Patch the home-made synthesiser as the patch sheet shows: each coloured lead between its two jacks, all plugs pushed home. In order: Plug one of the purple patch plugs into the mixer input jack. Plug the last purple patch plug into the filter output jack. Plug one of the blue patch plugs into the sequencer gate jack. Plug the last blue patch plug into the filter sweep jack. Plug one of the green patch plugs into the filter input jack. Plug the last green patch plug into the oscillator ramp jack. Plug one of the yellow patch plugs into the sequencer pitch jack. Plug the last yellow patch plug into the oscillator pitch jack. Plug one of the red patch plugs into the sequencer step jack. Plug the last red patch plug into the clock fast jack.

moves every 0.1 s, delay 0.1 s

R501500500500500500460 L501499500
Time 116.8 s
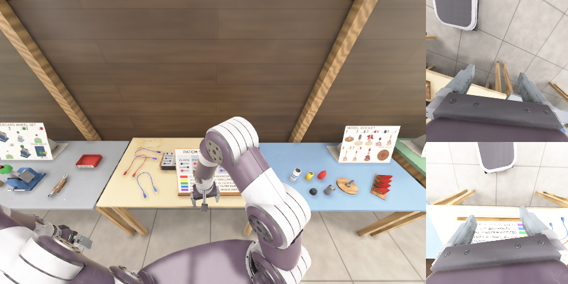C544 R490677332500600500402500480094e508557308 L364680286500600500402500479094e396563272

R501492500500500500460
R500480500500500500460
R500465500501500501481 L501500499
R501451499
R501443499
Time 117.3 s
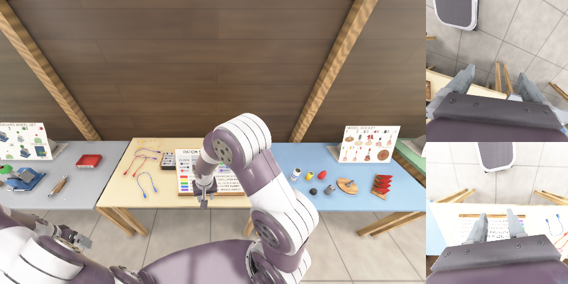C544 R490669332499600501402500480042e512552303 L364680286500600500402500479094e396563272

R501441499499500499500
R501450500
R500463500
R501479500
R501491500
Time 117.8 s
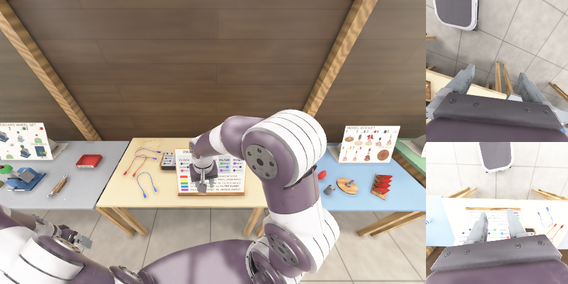C544 R490641332499600501402500480042e523541289 L364680286500600500402500479094e396563272

hold
hold
hold
B502501499
B507504498
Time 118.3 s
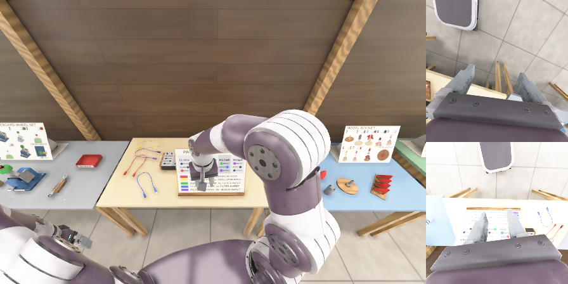C544 R490640332500600501402500480042e523540288 L364680286500600500402500479094e396563272

B515508496
B523512494
B530515492
B536518490
B542521489
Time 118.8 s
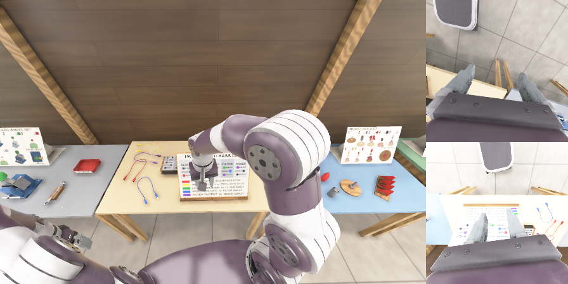C544 R490640332500600501402500480042e525540287 L364680286500600500402500479094e397563270

B548525487
B553527486
B557529484
B560530484
B563531483
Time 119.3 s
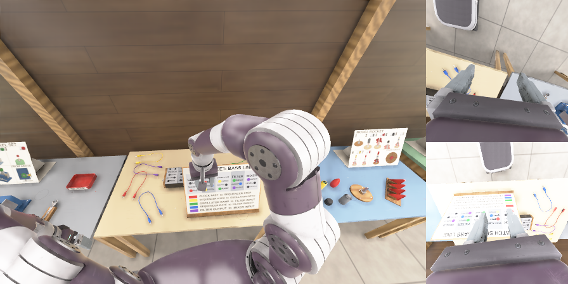C544 R490640332500600501402500480042e526540286 L364680286500600500402500479094e398563269

B564532483
B564532483
B563532483
B562531483
B559529484
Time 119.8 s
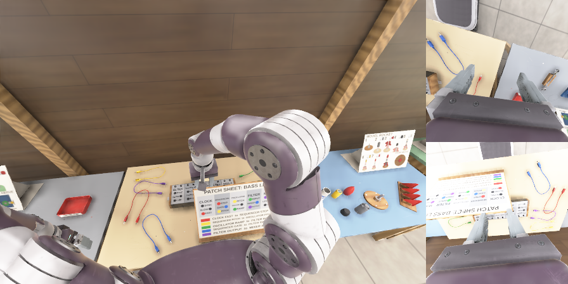C544 R490640332500600501402500480042e526540285 L364680286500600500402500479094e398563268

B556528485
B551526486
B547524487
B542521488
B535518490
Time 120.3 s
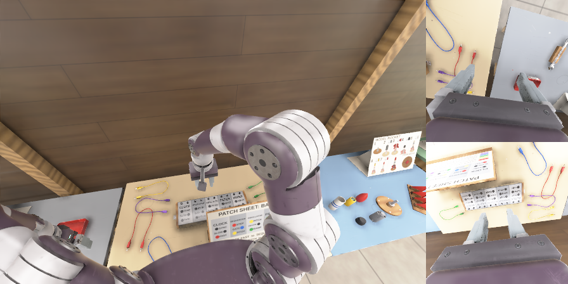C544 R490640332500600501402500480042e525540286 L364680286500600500402500479094e398563269

B528514493
B521511495
B513507496
B506503498
hold
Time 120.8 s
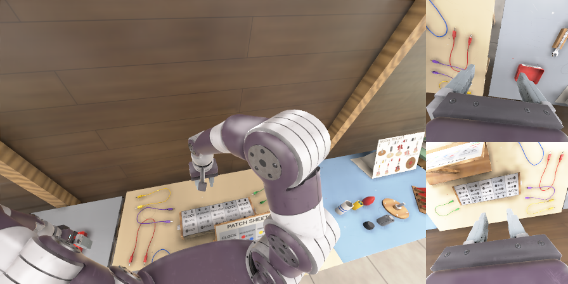C545 R490640332500600501402500480042e524540287 L364680286500600500402500479094e397563271

hold
hold
R500500500
hold
hold
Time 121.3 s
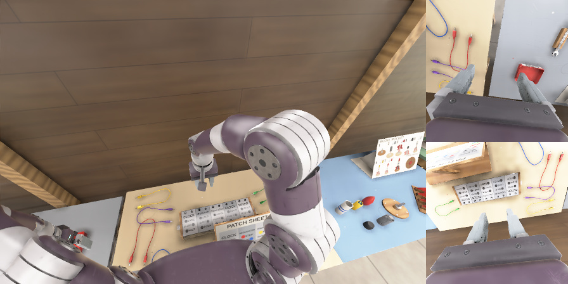C544 R490640332500600501402500480042e523540288 L364680286500600500402500479094e396563272

hold
R514501501 L511505506499496498460
R529502503500501500500 L522512513498490495460
R546504506500502501500 L535519522497483491460
R559506507501503501500 L544525527495478488484
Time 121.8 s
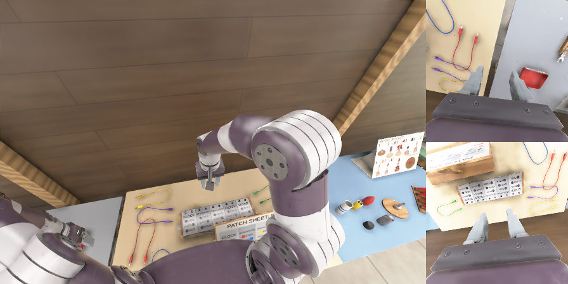C544 R498641333499600501402500480042e526540287 L370683290505600498405505469049e396564275

R564506508501503500500 L548528529493476488500
R565505508501504499500 L549528530492475488500
R565506508500506498500 L550528531492474488500
R565506508500506498500 L549528531493473489500
R565506508500506498500 L548528531493472490500
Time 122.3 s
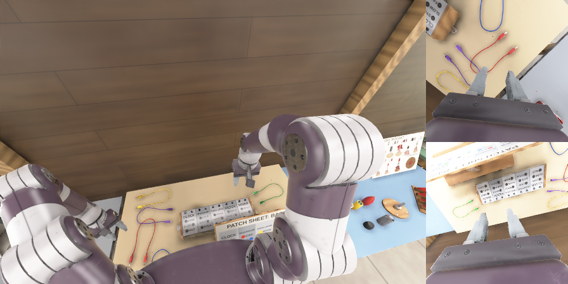C544 R528643337498600502401498487042e536539286 L393697305527596492427515433042e397578293

R565506507499505498500 L548527531492473490500
R565506507499504498500 L548527532492473489500
R563506507499503498500 L548528532492474489500
R551505506499502498500 L547529531491474490500
R536503504 L544529529490476490500
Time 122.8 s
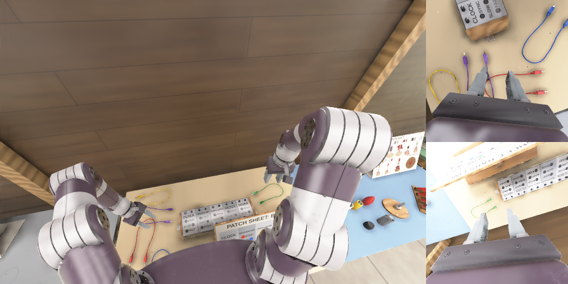C544 R565647341498600500400498496042e547542293 L421714323549587495476509403042e403596308

R519501501500501498500 L532527521493482492500
L518522512496490495500
L507512505
L502504501501498499500
hold
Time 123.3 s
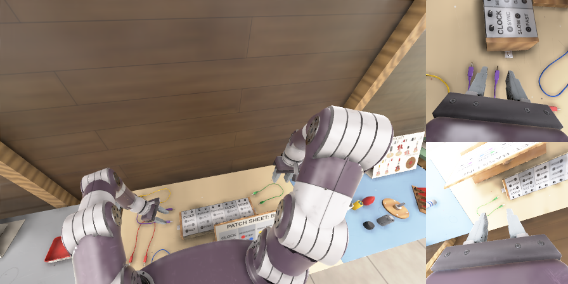C544 R571647342500600500400500497042e551543296 L433725332559581498497499400042e409612316

hold
R500500499 L499508498500497500484
L499518497500495500500
L499521497501496500500
L499519499501498501500
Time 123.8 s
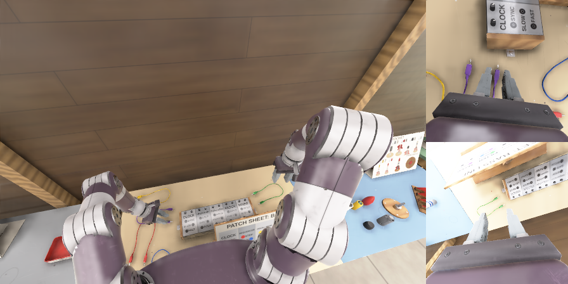C544 R571648342500600500400500497042e551543296 L433730331559581501503500400026e408616315

L500515500
L501512499
L500506499
L500504499500500500474
L500504499
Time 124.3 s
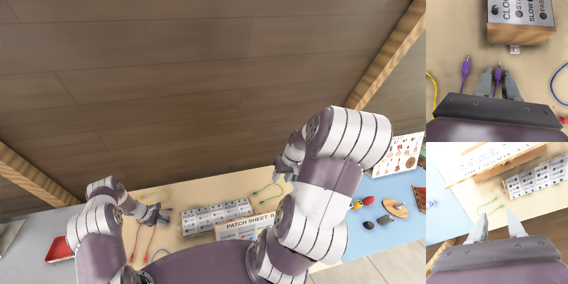C544 R571648342500600500400500497042e550543296 L432735332559581503504501400026e407622315

hold
hold
hold
hold
L503493495498503502500
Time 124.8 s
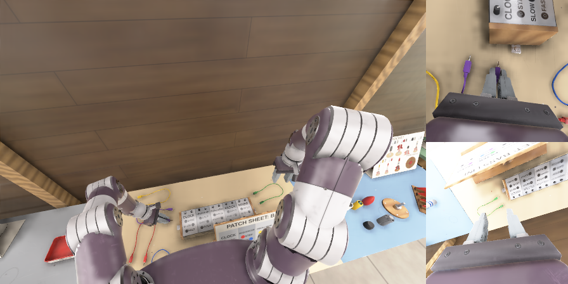C544 R571648342500600500400500497042e550543296 L432735332559581503504501400011e407622314

L506482493498507504500
L508470493499515508500
L511464491499524511500
L513463490499528513500
L513464490499529513500
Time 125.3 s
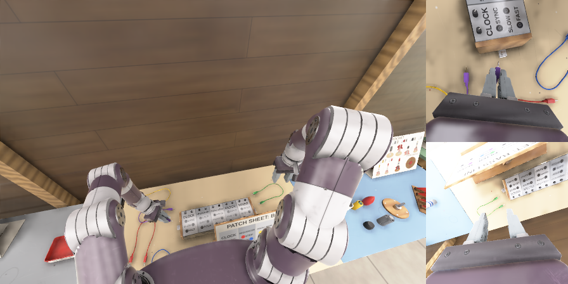C544 R571647342500600500400500497042e550543296 L436722328546588488478499402011e415608318

L513466491500529512500
L512467492500529512500
L512467492501529512500
L513467493503529511500
L515467494506528509500
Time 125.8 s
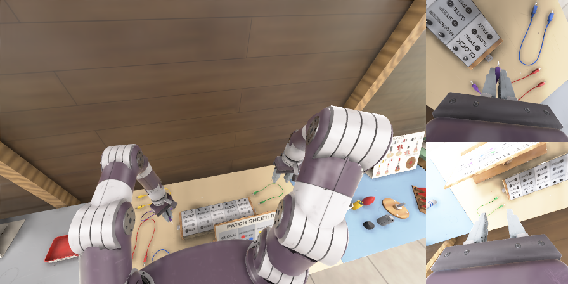C544 R571648342500600500400500497042e550543296 L443705324514596474433490426011e436586319

L517468496509526506500
L518470497512522502500
L520472498513519499500
L520475499512517498500
L519479501511516498500
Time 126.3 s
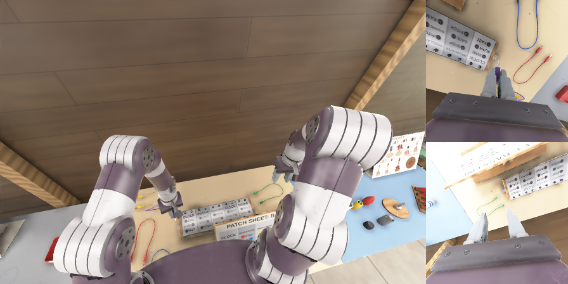C544 R571648342500600500400500497042e550543296 L453689323498600492409495459011e451567307

L519483502510515498500
L521487503509515498500
L522491504509515498500
L523495506509516498500
L524500509510515497500
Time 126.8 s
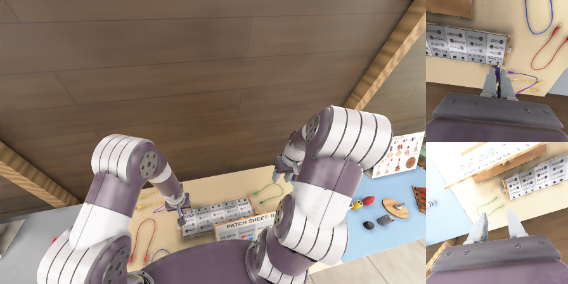C544 R571648342500600500400500497042e550543296 L464681325502599511401503486011e457559298

L525504510510515498500e514505502
L525506510511515498500e515507504
L526505511511515498500
L527505512512515498500
L528506513513516498500
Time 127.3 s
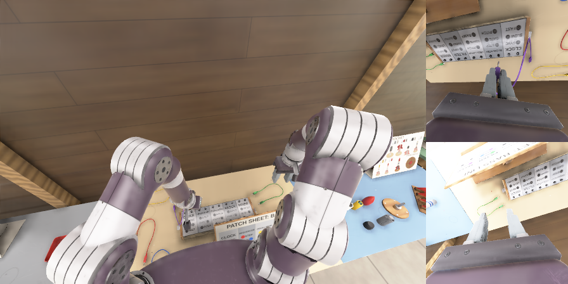C544 R571648342500600500400500497042e550543296 L477683331510596528401506516011e464561297

L532508515514518498500
L537509518516520496500
L545512517514523493500
L552516515510526489500
L554519510508528488500
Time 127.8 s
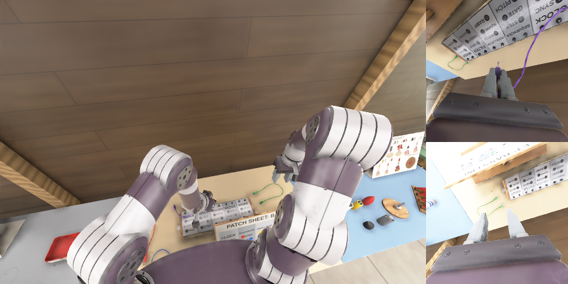C544 R571648342500600500400500497042e550543296 L498689340530585543415504552011e473571301

L552520506507528488500
L550520502507528488500
L549521500508528489500
L547522499509528489500
L542524499509527489500
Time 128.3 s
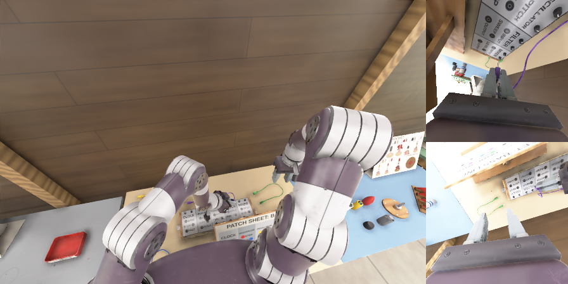C544 R571648342500600500400500497042e550543296 L526700343565570529453507588011e480590310

L531522499508520491500
L519518499506512494500
L509512499503506497500
L503506500
L500503500
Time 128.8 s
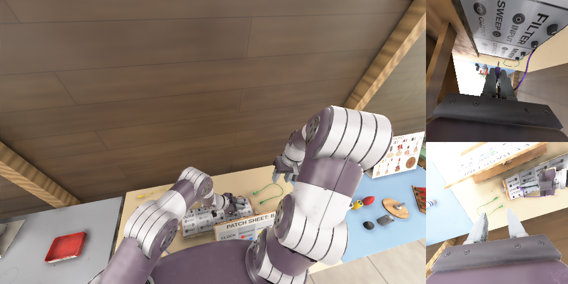C544 R571648342500600500400500497042e550543296 L539709342578560516479501598011e483609314

hold
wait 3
L499500500
L499501500
L498505504501500499500
L497510507
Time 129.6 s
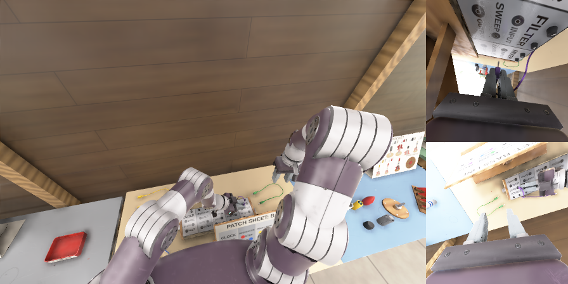C544 R571648342500600500400500497042e550543296 L539710343578560517479501598011e483610314

L498513505501500500500
L499513501
L499509499
L499506499
L499507499
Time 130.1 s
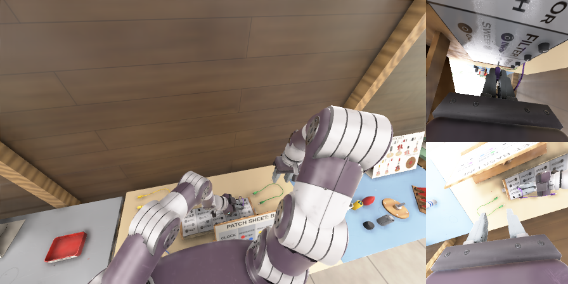C544 R571648342500600500400500497042e550543296 L538716345579559517479500598011e482617315

L500508500
L499506500
hold
L499502500
hold
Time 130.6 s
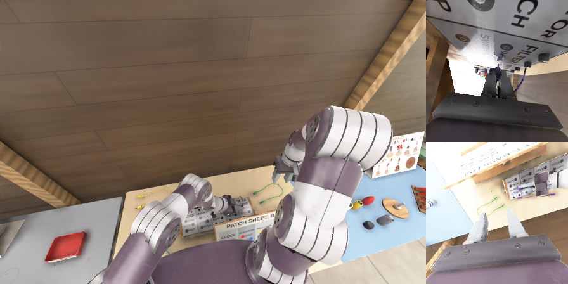C544 R571648342500600500400500497042e550543296 L538719345579559517479500598011e482620315

L499501500
L499504500
L499507500
L499510500
L499512500
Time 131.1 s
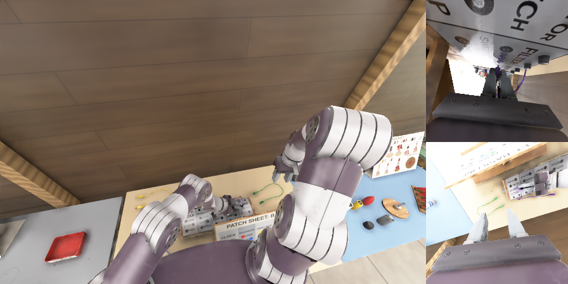C544 R571648342500600500400500497042e550543296 L539719345579559517479500598011e482621316

L499511500
L499508500
L499504500
L499501500
L499500500
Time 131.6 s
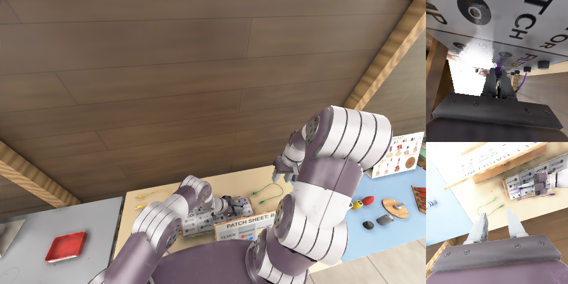C544 R571648342500600500400500497042e550543297 L539721345580558517480499598011e482622316

hold
hold
L499500500500500500510
hold
hold
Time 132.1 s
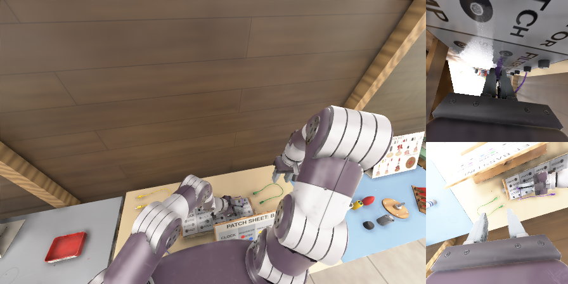C544 R571648342500600500400500497042e550543296 L538721345579559517479500598012e482622315

hold
L497497499
L493492498
L486484496
L479477495
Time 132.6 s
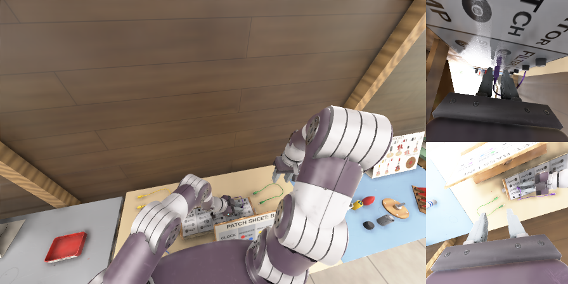C544 R571648342500600500400500497042e550543296 L537719345579559517479500598021e481620315

L481479495
L490489497
hold
hold
hold
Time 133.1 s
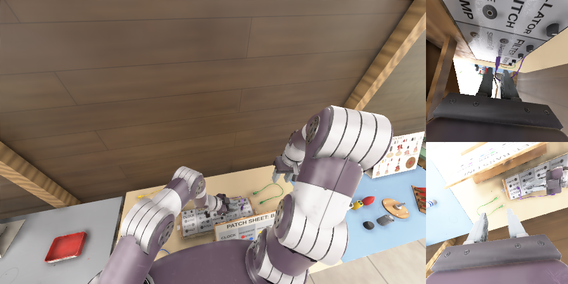C544 R571648342500600500400500497042e550543296 L530712343579559517479499598021e477611317

R489508502500504502500 L489492499500498500500
R476517504499510504500 L476484499500494500500
R463527507497517507500 L460481502500489500500
R453535509496523510500 L447483505499483499500
R449539510495525510500 L440487509498478499500
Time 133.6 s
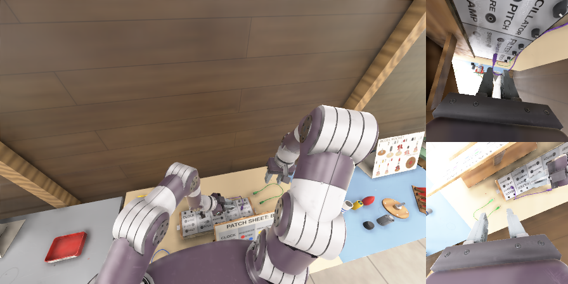C544 R562655344494600498401494511042e550546302 L521707343577559524471499596021e472605317

R449539510493526510500 L437492511498475499521
R449539510493527510500 L436494512498474499500
R449539511495527509500 L435494512498473499500
R450539512497526509500 L435494512499473499500
R450539512497525509500 L434495511500473500500e465496502
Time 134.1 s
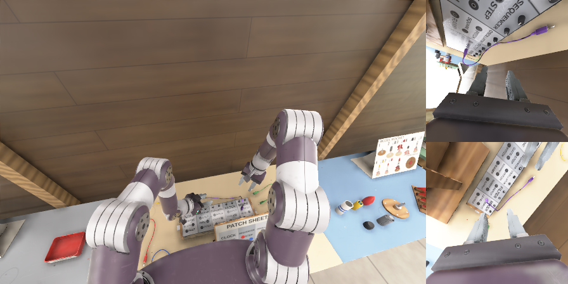C544 R535676350475597494419483556042e545560320 L487702348561559553432504574042e452599318

R450539512496525509500 L434495511500474500500
R451538512494526509500 L434495512500474500500
R451538512493525510500 L433494512501475501500
R450538512493524510500 L433495510501475501500
R450539513492524510500 L433495510501476502500
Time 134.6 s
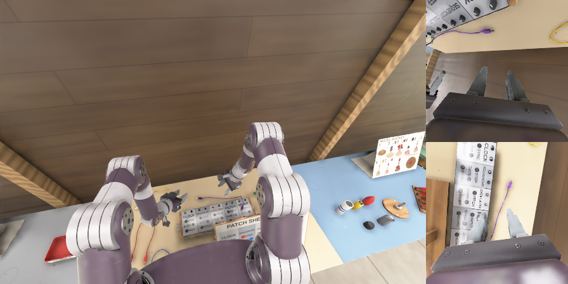C544 R509697357459591498456482588042e534579334 L452699354531559575407505536042e433596317

R451539513491524510500 L433494510501477503500
R451538513490523510500 L433494509501479503500
R454537511489521510500 L434494509501480503500
R466533508492514507500 L433494509501482502500
R481525505497506504500 L437494508500485501500
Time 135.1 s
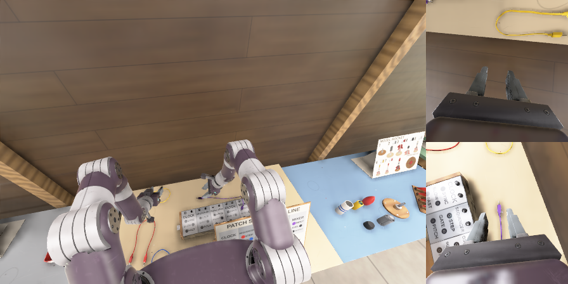C544 R485716363446584501493495600042e521605340 L420696359501558582400501501042e418594312

R492513502 L450495505500489501500
L466496503500492501500
L482498501
hold
hold
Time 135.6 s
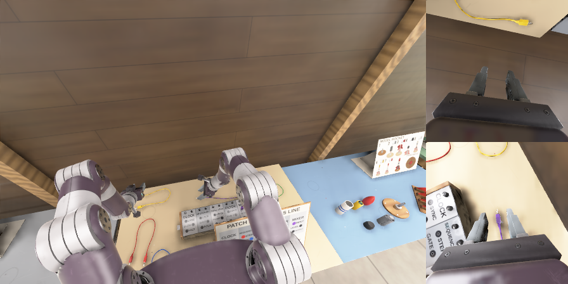C544 R477725365442581501502500600042e518613341 L394694363484557580402500480042e409593308

hold
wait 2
L501498499
hold
R501499499 L501499499
hold
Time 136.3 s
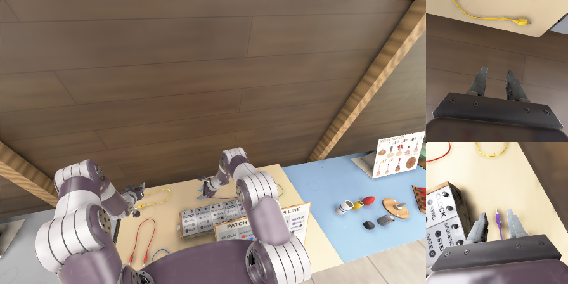C544 R478725365442581501502500600042e518613341 L394694362483558580402500480042e409592308

hold
R503508498500502501484
R505516497500504501500
R504519498500503500500
R502517499
R501514499
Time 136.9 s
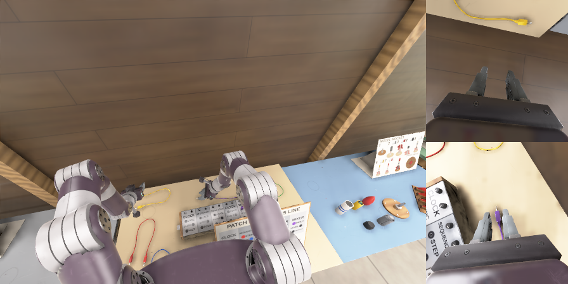C544 R479731364441581503506500600026e519619340 L394694362483557580402500480042e409592308

R501510499
hold
R500501499
hold
hold
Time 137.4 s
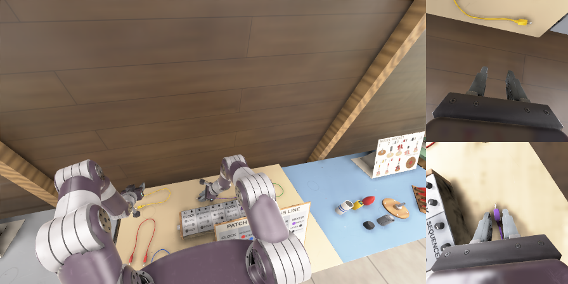C544 R479735364441581503506500600026e519623340 L394694363483557580402500480042e409592308

hold
R501501499500500500474
hold
R500501499
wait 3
R500488501
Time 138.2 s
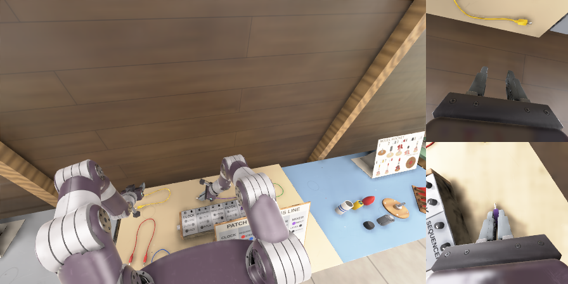C544 R479735365441581504506500600011e519623341 L394694363483557580402500480042e409592308

R499474504500501500500
R499456510
R499445513
R499440516499500500500
R499440518
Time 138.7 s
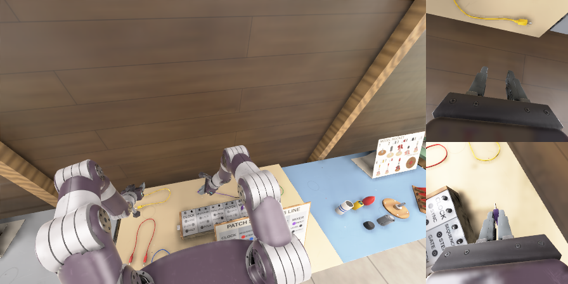C544 R479718368441581505507499600011e520607340 L394694362483557580402500480042e409592308

R499439519
R500439518500501500500
R503439513500502500500
R508440507500502499500
R515453496500502491500
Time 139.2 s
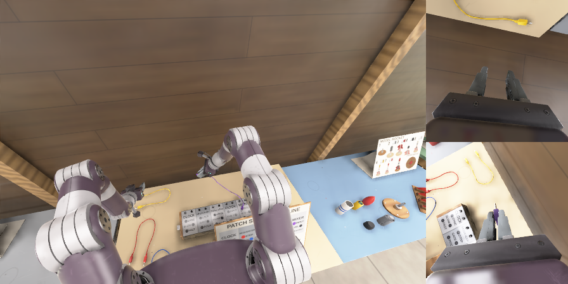C544 R479686378442581506510499600011e522582336 L394694362483557580402500480042e409592308

R522469486500502482500
R525483480502500475500
R525493479504499471500
R522499482508500473500
R519501485511500479500
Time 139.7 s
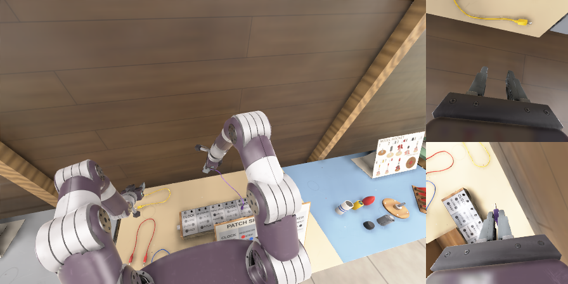C544 R490672371471595510510493599011e520563324 L394694363483557580402500480042e409592308

R514501487513501490500
R509501490515503500500
R508501490516504506500
R508502490516504507500
R508503490517504509500
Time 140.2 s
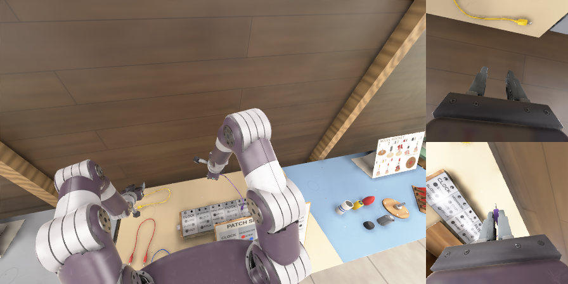C544 R496673365485593534513467594011e517557317 L394694362483557580402500480042e409592308

R510503488520505510500
R511503486520505511500
R513504484517506509500
R515509480504507501500
R518513475487507491500
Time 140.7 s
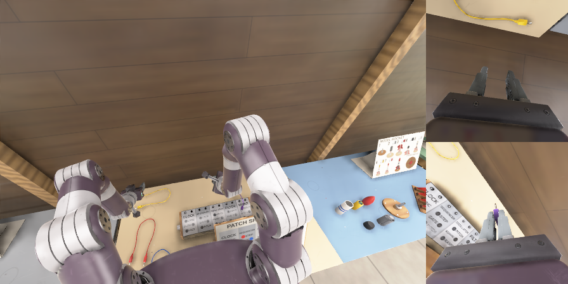C544 R501674359475573563529443577011e517563319 L394694363483557580402500480042e409592308

R519516473477507485500
R519516471475507482500
R516514474477506482500e489495496
R512513477480504484500
R509512480484503486500
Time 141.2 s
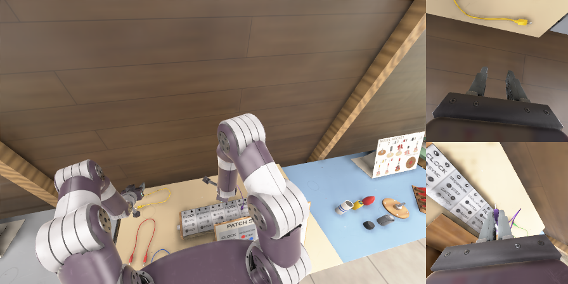C544 R510682347499591541528461588011e514560316 L394694363483557580402500480042e409592308

R508511483487502487500
R508511485489501488500
R508511486490501488500
R507512487489500486500
R507514486488499483500
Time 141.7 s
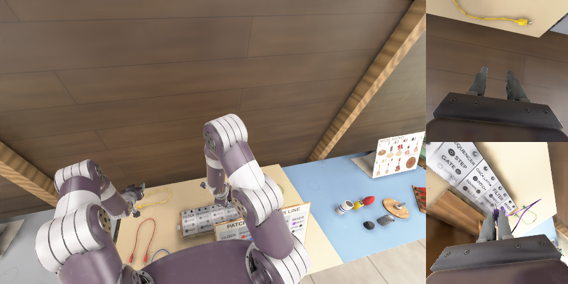C544 R515688338524596516524478595011e505565321 L394694362483557580402500480042e409592308

R507518485488498479500
R507521486487496475500
R507523486487495473500
R507523488489494473500
R506521491492493477500
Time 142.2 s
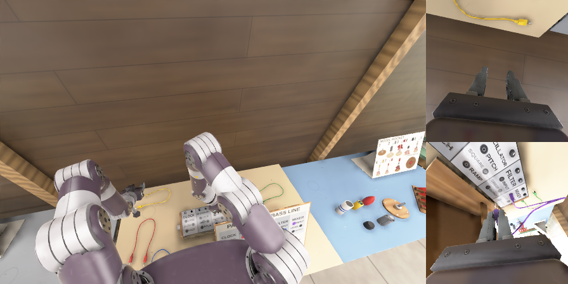C544 R519699330563578495514495599011e489585325 L394694362483557580402500480042e409592308

R505518494496495485500
R504513496498497493500
R502508498
R501504499
R501502500501500500500
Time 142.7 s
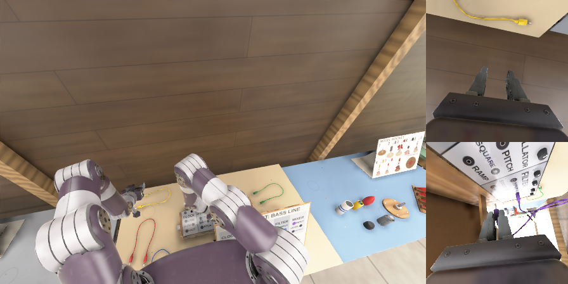C544 R521707327581559495506501600011e481605324 L394694362483557580402500480042e409592308

hold
hold
hold
R502507500500500501500
R504514500
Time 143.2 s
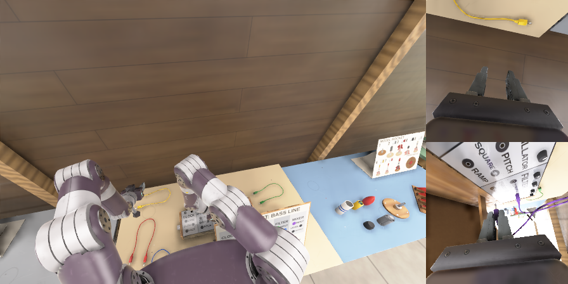C544 R521708327580559495506500600011e481605324 L394694362483557580402500480042e409592308

R504517500500500501500
R502517499
R501514499
R500510499
R500508499
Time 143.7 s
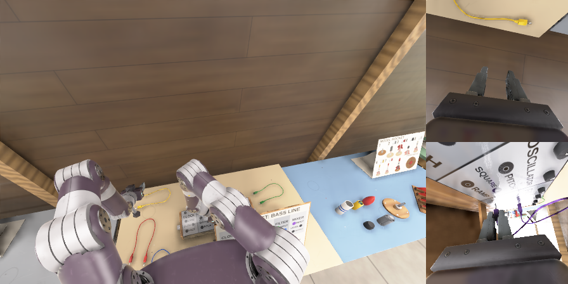C544 R522716328580560495506501600011e481613325 L394694362483557580402500480042e409592308

R500508499
R501507499
hold
hold
hold
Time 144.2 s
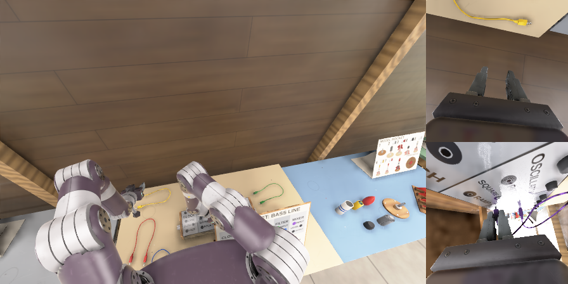C544 R522719327580560495506501600011e481616325 L394694362483557580402500480042e409592308

R502504500
R502507500
R502511500
R502513500
R502513500
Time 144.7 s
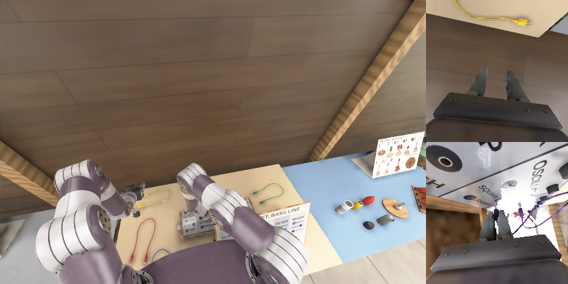C544 R522720328581558495506500600011e481618325 L394694363483557580402500480042e410592309

R502508500
R501504500
R501501500
R501500500
hold
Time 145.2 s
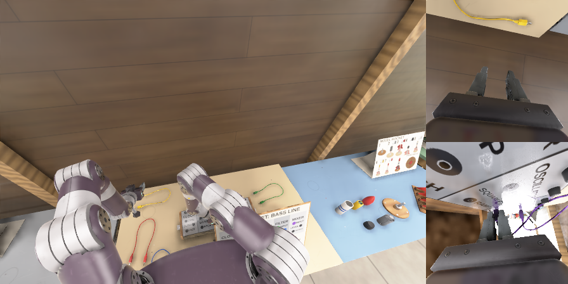C544 R522721327580560495506501600011e481618325 L394694362483557580402500480042e409592308

hold
R501500500500500500510
hold
hold
hold
R498497499
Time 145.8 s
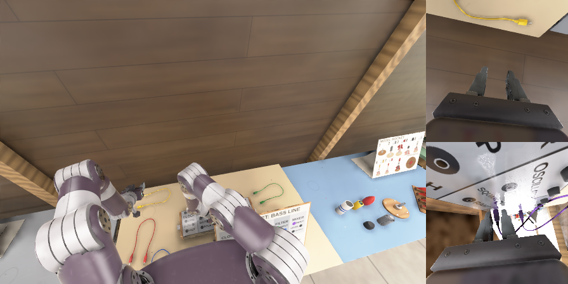C544 R522721327580560495506501600021e481618325 L394694362483557580402500480042e409592308

R493492500
R487484501
R480477501
R482479500
R491489499
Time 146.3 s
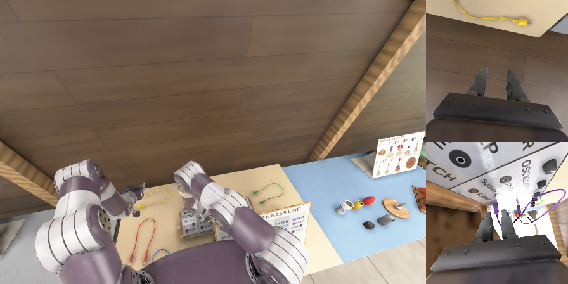C544 R517715328580560495506501600021e479612322 L394694362483557580402500480042e409592308

hold
R501500500
hold
R498494500499499502500 L505501494498499498500
R494484501498496504500 L512505484495497494500
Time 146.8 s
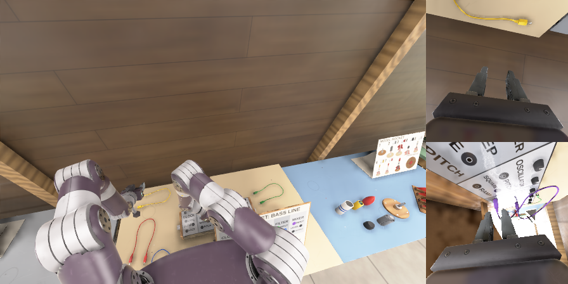C544 R514712328580560495506501600021e478610321 L394694362483557580402500480042e409592308

R501474503497494510500 L522510472490495489500
R520467504494494519500 L531514459485494485500
R535464510494495524500 L536516453482493483500
R540466517496496524500 L539517450480492483500
R539467526500494522521 L539517449479492484500
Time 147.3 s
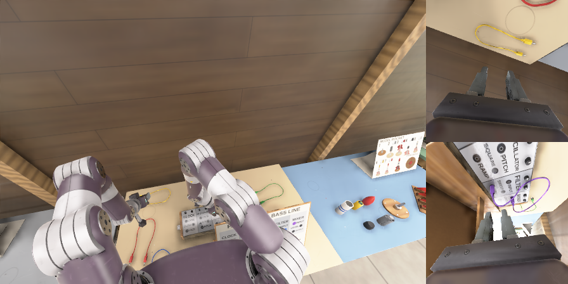C544 R519700330566575497496507600021e491585325 L405699349489573568405513471042e414587308

R537467534505490519500 L539517449479493484500
R534468539509487515500 L539516449479493484500
R532468542512483510500 L539516448478493485500
R530469543514481505500 L538515448477494486500
R527470541514480500500 L538515448476495487500
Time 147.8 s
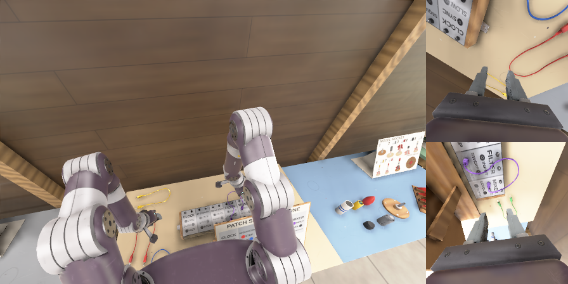C544 R539681349533593515473494596042e524560325 L427709320509594533418525448042e418586310

R526471541515479496500 L538514448476496489500
R526471542516478493500 L539513447476498491500
R527471542515477491500 L539512447476497490500
R528470543513475490500 L539511447476495489500
R528471543512474490500 L538511448477494488500
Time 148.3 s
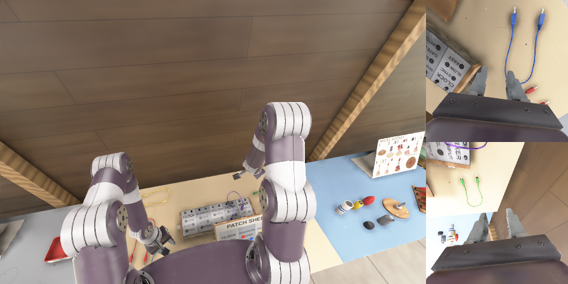C544 R552667369526585546441476577042e538553318 L446715295524597496426516435042e427595318

R528472542511473490500 L538511448478494488500
R527475539510473488500 L532511456481495490500
R527477536511474486500 L522513469487498494500
R526479535511474485500 L512512482493501497500
R525481534510473485500
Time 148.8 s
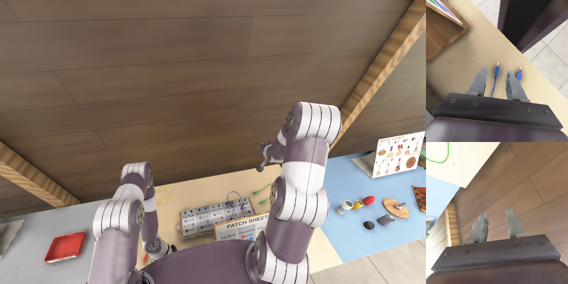C544 R568651392511567573406483530042e552553316 L465723270543582463434501424042e435616326

R523484530508478488500 L501501498
R519488523505487492500
R513491515503494496500
hold
R501498501
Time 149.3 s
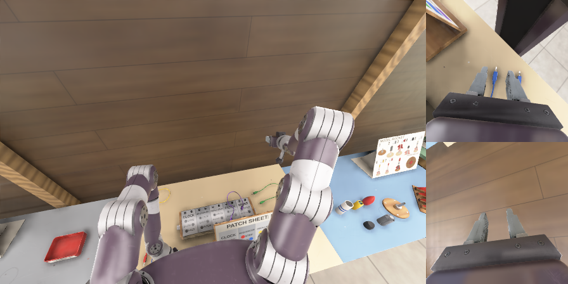C544 R579644406497558581400500497042e562557319 L466724268544581461434500425042e436619326

hold
hold
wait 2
R499499499 L499501500
R498499499
hold
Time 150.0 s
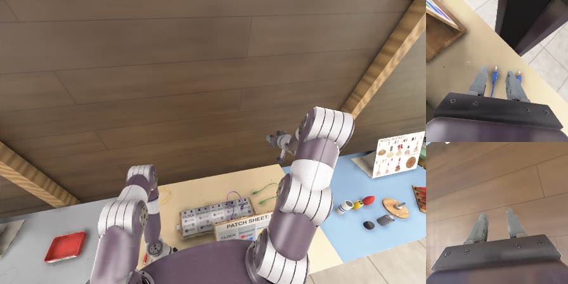C544 R579644406497558582400500497042e562558319 L466725268544581461434500425042e436619326

hold
hold
L498508501500501500484
L497517502
L498520502499501499500
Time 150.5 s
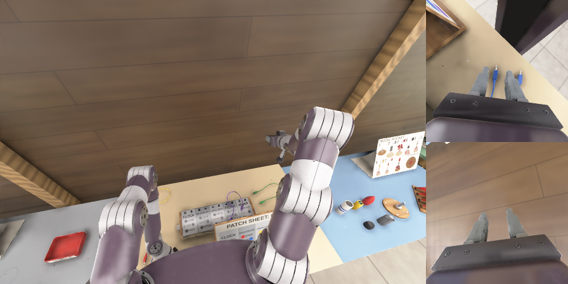C544 R579644406497558582400500497042e562558319 L466726268544581461433500426037e436620326

L500518501
L500514500
L500510499
hold
hold
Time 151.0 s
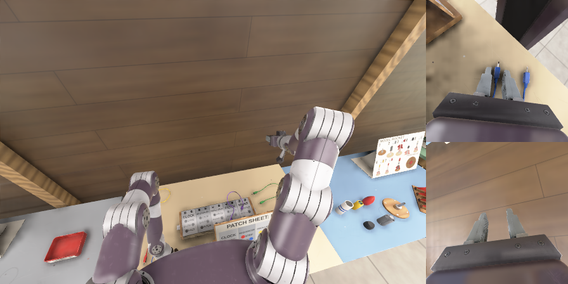C544 R579644406497558582400500497042e562558319 L465735269544580460432500426026e435628325

L499500500
hold
hold
L500500499501500500474
hold
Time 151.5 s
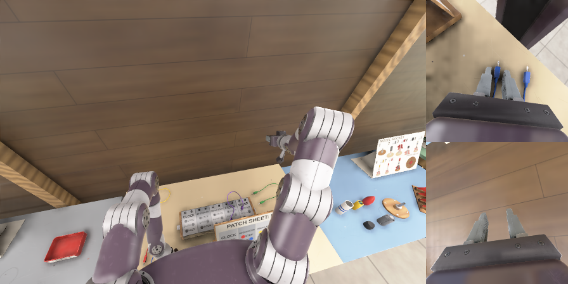C544 R579644406497558582400500497042e562558319 L465735269544580460433500426026e435628325

hold
hold
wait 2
L501488502500502500500
L502476506500505500500
L506469516502510499500
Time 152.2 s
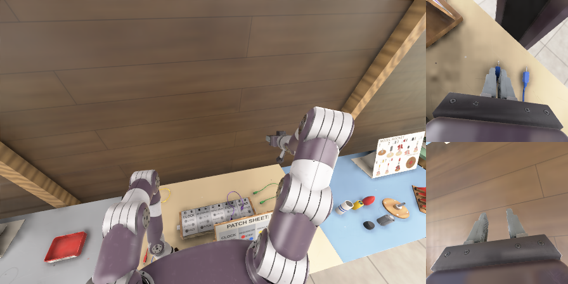C544 R579644406497558582400500497042e562558319 L465733269543581460432500427011e436626326

L509469525505514498500
L510476526512515495500
L510485523519514492500
L510490522523514491500
L510490524524514492500
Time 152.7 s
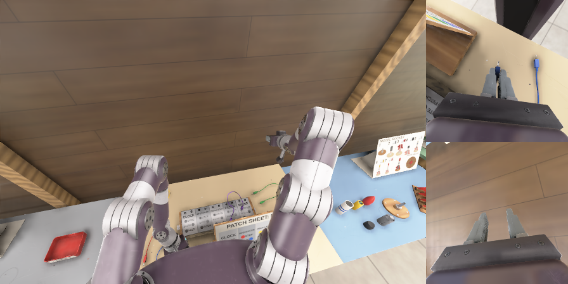C544 R579644406497558582400499497042e562558319 L470720281539585465417516446011e448607327

R500499499 L511490525524515493500
L511489525524515493500
L510489525525516494500
L509489525525516495500
L509488525525515496500
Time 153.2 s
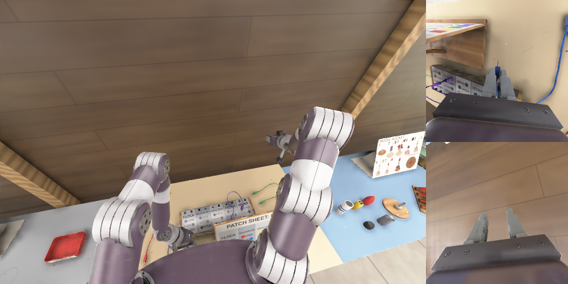C544 R579644406497558582400500497042e562558319 L476714296545589495411544489011e452598322

L510488525526515497500
L510488525526514498500
L510487525526514498500e504498498
L510487526526514499500
L510488526526514500500
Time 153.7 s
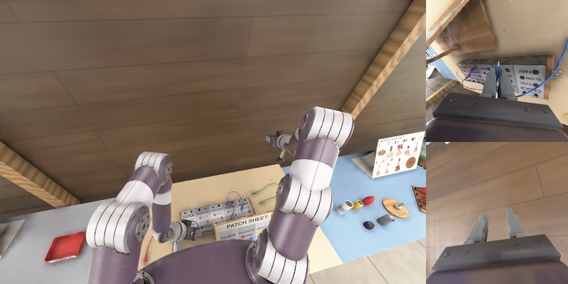C544 R579644407497558582400500497042e562558319 L481707310551583523416542535011e455595319

L510489526526513501500
L511491525527513502500
L513497525527512502500
L513504522526511502500
L509509515520508502500
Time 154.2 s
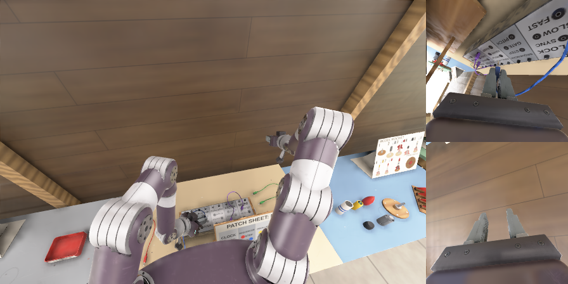C544 R579644407497558582400500497042e562558319 L488704324557567547428513568011e458598318

L505511508513505501500
L502509503
L501506500502501500500
L500503499
hold
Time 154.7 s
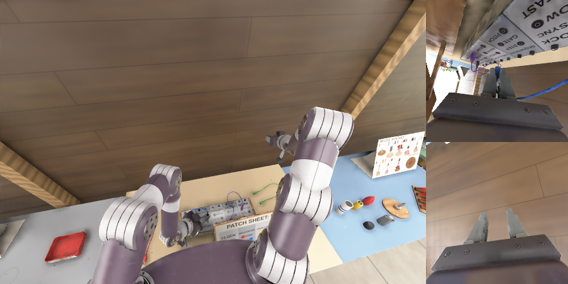C544 R579645406497558582400500497042e562558319 L490708328560560554433500574011e460609318

hold
L500500499
hold
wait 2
L498507497
L497514496500500501500
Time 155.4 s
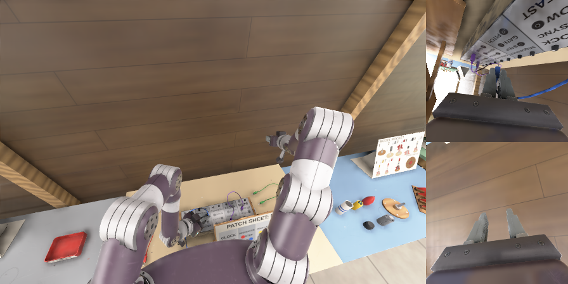C544 R579645406497558582400500497042e562558319 L490709328560560554433500574011e460609318

L498516497
L499515498
L500512499
L499509499
L499509499
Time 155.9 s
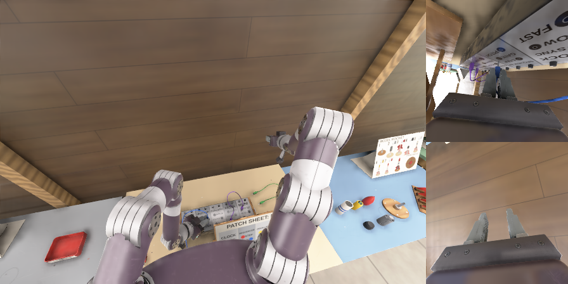C544 R579645406497558582400500497042e562558319 L490716327559560554433499574011e460617318

L500508499
L500507499
L500504500500500500500
hold
hold
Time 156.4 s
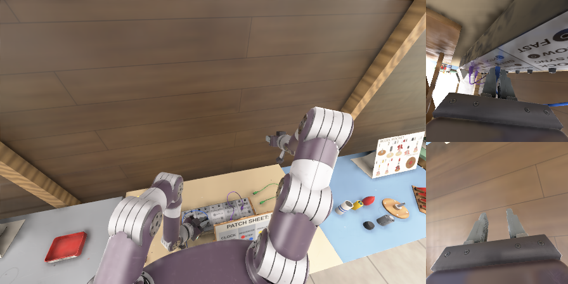C544 R579645406497558582400500497042e562558319 L490719327559560554433499574011e460620318

L500504500
L500507500
L500510500
L501513500
hold
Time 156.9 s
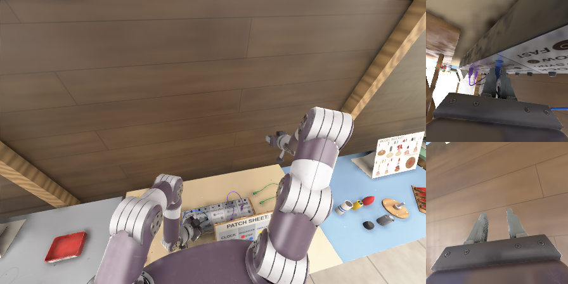C544 R579644407497558582400500497042e562558320 L490721327560559554433499574011e460622318

hold
L500505500
L500501500
hold
L500500500
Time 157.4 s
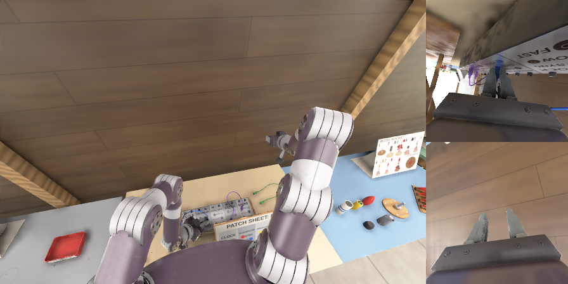C544 R579645406497558582400499497042e562558319 L490721327560559554433499574011e459622318

hold
hold
L500501500500500501510
hold
hold
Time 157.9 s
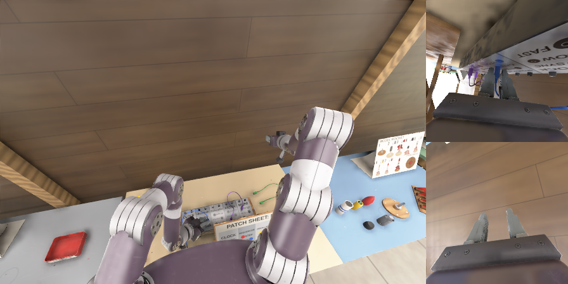C544 R579644407497558582400500497042e562558319 L490721327559560554433499574021e460622318

hold
L499498498
L496494496
L492489493
L487481488
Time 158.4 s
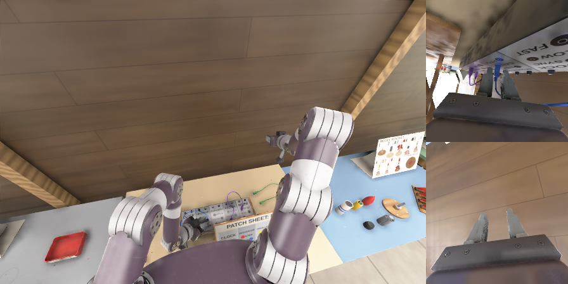C544 R579645406497558582400499497042e562558319 L489719326559560554433499574021e460621318

L484476485500500499500
L489483489
hold
hold
hold
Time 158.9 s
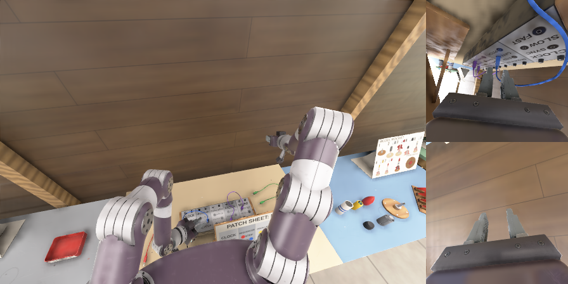C544 R579644407497558582400500497042e562558319 L484712322559560554433499574021e452615318

L495494495497498501500
L490489491492494502500
L487489489484491506500
L486491488477490509500
L485494485474489512500
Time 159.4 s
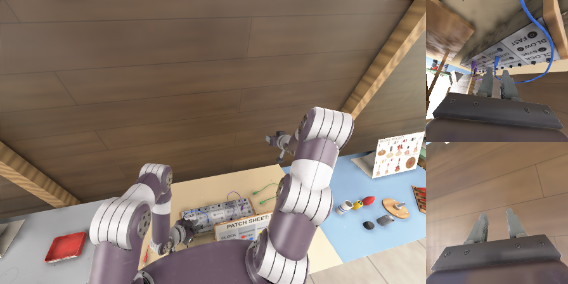C544 R579644407497558582400500497042e562558319 L480708318550572548426507567021e453607318

L483497483473489515521
L482499481474491518500
L481500479476493520500
L481501478478495522500
L482501479480497522500
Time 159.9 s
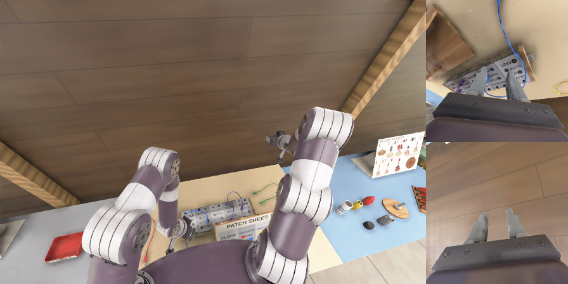C544 R579645407497558582400500497042e562558319 L470707309519597515413510549042e462585314

L485500481482497518500
L488499483484495513500
L491498485484494510500
L492498485484493508500
L492498485484493508500
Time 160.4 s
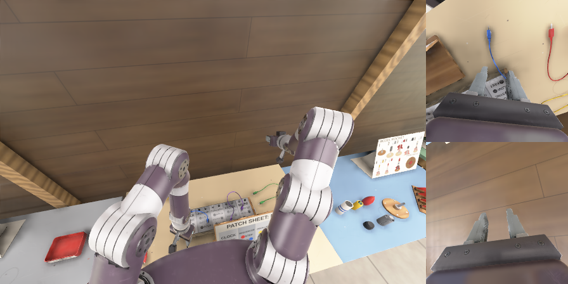C544 R579644406497558582400500497042e562558319 L464707300494598484408501539042e469581312

L491498485483493508500
L490497484482491508500
L490496482481488507500
L489495477482483504500
L487495473486481501500
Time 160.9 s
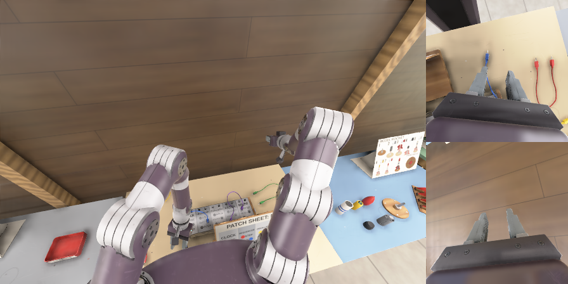C544 R579645406497558582400500497042e562558319 L460705292487588454403499525042e467585317

L486498473492485500500
L488502477497490500500
L493503486
hold
hold
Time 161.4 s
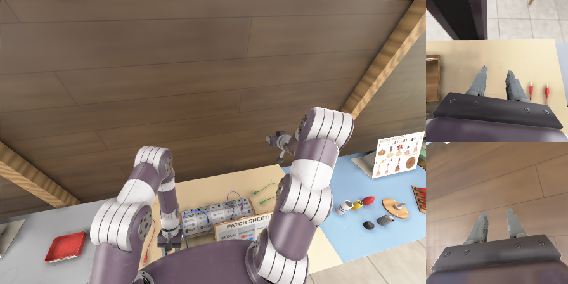C544 R579644407497558582400500497042e562558319 L454705280500581441400500501042e456590320

hold
L507509498498498499500
L516520496495494499500
L526532495492488500500
L531539495490485500500
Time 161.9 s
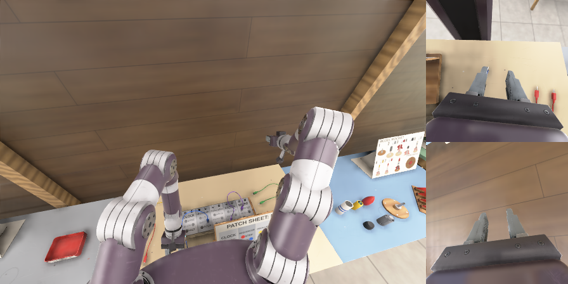C544 R579644406497558582400500497042e562558319 L459711280503577437400501496042e458595322

L523536496493491500500
L511527497498498500500
L503515498
L500505499501500499500
hold
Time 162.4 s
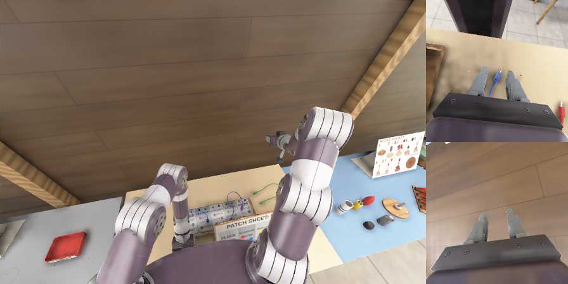C544 R579645406497558582400500497042e562558319 L467724278509572431401499486042e463614323

hold
L499501499500506500484
L498502498500512500500
L498502498501514500500
L498503498501513500500
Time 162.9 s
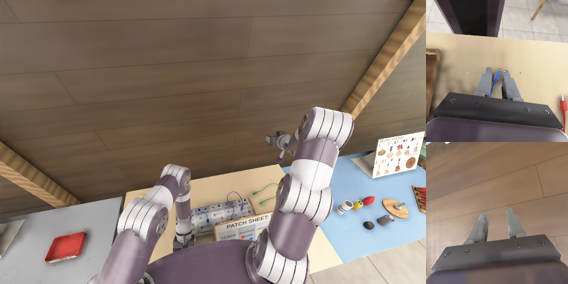C544 R579645406497558582400500497042e562558319 L467725278502572430400500497026e466615323

L497508498500513500500
L497514498500513499500
L498517499500508499500
L499518499500503500500
L500514499
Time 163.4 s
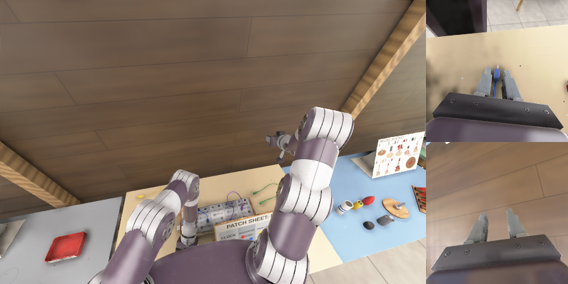C544 R579645406497558582400500497042e562558319 L466731277489572431401501516026e474620320

L500510499
hold
hold
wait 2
L499501500501500500474
hold
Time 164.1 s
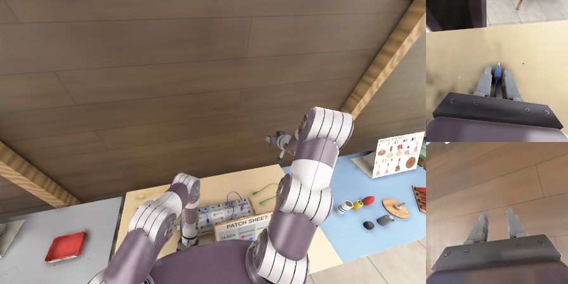C544 R579645406497558582400500497042e562558319 L466735277489572431401500517026e474625320

L499501499
hold
hold
hold
L500490503501501498500
L502479510503503494500
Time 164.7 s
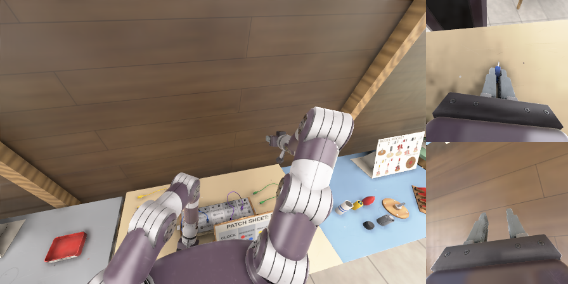C544 R579645406497558582400499497042e562558319 L466735278489572432401500517011e474624320

L506470522506508487500
L509466532509513481500
L511466540511516479500
L511467543513517479500
L513468546513517479500
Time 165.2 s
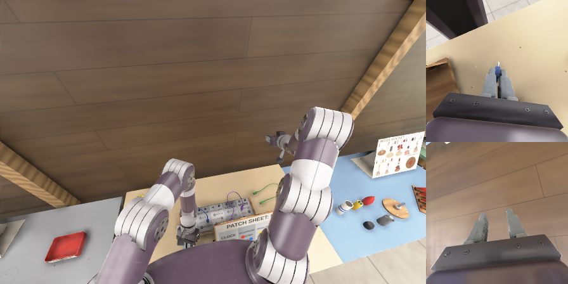C544 R579645406497558582400499497042e562558319 L469720291498583444409522535011e470603320

L516468547513516478500
L519468549513514477500
L522469550513514476500
L524470549514514476500
L527472549515515477500
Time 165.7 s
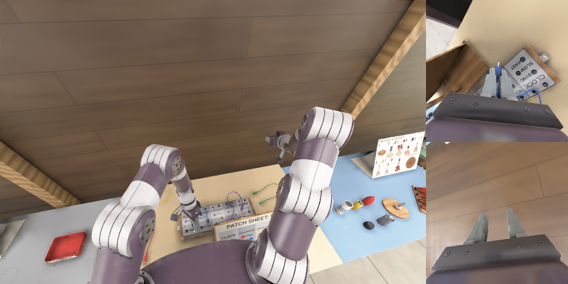C544 R579645406497558582400500497042e562558319 L479703317521591464437541566011e462585317

L532475547515516479500
L537481542515517480500
L543491530516519481500
L547501518516520481500
L549512504515520482500
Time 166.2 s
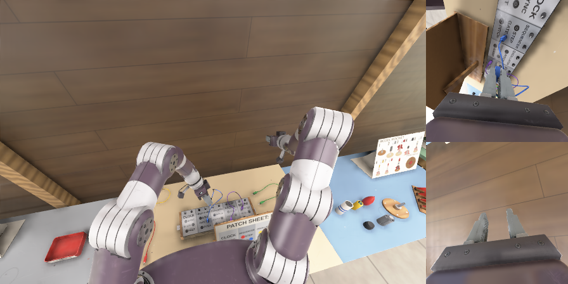C544 R579645406497558582400500497042e562558319 L497691340545586477478535591011e462583317

L548520494515520482500e521529504
L546526488515520482500e521533505
Re499500500 L543528487514519482500e519538502
L533526488511514485500
L521521491507508490500
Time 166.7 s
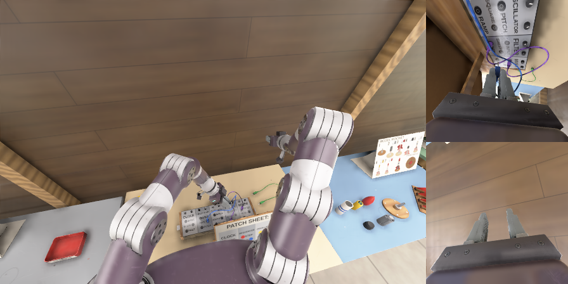C544 R579645406497558582400500497042e562558319 L522702338563574478522509597011e473599318

L511514495504504495500
L504508497
hold
L500501498
hold
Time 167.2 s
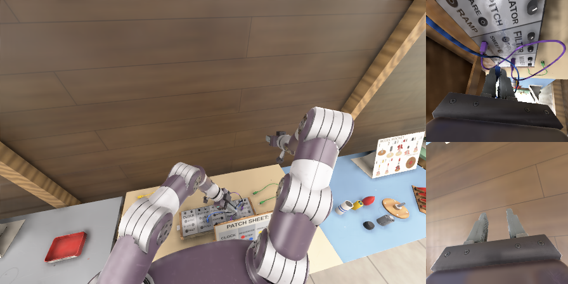C544 R579645406497558582400500497042e562558319 L528708336568570478531500595011e476608318

hold
hold
L499500499
hold
hold
L499499498
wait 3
L502505499501500501500
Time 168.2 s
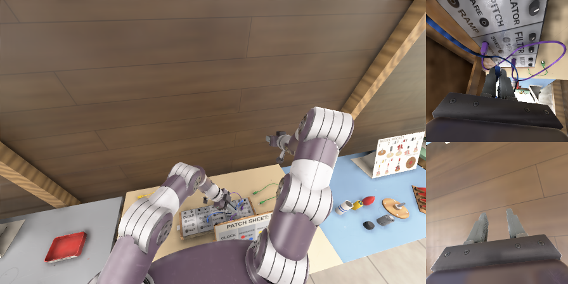C544 R579645406497558582400500497042e562558319 L528708336568570478531500595011e476608318

L505511499502500502500
L504513499502500502500
L501513500
L499510500
L499507499
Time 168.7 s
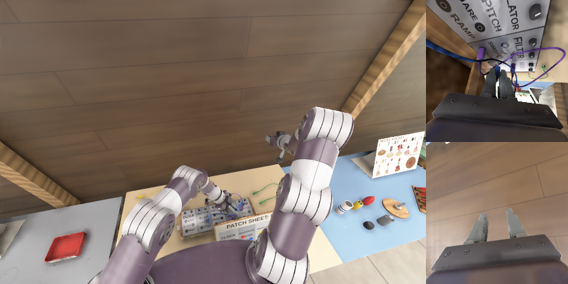C544 R579645406497558582400499497042e562558319 L530714336566572479531499595011e477612318

L499506499
L500508499
L500506499
hold
hold
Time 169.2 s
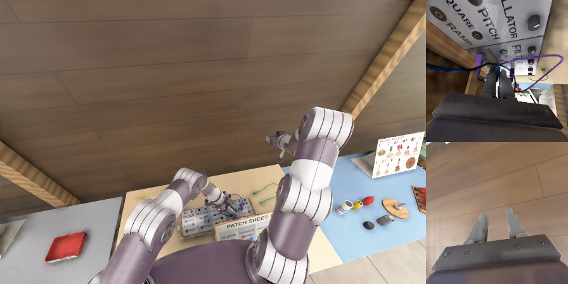C544 R579644407497558582400500497042e562558319 L530717337567572479531499595011e478615318

hold
L501505498
L501509498
L501512498
L500515498
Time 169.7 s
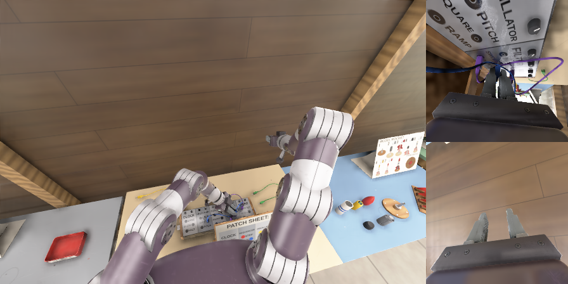C544 R579644407497558582400500497042e562558319 L530718336567572479531499595011e477616318

L500515498
hold
L500505498
L500501498
L500500498
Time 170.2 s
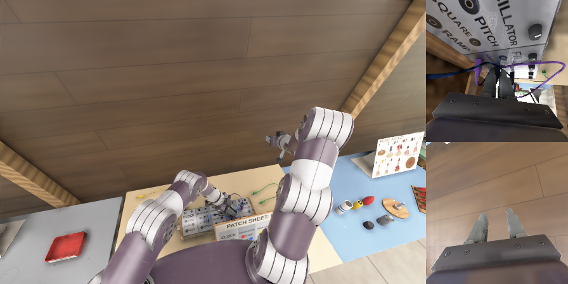C544 R579645407497558582400500497042e562558320 L530719337568571479531499595011e477618318

hold
hold
hold
L499501499500500500510
L499501499500500500508
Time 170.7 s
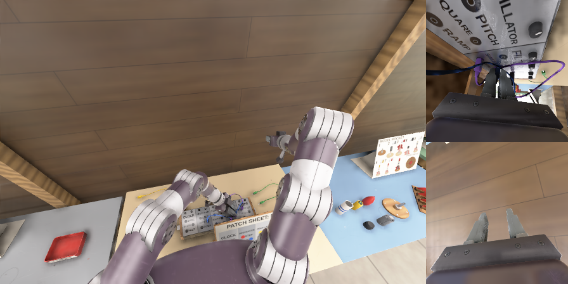C544 R579644406497558582400500497042e562558319 L530719336567572480531499595011e477617318

L500499499
L500496499
L499494499
L499495499
hold
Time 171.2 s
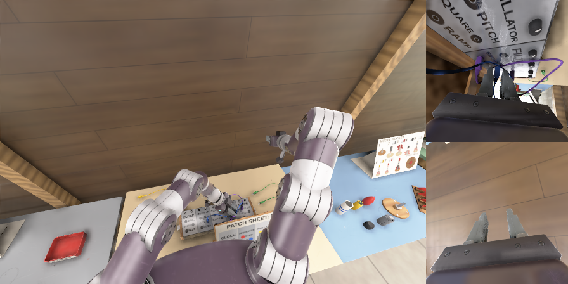C544 R579645406497558582400499497042e562558319 L530718336567572480530499595019e477616318

hold
L500500499500500500481
hold
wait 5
L499502499
L499506499
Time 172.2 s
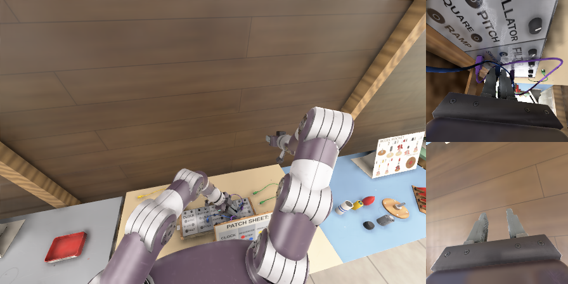C544 R579645406497558582400500497042e562558319 L530718336567572480530499595011e477616318

L499510498
L500510498500500501500
hold
L500503499
L500499499
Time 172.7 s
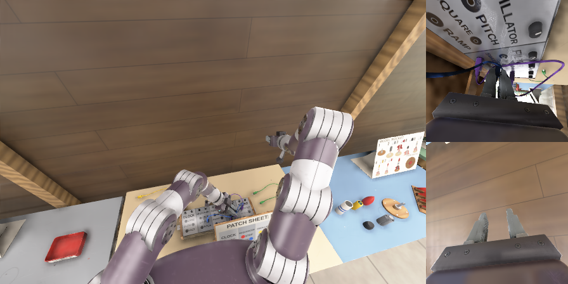C544 R579644407497558582400500497042e562558320 L530719337568571479531499595011e477618318

L500498499
hold
hold
hold
hold
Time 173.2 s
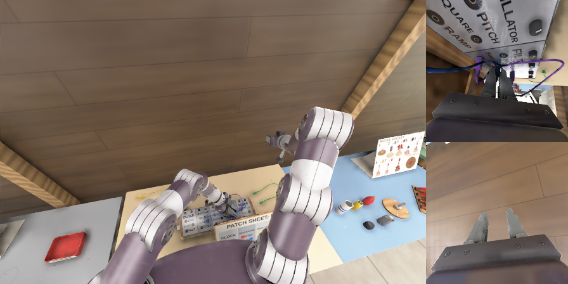C544 R579645406497558582400500497042e562558319 L530718336566572479531499595011e477616317

L500498499
hold
hold
L500498499500500499510
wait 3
L498499499
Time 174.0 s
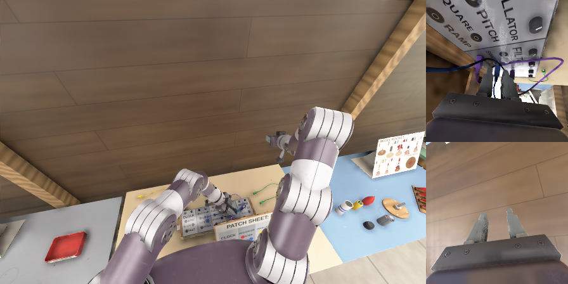C544 R579645406497558582400499497042e562558319 L530718336567572479531499595021e477616317

L495494500
L491487502
L486478504
L482474504
L487482502
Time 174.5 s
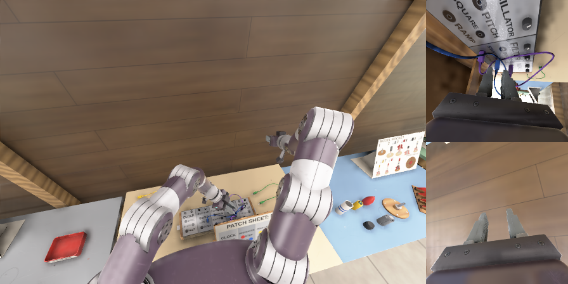C544 R579645406497558582400499497042e562558319 L526713337567572480530499595021e475611318

hold
hold
hold
hold
L508513497500500501500
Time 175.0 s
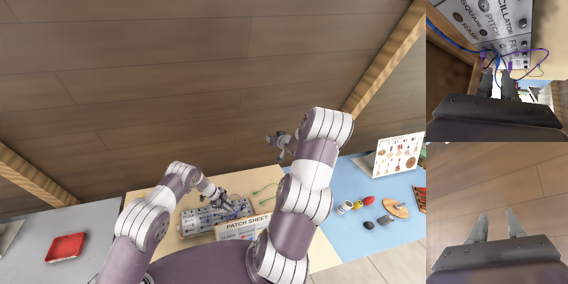C544 R579645406497558582400499497042e562558319 L523708338567572479531499595021e473607318

L516525494
L516524494
L510517496
L504508498
L501502499
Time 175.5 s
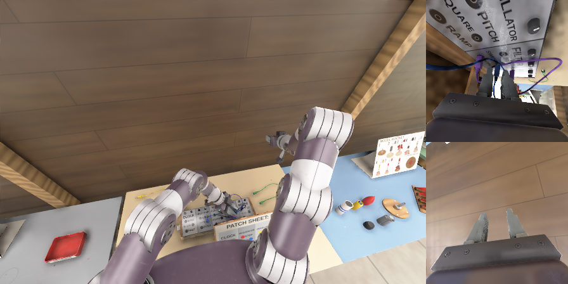C544 R579645406497558582400499497042e562558319 L529718336566572479531500595021e477616317

hold
hold
L499500499500500500479
hold
hold
L500499499
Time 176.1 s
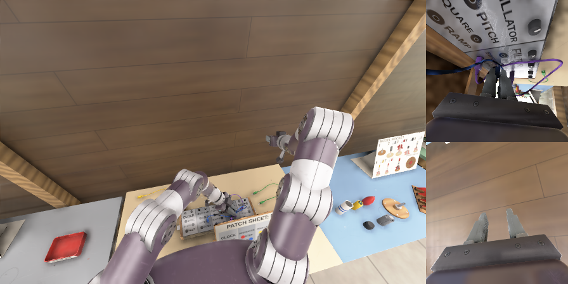C544 R579645406497558582400499497042e562558319 L530718336566572479531499595011e477616317

hold
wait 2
L500495499
L500488499
L500477499
L499469499
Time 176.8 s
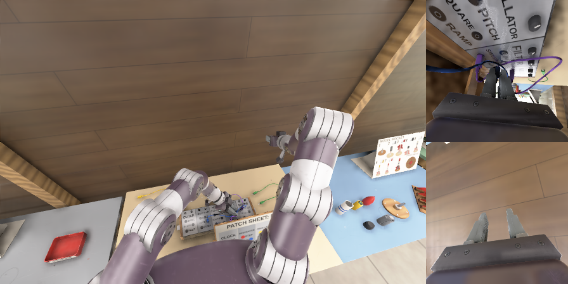C544 R579645406497558582400499497042e562558319 L530716336566572479531499595011e478614317

L499465499
L500467499
L500479499
hold
hold
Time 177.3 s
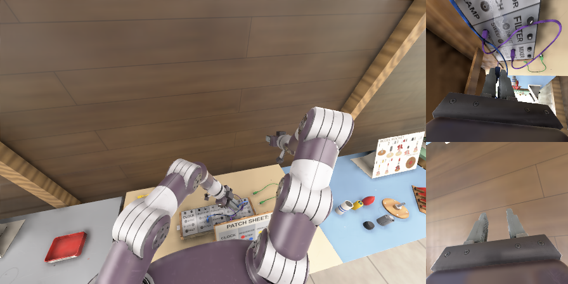C544 R579645407497558582400499497042e562558319 L530701336566572480530499595011e477600316

hold
hold
L500505506
L501511512
L501516512
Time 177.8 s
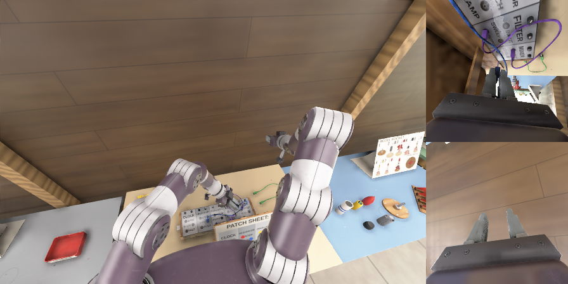C544 R579644407497558582400500497042e562558319 L530701337566572479531500595011e477601316

L500517507
L500515502
L501512499
L503508494
L504505490
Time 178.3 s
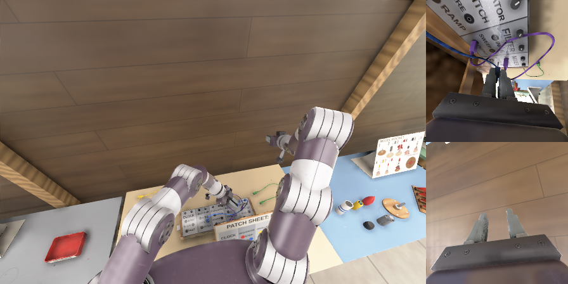C544 R579645406497558582400500497042e562558319 L531710341566572479531500595011e477611318

L504506489
L504508491
L501509494
L499508497
L498504499
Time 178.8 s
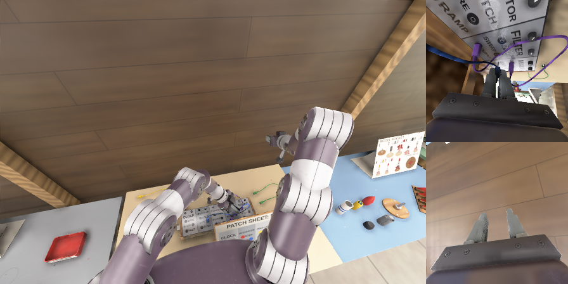C544 R579645406497558582400499497042e562558319 L533714337566572479531500595011e479613317

hold
L499500499
hold
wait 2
L497500503
L495500507
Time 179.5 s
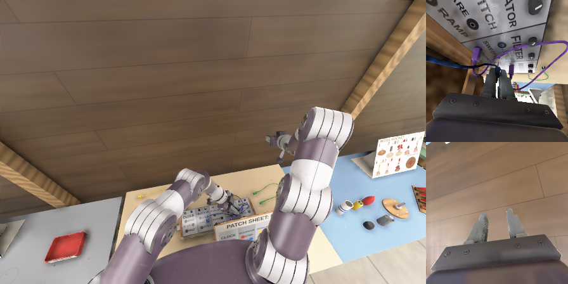C544 R579645406497558582400500497042e562558319 L532715337566572479531499595011e479614317

L492500507
L491500506
L493500502
L496500499
L498500498
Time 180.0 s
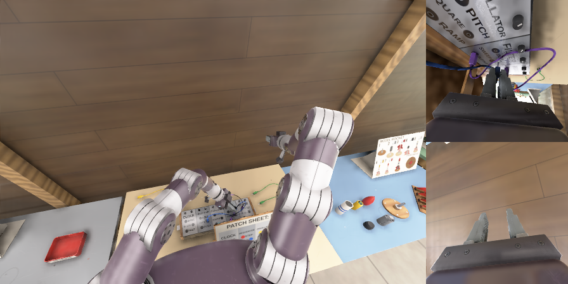C544 R579645406497558582400500497042e562558319 L529716340566572479531499595011e476616318

hold
hold
L498500496
L497500493
L497500491e501496501
L498500491e502497500
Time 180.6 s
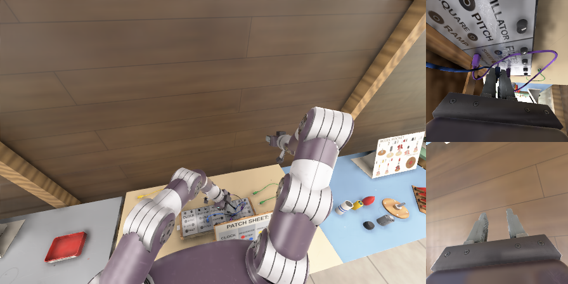C544 R579645406497558582400500497042e562558319 L528716338566572479531499595011e476615318

L500500493e503499499
L502500495500501500500e503500499
L503500497e503501499
L504499500e503501499
L503499501e502501500
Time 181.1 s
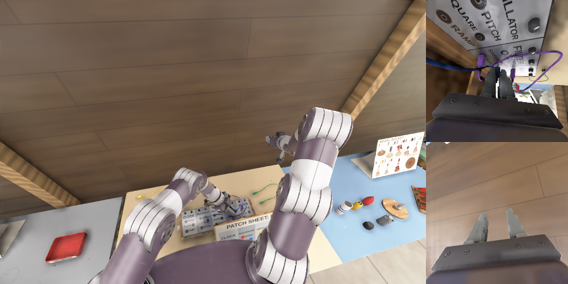C544 R579645406497558582400499497042e562558319 L529717336566572479531500595011e477615318

L502500500e501501500
L500503499e501504500
L499506499e500505501
L499505499
hold
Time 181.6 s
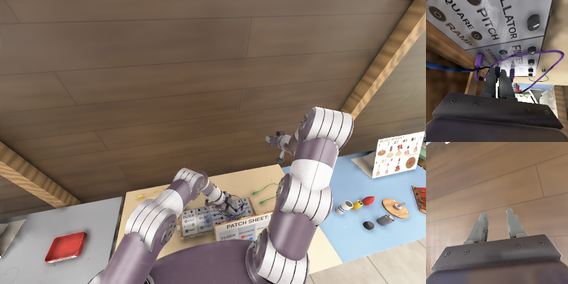C544 R579645407497558582400500497042e562558319 L530717336566572479532500595011e478615318

hold
L500496499500499501500
L501487499
L502470499
L502455498500500500500
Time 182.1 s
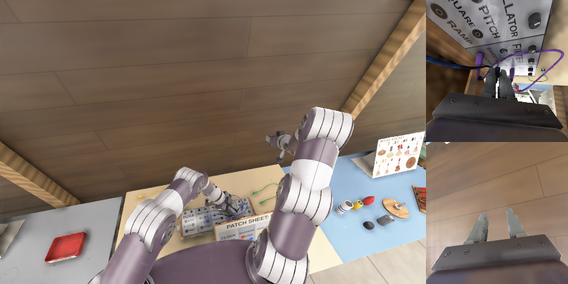C544 R579645406497558582400500497042e562558319 L530716336566573479530500595011e478613318

L502448495
L504448492
L504457489
L504470487
L503488488
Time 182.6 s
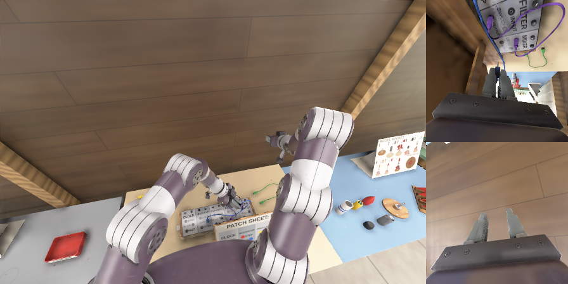C544 R579645407497558582400499497042e562558319 L532691334565573480530499595011e477590313

L502504491
L501522496
L500535500
L499538503
L497534507
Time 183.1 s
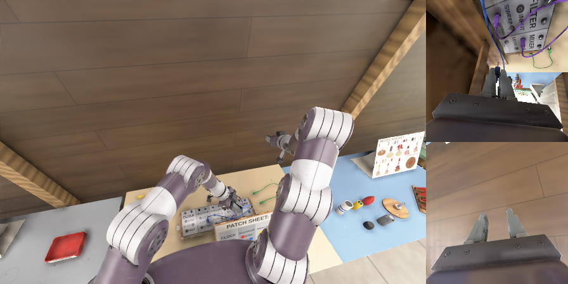C544 R579645406497558582400500497042e562558319 L533696330565573478531500595011e479594313

L495526511
L494518513
L495511509
L497504504
L499501501
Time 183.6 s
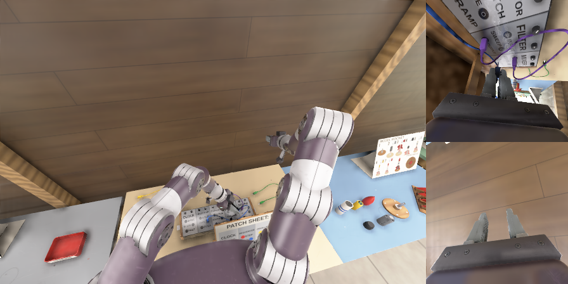C544 R579645406497558582400500497042e562558319 L531709335566572479531500595011e478607316

hold
hold
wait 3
L499500498
hold
hold
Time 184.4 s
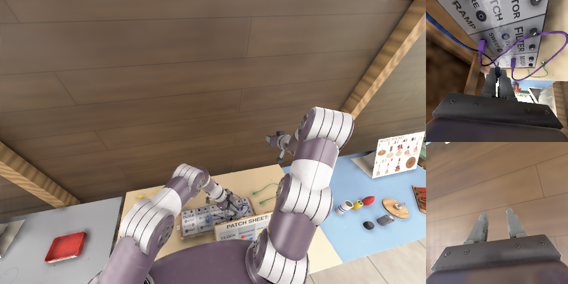C544 R579645406497558582400499497042e562558319 L531709336565573479530500595011e478608316

hold
L503503500
L506507500500500499500
L505512499
L501514499
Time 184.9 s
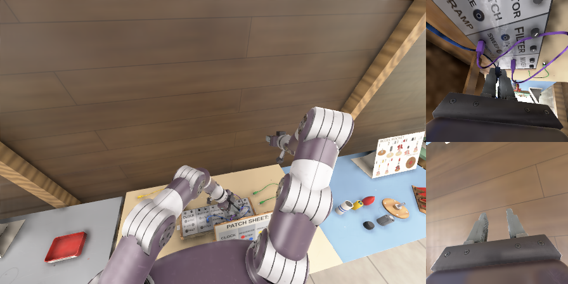C544 R579645406497558582400500497042e562558319 L533712336566572479531500595011e479610316

L496511500
L492505500
L491501500
L492500500
hold
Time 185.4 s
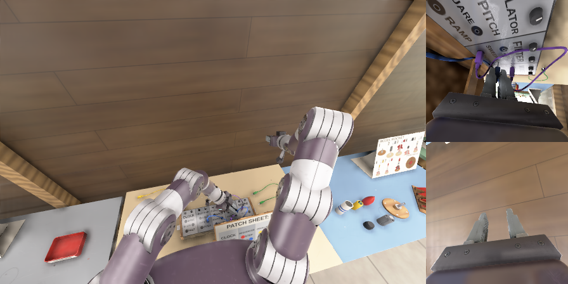C544 R579645406497558582400500497042e562558319 L530716336566572479530500595011e478614317

L498501499
L499504499
L500506499
L499505499
hold
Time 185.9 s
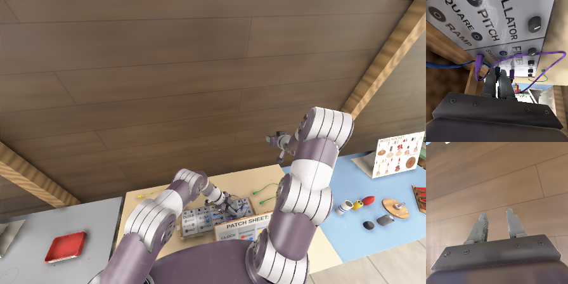C544 R579645406497558582400500497042e562558319 L530717336566572479531500595011e477616317

hold
hold
L499505499
L499508499
L499510499
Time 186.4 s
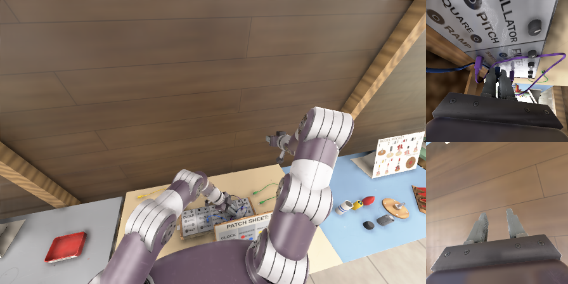C544 R579645406497558582400499497042e562558319 L529718336566572479531500595011e477617318

L499513499
hold
hold
L499504499
L499500499
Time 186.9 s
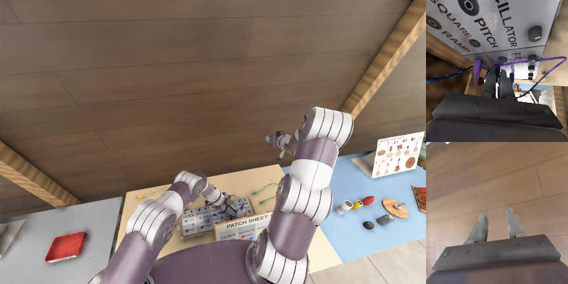C544 R579644407497557582400500497042e562558320 L530720337567571479531499595011e477619318

L499499499
hold
hold
L499499499500500500510
hold
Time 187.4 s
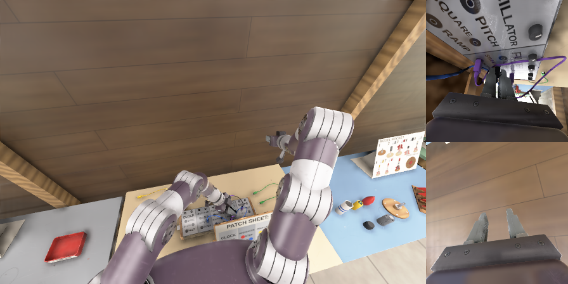C544 R579644406497558582400500497042e562558319 L530720336566572479530500595012e477618317

hold
hold
L497497500
L494491501
L489483502
L483475504
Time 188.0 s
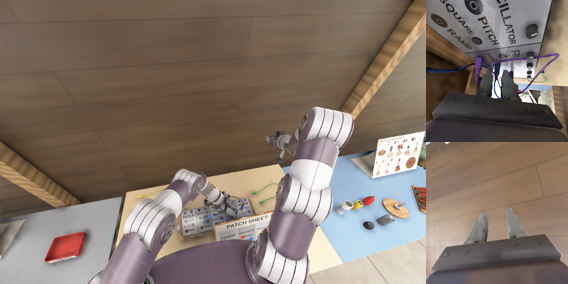C544 R579645406497558582400499497042e562558319 L528717337566572479530500595021e476616318

L484477504
L491487502
hold
hold
hold
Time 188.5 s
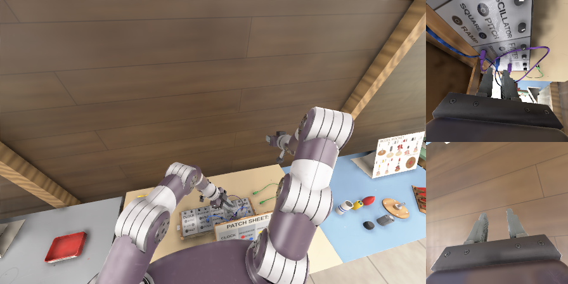C544 R579645406497558582400499497042e562558319 L523710338566572479530500595021e472608318

R499509493497504502500 L492490501498497501500
R499521486494510504500 L482480504496493503500
R500533479490516506500 L467475508491486507500
R500542473486520508500 L455476510486481510500
R499546471485522507500 L446483511486477512500
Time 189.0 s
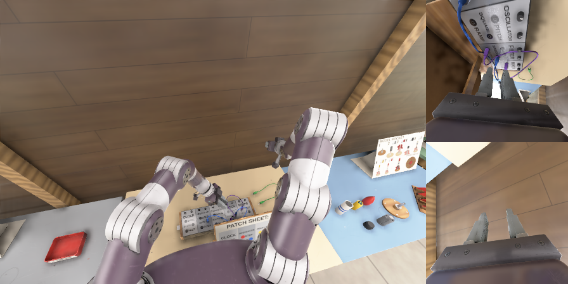C544 R579655400506566574401493515042e561559321 L513702341564575482515511598021e468600319

R499546470485521506500 L441491510488476513521
R498542472485518506500e497507508 L439496509490475513500e469480503
R498537475485515507500e499515512 L438498508491475514500e469481501
R498533478486512508500e502515511 L438499508492475514500e470484499
R497531479487511509500e505515510 L437500508492474513500e470487498
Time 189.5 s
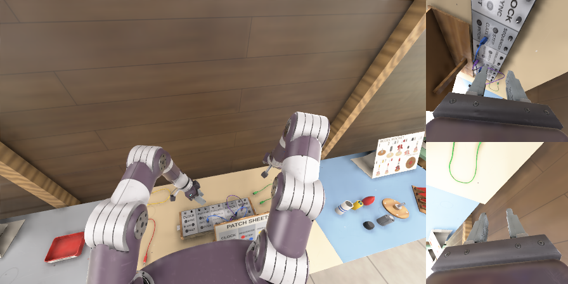C544 R579678386517585549413489549042e559566327 L481698346552585492467528590042e451588320

R497529479488511509500e506516510 L437500508492473513500e471489497
R497529480488510509500e503509505 L437500508492473513500e472491498
R498529479487510508500 L437500508493473513500
R498530478486510508500 L437500507493473513500
R498530478486511507500 L437499507493472512500
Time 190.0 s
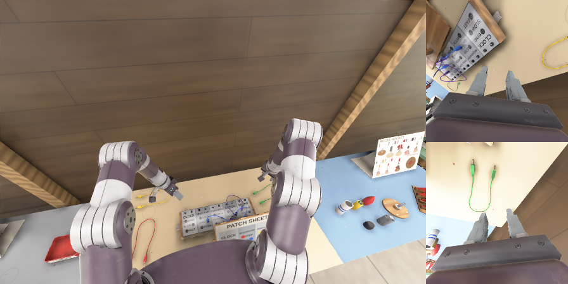C544 R578695376509596525427489567042e562575333 L448698351534594501423527558042e436583319

R497531478486510506500 L437500507494472512500
R497532477485510507500 L437500507495472512500
R497534476484512509500 L436499507495472513500
R495538475486515513500 L436499507495472513500
R494539477490517515500 L439498507496473512500
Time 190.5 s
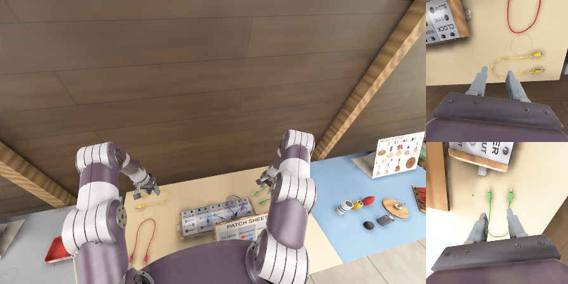C544 R576711365499600499441500581042e566590338 L418698354515599502402515514042e422583317

R495533483494514513500 L451498505498478510500
R497524489497509509500 L465499502499485507500
R499513494 L481499500499492504500
hold
Re502498503 Le501500499
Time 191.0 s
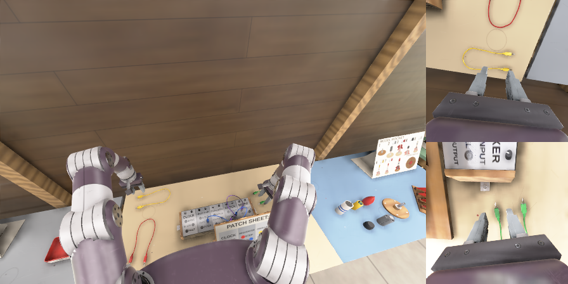C544 R574726357478597490459500591042e574607338 L395697356501600500402501479042e414587316

hold
hold
hold
hold
R500499499500501500500
R500504499500500500484
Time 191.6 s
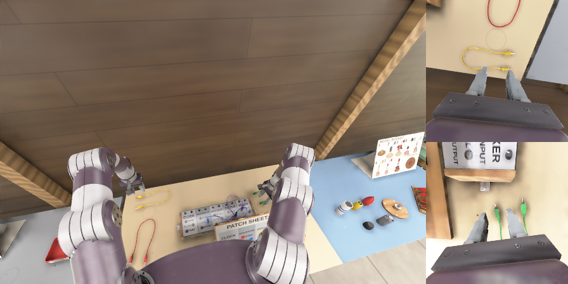C544 R574727357478597490459500591042e575607339 L395698356500600500402500479042e415588316

R501513499 L500500499
R501519499
R501520498
R500516499
R500510499
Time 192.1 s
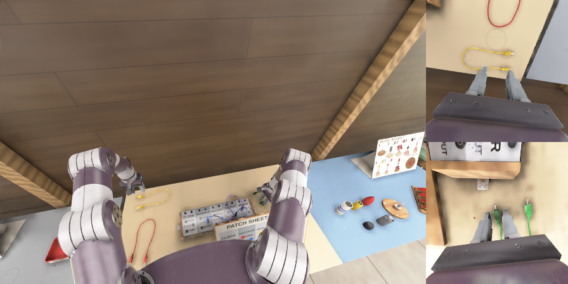C544 R575735357478597490459501591026e575614339 L395698356500600500402500479042e415588316

R500505499
R500502499
hold
R500500499500500500474
hold
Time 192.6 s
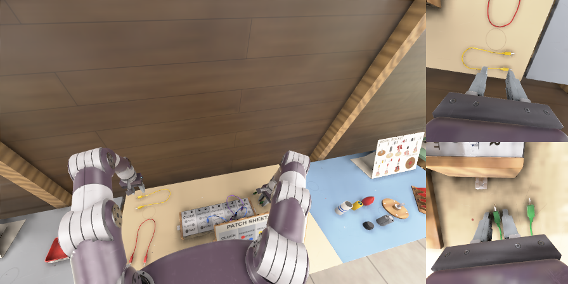C544 R575737357478597490459500591026e575617339 L395698356500600500402500479042e415588316

hold
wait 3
R500492501500503501500
R499484504499507501500
R498482507497516502500
R497484510495524503500
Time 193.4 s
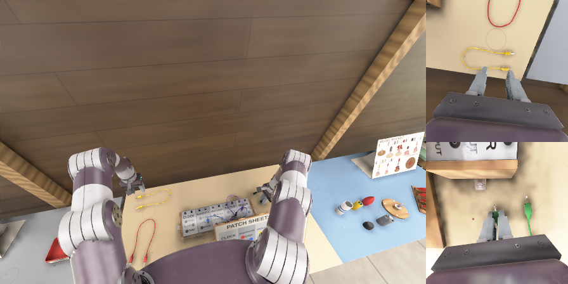C544 R574734358477597490463501593011e575615339 L395698356500600500402500479042e415588316

R497486514496528502500
R497488518498529500500
R496490520499530499500
R496491521499530499500
R496492523500530499500
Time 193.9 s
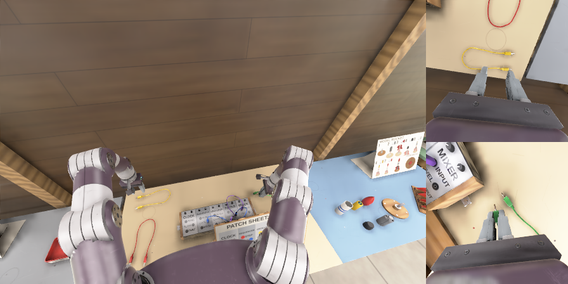C544 R573727367472596498513506599011e575610339 L395698356500600500402500479042e415588316

R495493525500529500500
R493495526500529499500
R492497528500529498500
R490502529501529497500
R489507527501528496500
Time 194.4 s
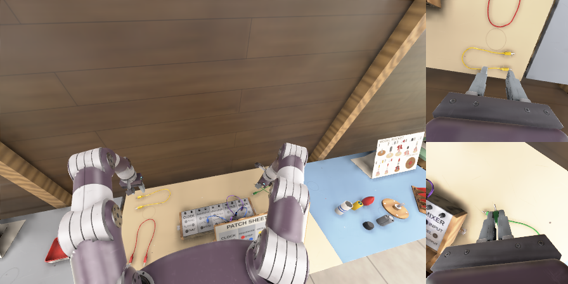C544 R570725379476597510559507580011e569609342 L395698356500600500402500479042e415588316

R490513523502526496500
R492518519503523497500
R495519512503515498500
R497516505502508499500 L500499499
R499510501
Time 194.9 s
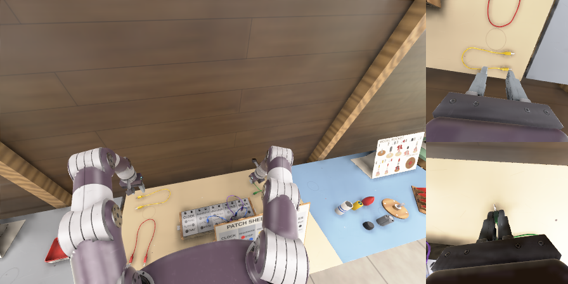C544 R565731392488597521590501544011e561617345 L395698356500600500402500479042e415588316

hold
hold
hold
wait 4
R500503498
R500506498500501499519
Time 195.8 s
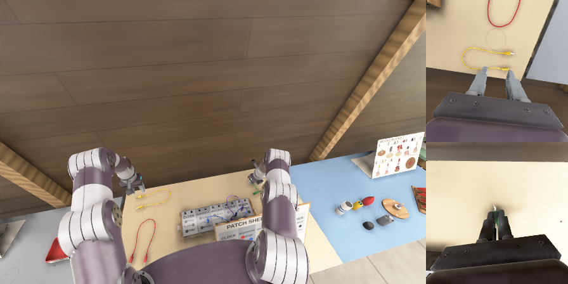C544 R565735393490597522591500541011e561619345 L395698356500600500402500479042e415588316

R500505499
hold
hold
R500498499
R500490499
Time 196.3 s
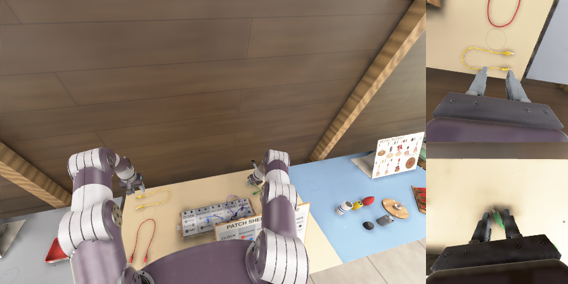C544 R565737392491597522592500540030e560621345 L395698356500600500402500479042e415588316

R500482499500500500512
R500477499
R500477499
R500484499
hold
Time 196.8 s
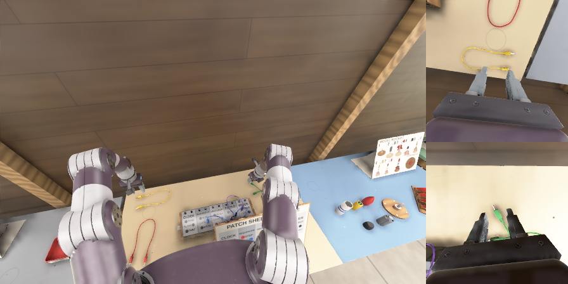C544 R565728393491597523592500540042e560612345 L395698356500600500402500479042e415588316

hold
hold
hold
hold
R500495499501498502500
R499491499503497504500
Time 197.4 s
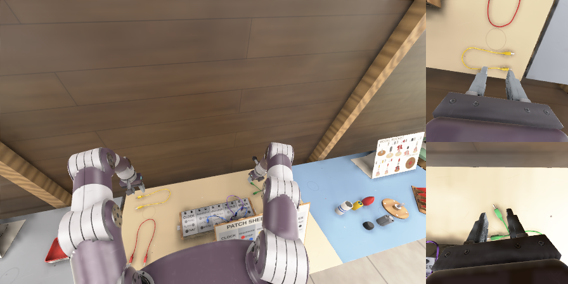C544 R565727393491597522592500540042e560611345 L395698356500600500402500479042e415588316

R498489500506495506500
R498488500509492509500
R500489497511489513500
R502491495515488515500
R503499496520487514500e531517489 Le500500499
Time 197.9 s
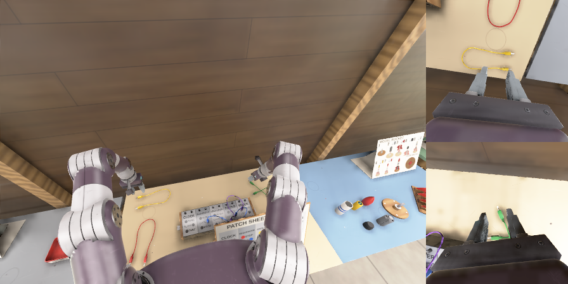C544 R564722392478593530587505549042e567608342 L395698356500600500402500479042e415588316

R503507498522487511500
R502512498518491507500
R500512499511495503500
R499508499505498501500
hold
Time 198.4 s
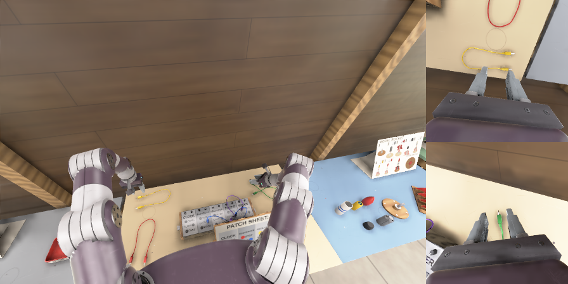C544 R565725391453573550574501568042e578620337 L395698356500600500402500479042e414589316

hold
hold
R501508499501501500484
R501517499
R501521498
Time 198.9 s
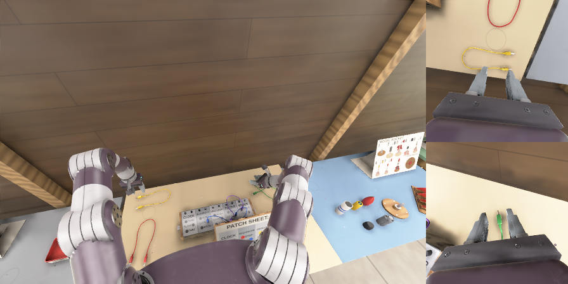C544 R565727392453572551574500568037e578623337 L395698356500600500402500479042e415589316

R500519499
R500514499
R500509499
hold
R500502499500501500475
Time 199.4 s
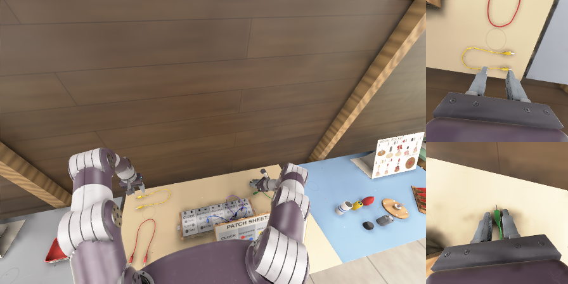C544 R565736392453572551574500568025e578632336 L395698357500600500402500479042e415589316

hold
hold
hold
hold
hold
R498492496496500499500
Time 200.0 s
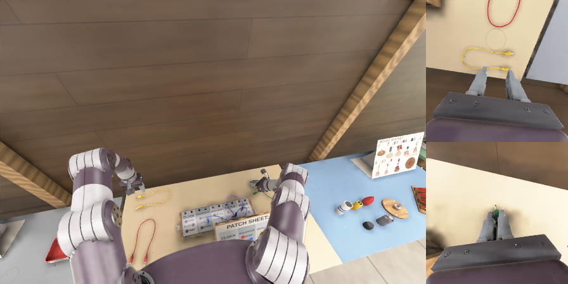C544 R565736392453572552574500567011e578632336 L395698357500600500402500479042e415589316

R496480492491500497500
R492470486483499494500
R489467479475498490500
R489468477474496488500
R490471478476495487500
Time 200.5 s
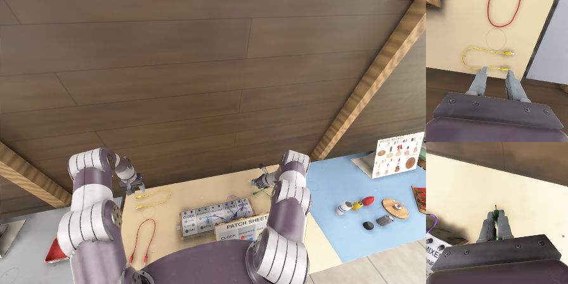C544 R563726386460585534574509566011e573614340 L395698356500600500402500479042e415589316

R491474479479494487500
R491475479480492486500
R490473477481490483500
R490470477484489480500
R489468481498492483500
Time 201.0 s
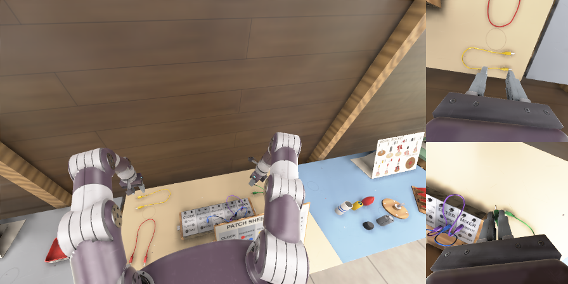C544 R557712375482598496569516570011e558595343 L395698356500600500402500479042e415589316

R487469486514496488500
R486471488521498494500
R487475490520499497500
R489479492518499498500
R489480493517499498500
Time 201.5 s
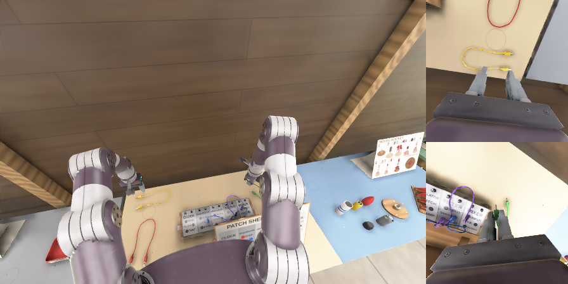C544 R551696368502599515565487575011e547574337 L395698357500600500402500479042e415589316

R485480489519498498500
R482479482520497498500
R481486471507495493500
R482496462488493487500
R483505462480491485500
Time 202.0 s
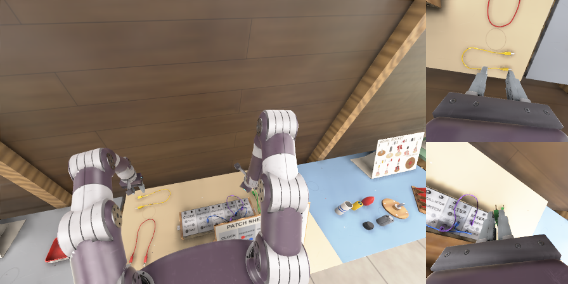C544 R542686360506590542560462571011e539565331 L395698357500600500402500479042e415589316

R484509466480490486500
R486512473483489487500
R485514478485488487500
R484515482486487485500
R482516485487485483500
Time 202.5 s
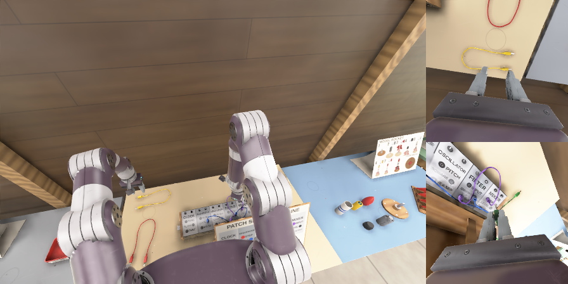C544 R535690345525595517538474589011e520567330 L395698356500600500402500479042e415588316

R480519489488482481500
R479520493488481480500
R479522495489480479500
R481523496491480478500
R486521498494484482500
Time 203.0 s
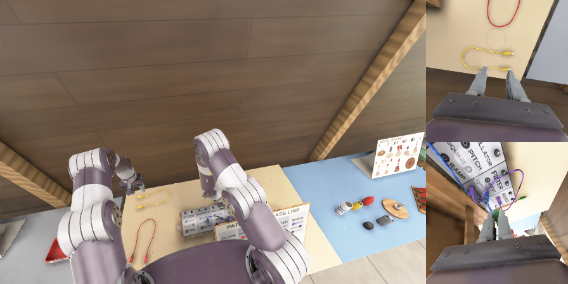C544 R524702339556582509498491600011e495585329 L395698356500600500402500479042e415588316

R491518499496489488500
R496513499498494494500
R500508500
hold
R501501499
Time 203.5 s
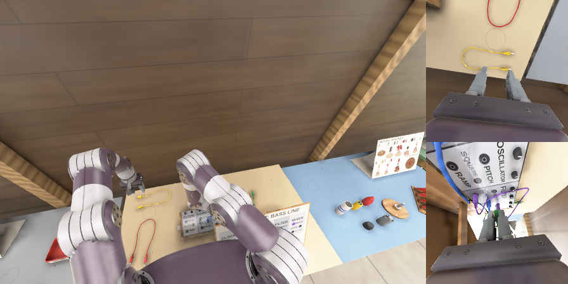C544 R519710339570570514479501598011e483601325 L395699356500600500402500479042e415588316

R500500499
R500500499
hold
hold
hold
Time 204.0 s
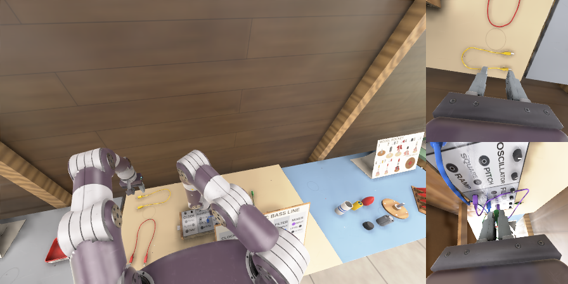C544 R519711339570570514479501598011e483602325 L395699357500600500402500479042e415589316

hold
hold
hold
hold
hold
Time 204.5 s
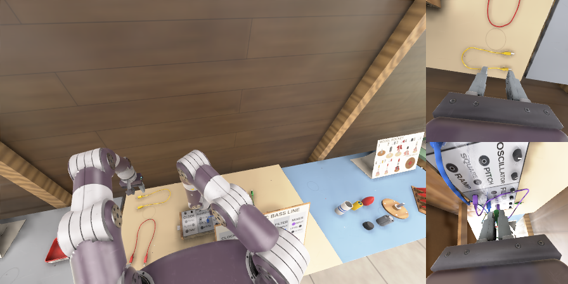C544 R519711339570570514479501598011e483602325 L395699356500600500402500479042e415589316

hold
hold
hold
hold
hold
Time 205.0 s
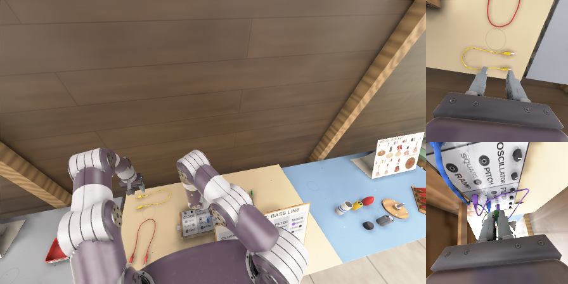C544 R519711339570570514479501598011e483602325 L395699356500600500402500479042e415589316

hold
R501506499
R501512499499500499500
R501514499
R500514499
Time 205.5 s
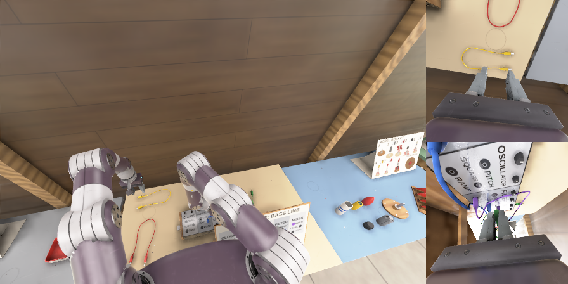C544 R519712339570570514479501598011e483604326 L395698357500600500402500479042e415589316

R500511499
R501508499
R501508499
R501508499
R500506499
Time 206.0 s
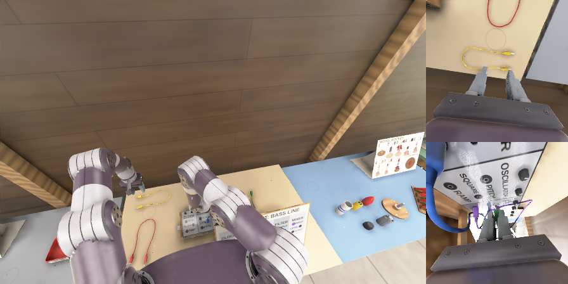C544 R519719339571569514479502598011e483610326 L395698357500600500402500479042e415589316

hold
hold
hold
R501504499
R501507499
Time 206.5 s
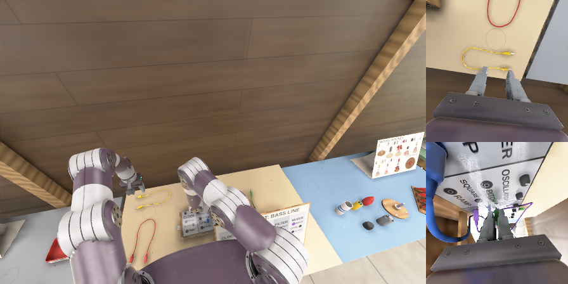C544 R519720339571569514479502598011e482612326 L395699357500600500402500479042e415589316

R502510499
R502513499
hold
hold
R501504500499500503500
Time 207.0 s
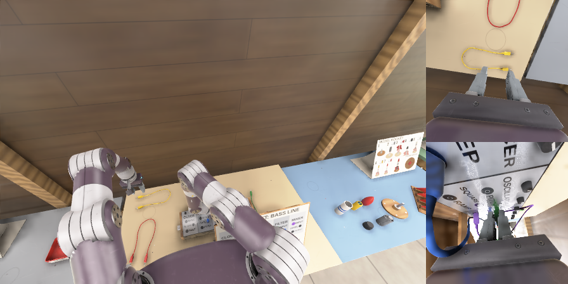C544 R519722339572568514479501598011e482615326 L395699357500600500402500479042e415589317

R501500500
hold
R501499499
hold
hold
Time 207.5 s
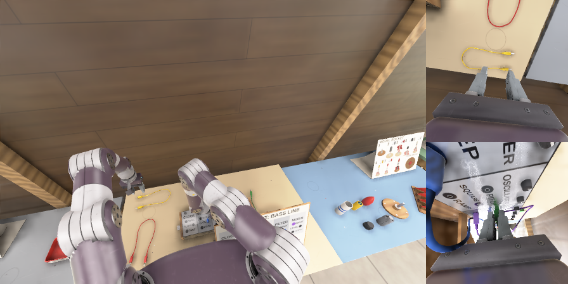C544 R519722339570570514479502598011e482613326 L395698356500600500402500479042e415588316

R501500499500500500510
hold
hold
hold
R498496499
R494491498
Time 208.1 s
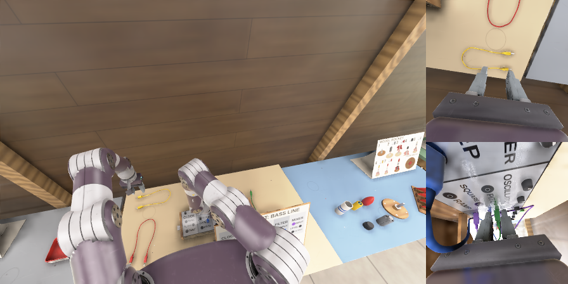C544 R519722339570570514479502598021e482613326 L395698357500600500402500479042e415588316

R489483497
R483475496
R484477496
R492489497
hold
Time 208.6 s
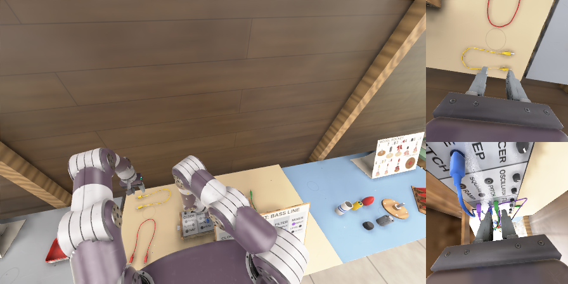C544 R513713338570570514479501598021e480605322 L395698357500600500402500479042e415589316

hold
hold
R501499499
R500497499
R497489499499497502500
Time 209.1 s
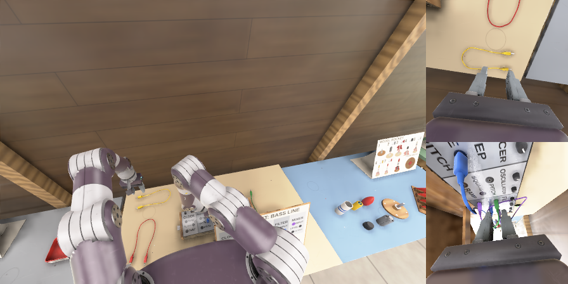C544 R512712337570570514479502598021e479604322 L395698357500600500402500479042e415589316

R495479499497493504500
R507467503494491510500
R523461507492490515500
R536463514494490517500
R541468520497492515521
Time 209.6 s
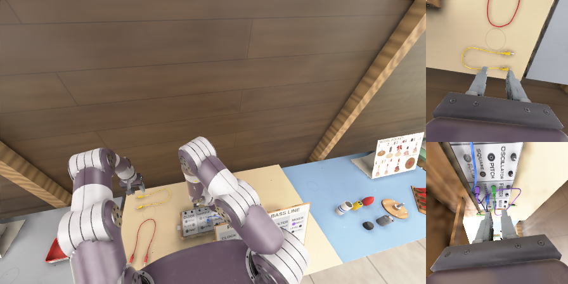C544 R517698340555582517464505593021e488585323 L395699357500600500402500479042e415589316

R541471526501492513500
R539472532505490510500
R539473536508487506500
R539473539511485503500
R539473542514484499500
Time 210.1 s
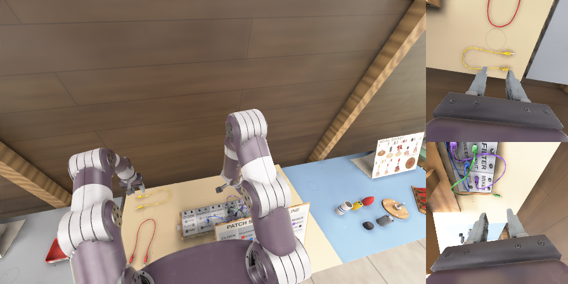C544 R538682356533589531446491584042e519564327 L395698357500600500402500479042e415589316

R539472543515482495500
R538471543515480493500
R537470543513479492500
R536470543511478491500
R535470542510476491500
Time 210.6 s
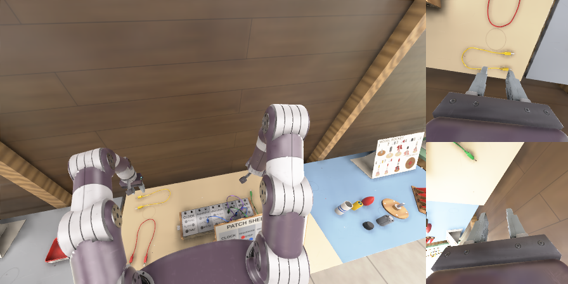C544 R558667379523576561419481555042e541558324 L395698356500600500402500479042e415589316

R532469540510474491500
R530468538510474489500
R527468536510474488500
R524469533510476488500
R520474526507483491500
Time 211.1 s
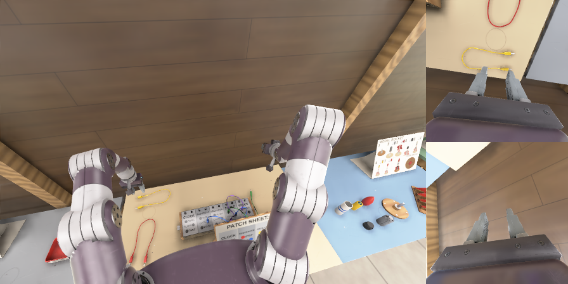C544 R573653397505563577401492514042e558557320 L395698357500600500402500479042e415589316

R514482519504492496500
R507489510502497498500
R502496503
R500498500501500500500
hold
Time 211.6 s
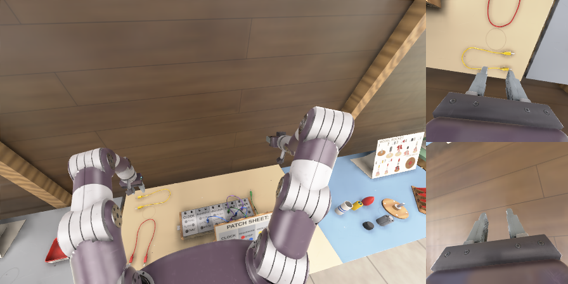C544 R580645406498558581400501497042e562558319 L395698356500600500402500479042e415589316

hold
B500499500
B500492500
B499479500
B499465500
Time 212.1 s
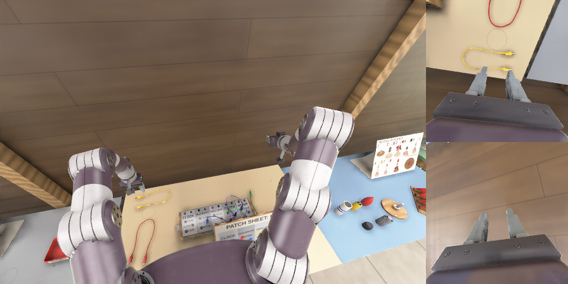C544 R580645406498557582400501497042e564558319 L396699357500600500402500479042e416589316

B498453499
B498445499
B498442499
R500499499 B498444500
B498450500
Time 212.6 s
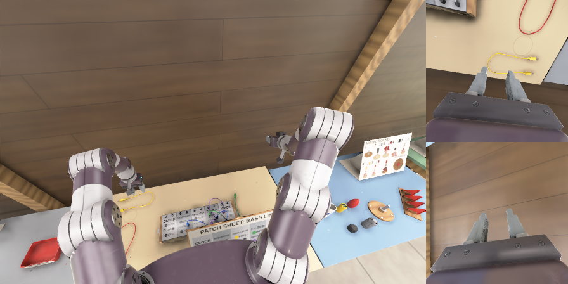C544 R579645406498558582400500497042e559558319 L395698356500600500402500479042e411589315

B499460499
B499473499
B499488500
hold
hold
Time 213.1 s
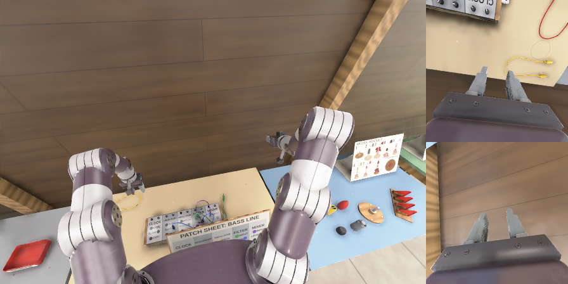C545 R579645406497558582400500497042e560558318 L394698356500600499402500479042e413589315

hold
hold
hold
hold
hold
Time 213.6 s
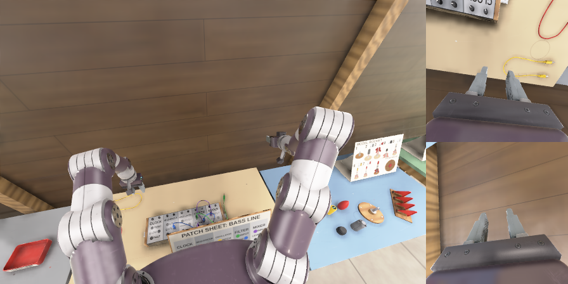C544 R579645406498558582400500497042e562558319 L395698356500600500402500479042e414589316

hold
hold
L508500501501506499500
L515501502502512498500
L521501503503520497500
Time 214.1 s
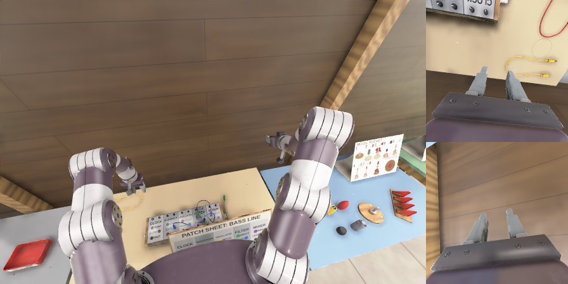C544 R580645406498557582400500497042e562558319 L397699357501600500401501485042e415588316

L525502504505527497500
L528503504506530496500
L528502504506530496500
L528502505507530496500
L528502505507529497500
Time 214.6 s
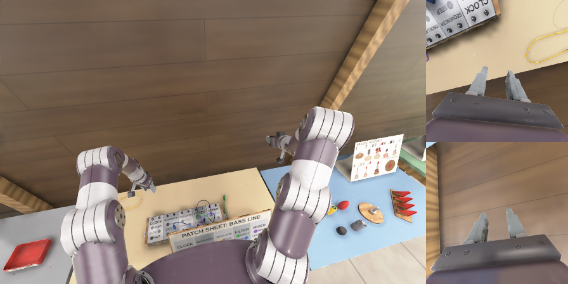C544 R580645406498557582400500497042e562558319 L411700360509599507407506536042e420587317

L529501505508529497500
L529501505509530497500
L530502504509529497500
L530502504509529497500
L531503504510529497500
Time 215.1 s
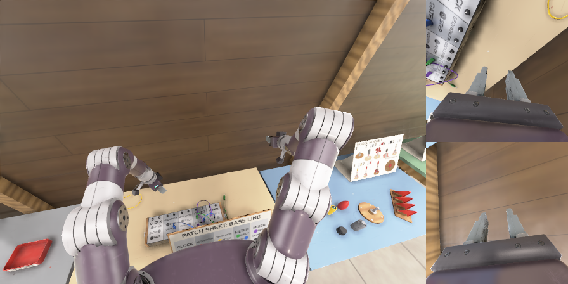C544 R580645406498557582400500497042e562558319 L425701363518597514435501576042e426588318

L532502505510529497500
L533502505511529497500
L533502505511528497500
L533502504509528499500
L532503503507529502500
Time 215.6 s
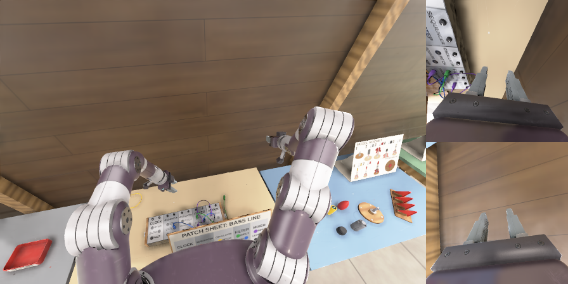C544 R580645406498557582400500497042e562558319 L445703366532593519488484598042e432591318

L531504503505529505500
L531503503504529508500
L531503502503529509500
L531503502502529509500
L532504502502529508500
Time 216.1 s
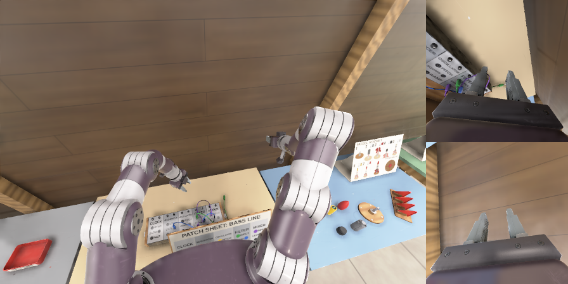C544 R580645406498558582400500497042e562558319 L462705368528596508544480588042e444595320

L532504503502529508500
L533505503504529508500
L534505503506529508500
L536506503509528507500
L538507502510528506500
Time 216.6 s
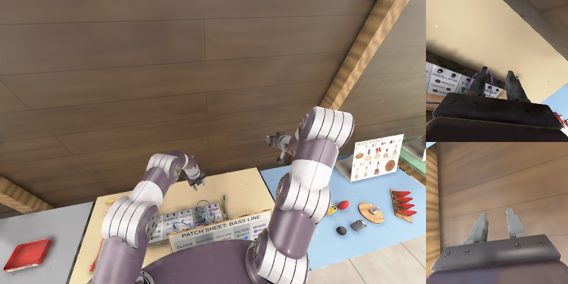C544 R580645406498558582400500497042e562558319 L480708370514599503585486550042e460600322

L541509501511528506500
L542512499513527506500
L542515494513526505500
L541518490513524505500
L538522487513521504500
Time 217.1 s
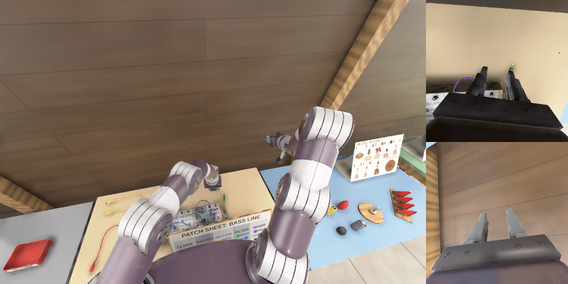C544 R579645406498558582400500497042e562558319 L499714370508598517600491504042e476606317

L533525484512518503500
L524523486509513502500
L515520490506508501500
L506511495
hold
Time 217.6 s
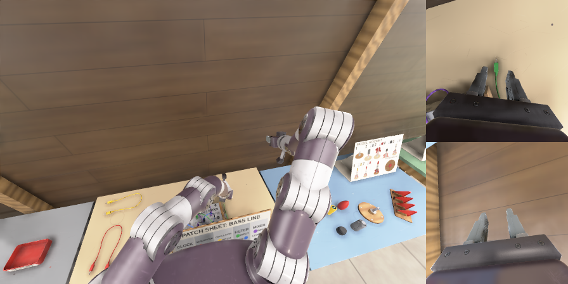C544 R579645406498557582400500497042e562558319 L515727364508594532597501474042e487617310

L499499500
hold
L499500499500499500484
L499501500500494500500
L499503502500490500500
L499508502501487500500
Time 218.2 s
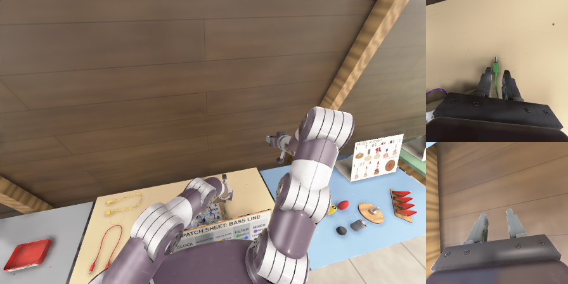C544 R579645406498557582400500497042e562558319 L515727364508594533597500476026e487619309

L499514501501487500500
L499517501500492500500
L499518500
L499514499
L499509499
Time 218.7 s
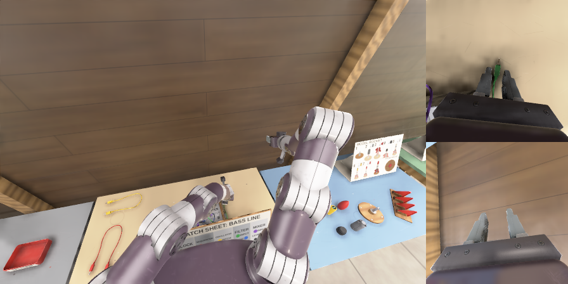C544 R579645406498557582400500497042e562558319 L515735365502594533600500494026e488628308

L500504499
hold
L500503499500500499474
hold
hold
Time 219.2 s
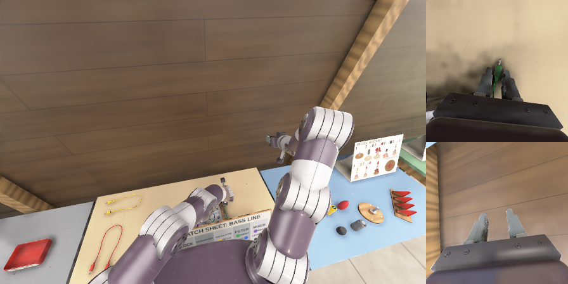C544 R580645406498557582400500497042e562558319 L515736365502594534600500494011e488630308

hold
hold
hold
L502491497498500500500
L505477494495499500500
L510462489487497499500
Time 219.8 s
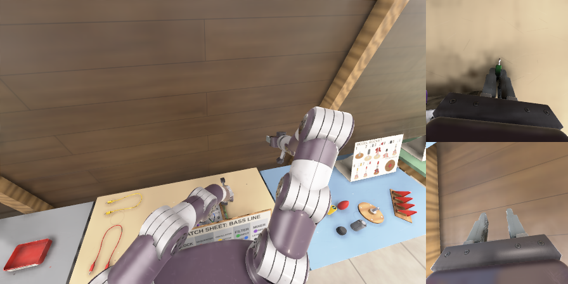C544 R580645406498557582400500497042e562558319 L515736365502594533600500494011e489629308

L514453482481495498500
L521447479487496493500
L524446480498498488500
L520448481508498485500
L514452483512498485500
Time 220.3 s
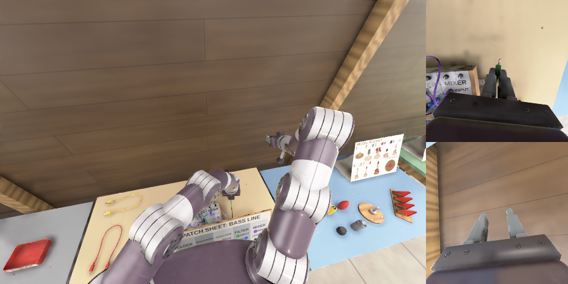C545 R579645406498558582400500497042e562558319 L525711356511598517599489500011e491604308

L505462485511498488500
Re500500500 L497472488509498491500e487475480
Re501500500 L494477490508498492500e479489473
L488477488509497491500e476489473
L479476485510495489500
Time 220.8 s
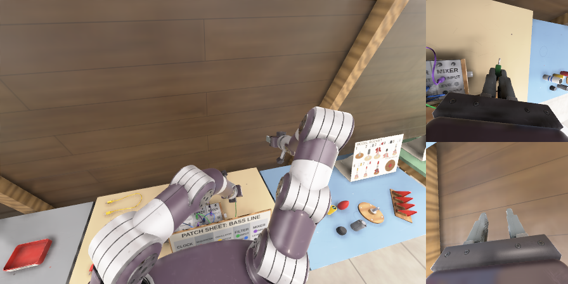C544 R579645406498558582400500497042e562558319 L527693350529588536595468500011e484586296

L471477482503494489500
L465480480493493491500
L462485479485492493500
L461489479481491495500
L461492480480489495500
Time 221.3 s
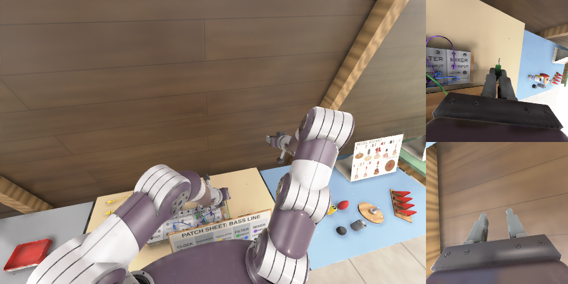C544 R580645406498557582400500497042e562558319 L512681341539583540587453512011e472573291

L460493480479488495500
L459494480479486493500
L458495481479484492500
L458495482480482491500
L458495483481480490500
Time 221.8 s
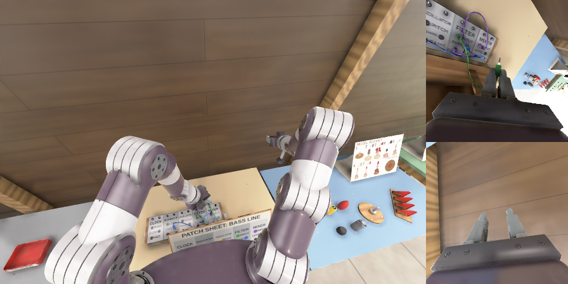C544 R579645406498557582400500497042e562558319 L490677332543588519574453549011e460561300

L459496484482478488500
L461497484483477487500
L463498486485476487500
L464499487486476486500
L466500489489475486500
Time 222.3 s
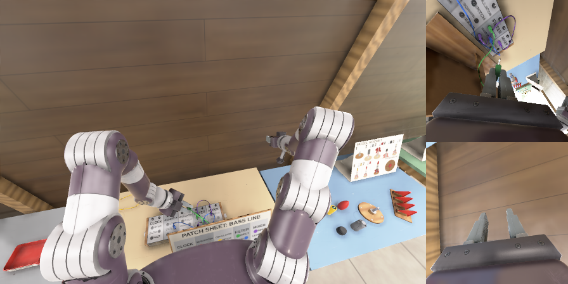C544 R580645406498557582400500497042e562558319 L469676324557581513536461585011e438561303

L467503489490474486500
L469508490492474485500
L472513491493475484500
L484524492493478482500
L499538494494482479500
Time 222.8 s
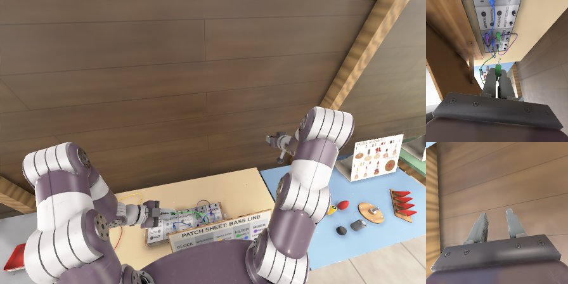C544 R580645406498557582400500497042e562558319 L452679318569566530483474595011e411572302

L512547496494486476500
L519550498494490475500
L519543498495493480500
L513533498497495487500
L508520498498497494500
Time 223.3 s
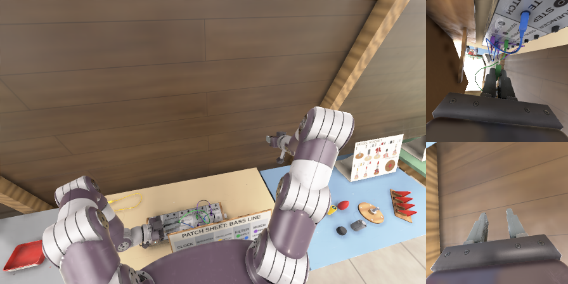C544 R580645406498558582400500497042e563558319 L458702317583538541456498590011e398614307

L504511499
hold
L500502499500501500500
hold
hold
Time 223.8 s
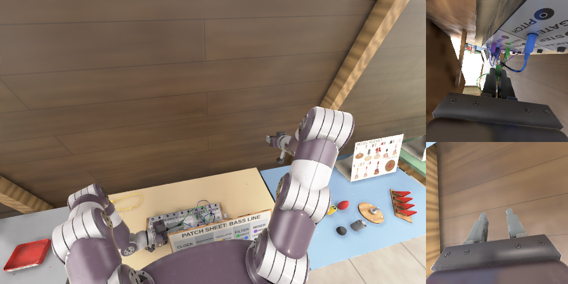C544 R580645406498557582400500497042e562558319 L459708317584534542454502589011e398623307

hold
hold
hold
L501500500
hold
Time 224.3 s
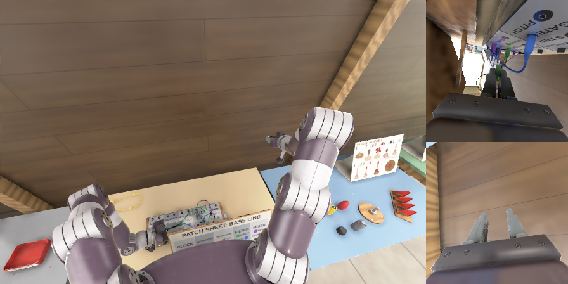C544 R580645406498557582400500497042e562558319 L459708317584534542455502589011e398623307

hold
hold
L497507498501500500500
L495514498502500500500
L496517498502500500500
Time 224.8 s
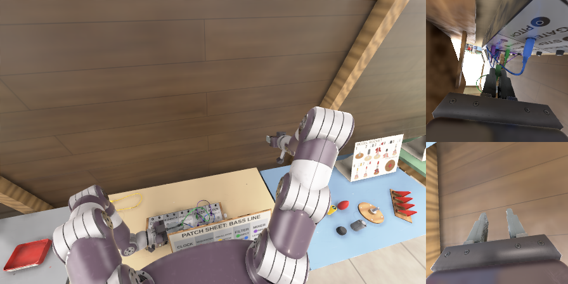C544 R580645406498557582400500497042e562558319 L459710316584533542455501589011e398624307

L498517499
L500513499
L500510499
L500509499
L500508500
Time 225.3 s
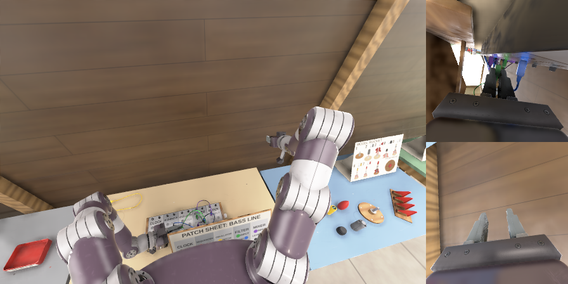C544 R580645406498557582400500497042e562558319 L458717316584533542455500589011e397632305

L500505499
hold
hold
hold
L500504500
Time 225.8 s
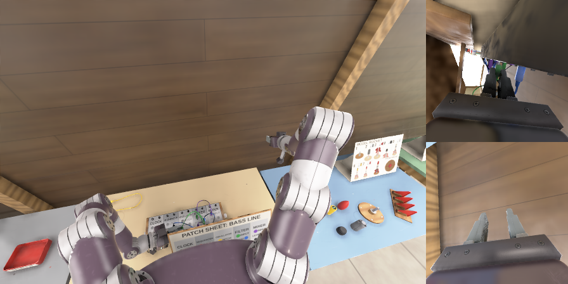C544 R580645406498557582400500497042e562558319 L458719316584533543455500589011e398634304

L500507500
L500509500
L500510500
L500508500
L500506500
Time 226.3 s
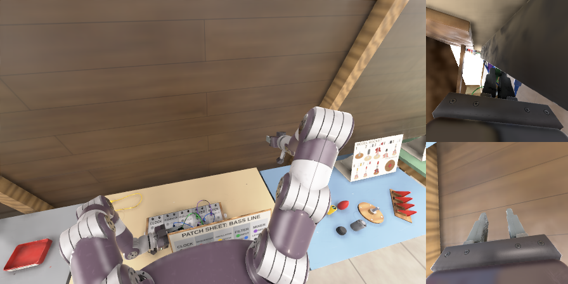C544 R580645406498557582400500497042e562558320 L458721316585531543455500589011e398637304

L501503500
L501500500
hold
L500500500
hold
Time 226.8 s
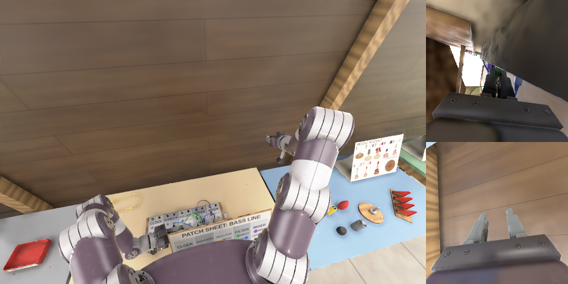C544 R580645406498557582400500497042e562558319 L458721316584533543455500589011e398636304

hold
L500500500500500500510
hold
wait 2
L499499499
L495495497
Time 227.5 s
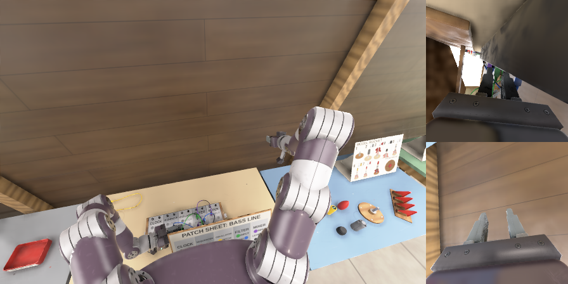C544 R580645406498557582400500497042e562558319 L458721316584533543455500589021e398636304

L489491494
L481486489
L476483487
L484488491
hold
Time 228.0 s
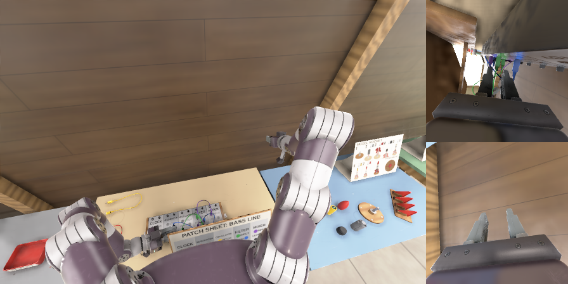C544 R580645406498557582400500497042e563558319 L451716312584533543454500589021e390630298

L500499500
hold
L498499499500499500500
L491493497500494500500
L483484497500489500500
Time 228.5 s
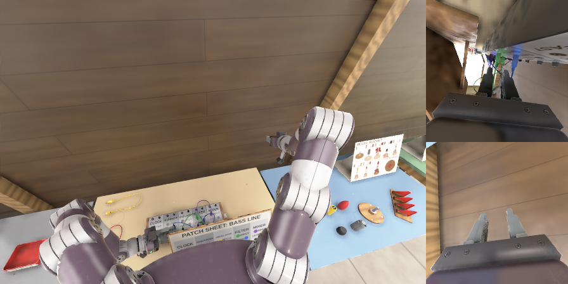C544 R580645406498557582400500497042e562558319 L449715312584533543454500589021e388629296

L479472504500492500500
L480461514
L486455525501503499500
L492456530501507499521
L497465525500508499500
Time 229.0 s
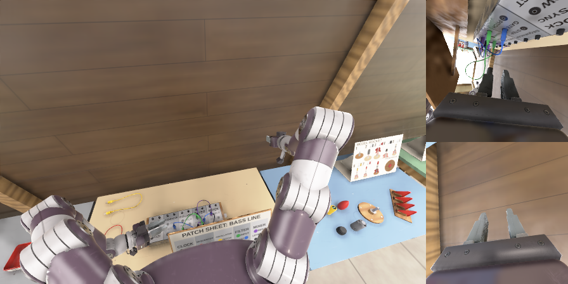C544 R580645406498557582400500497042e563558320 L440698317579534551446500584021e385611294

L499475517500507499500
L500486508501505499500
hold
hold
hold
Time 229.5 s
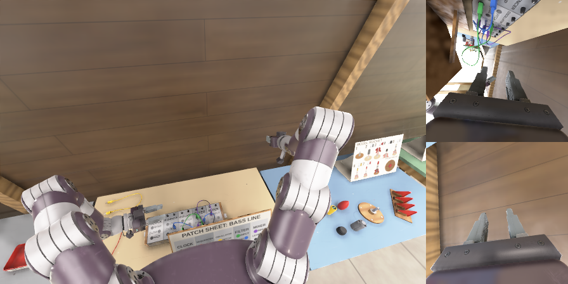C544 R580645406498557582400500497042e562558319 L438687325584533543455500589042e390600300

hold
hold
B500504500
B500516500
B500532500
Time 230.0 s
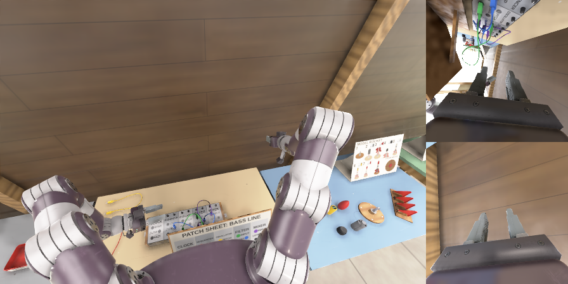C544 R579645406498557582400500497042e562558319 L438687325584533543455500589042e389600300

B500544500
B500550501
B500550501
L502499500 B500542500
B501528500
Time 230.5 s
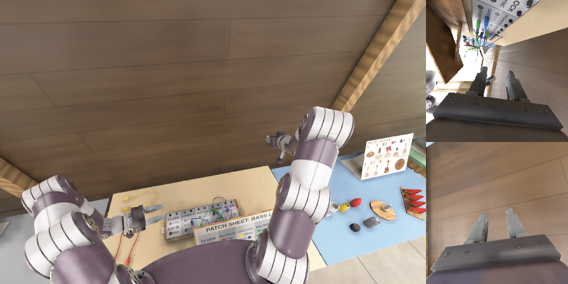C544 R580644406498557582400501497042e566558320 L439687325584533543455500589042e393600301

hold
hold
hold
hold
hold
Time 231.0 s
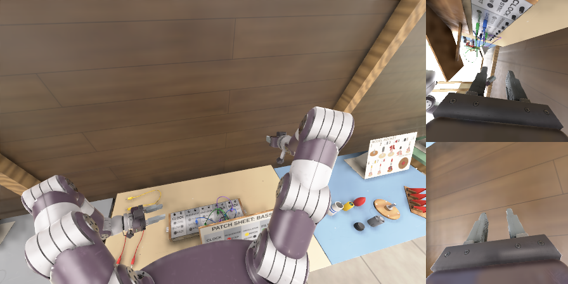C544 R579645406498558582400500497042e561558319 L438687325584533543455500589042e389600300

hold
hold
hold
hold
hold
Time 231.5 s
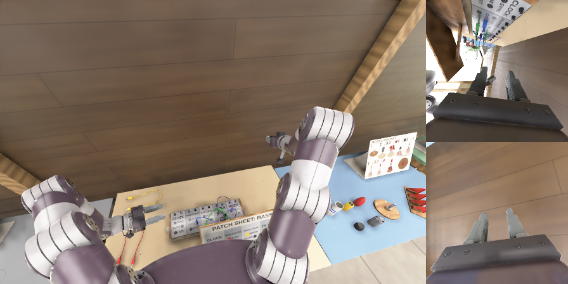C544 R580645406498557582400500497042e562558319 L438687325584533543455500589042e390600300

L495508489498499506500
L490518478496499514500
L484528468494497522500
L479535461492494527500
L476536459490492530500
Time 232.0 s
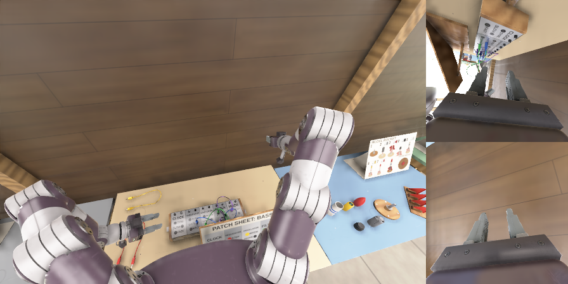C544 R580645406498557582400500497042e562558319 L433696315572554543451495587042e387597295

L473536462489492531500
L466535472489493531500
L459534484490495531500
L455527502492500532500
L455519519495504533500
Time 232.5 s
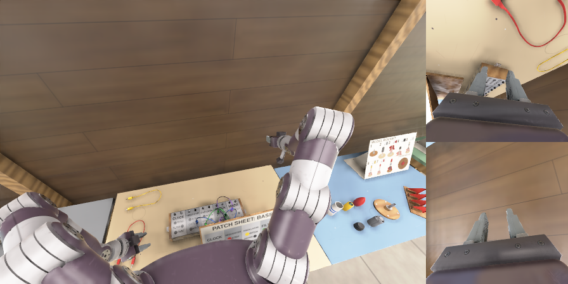C544 R580645406498557582400500497042e563558319 L415715301527588538447481583042e388596286

L458511532498505533500
L460505538501504532500
L462502541501501528500
L465502541499498521500
L473504535493497506500
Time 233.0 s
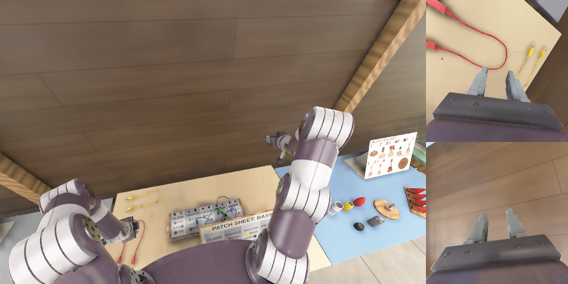C544 R580645406498557582400500497042e562558319 L394719320481592536467460586042e406597295

L481505528487496493500
L485504523484496489500
L487503521484497489500
L488503523484498492500
L485503524482500497500
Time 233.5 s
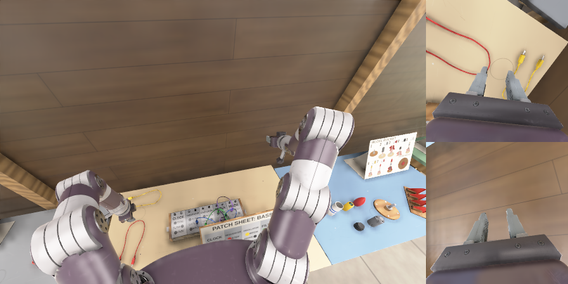C544 R580645406498557582400500497042e562558319 L385722334492599511459487590042e407600305

L480505527483503509500
L477507530487506520500
L481509526492506520500
L487510519497503513500
L494508509499501506500
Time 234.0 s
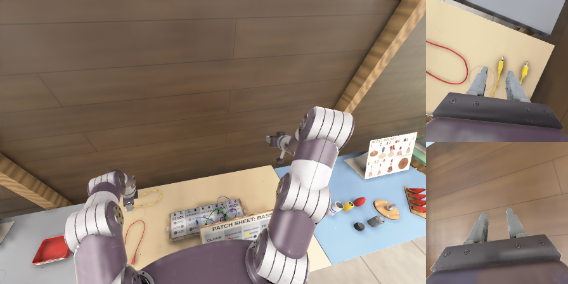C545 R580645406498558582400500497042e562558319 L375725348472595488465501594042e412616315

hold
L500500499501501501500
hold
hold
L498508498500501500484
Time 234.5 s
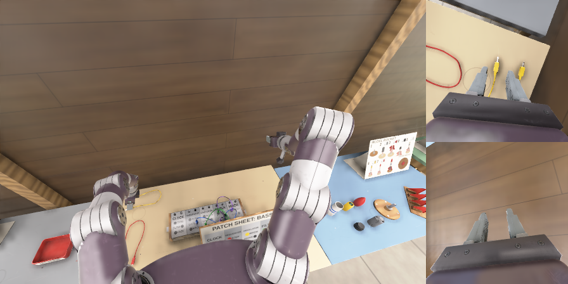C544 R580645406498557582400500497042e562558319 L374727350468594488466500594042e413621316

L497516497
L498519497500501500500
L499518498
L500514498
L500509499
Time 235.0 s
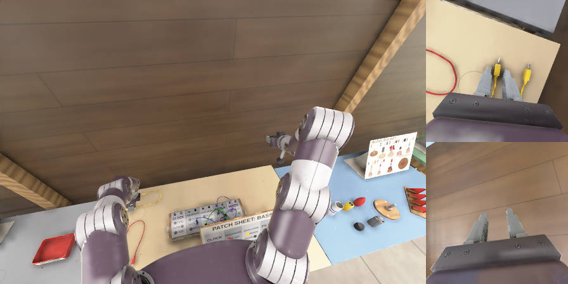C544 R580645406498557582400500497042e562558319 L373735349468594488467501594026e413628316

L500504500
hold
hold
L500502500501500500475
hold
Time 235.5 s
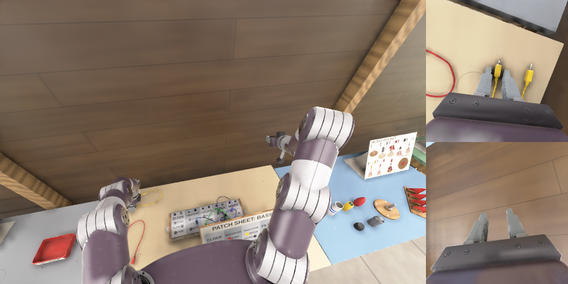C544 R580645406498557582400500497042e562558319 L373736349468594489467500594021e413631316

L500501498500500500500
hold
hold
hold
L505491496501499497500
L512479493502496493500
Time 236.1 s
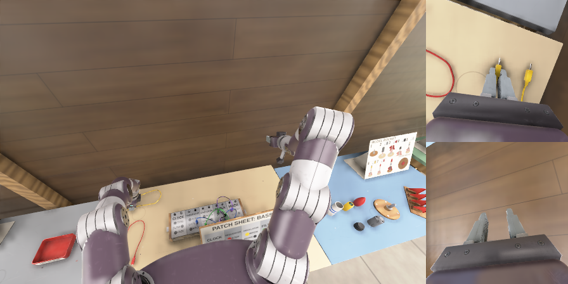C544 R580645406498557582400500497042e562558319 L373736349468594489467500594011e413630315

L525471488504491485500
L537469482506487479500
L541471481511487482500
L540474483516489490500
L535479486518494498500
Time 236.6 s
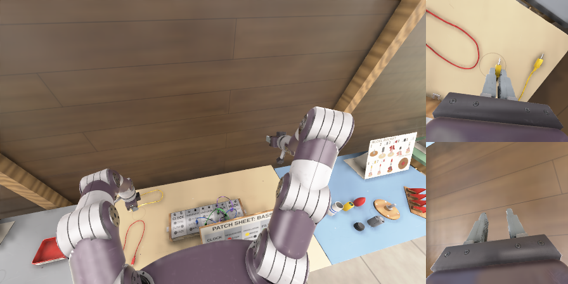C544 R580645406498558582400500497042e562558319 L385725344490599495454500589011e411608313

L530482488517497504500e519472484
L530485492517499506500e522480487
L533486495517500504500
L539488498516500495500
L544491500515500484500
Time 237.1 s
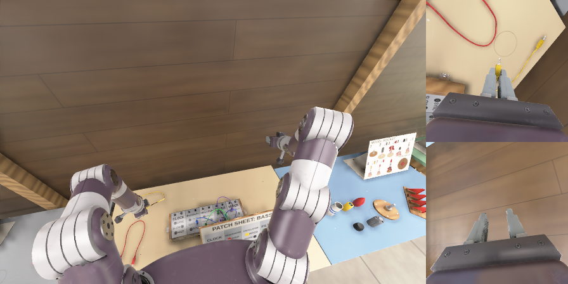C544 R580646406498557582400500497042e563558320 L404715339487595529448468580011e420594306

L553491501514501476500
L561489500514503471500
L565488496513504468500
L564487490512504467500
L559488479512503467500
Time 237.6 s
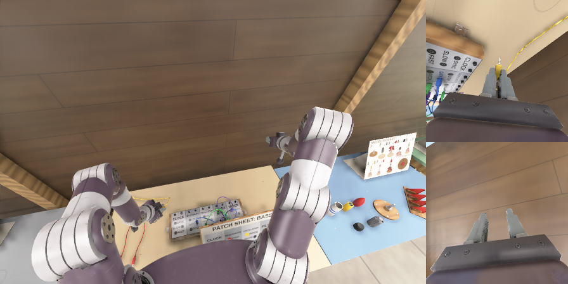C544 R580646406498557582400500497042e563558320 L433710339522582552437471572011e421594306

L554489469511502467500
L551491462511502467500
L546493461510503469500
L535499468508503477500
L524505477505503486500
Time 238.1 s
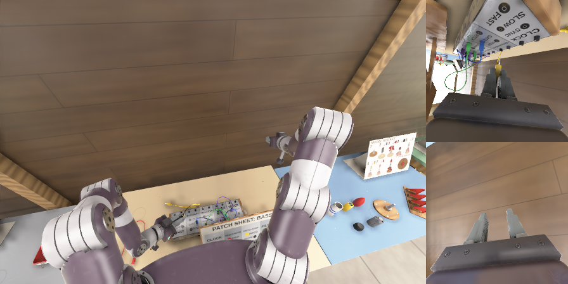C544 R580646406498557582400500497042e563558320 L461705324562546563430495572011e415613304

L514507487502503493500
L506506494
hold
L500502499
hold
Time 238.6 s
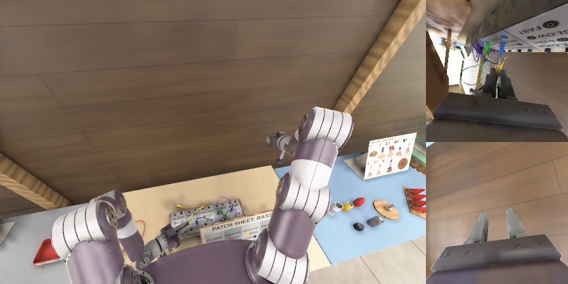C544 R580646406498557582400500497042e563558320 L468708318570535563433501574011e415625303

hold
hold
hold
Re498503496 L500507500
L500515501
L500518500501500499500
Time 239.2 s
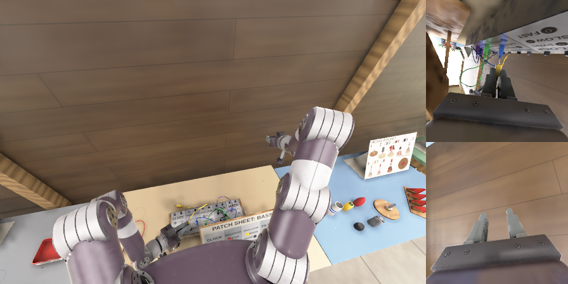C544 R580644406498557582400500497042e562557319 L468709318570535563433501574011e415624303

L499517499
L499514499
L500511499
L500510499
L500509499
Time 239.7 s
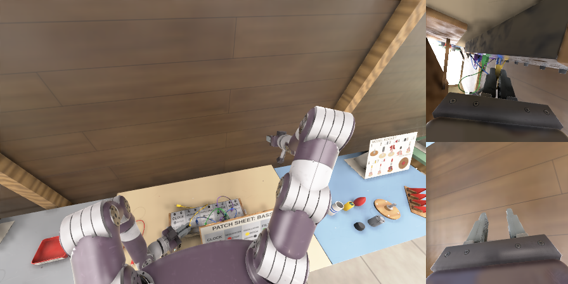C544 R580644406498557582400500497042e562557319 L468716318570534563433501574011e415633302

L500505499500500501500
hold
hold
hold
L499504500
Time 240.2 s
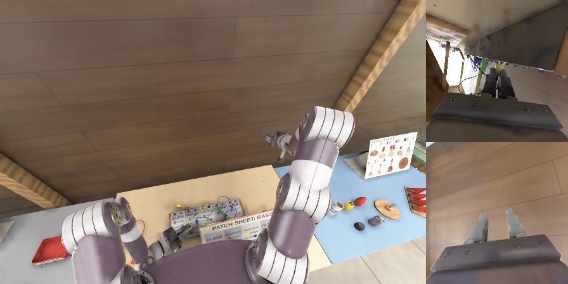C544 R580644406498557582400500497042e562557319 L468718318570534563433501574011e415635301

L499507500
L500509500
L500511500
hold
hold
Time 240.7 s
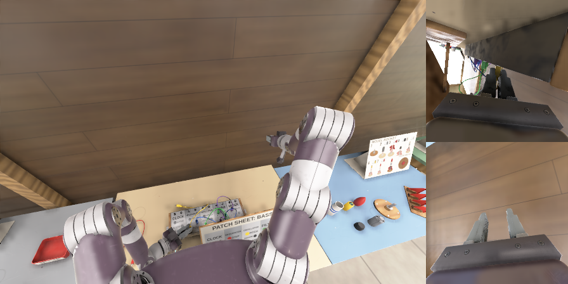C544 R580644406498557582400500497042e562557319 L468720318571532563433500574011e415637301

L500503500
L500500500
hold
hold
hold
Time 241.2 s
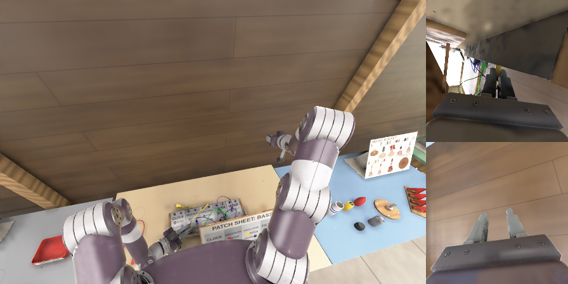C544 R580644406498557582400500497042e562557319 L468720318570534563433501574011e416636301

hold
L499500500500500500510
hold
hold
hold
L500499499
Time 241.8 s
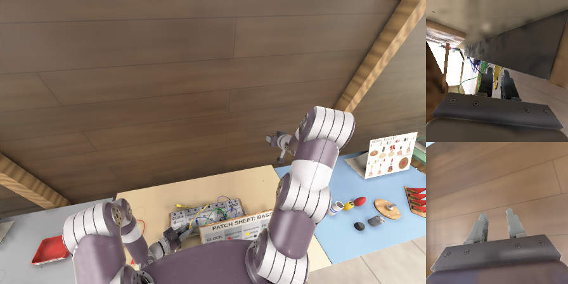C544 R580644406498557582400500497042e562557319 L468720318570534563433501574021e416636301

L496496495
L491491491
L484485485
L480482483
L486488488
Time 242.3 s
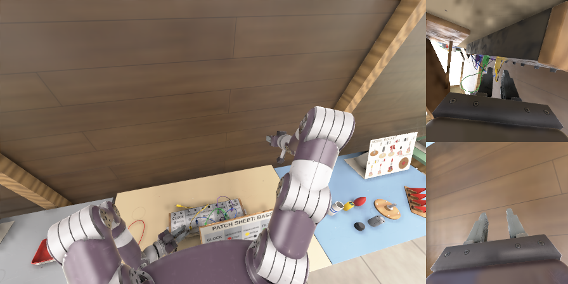C544 R580644406498557582400500497042e562557319 L463716313570534563433500574021e408633297

L496495495
L501499499
hold
hold
hold
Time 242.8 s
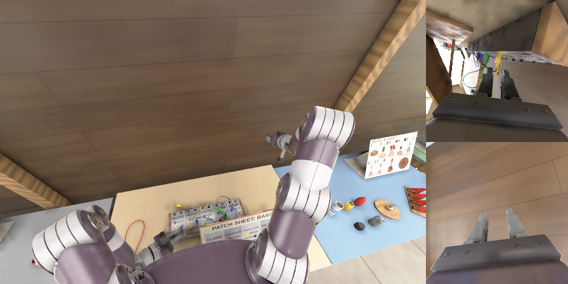C544 R580644406498557582400500497042e562557319 L461714311570534563433501574021e402630292

L499500499
L499500500
L499500500
hold
hold
hold
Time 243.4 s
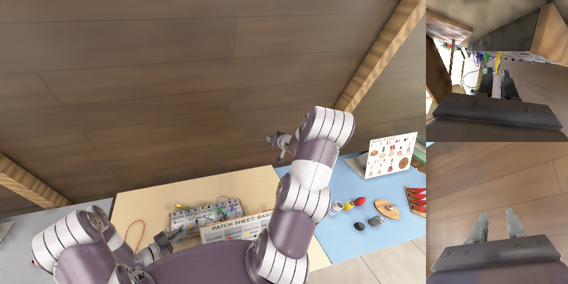C544 R580644406498557582400500497042e562557319 L460714311570534563433501574021e402630292

R493503497501495496500 L491494499500495500500
R486507495502489491500 L482488502499490500500
R479509492504483486500 L473485516494492498500
R474512490505479482500 L468485531488496497500
R472514491506477480500 L468488541484496497500
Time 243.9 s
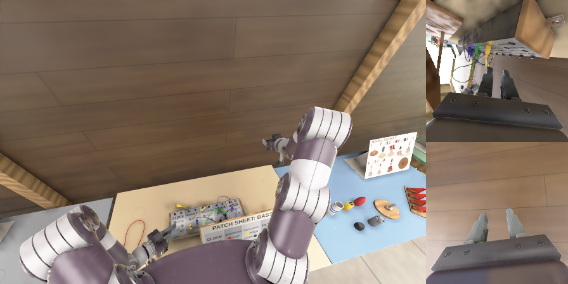C544 R573647404491555583404517479042e562558320 L452709316564537567426506567021e398625290

R471515491507476480500 L471491546482494497521
R471515489508476481500 L472493547482491499500
R471515489509477481500 L471493548483488503500
R471514489510477481500 L469490547487484505500
R470514488511477481500 L466486545492481506500
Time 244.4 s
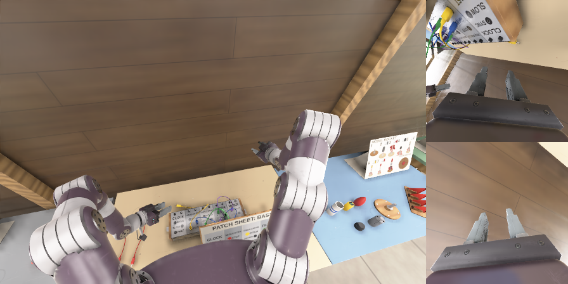C544 R557655399475549583433554448042e562563324 L435704341553557562416525548042e404604303

R469515488512477481500 L461480539496479508500
R469515488513477482500 L457474533499477509500
R469515488514478482500 L455467523502475510500
R469515487515478483500 L453463514504474511500
R468516486515478483500 L451461510507474513500
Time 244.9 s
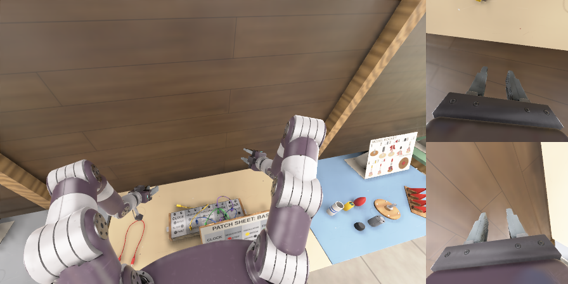C544 R540664393457542580481582446042e561571331 L413690359516564575401514508042e411587304

R467516486516477484500 L452463508508477513500
R465518486514477483500 L462471505505484509500
R464521484512478481500 L473481504502491504500
R462522483511479480500 L485490502
R461524482510479479500 L495497500500499501500
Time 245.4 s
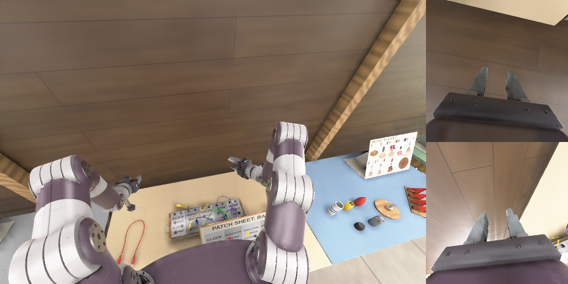C544 R522674386439541568529591471042e556581337 L394675363484558580402501480042e415576298

R461524482509478479500
R462524482508477480500
R462524482508476482500
R461524481509475483500
R461523480509475483500
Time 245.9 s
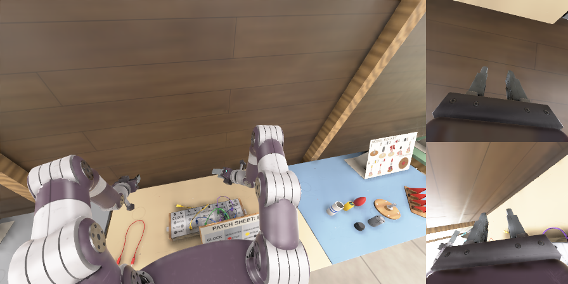C544 R503686378432554551563578502042e542587341 L394675363483558580402500479042e415576298

R461523480508474484500
R462524481508474485500
R463524482509474486500 L500499499
R464523482510474486500
R465522483511474485500
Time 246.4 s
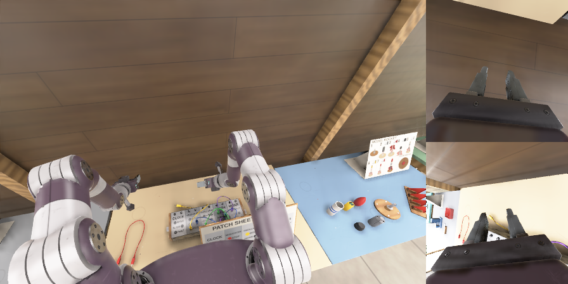C544 R479701367432569525570550551042e524592342 L394674363483558580402500479042e415576298

R466521483512475486500
R466521483512475486500
R465522483512474487500
R465523483512474487500
R466524483512475487500
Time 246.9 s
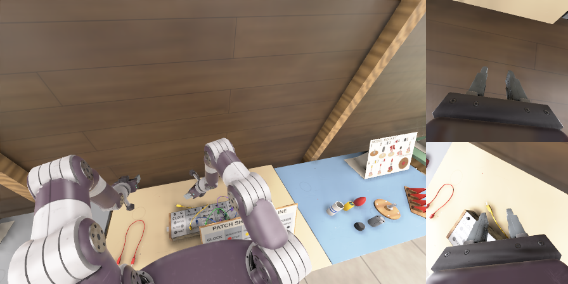C544 R460713359443581511544519588042e504599337 L394674363483558580402500479042e415576298

R468524485511476488500
R475522488508483492500
R484519492504490496500
R493510496502496499500
R499503499501499500500
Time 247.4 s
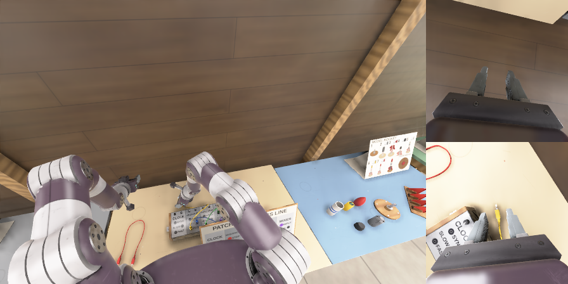C544 R447725353454588507515500599042e490609330 L394675363483558580402500479042e416576298

hold
hold
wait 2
L502499499
hold
hold
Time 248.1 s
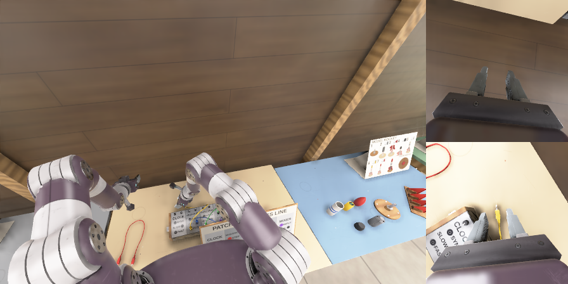C544 R447726353454588507515500599042e489610330 L394674363483558580402500479042e416576298

hold
R502508499500500500479
R503517499500499500500
R503520499
R502518499
R501514499
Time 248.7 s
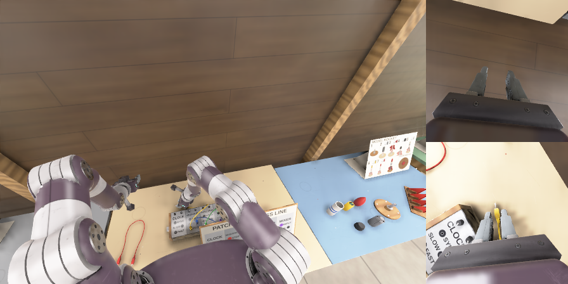C544 R447732352454588506514500599021e489616330 L394674363483558580402500479042e416576298

R501509499
R500504499
hold
hold
hold
hold
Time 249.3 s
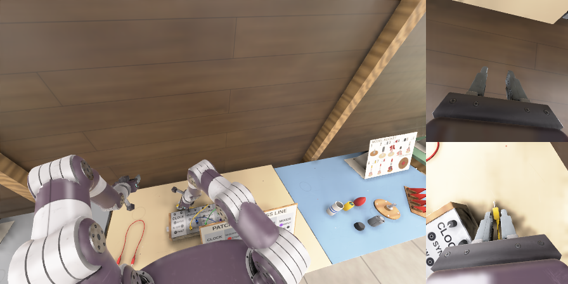C544 R447736352454588507514500599021e489620330 L394674363483558580402500479042e416576298

R501501499500500500479
hold
hold
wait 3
R501492499497502501500
R502483498494505502500
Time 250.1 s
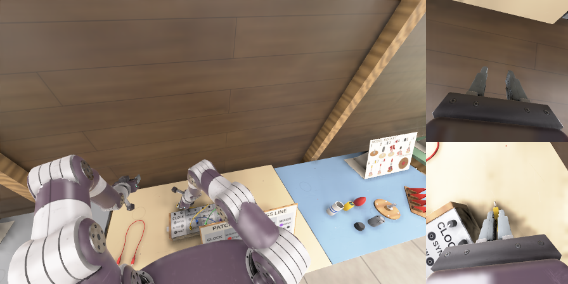C544 R447736352454588507514500599011e489620330 L394674363483558580402500479042e416576298

R504478497487510505500
R506477496481515508500
R507477496477518508500
R508477496475518507500
R509477495473517505500
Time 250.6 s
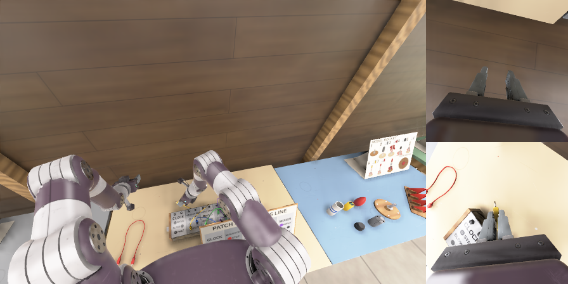C544 R450724351444583493536531588011e494612335 L394674363483558580402500479042e416576298

R511478495473517503500
R513479495474517498500
R514480495474516494500
R515481493474515491500
R517482492474515488500
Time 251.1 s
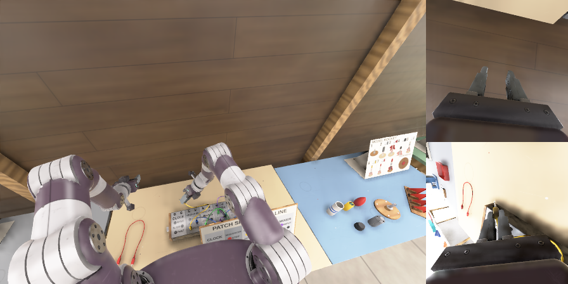C544 R455714349440576476557562554011e503606339 L394674363483558580402500479042e416576298

R519483491474514487500
R521484491474514486500
R522486489474514486500
R523488488475514486500
R524490487475513486500
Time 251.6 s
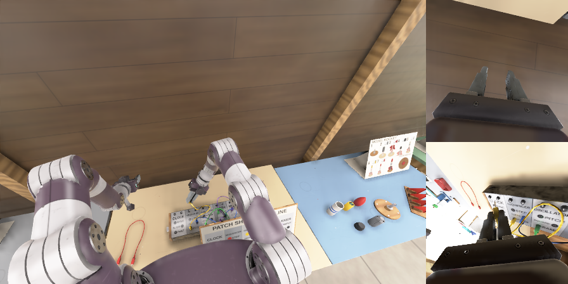C544 R467705344448572454581558499011e508602341 L394674363483558580402500479042e416576298

R525492487475513486500
R525496487474513486500
R526499487474512486500
R526502486474512486500
R523505486475511487500
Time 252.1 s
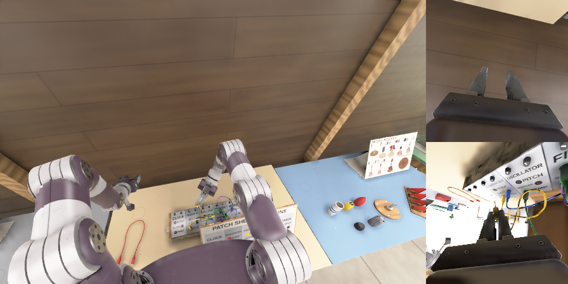C544 R480703338452559435587525458011e516607345 L394674363483558580402500479042e416576298

R517509489480508490500
R511511492487504494500
R505510495493502497500
R502506497
R501503498
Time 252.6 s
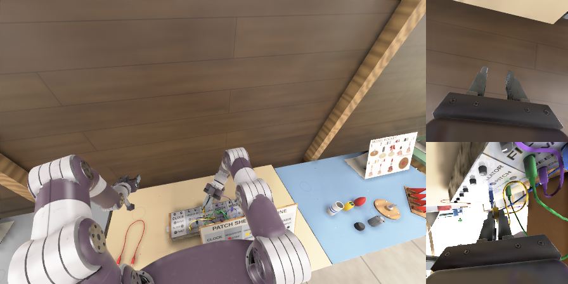C544 R486708333451546426584500446011e521619347 L394674363483558580402500479042e416576298

R500501499
hold
hold
hold
R501506498
R501513498
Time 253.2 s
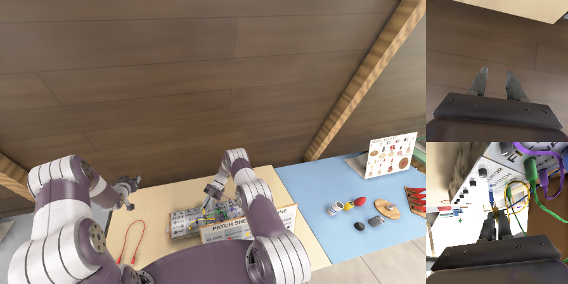C544 R486708333451546426584501445011e521620347 L394674363483558580402500479042e416576298

R501515499
R501515499
R501512499
R500509499
R500508499
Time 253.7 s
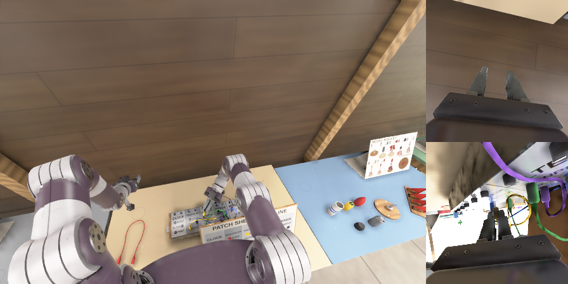C544 R487716333451546426584501446011e522628346 L394674363483558580402500479042e416576298

R500508499
R500505500
R500503499
hold
hold
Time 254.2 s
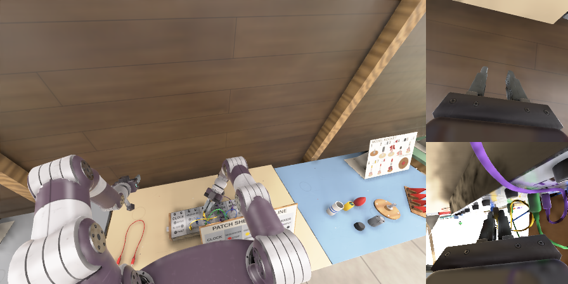C544 R487718333451546426584500446011e522631345 L394674363483558580402500479042e415576298

R500500499501500500500
hold
hold
R500504500
R500507500
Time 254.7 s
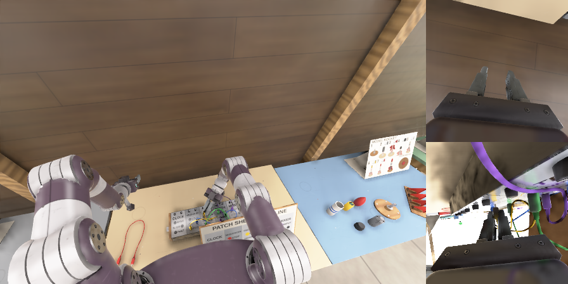C544 R487718333452546426584501446011e522631345 L394674363483558580402500479042e415576298

R500510499
R500512499
hold
hold
R500504499
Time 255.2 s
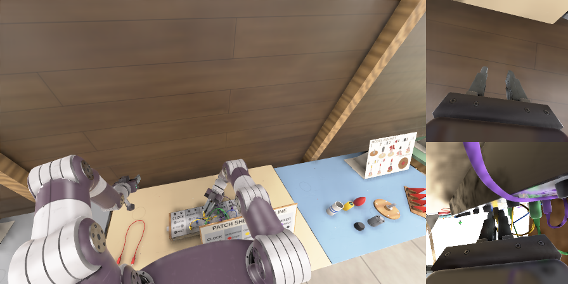C544 R487720334451545425584501446011e522635345 L394674363483558580402500479042e415576299

R500501499
R500500499
hold
hold
R500500499500500500510
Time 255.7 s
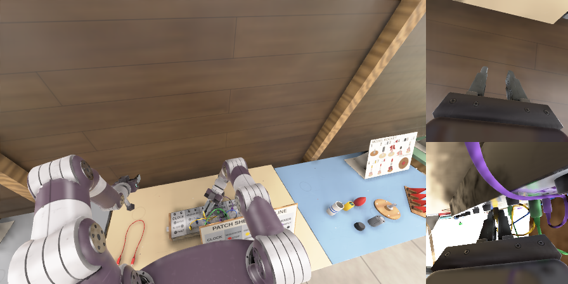C544 R487720333451546426584501446011e522633345 L394674363483558580402500479042e416576298

hold
hold
hold
R502497502
R505493506
R509487513
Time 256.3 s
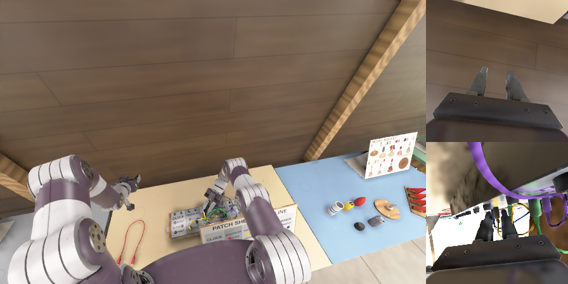C544 R487719334451546426584501445021e522633345 L394674363483558580402500479042e416576298

R513480519
R512482517
R506490508
R502497501
hold
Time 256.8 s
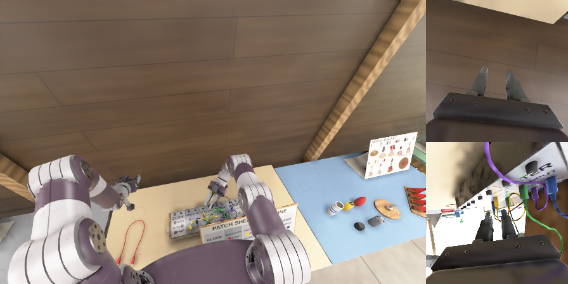C544 R491713341451546426584501445021e526628346 L394674363483558580402500479042e415576298

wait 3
R500500499
hold
R500500499
hold
hold
R504491508501503499500 L498507489494499502500
R508483517502507497500 L495516476487498503500
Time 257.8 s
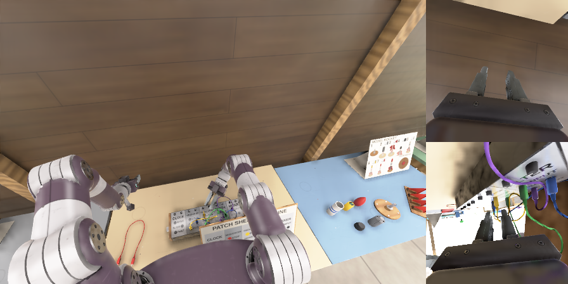C544 R491713341451546426584501446021e526629346 L394674363483558580402500479042e415576298

R509479523504514492500 L492525463480498504500
R508477526507521487500 L490532454474498505500
R507474529508525486500 L490534451471498505500
R506475528507525488500 L491530455473499504500
R504484517504516492500e506474498 L495517472483500502500e496501506
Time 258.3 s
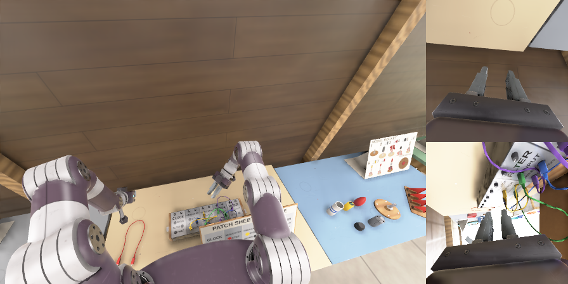C544 R495702354441561447563495423021e533608348 L390688344476582553403485479042e415575297

R502494506e502491498 L499505489493500500500e495498509
Re500500498 Le495497510
R500499500500500500521 L500501498499499500500
R504490508502509498500e500500501 L498507488494500498500e493501506
R509478518505521495500 L497516474487501496500
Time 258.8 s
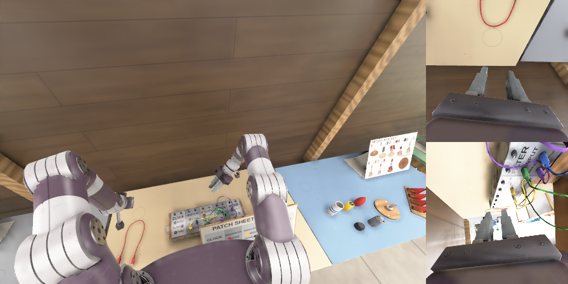C545 R496698358439567458551493414022e534600346 L388693337475589539403481482042e413575300

R513470522506529494500 L496520467483500493500
R516469521506530496500 L496519467483499491500
R518470520506530499500 L498519468485500490500
R520470520505530501500 L498519468486500490500
R521469519505530503500 L497519467485499490500
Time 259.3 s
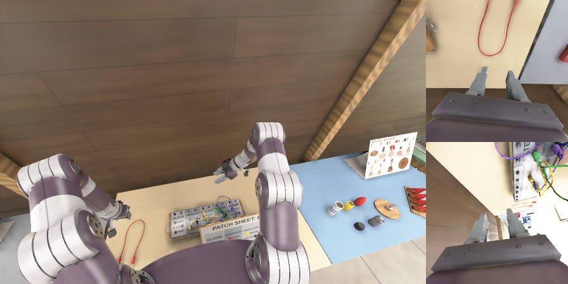C544 R502685369433574493510500400042e542581339 L387702323487598517402489486042e405579301

R522468518506529505500 L497518466485499489500
R524467518506529508500 L497519463483502492500
R525466518506528510500 L496521460479506497500
R527467518506528508500 L494525456476510500500
R529468518504529505500 L493527455474512502500
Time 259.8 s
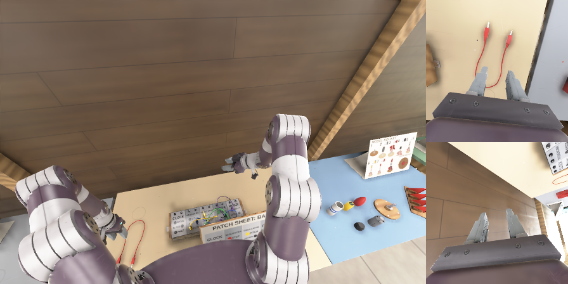C544 R516666380435564542450507413042e549567327 L386714303504598483401503490042e396590300

R529469517501530503500 L494525464479510502500
R529471516499530502500 L495520477487507502500
R530474515499530503500 L498512489494504502500
R530476514499530504500 L500505496
R526481511500525503500
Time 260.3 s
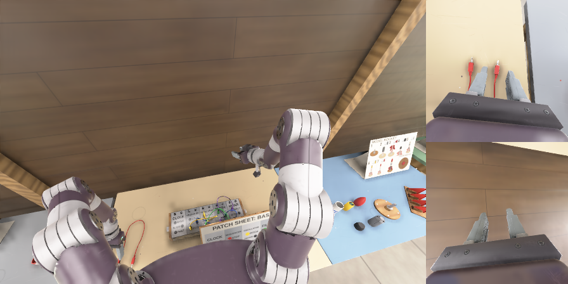C544 R530652388460559570415505448042e547555315 L383725287499589454400501504042e395607303

R519485509501518503500
R511491505501510502500
hold
hold
hold
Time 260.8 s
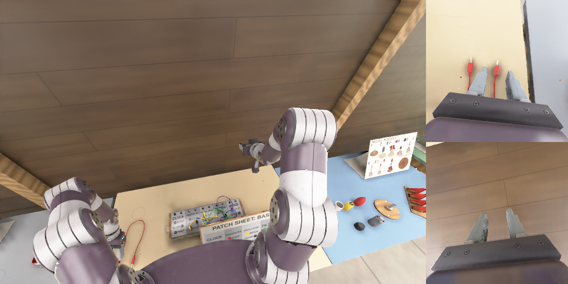C544 R540644393483557580402500479042e545552311 L383726287498588453400500505042e395607303

hold
R500500500500501500500
R500500501
hold
R500499499
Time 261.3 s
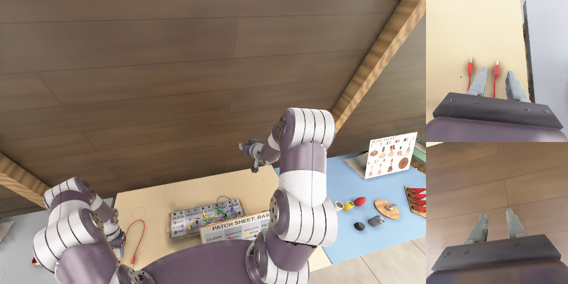C544 R540644393483557580402500480042e545552311 L383726287498589454400500505042e395607303

hold
hold
L499508498499497500484
L499516497499495500500
L499519498500496500500
L500517499
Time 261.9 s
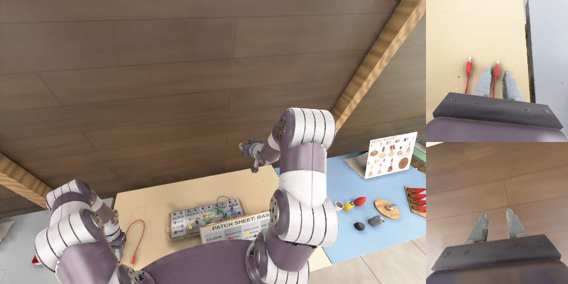C544 R540644393483557580402500480042e545552311 L382729286499588453400500501026e394611303

L500513499
L500509500500500500500
hold
L500501500
hold
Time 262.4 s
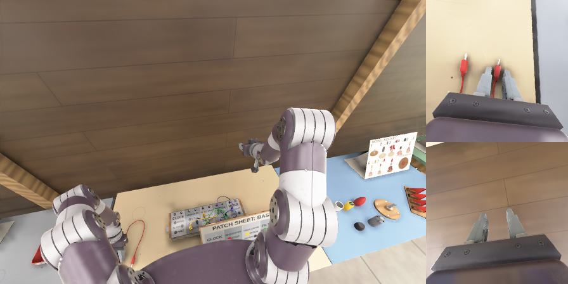C544 R540644393483557580402500480042e545552311 L382735286501588452400500500026e394618303

hold
hold
L501500499500500500474
hold
hold
hold
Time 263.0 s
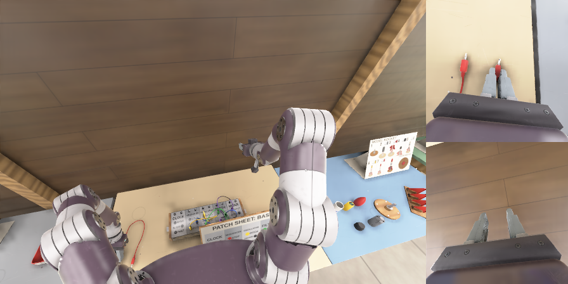C544 R540644393483557580402500480042e545552311 L382736286500588452400500500011e394618303

L500500499
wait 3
L504489502501501500500
L510478507504501498500
L521473516512498494500
L531473523519495490500
L532476526522496490500
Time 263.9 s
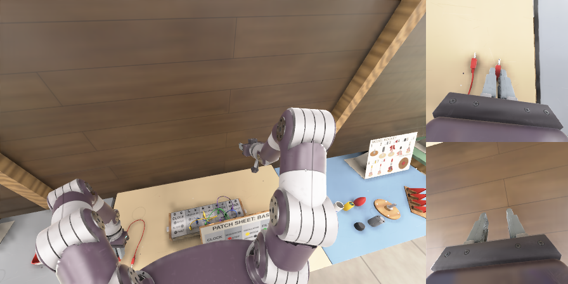C544 R540644393483557580402500480042e545552311 L387728290503592460400503500011e395608303

L528480524520498493500
L521485519516504500500
L516488516513509506500
L516489514512510508500
L517489514512511508500
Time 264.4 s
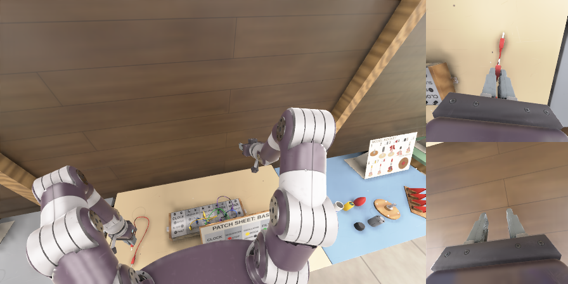C544 R540644393484557580402500480042e545552311 L401719302507599490400508506011e400593304

L518489513512512508500
L520488515514512507500
Re500500499 L528486519517510501500e516492505
L538484523521510494500
L547484524523510487500
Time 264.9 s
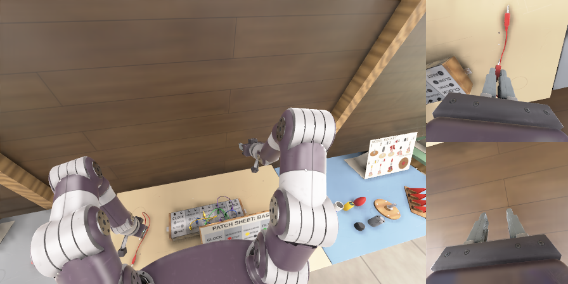C544 R540644393484557580402500480042e545552311 L410713309495599511403492524011e412587307

L552483523524511483500
L553484521524513482500
L553486519524515482500
L553489516522516483500
L552492514522517483500
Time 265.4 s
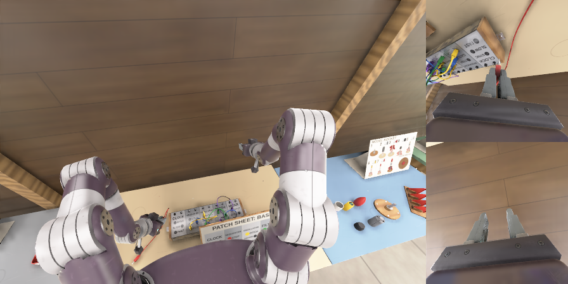C544 R540644393483557580402500480042e544552311 L437705323526582551410500545011e415591309

L550498511521518484500
L547503508519519485500
L535508504515515489500
L522511502510510492500
L511510500505505496500
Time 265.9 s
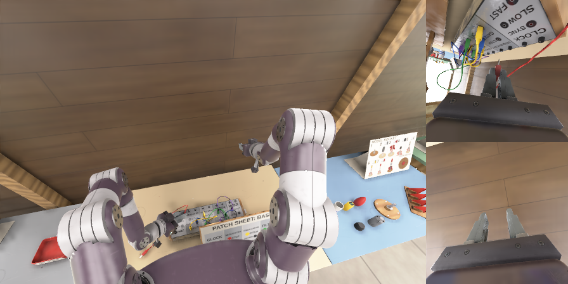C544 R540644393483557580402500480042e544552310 L462705329561552560429501570011e418610314

L504507500
L500504500500501500500
hold
L500500499
hold
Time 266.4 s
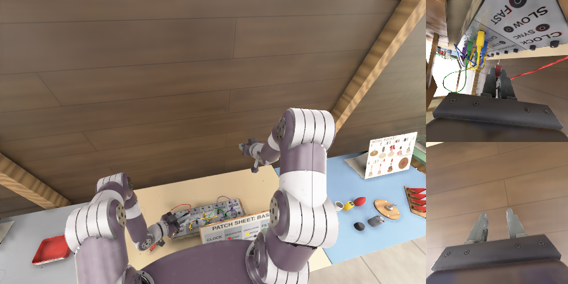C544 R540644393483557580402500480042e544552310 L465708329566547559433501574011e419616314

hold
hold
L500507500502500499500
L500513500503500498500
L500516499502500498500
L500515499
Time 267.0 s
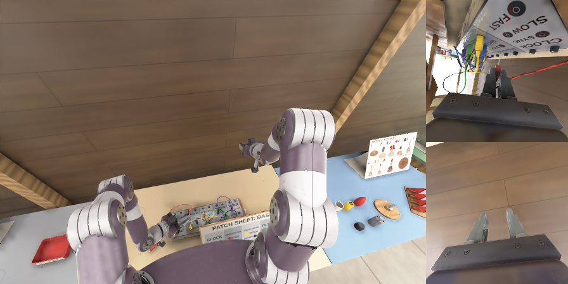C544 R540644393483557580402500480042e544552310 L465711330567544560433500574011e418620314

L500512499
L500509499
L500508499
L500508500
L500506499
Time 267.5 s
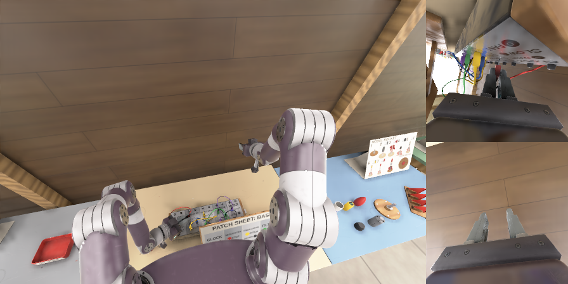C544 R540644393483557580402500480042e544552310 L465717330567543560433500574011e418627313

hold
hold
hold
L500504500
L500507500
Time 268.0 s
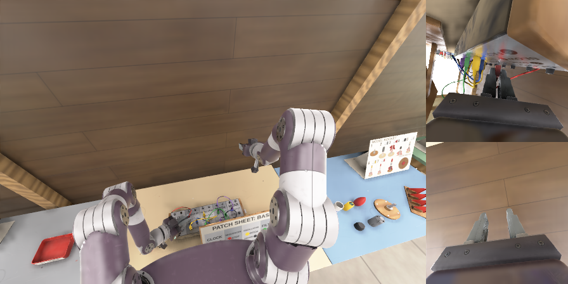C544 R540644393483557580402500480042e544552311 L465719329567544560433500574011e418628313

L500510500
L501511500
L501508500
hold
L501504500
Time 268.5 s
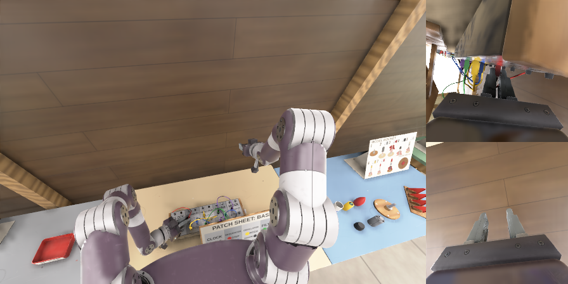C544 R540644393483557580402500480042e544552311 L465721330568542561433500574011e417631313

L501501500
L500500500
hold
hold
L500500500500500500510
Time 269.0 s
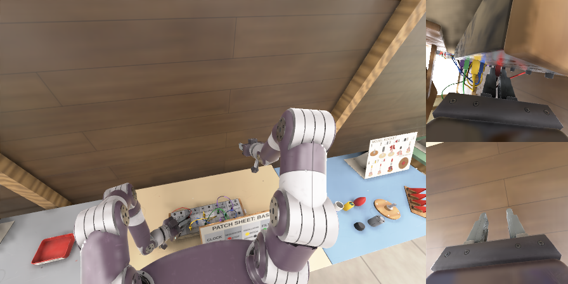C544 R540644393483557580402500480042e544552310 L465720329567544560433500574011e418630313

hold
hold
hold
L498497497
L494493494
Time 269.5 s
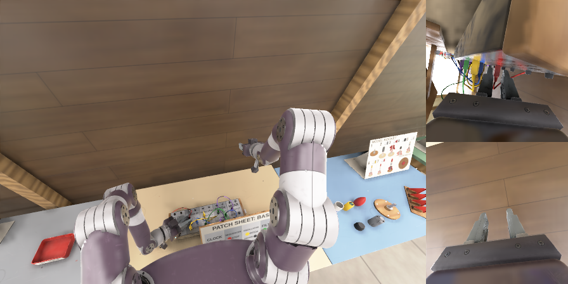C544 R540644393483557580402500480042e544552310 L465720329567544560433500574021e418630313

L488487489
L483481483
L484482485
L492491492
hold
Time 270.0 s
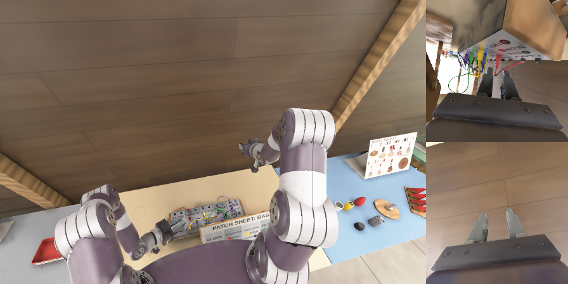C544 R540644393483557580402500480042e545552311 L458713323566544560433500574021e407624308

hold
hold
hold
hold
L499500499
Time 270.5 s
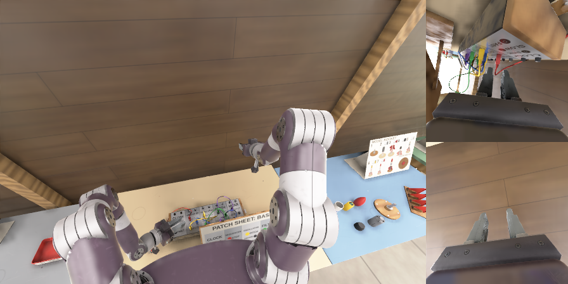C544 R540644393483557580402500480042e545552311 L458713323567544560433500574021e407623307

hold
hold
hold
L494496496497496501500
L488493492492493503500
L485494489483492507500
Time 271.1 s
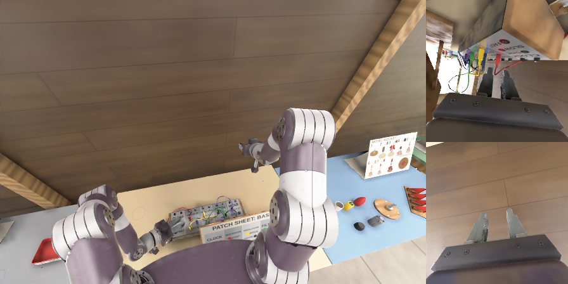C544 R540644393483557580402500480042e544552310 L457713322565545561431501573021e405622306

L485497488475493511500
L483499487472494514500
L483501487474495515500
L489501491483497510500
Re500500501 Le513486496
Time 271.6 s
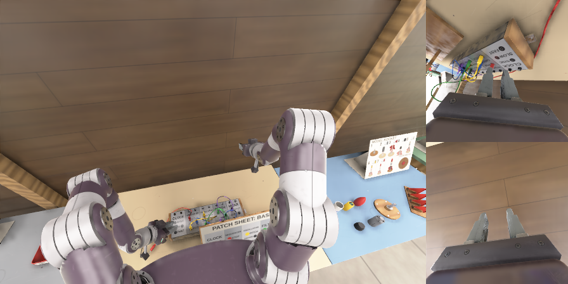C544 R540644393483557580402500480042e544552310 L448711316546578543421514560021e411601309

Re500500502 Le510493488
Re500500502 Le509495486
Re500500502 L499500499499500501521e509494487
L491502495491500508500e518485493
Re500499500 L481505490482499517500e526476503
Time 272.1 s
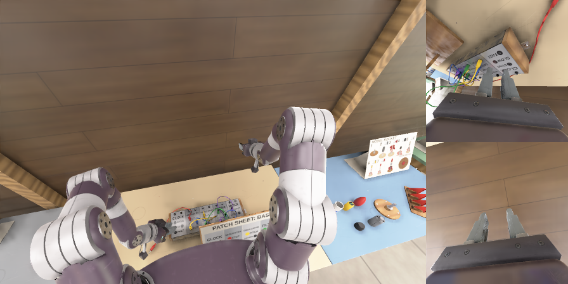C544 R540644393483557580402500480042e545552311 L447711315542582539420514558035e416596304

L476506488479499523500
L475506488480500525500
L479505490483501522500
L483504491486501518500
L487503491486499511500
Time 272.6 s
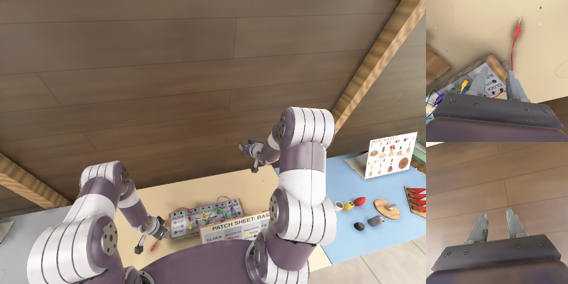C544 R540644393483557580402500480042e544552311 L436714310509599509416503554042e431588304

L492502490484494503500
L492504492483491499500
L492506492483491498500e485510532
L493506491482491497500
L494505489481490497500
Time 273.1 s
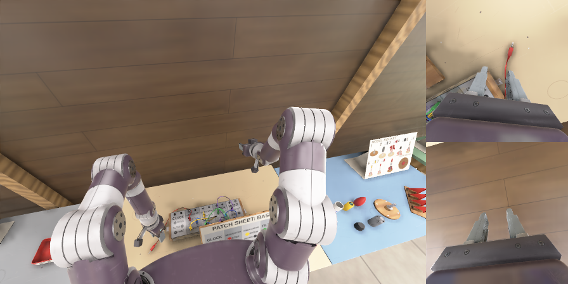C544 R540644393483557580402500480042e545552311 L431716306503599484411510545042e430591313

L492506488481495502500
L488508490482504510500
L485509492486513517500
L484510493491519521500
L487511495495517518500
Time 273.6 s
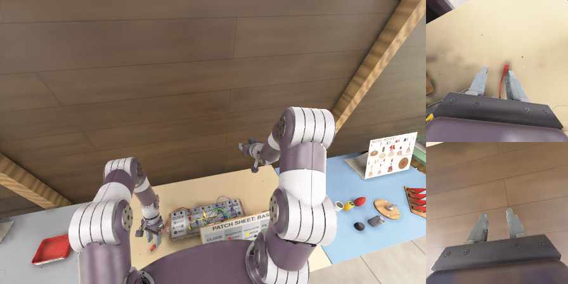C544 R540644393484557580402500480042e545552311 L426720300494587451409515538042e432602319

L491513497498511511500
L495511499500506505500
hold
hold
hold
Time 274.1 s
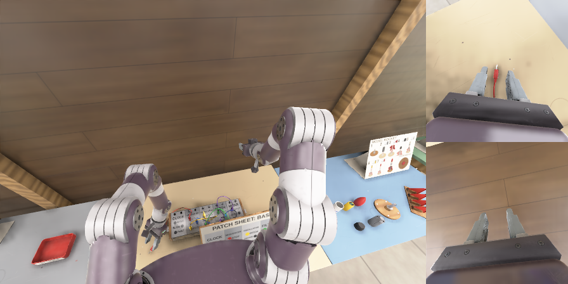C544 R540644393483557580402500480042e545552311 L421725299469581450415501553042e441610320

L499508499500498501484
L498517499500496501500
L499519499501496500500
L500518499
L500514499
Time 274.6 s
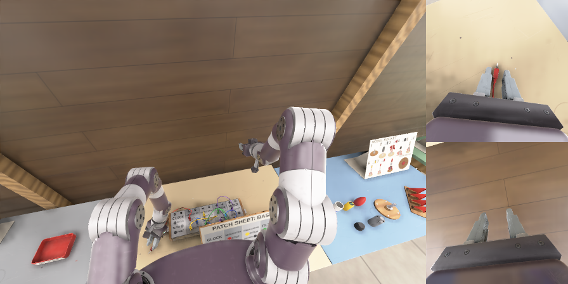C544 R540644393483557580402500480042e545552311 L421731299471581449413500550026e439616321

L500509500
L500504500
hold
L500500499
L500500499500500500474
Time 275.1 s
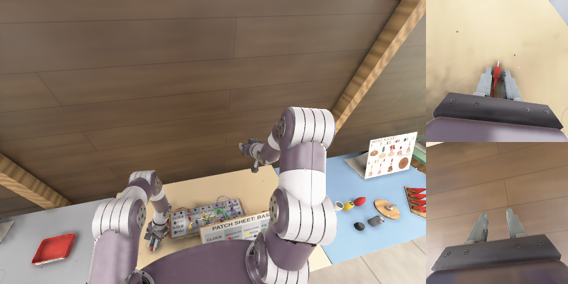C544 R540644393483557580402500480042e545552311 L421735299471581449413500549026e439620321

hold
hold
hold
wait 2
L501492499501499498500
L503484499502497495500
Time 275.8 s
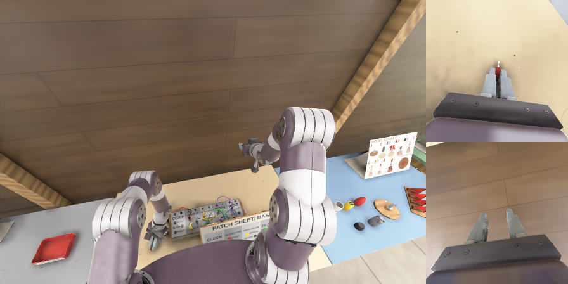C544 R540644393483557580402500480042e544552311 L421735299471581449413500549011e439620321

L506481499505492487500
L508483498509488480500
L508485499512488479500
L507485500514491482500
L505487501515497489500
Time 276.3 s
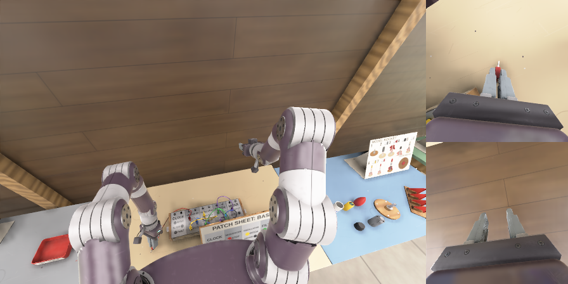C544 R540644393483557580402500480042e545552311 L425726299503592461409518537011e427606318

L503488501516503495500
L502489500515508499500
Re500500501 L502490500514510502500e506485485
L503491500513511503500
L504491500513511504500
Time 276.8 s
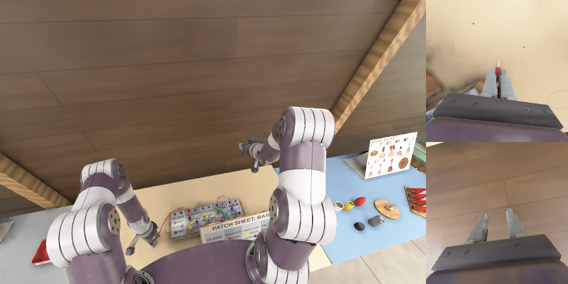C544 R540644393483557580402500480042e545552311 L426720300505599487414511551011e422595312

L504490499514513505500
L506490499515514504500
L510489498513514499500
L516488497511513492500
L521489496507510484500
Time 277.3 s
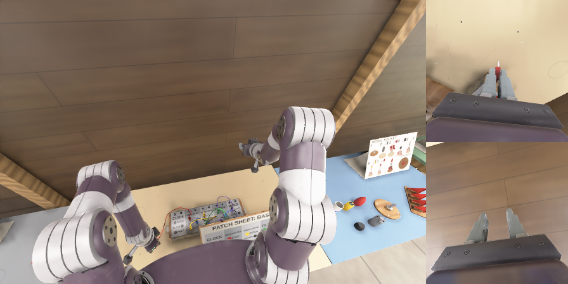C544 R540644393483557580402500480042e544552311 L430715300501599511429493570011e425590307

L524490496504508479500
L524490501504508476500
L522489507507508475500
L519489514511507475500
L516489520514506475500
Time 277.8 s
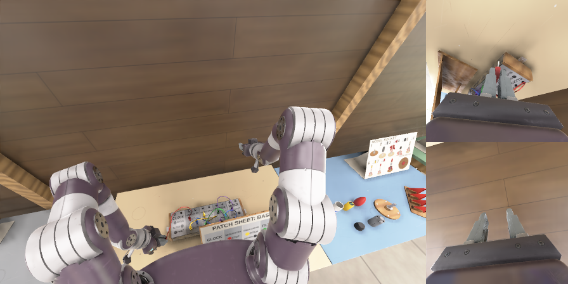C544 R540644393483557580402500480042e545552311 L441709301540590519442508581011e411590304

L513491522518506476500
L510494522520505479500
L507500518517504484500
L505505513511503491500
L503507507505502496500
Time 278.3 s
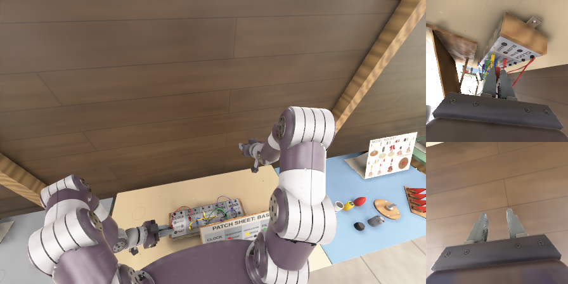C544 R540644393483557580402500480042e545552311 L448707312570561536453501589011e397603303

L501506502502501499500
L500504500
hold
hold
hold
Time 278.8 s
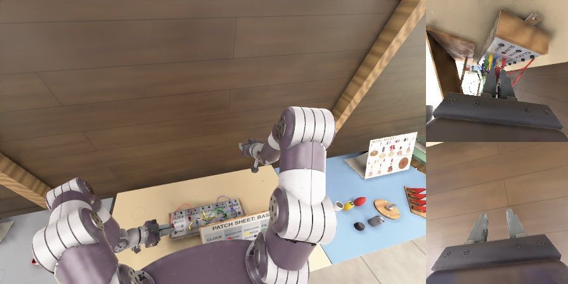C544 R540644393483557580402500480042e545552311 L448709314572559537455499589011e396608303

hold
hold
L499507499
L498514498499500500500
L499516499
L499516499
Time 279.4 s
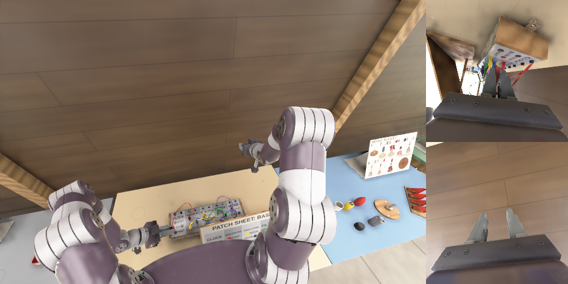C544 R540644393483557580402500480042e545552311 L448713313572559536455500589011e396611303

L500513499
L500509499
L500508500
L500509500
hold
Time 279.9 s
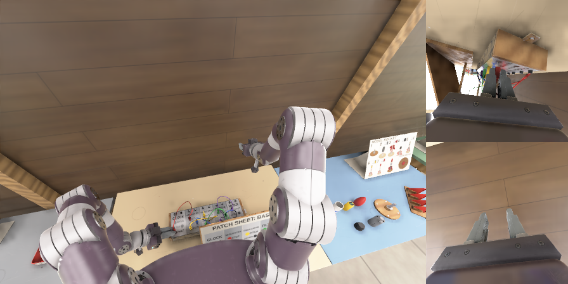C544 R540644393483557580402500480042e545552311 L448719313572559536455500589011e395617303

L500503500
hold
hold
L500504500
L500507500
L500510500
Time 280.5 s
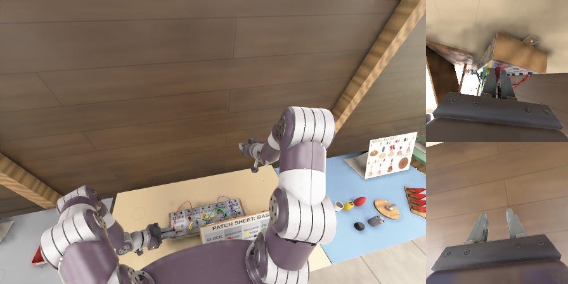C544 R540644393483557580402500480042e545552311 L448720313572559536455500589011e395619303

L500512500
hold
hold
L500504500
L500501500
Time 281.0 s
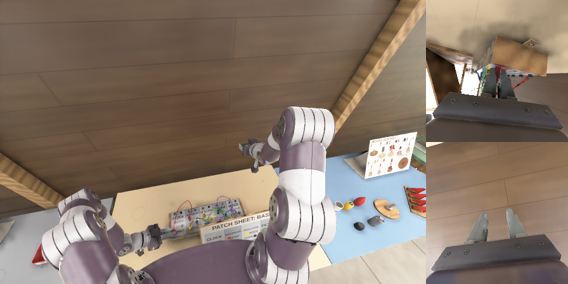C544 R540644393483557580402500480042e544552312 L447722314573557537455500589011e394622303

L500500500
hold
hold
hold
L500500500500500500510
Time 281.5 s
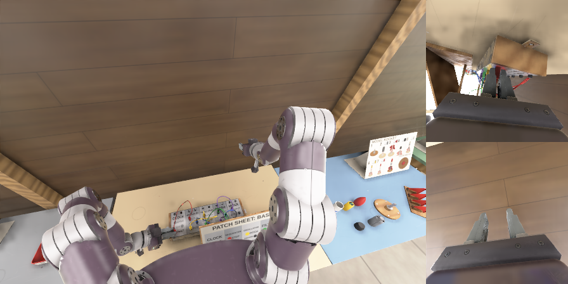C544 R540644393483557580402500480042e545552311 L448722313572559536455500589011e395621303

hold
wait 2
L500499499
L496495497
L491489495
L484481492
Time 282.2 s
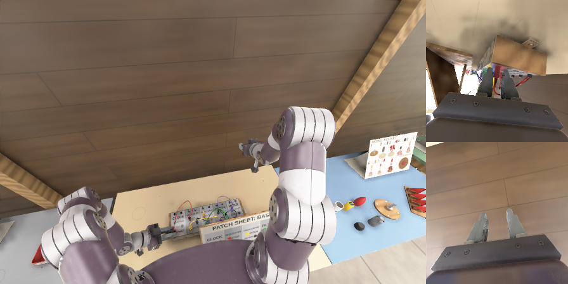C544 R540644393483557580402500480042e545552311 L447721313572559536455500589021e395620302

L481477490
L487484492
L496494497
hold
hold
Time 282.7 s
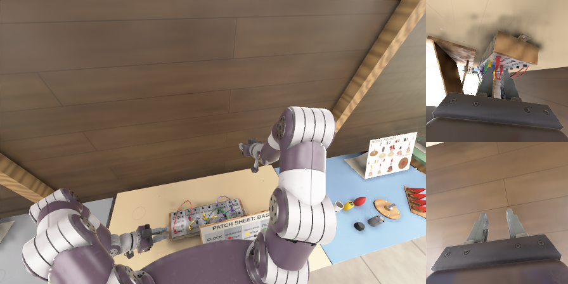C544 R540644393483557580402500480042e545552311 L440713310572559537454500589021e389611297

hold
hold
L495493497
L490487494
L487482493
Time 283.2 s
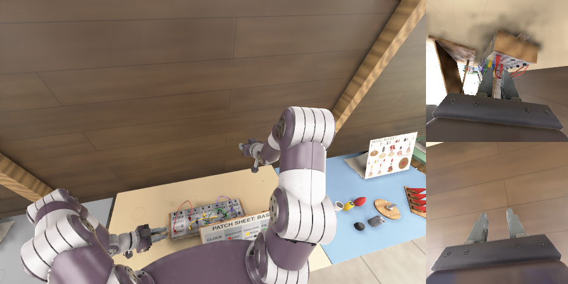C544 R540644393483557580402500480042e545552311 L439712309572559536455500589021e388610296

L488479493
L492479495
L497481498500501500540
L501481500500501500540
L502480500500500499540
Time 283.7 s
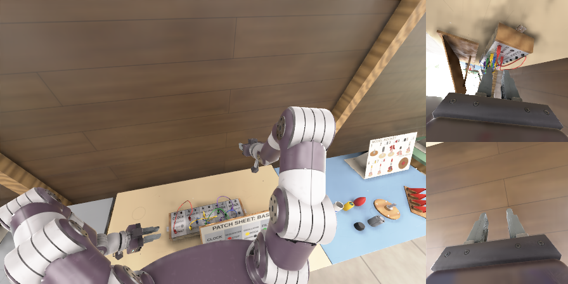C544 R540644393483557580402500480042e545552311 L434701307572560536455500589038e385599291

L501482499500500499540
L500486499
L500492500
hold
L500499500
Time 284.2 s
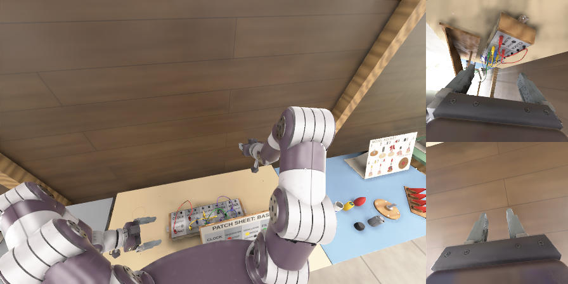C544 R540644393483557580402500480042e545552311 L434693307572559536455500589094e387591290

hold
hold
hold
hold
hold
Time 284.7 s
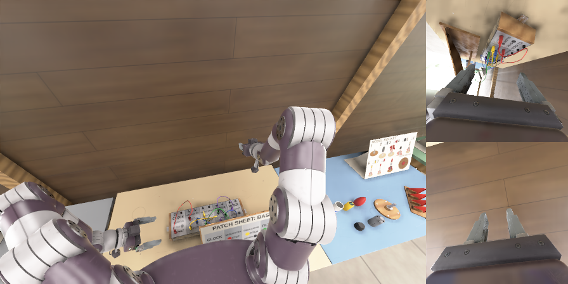C544 R540644393483557580402500480042e545552311 L434693307572559536455501589094e387591290

hold
hold
hold
hold
hold
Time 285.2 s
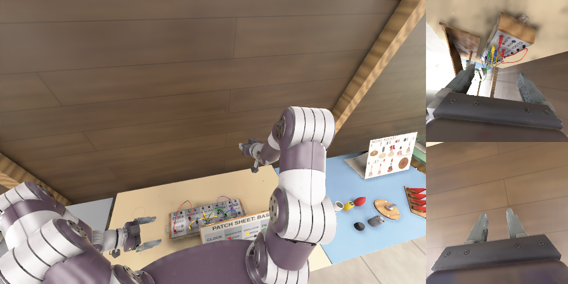C544 R540644393483557580402500480042e545552311 L434693307572559536455501589094e387591290

done
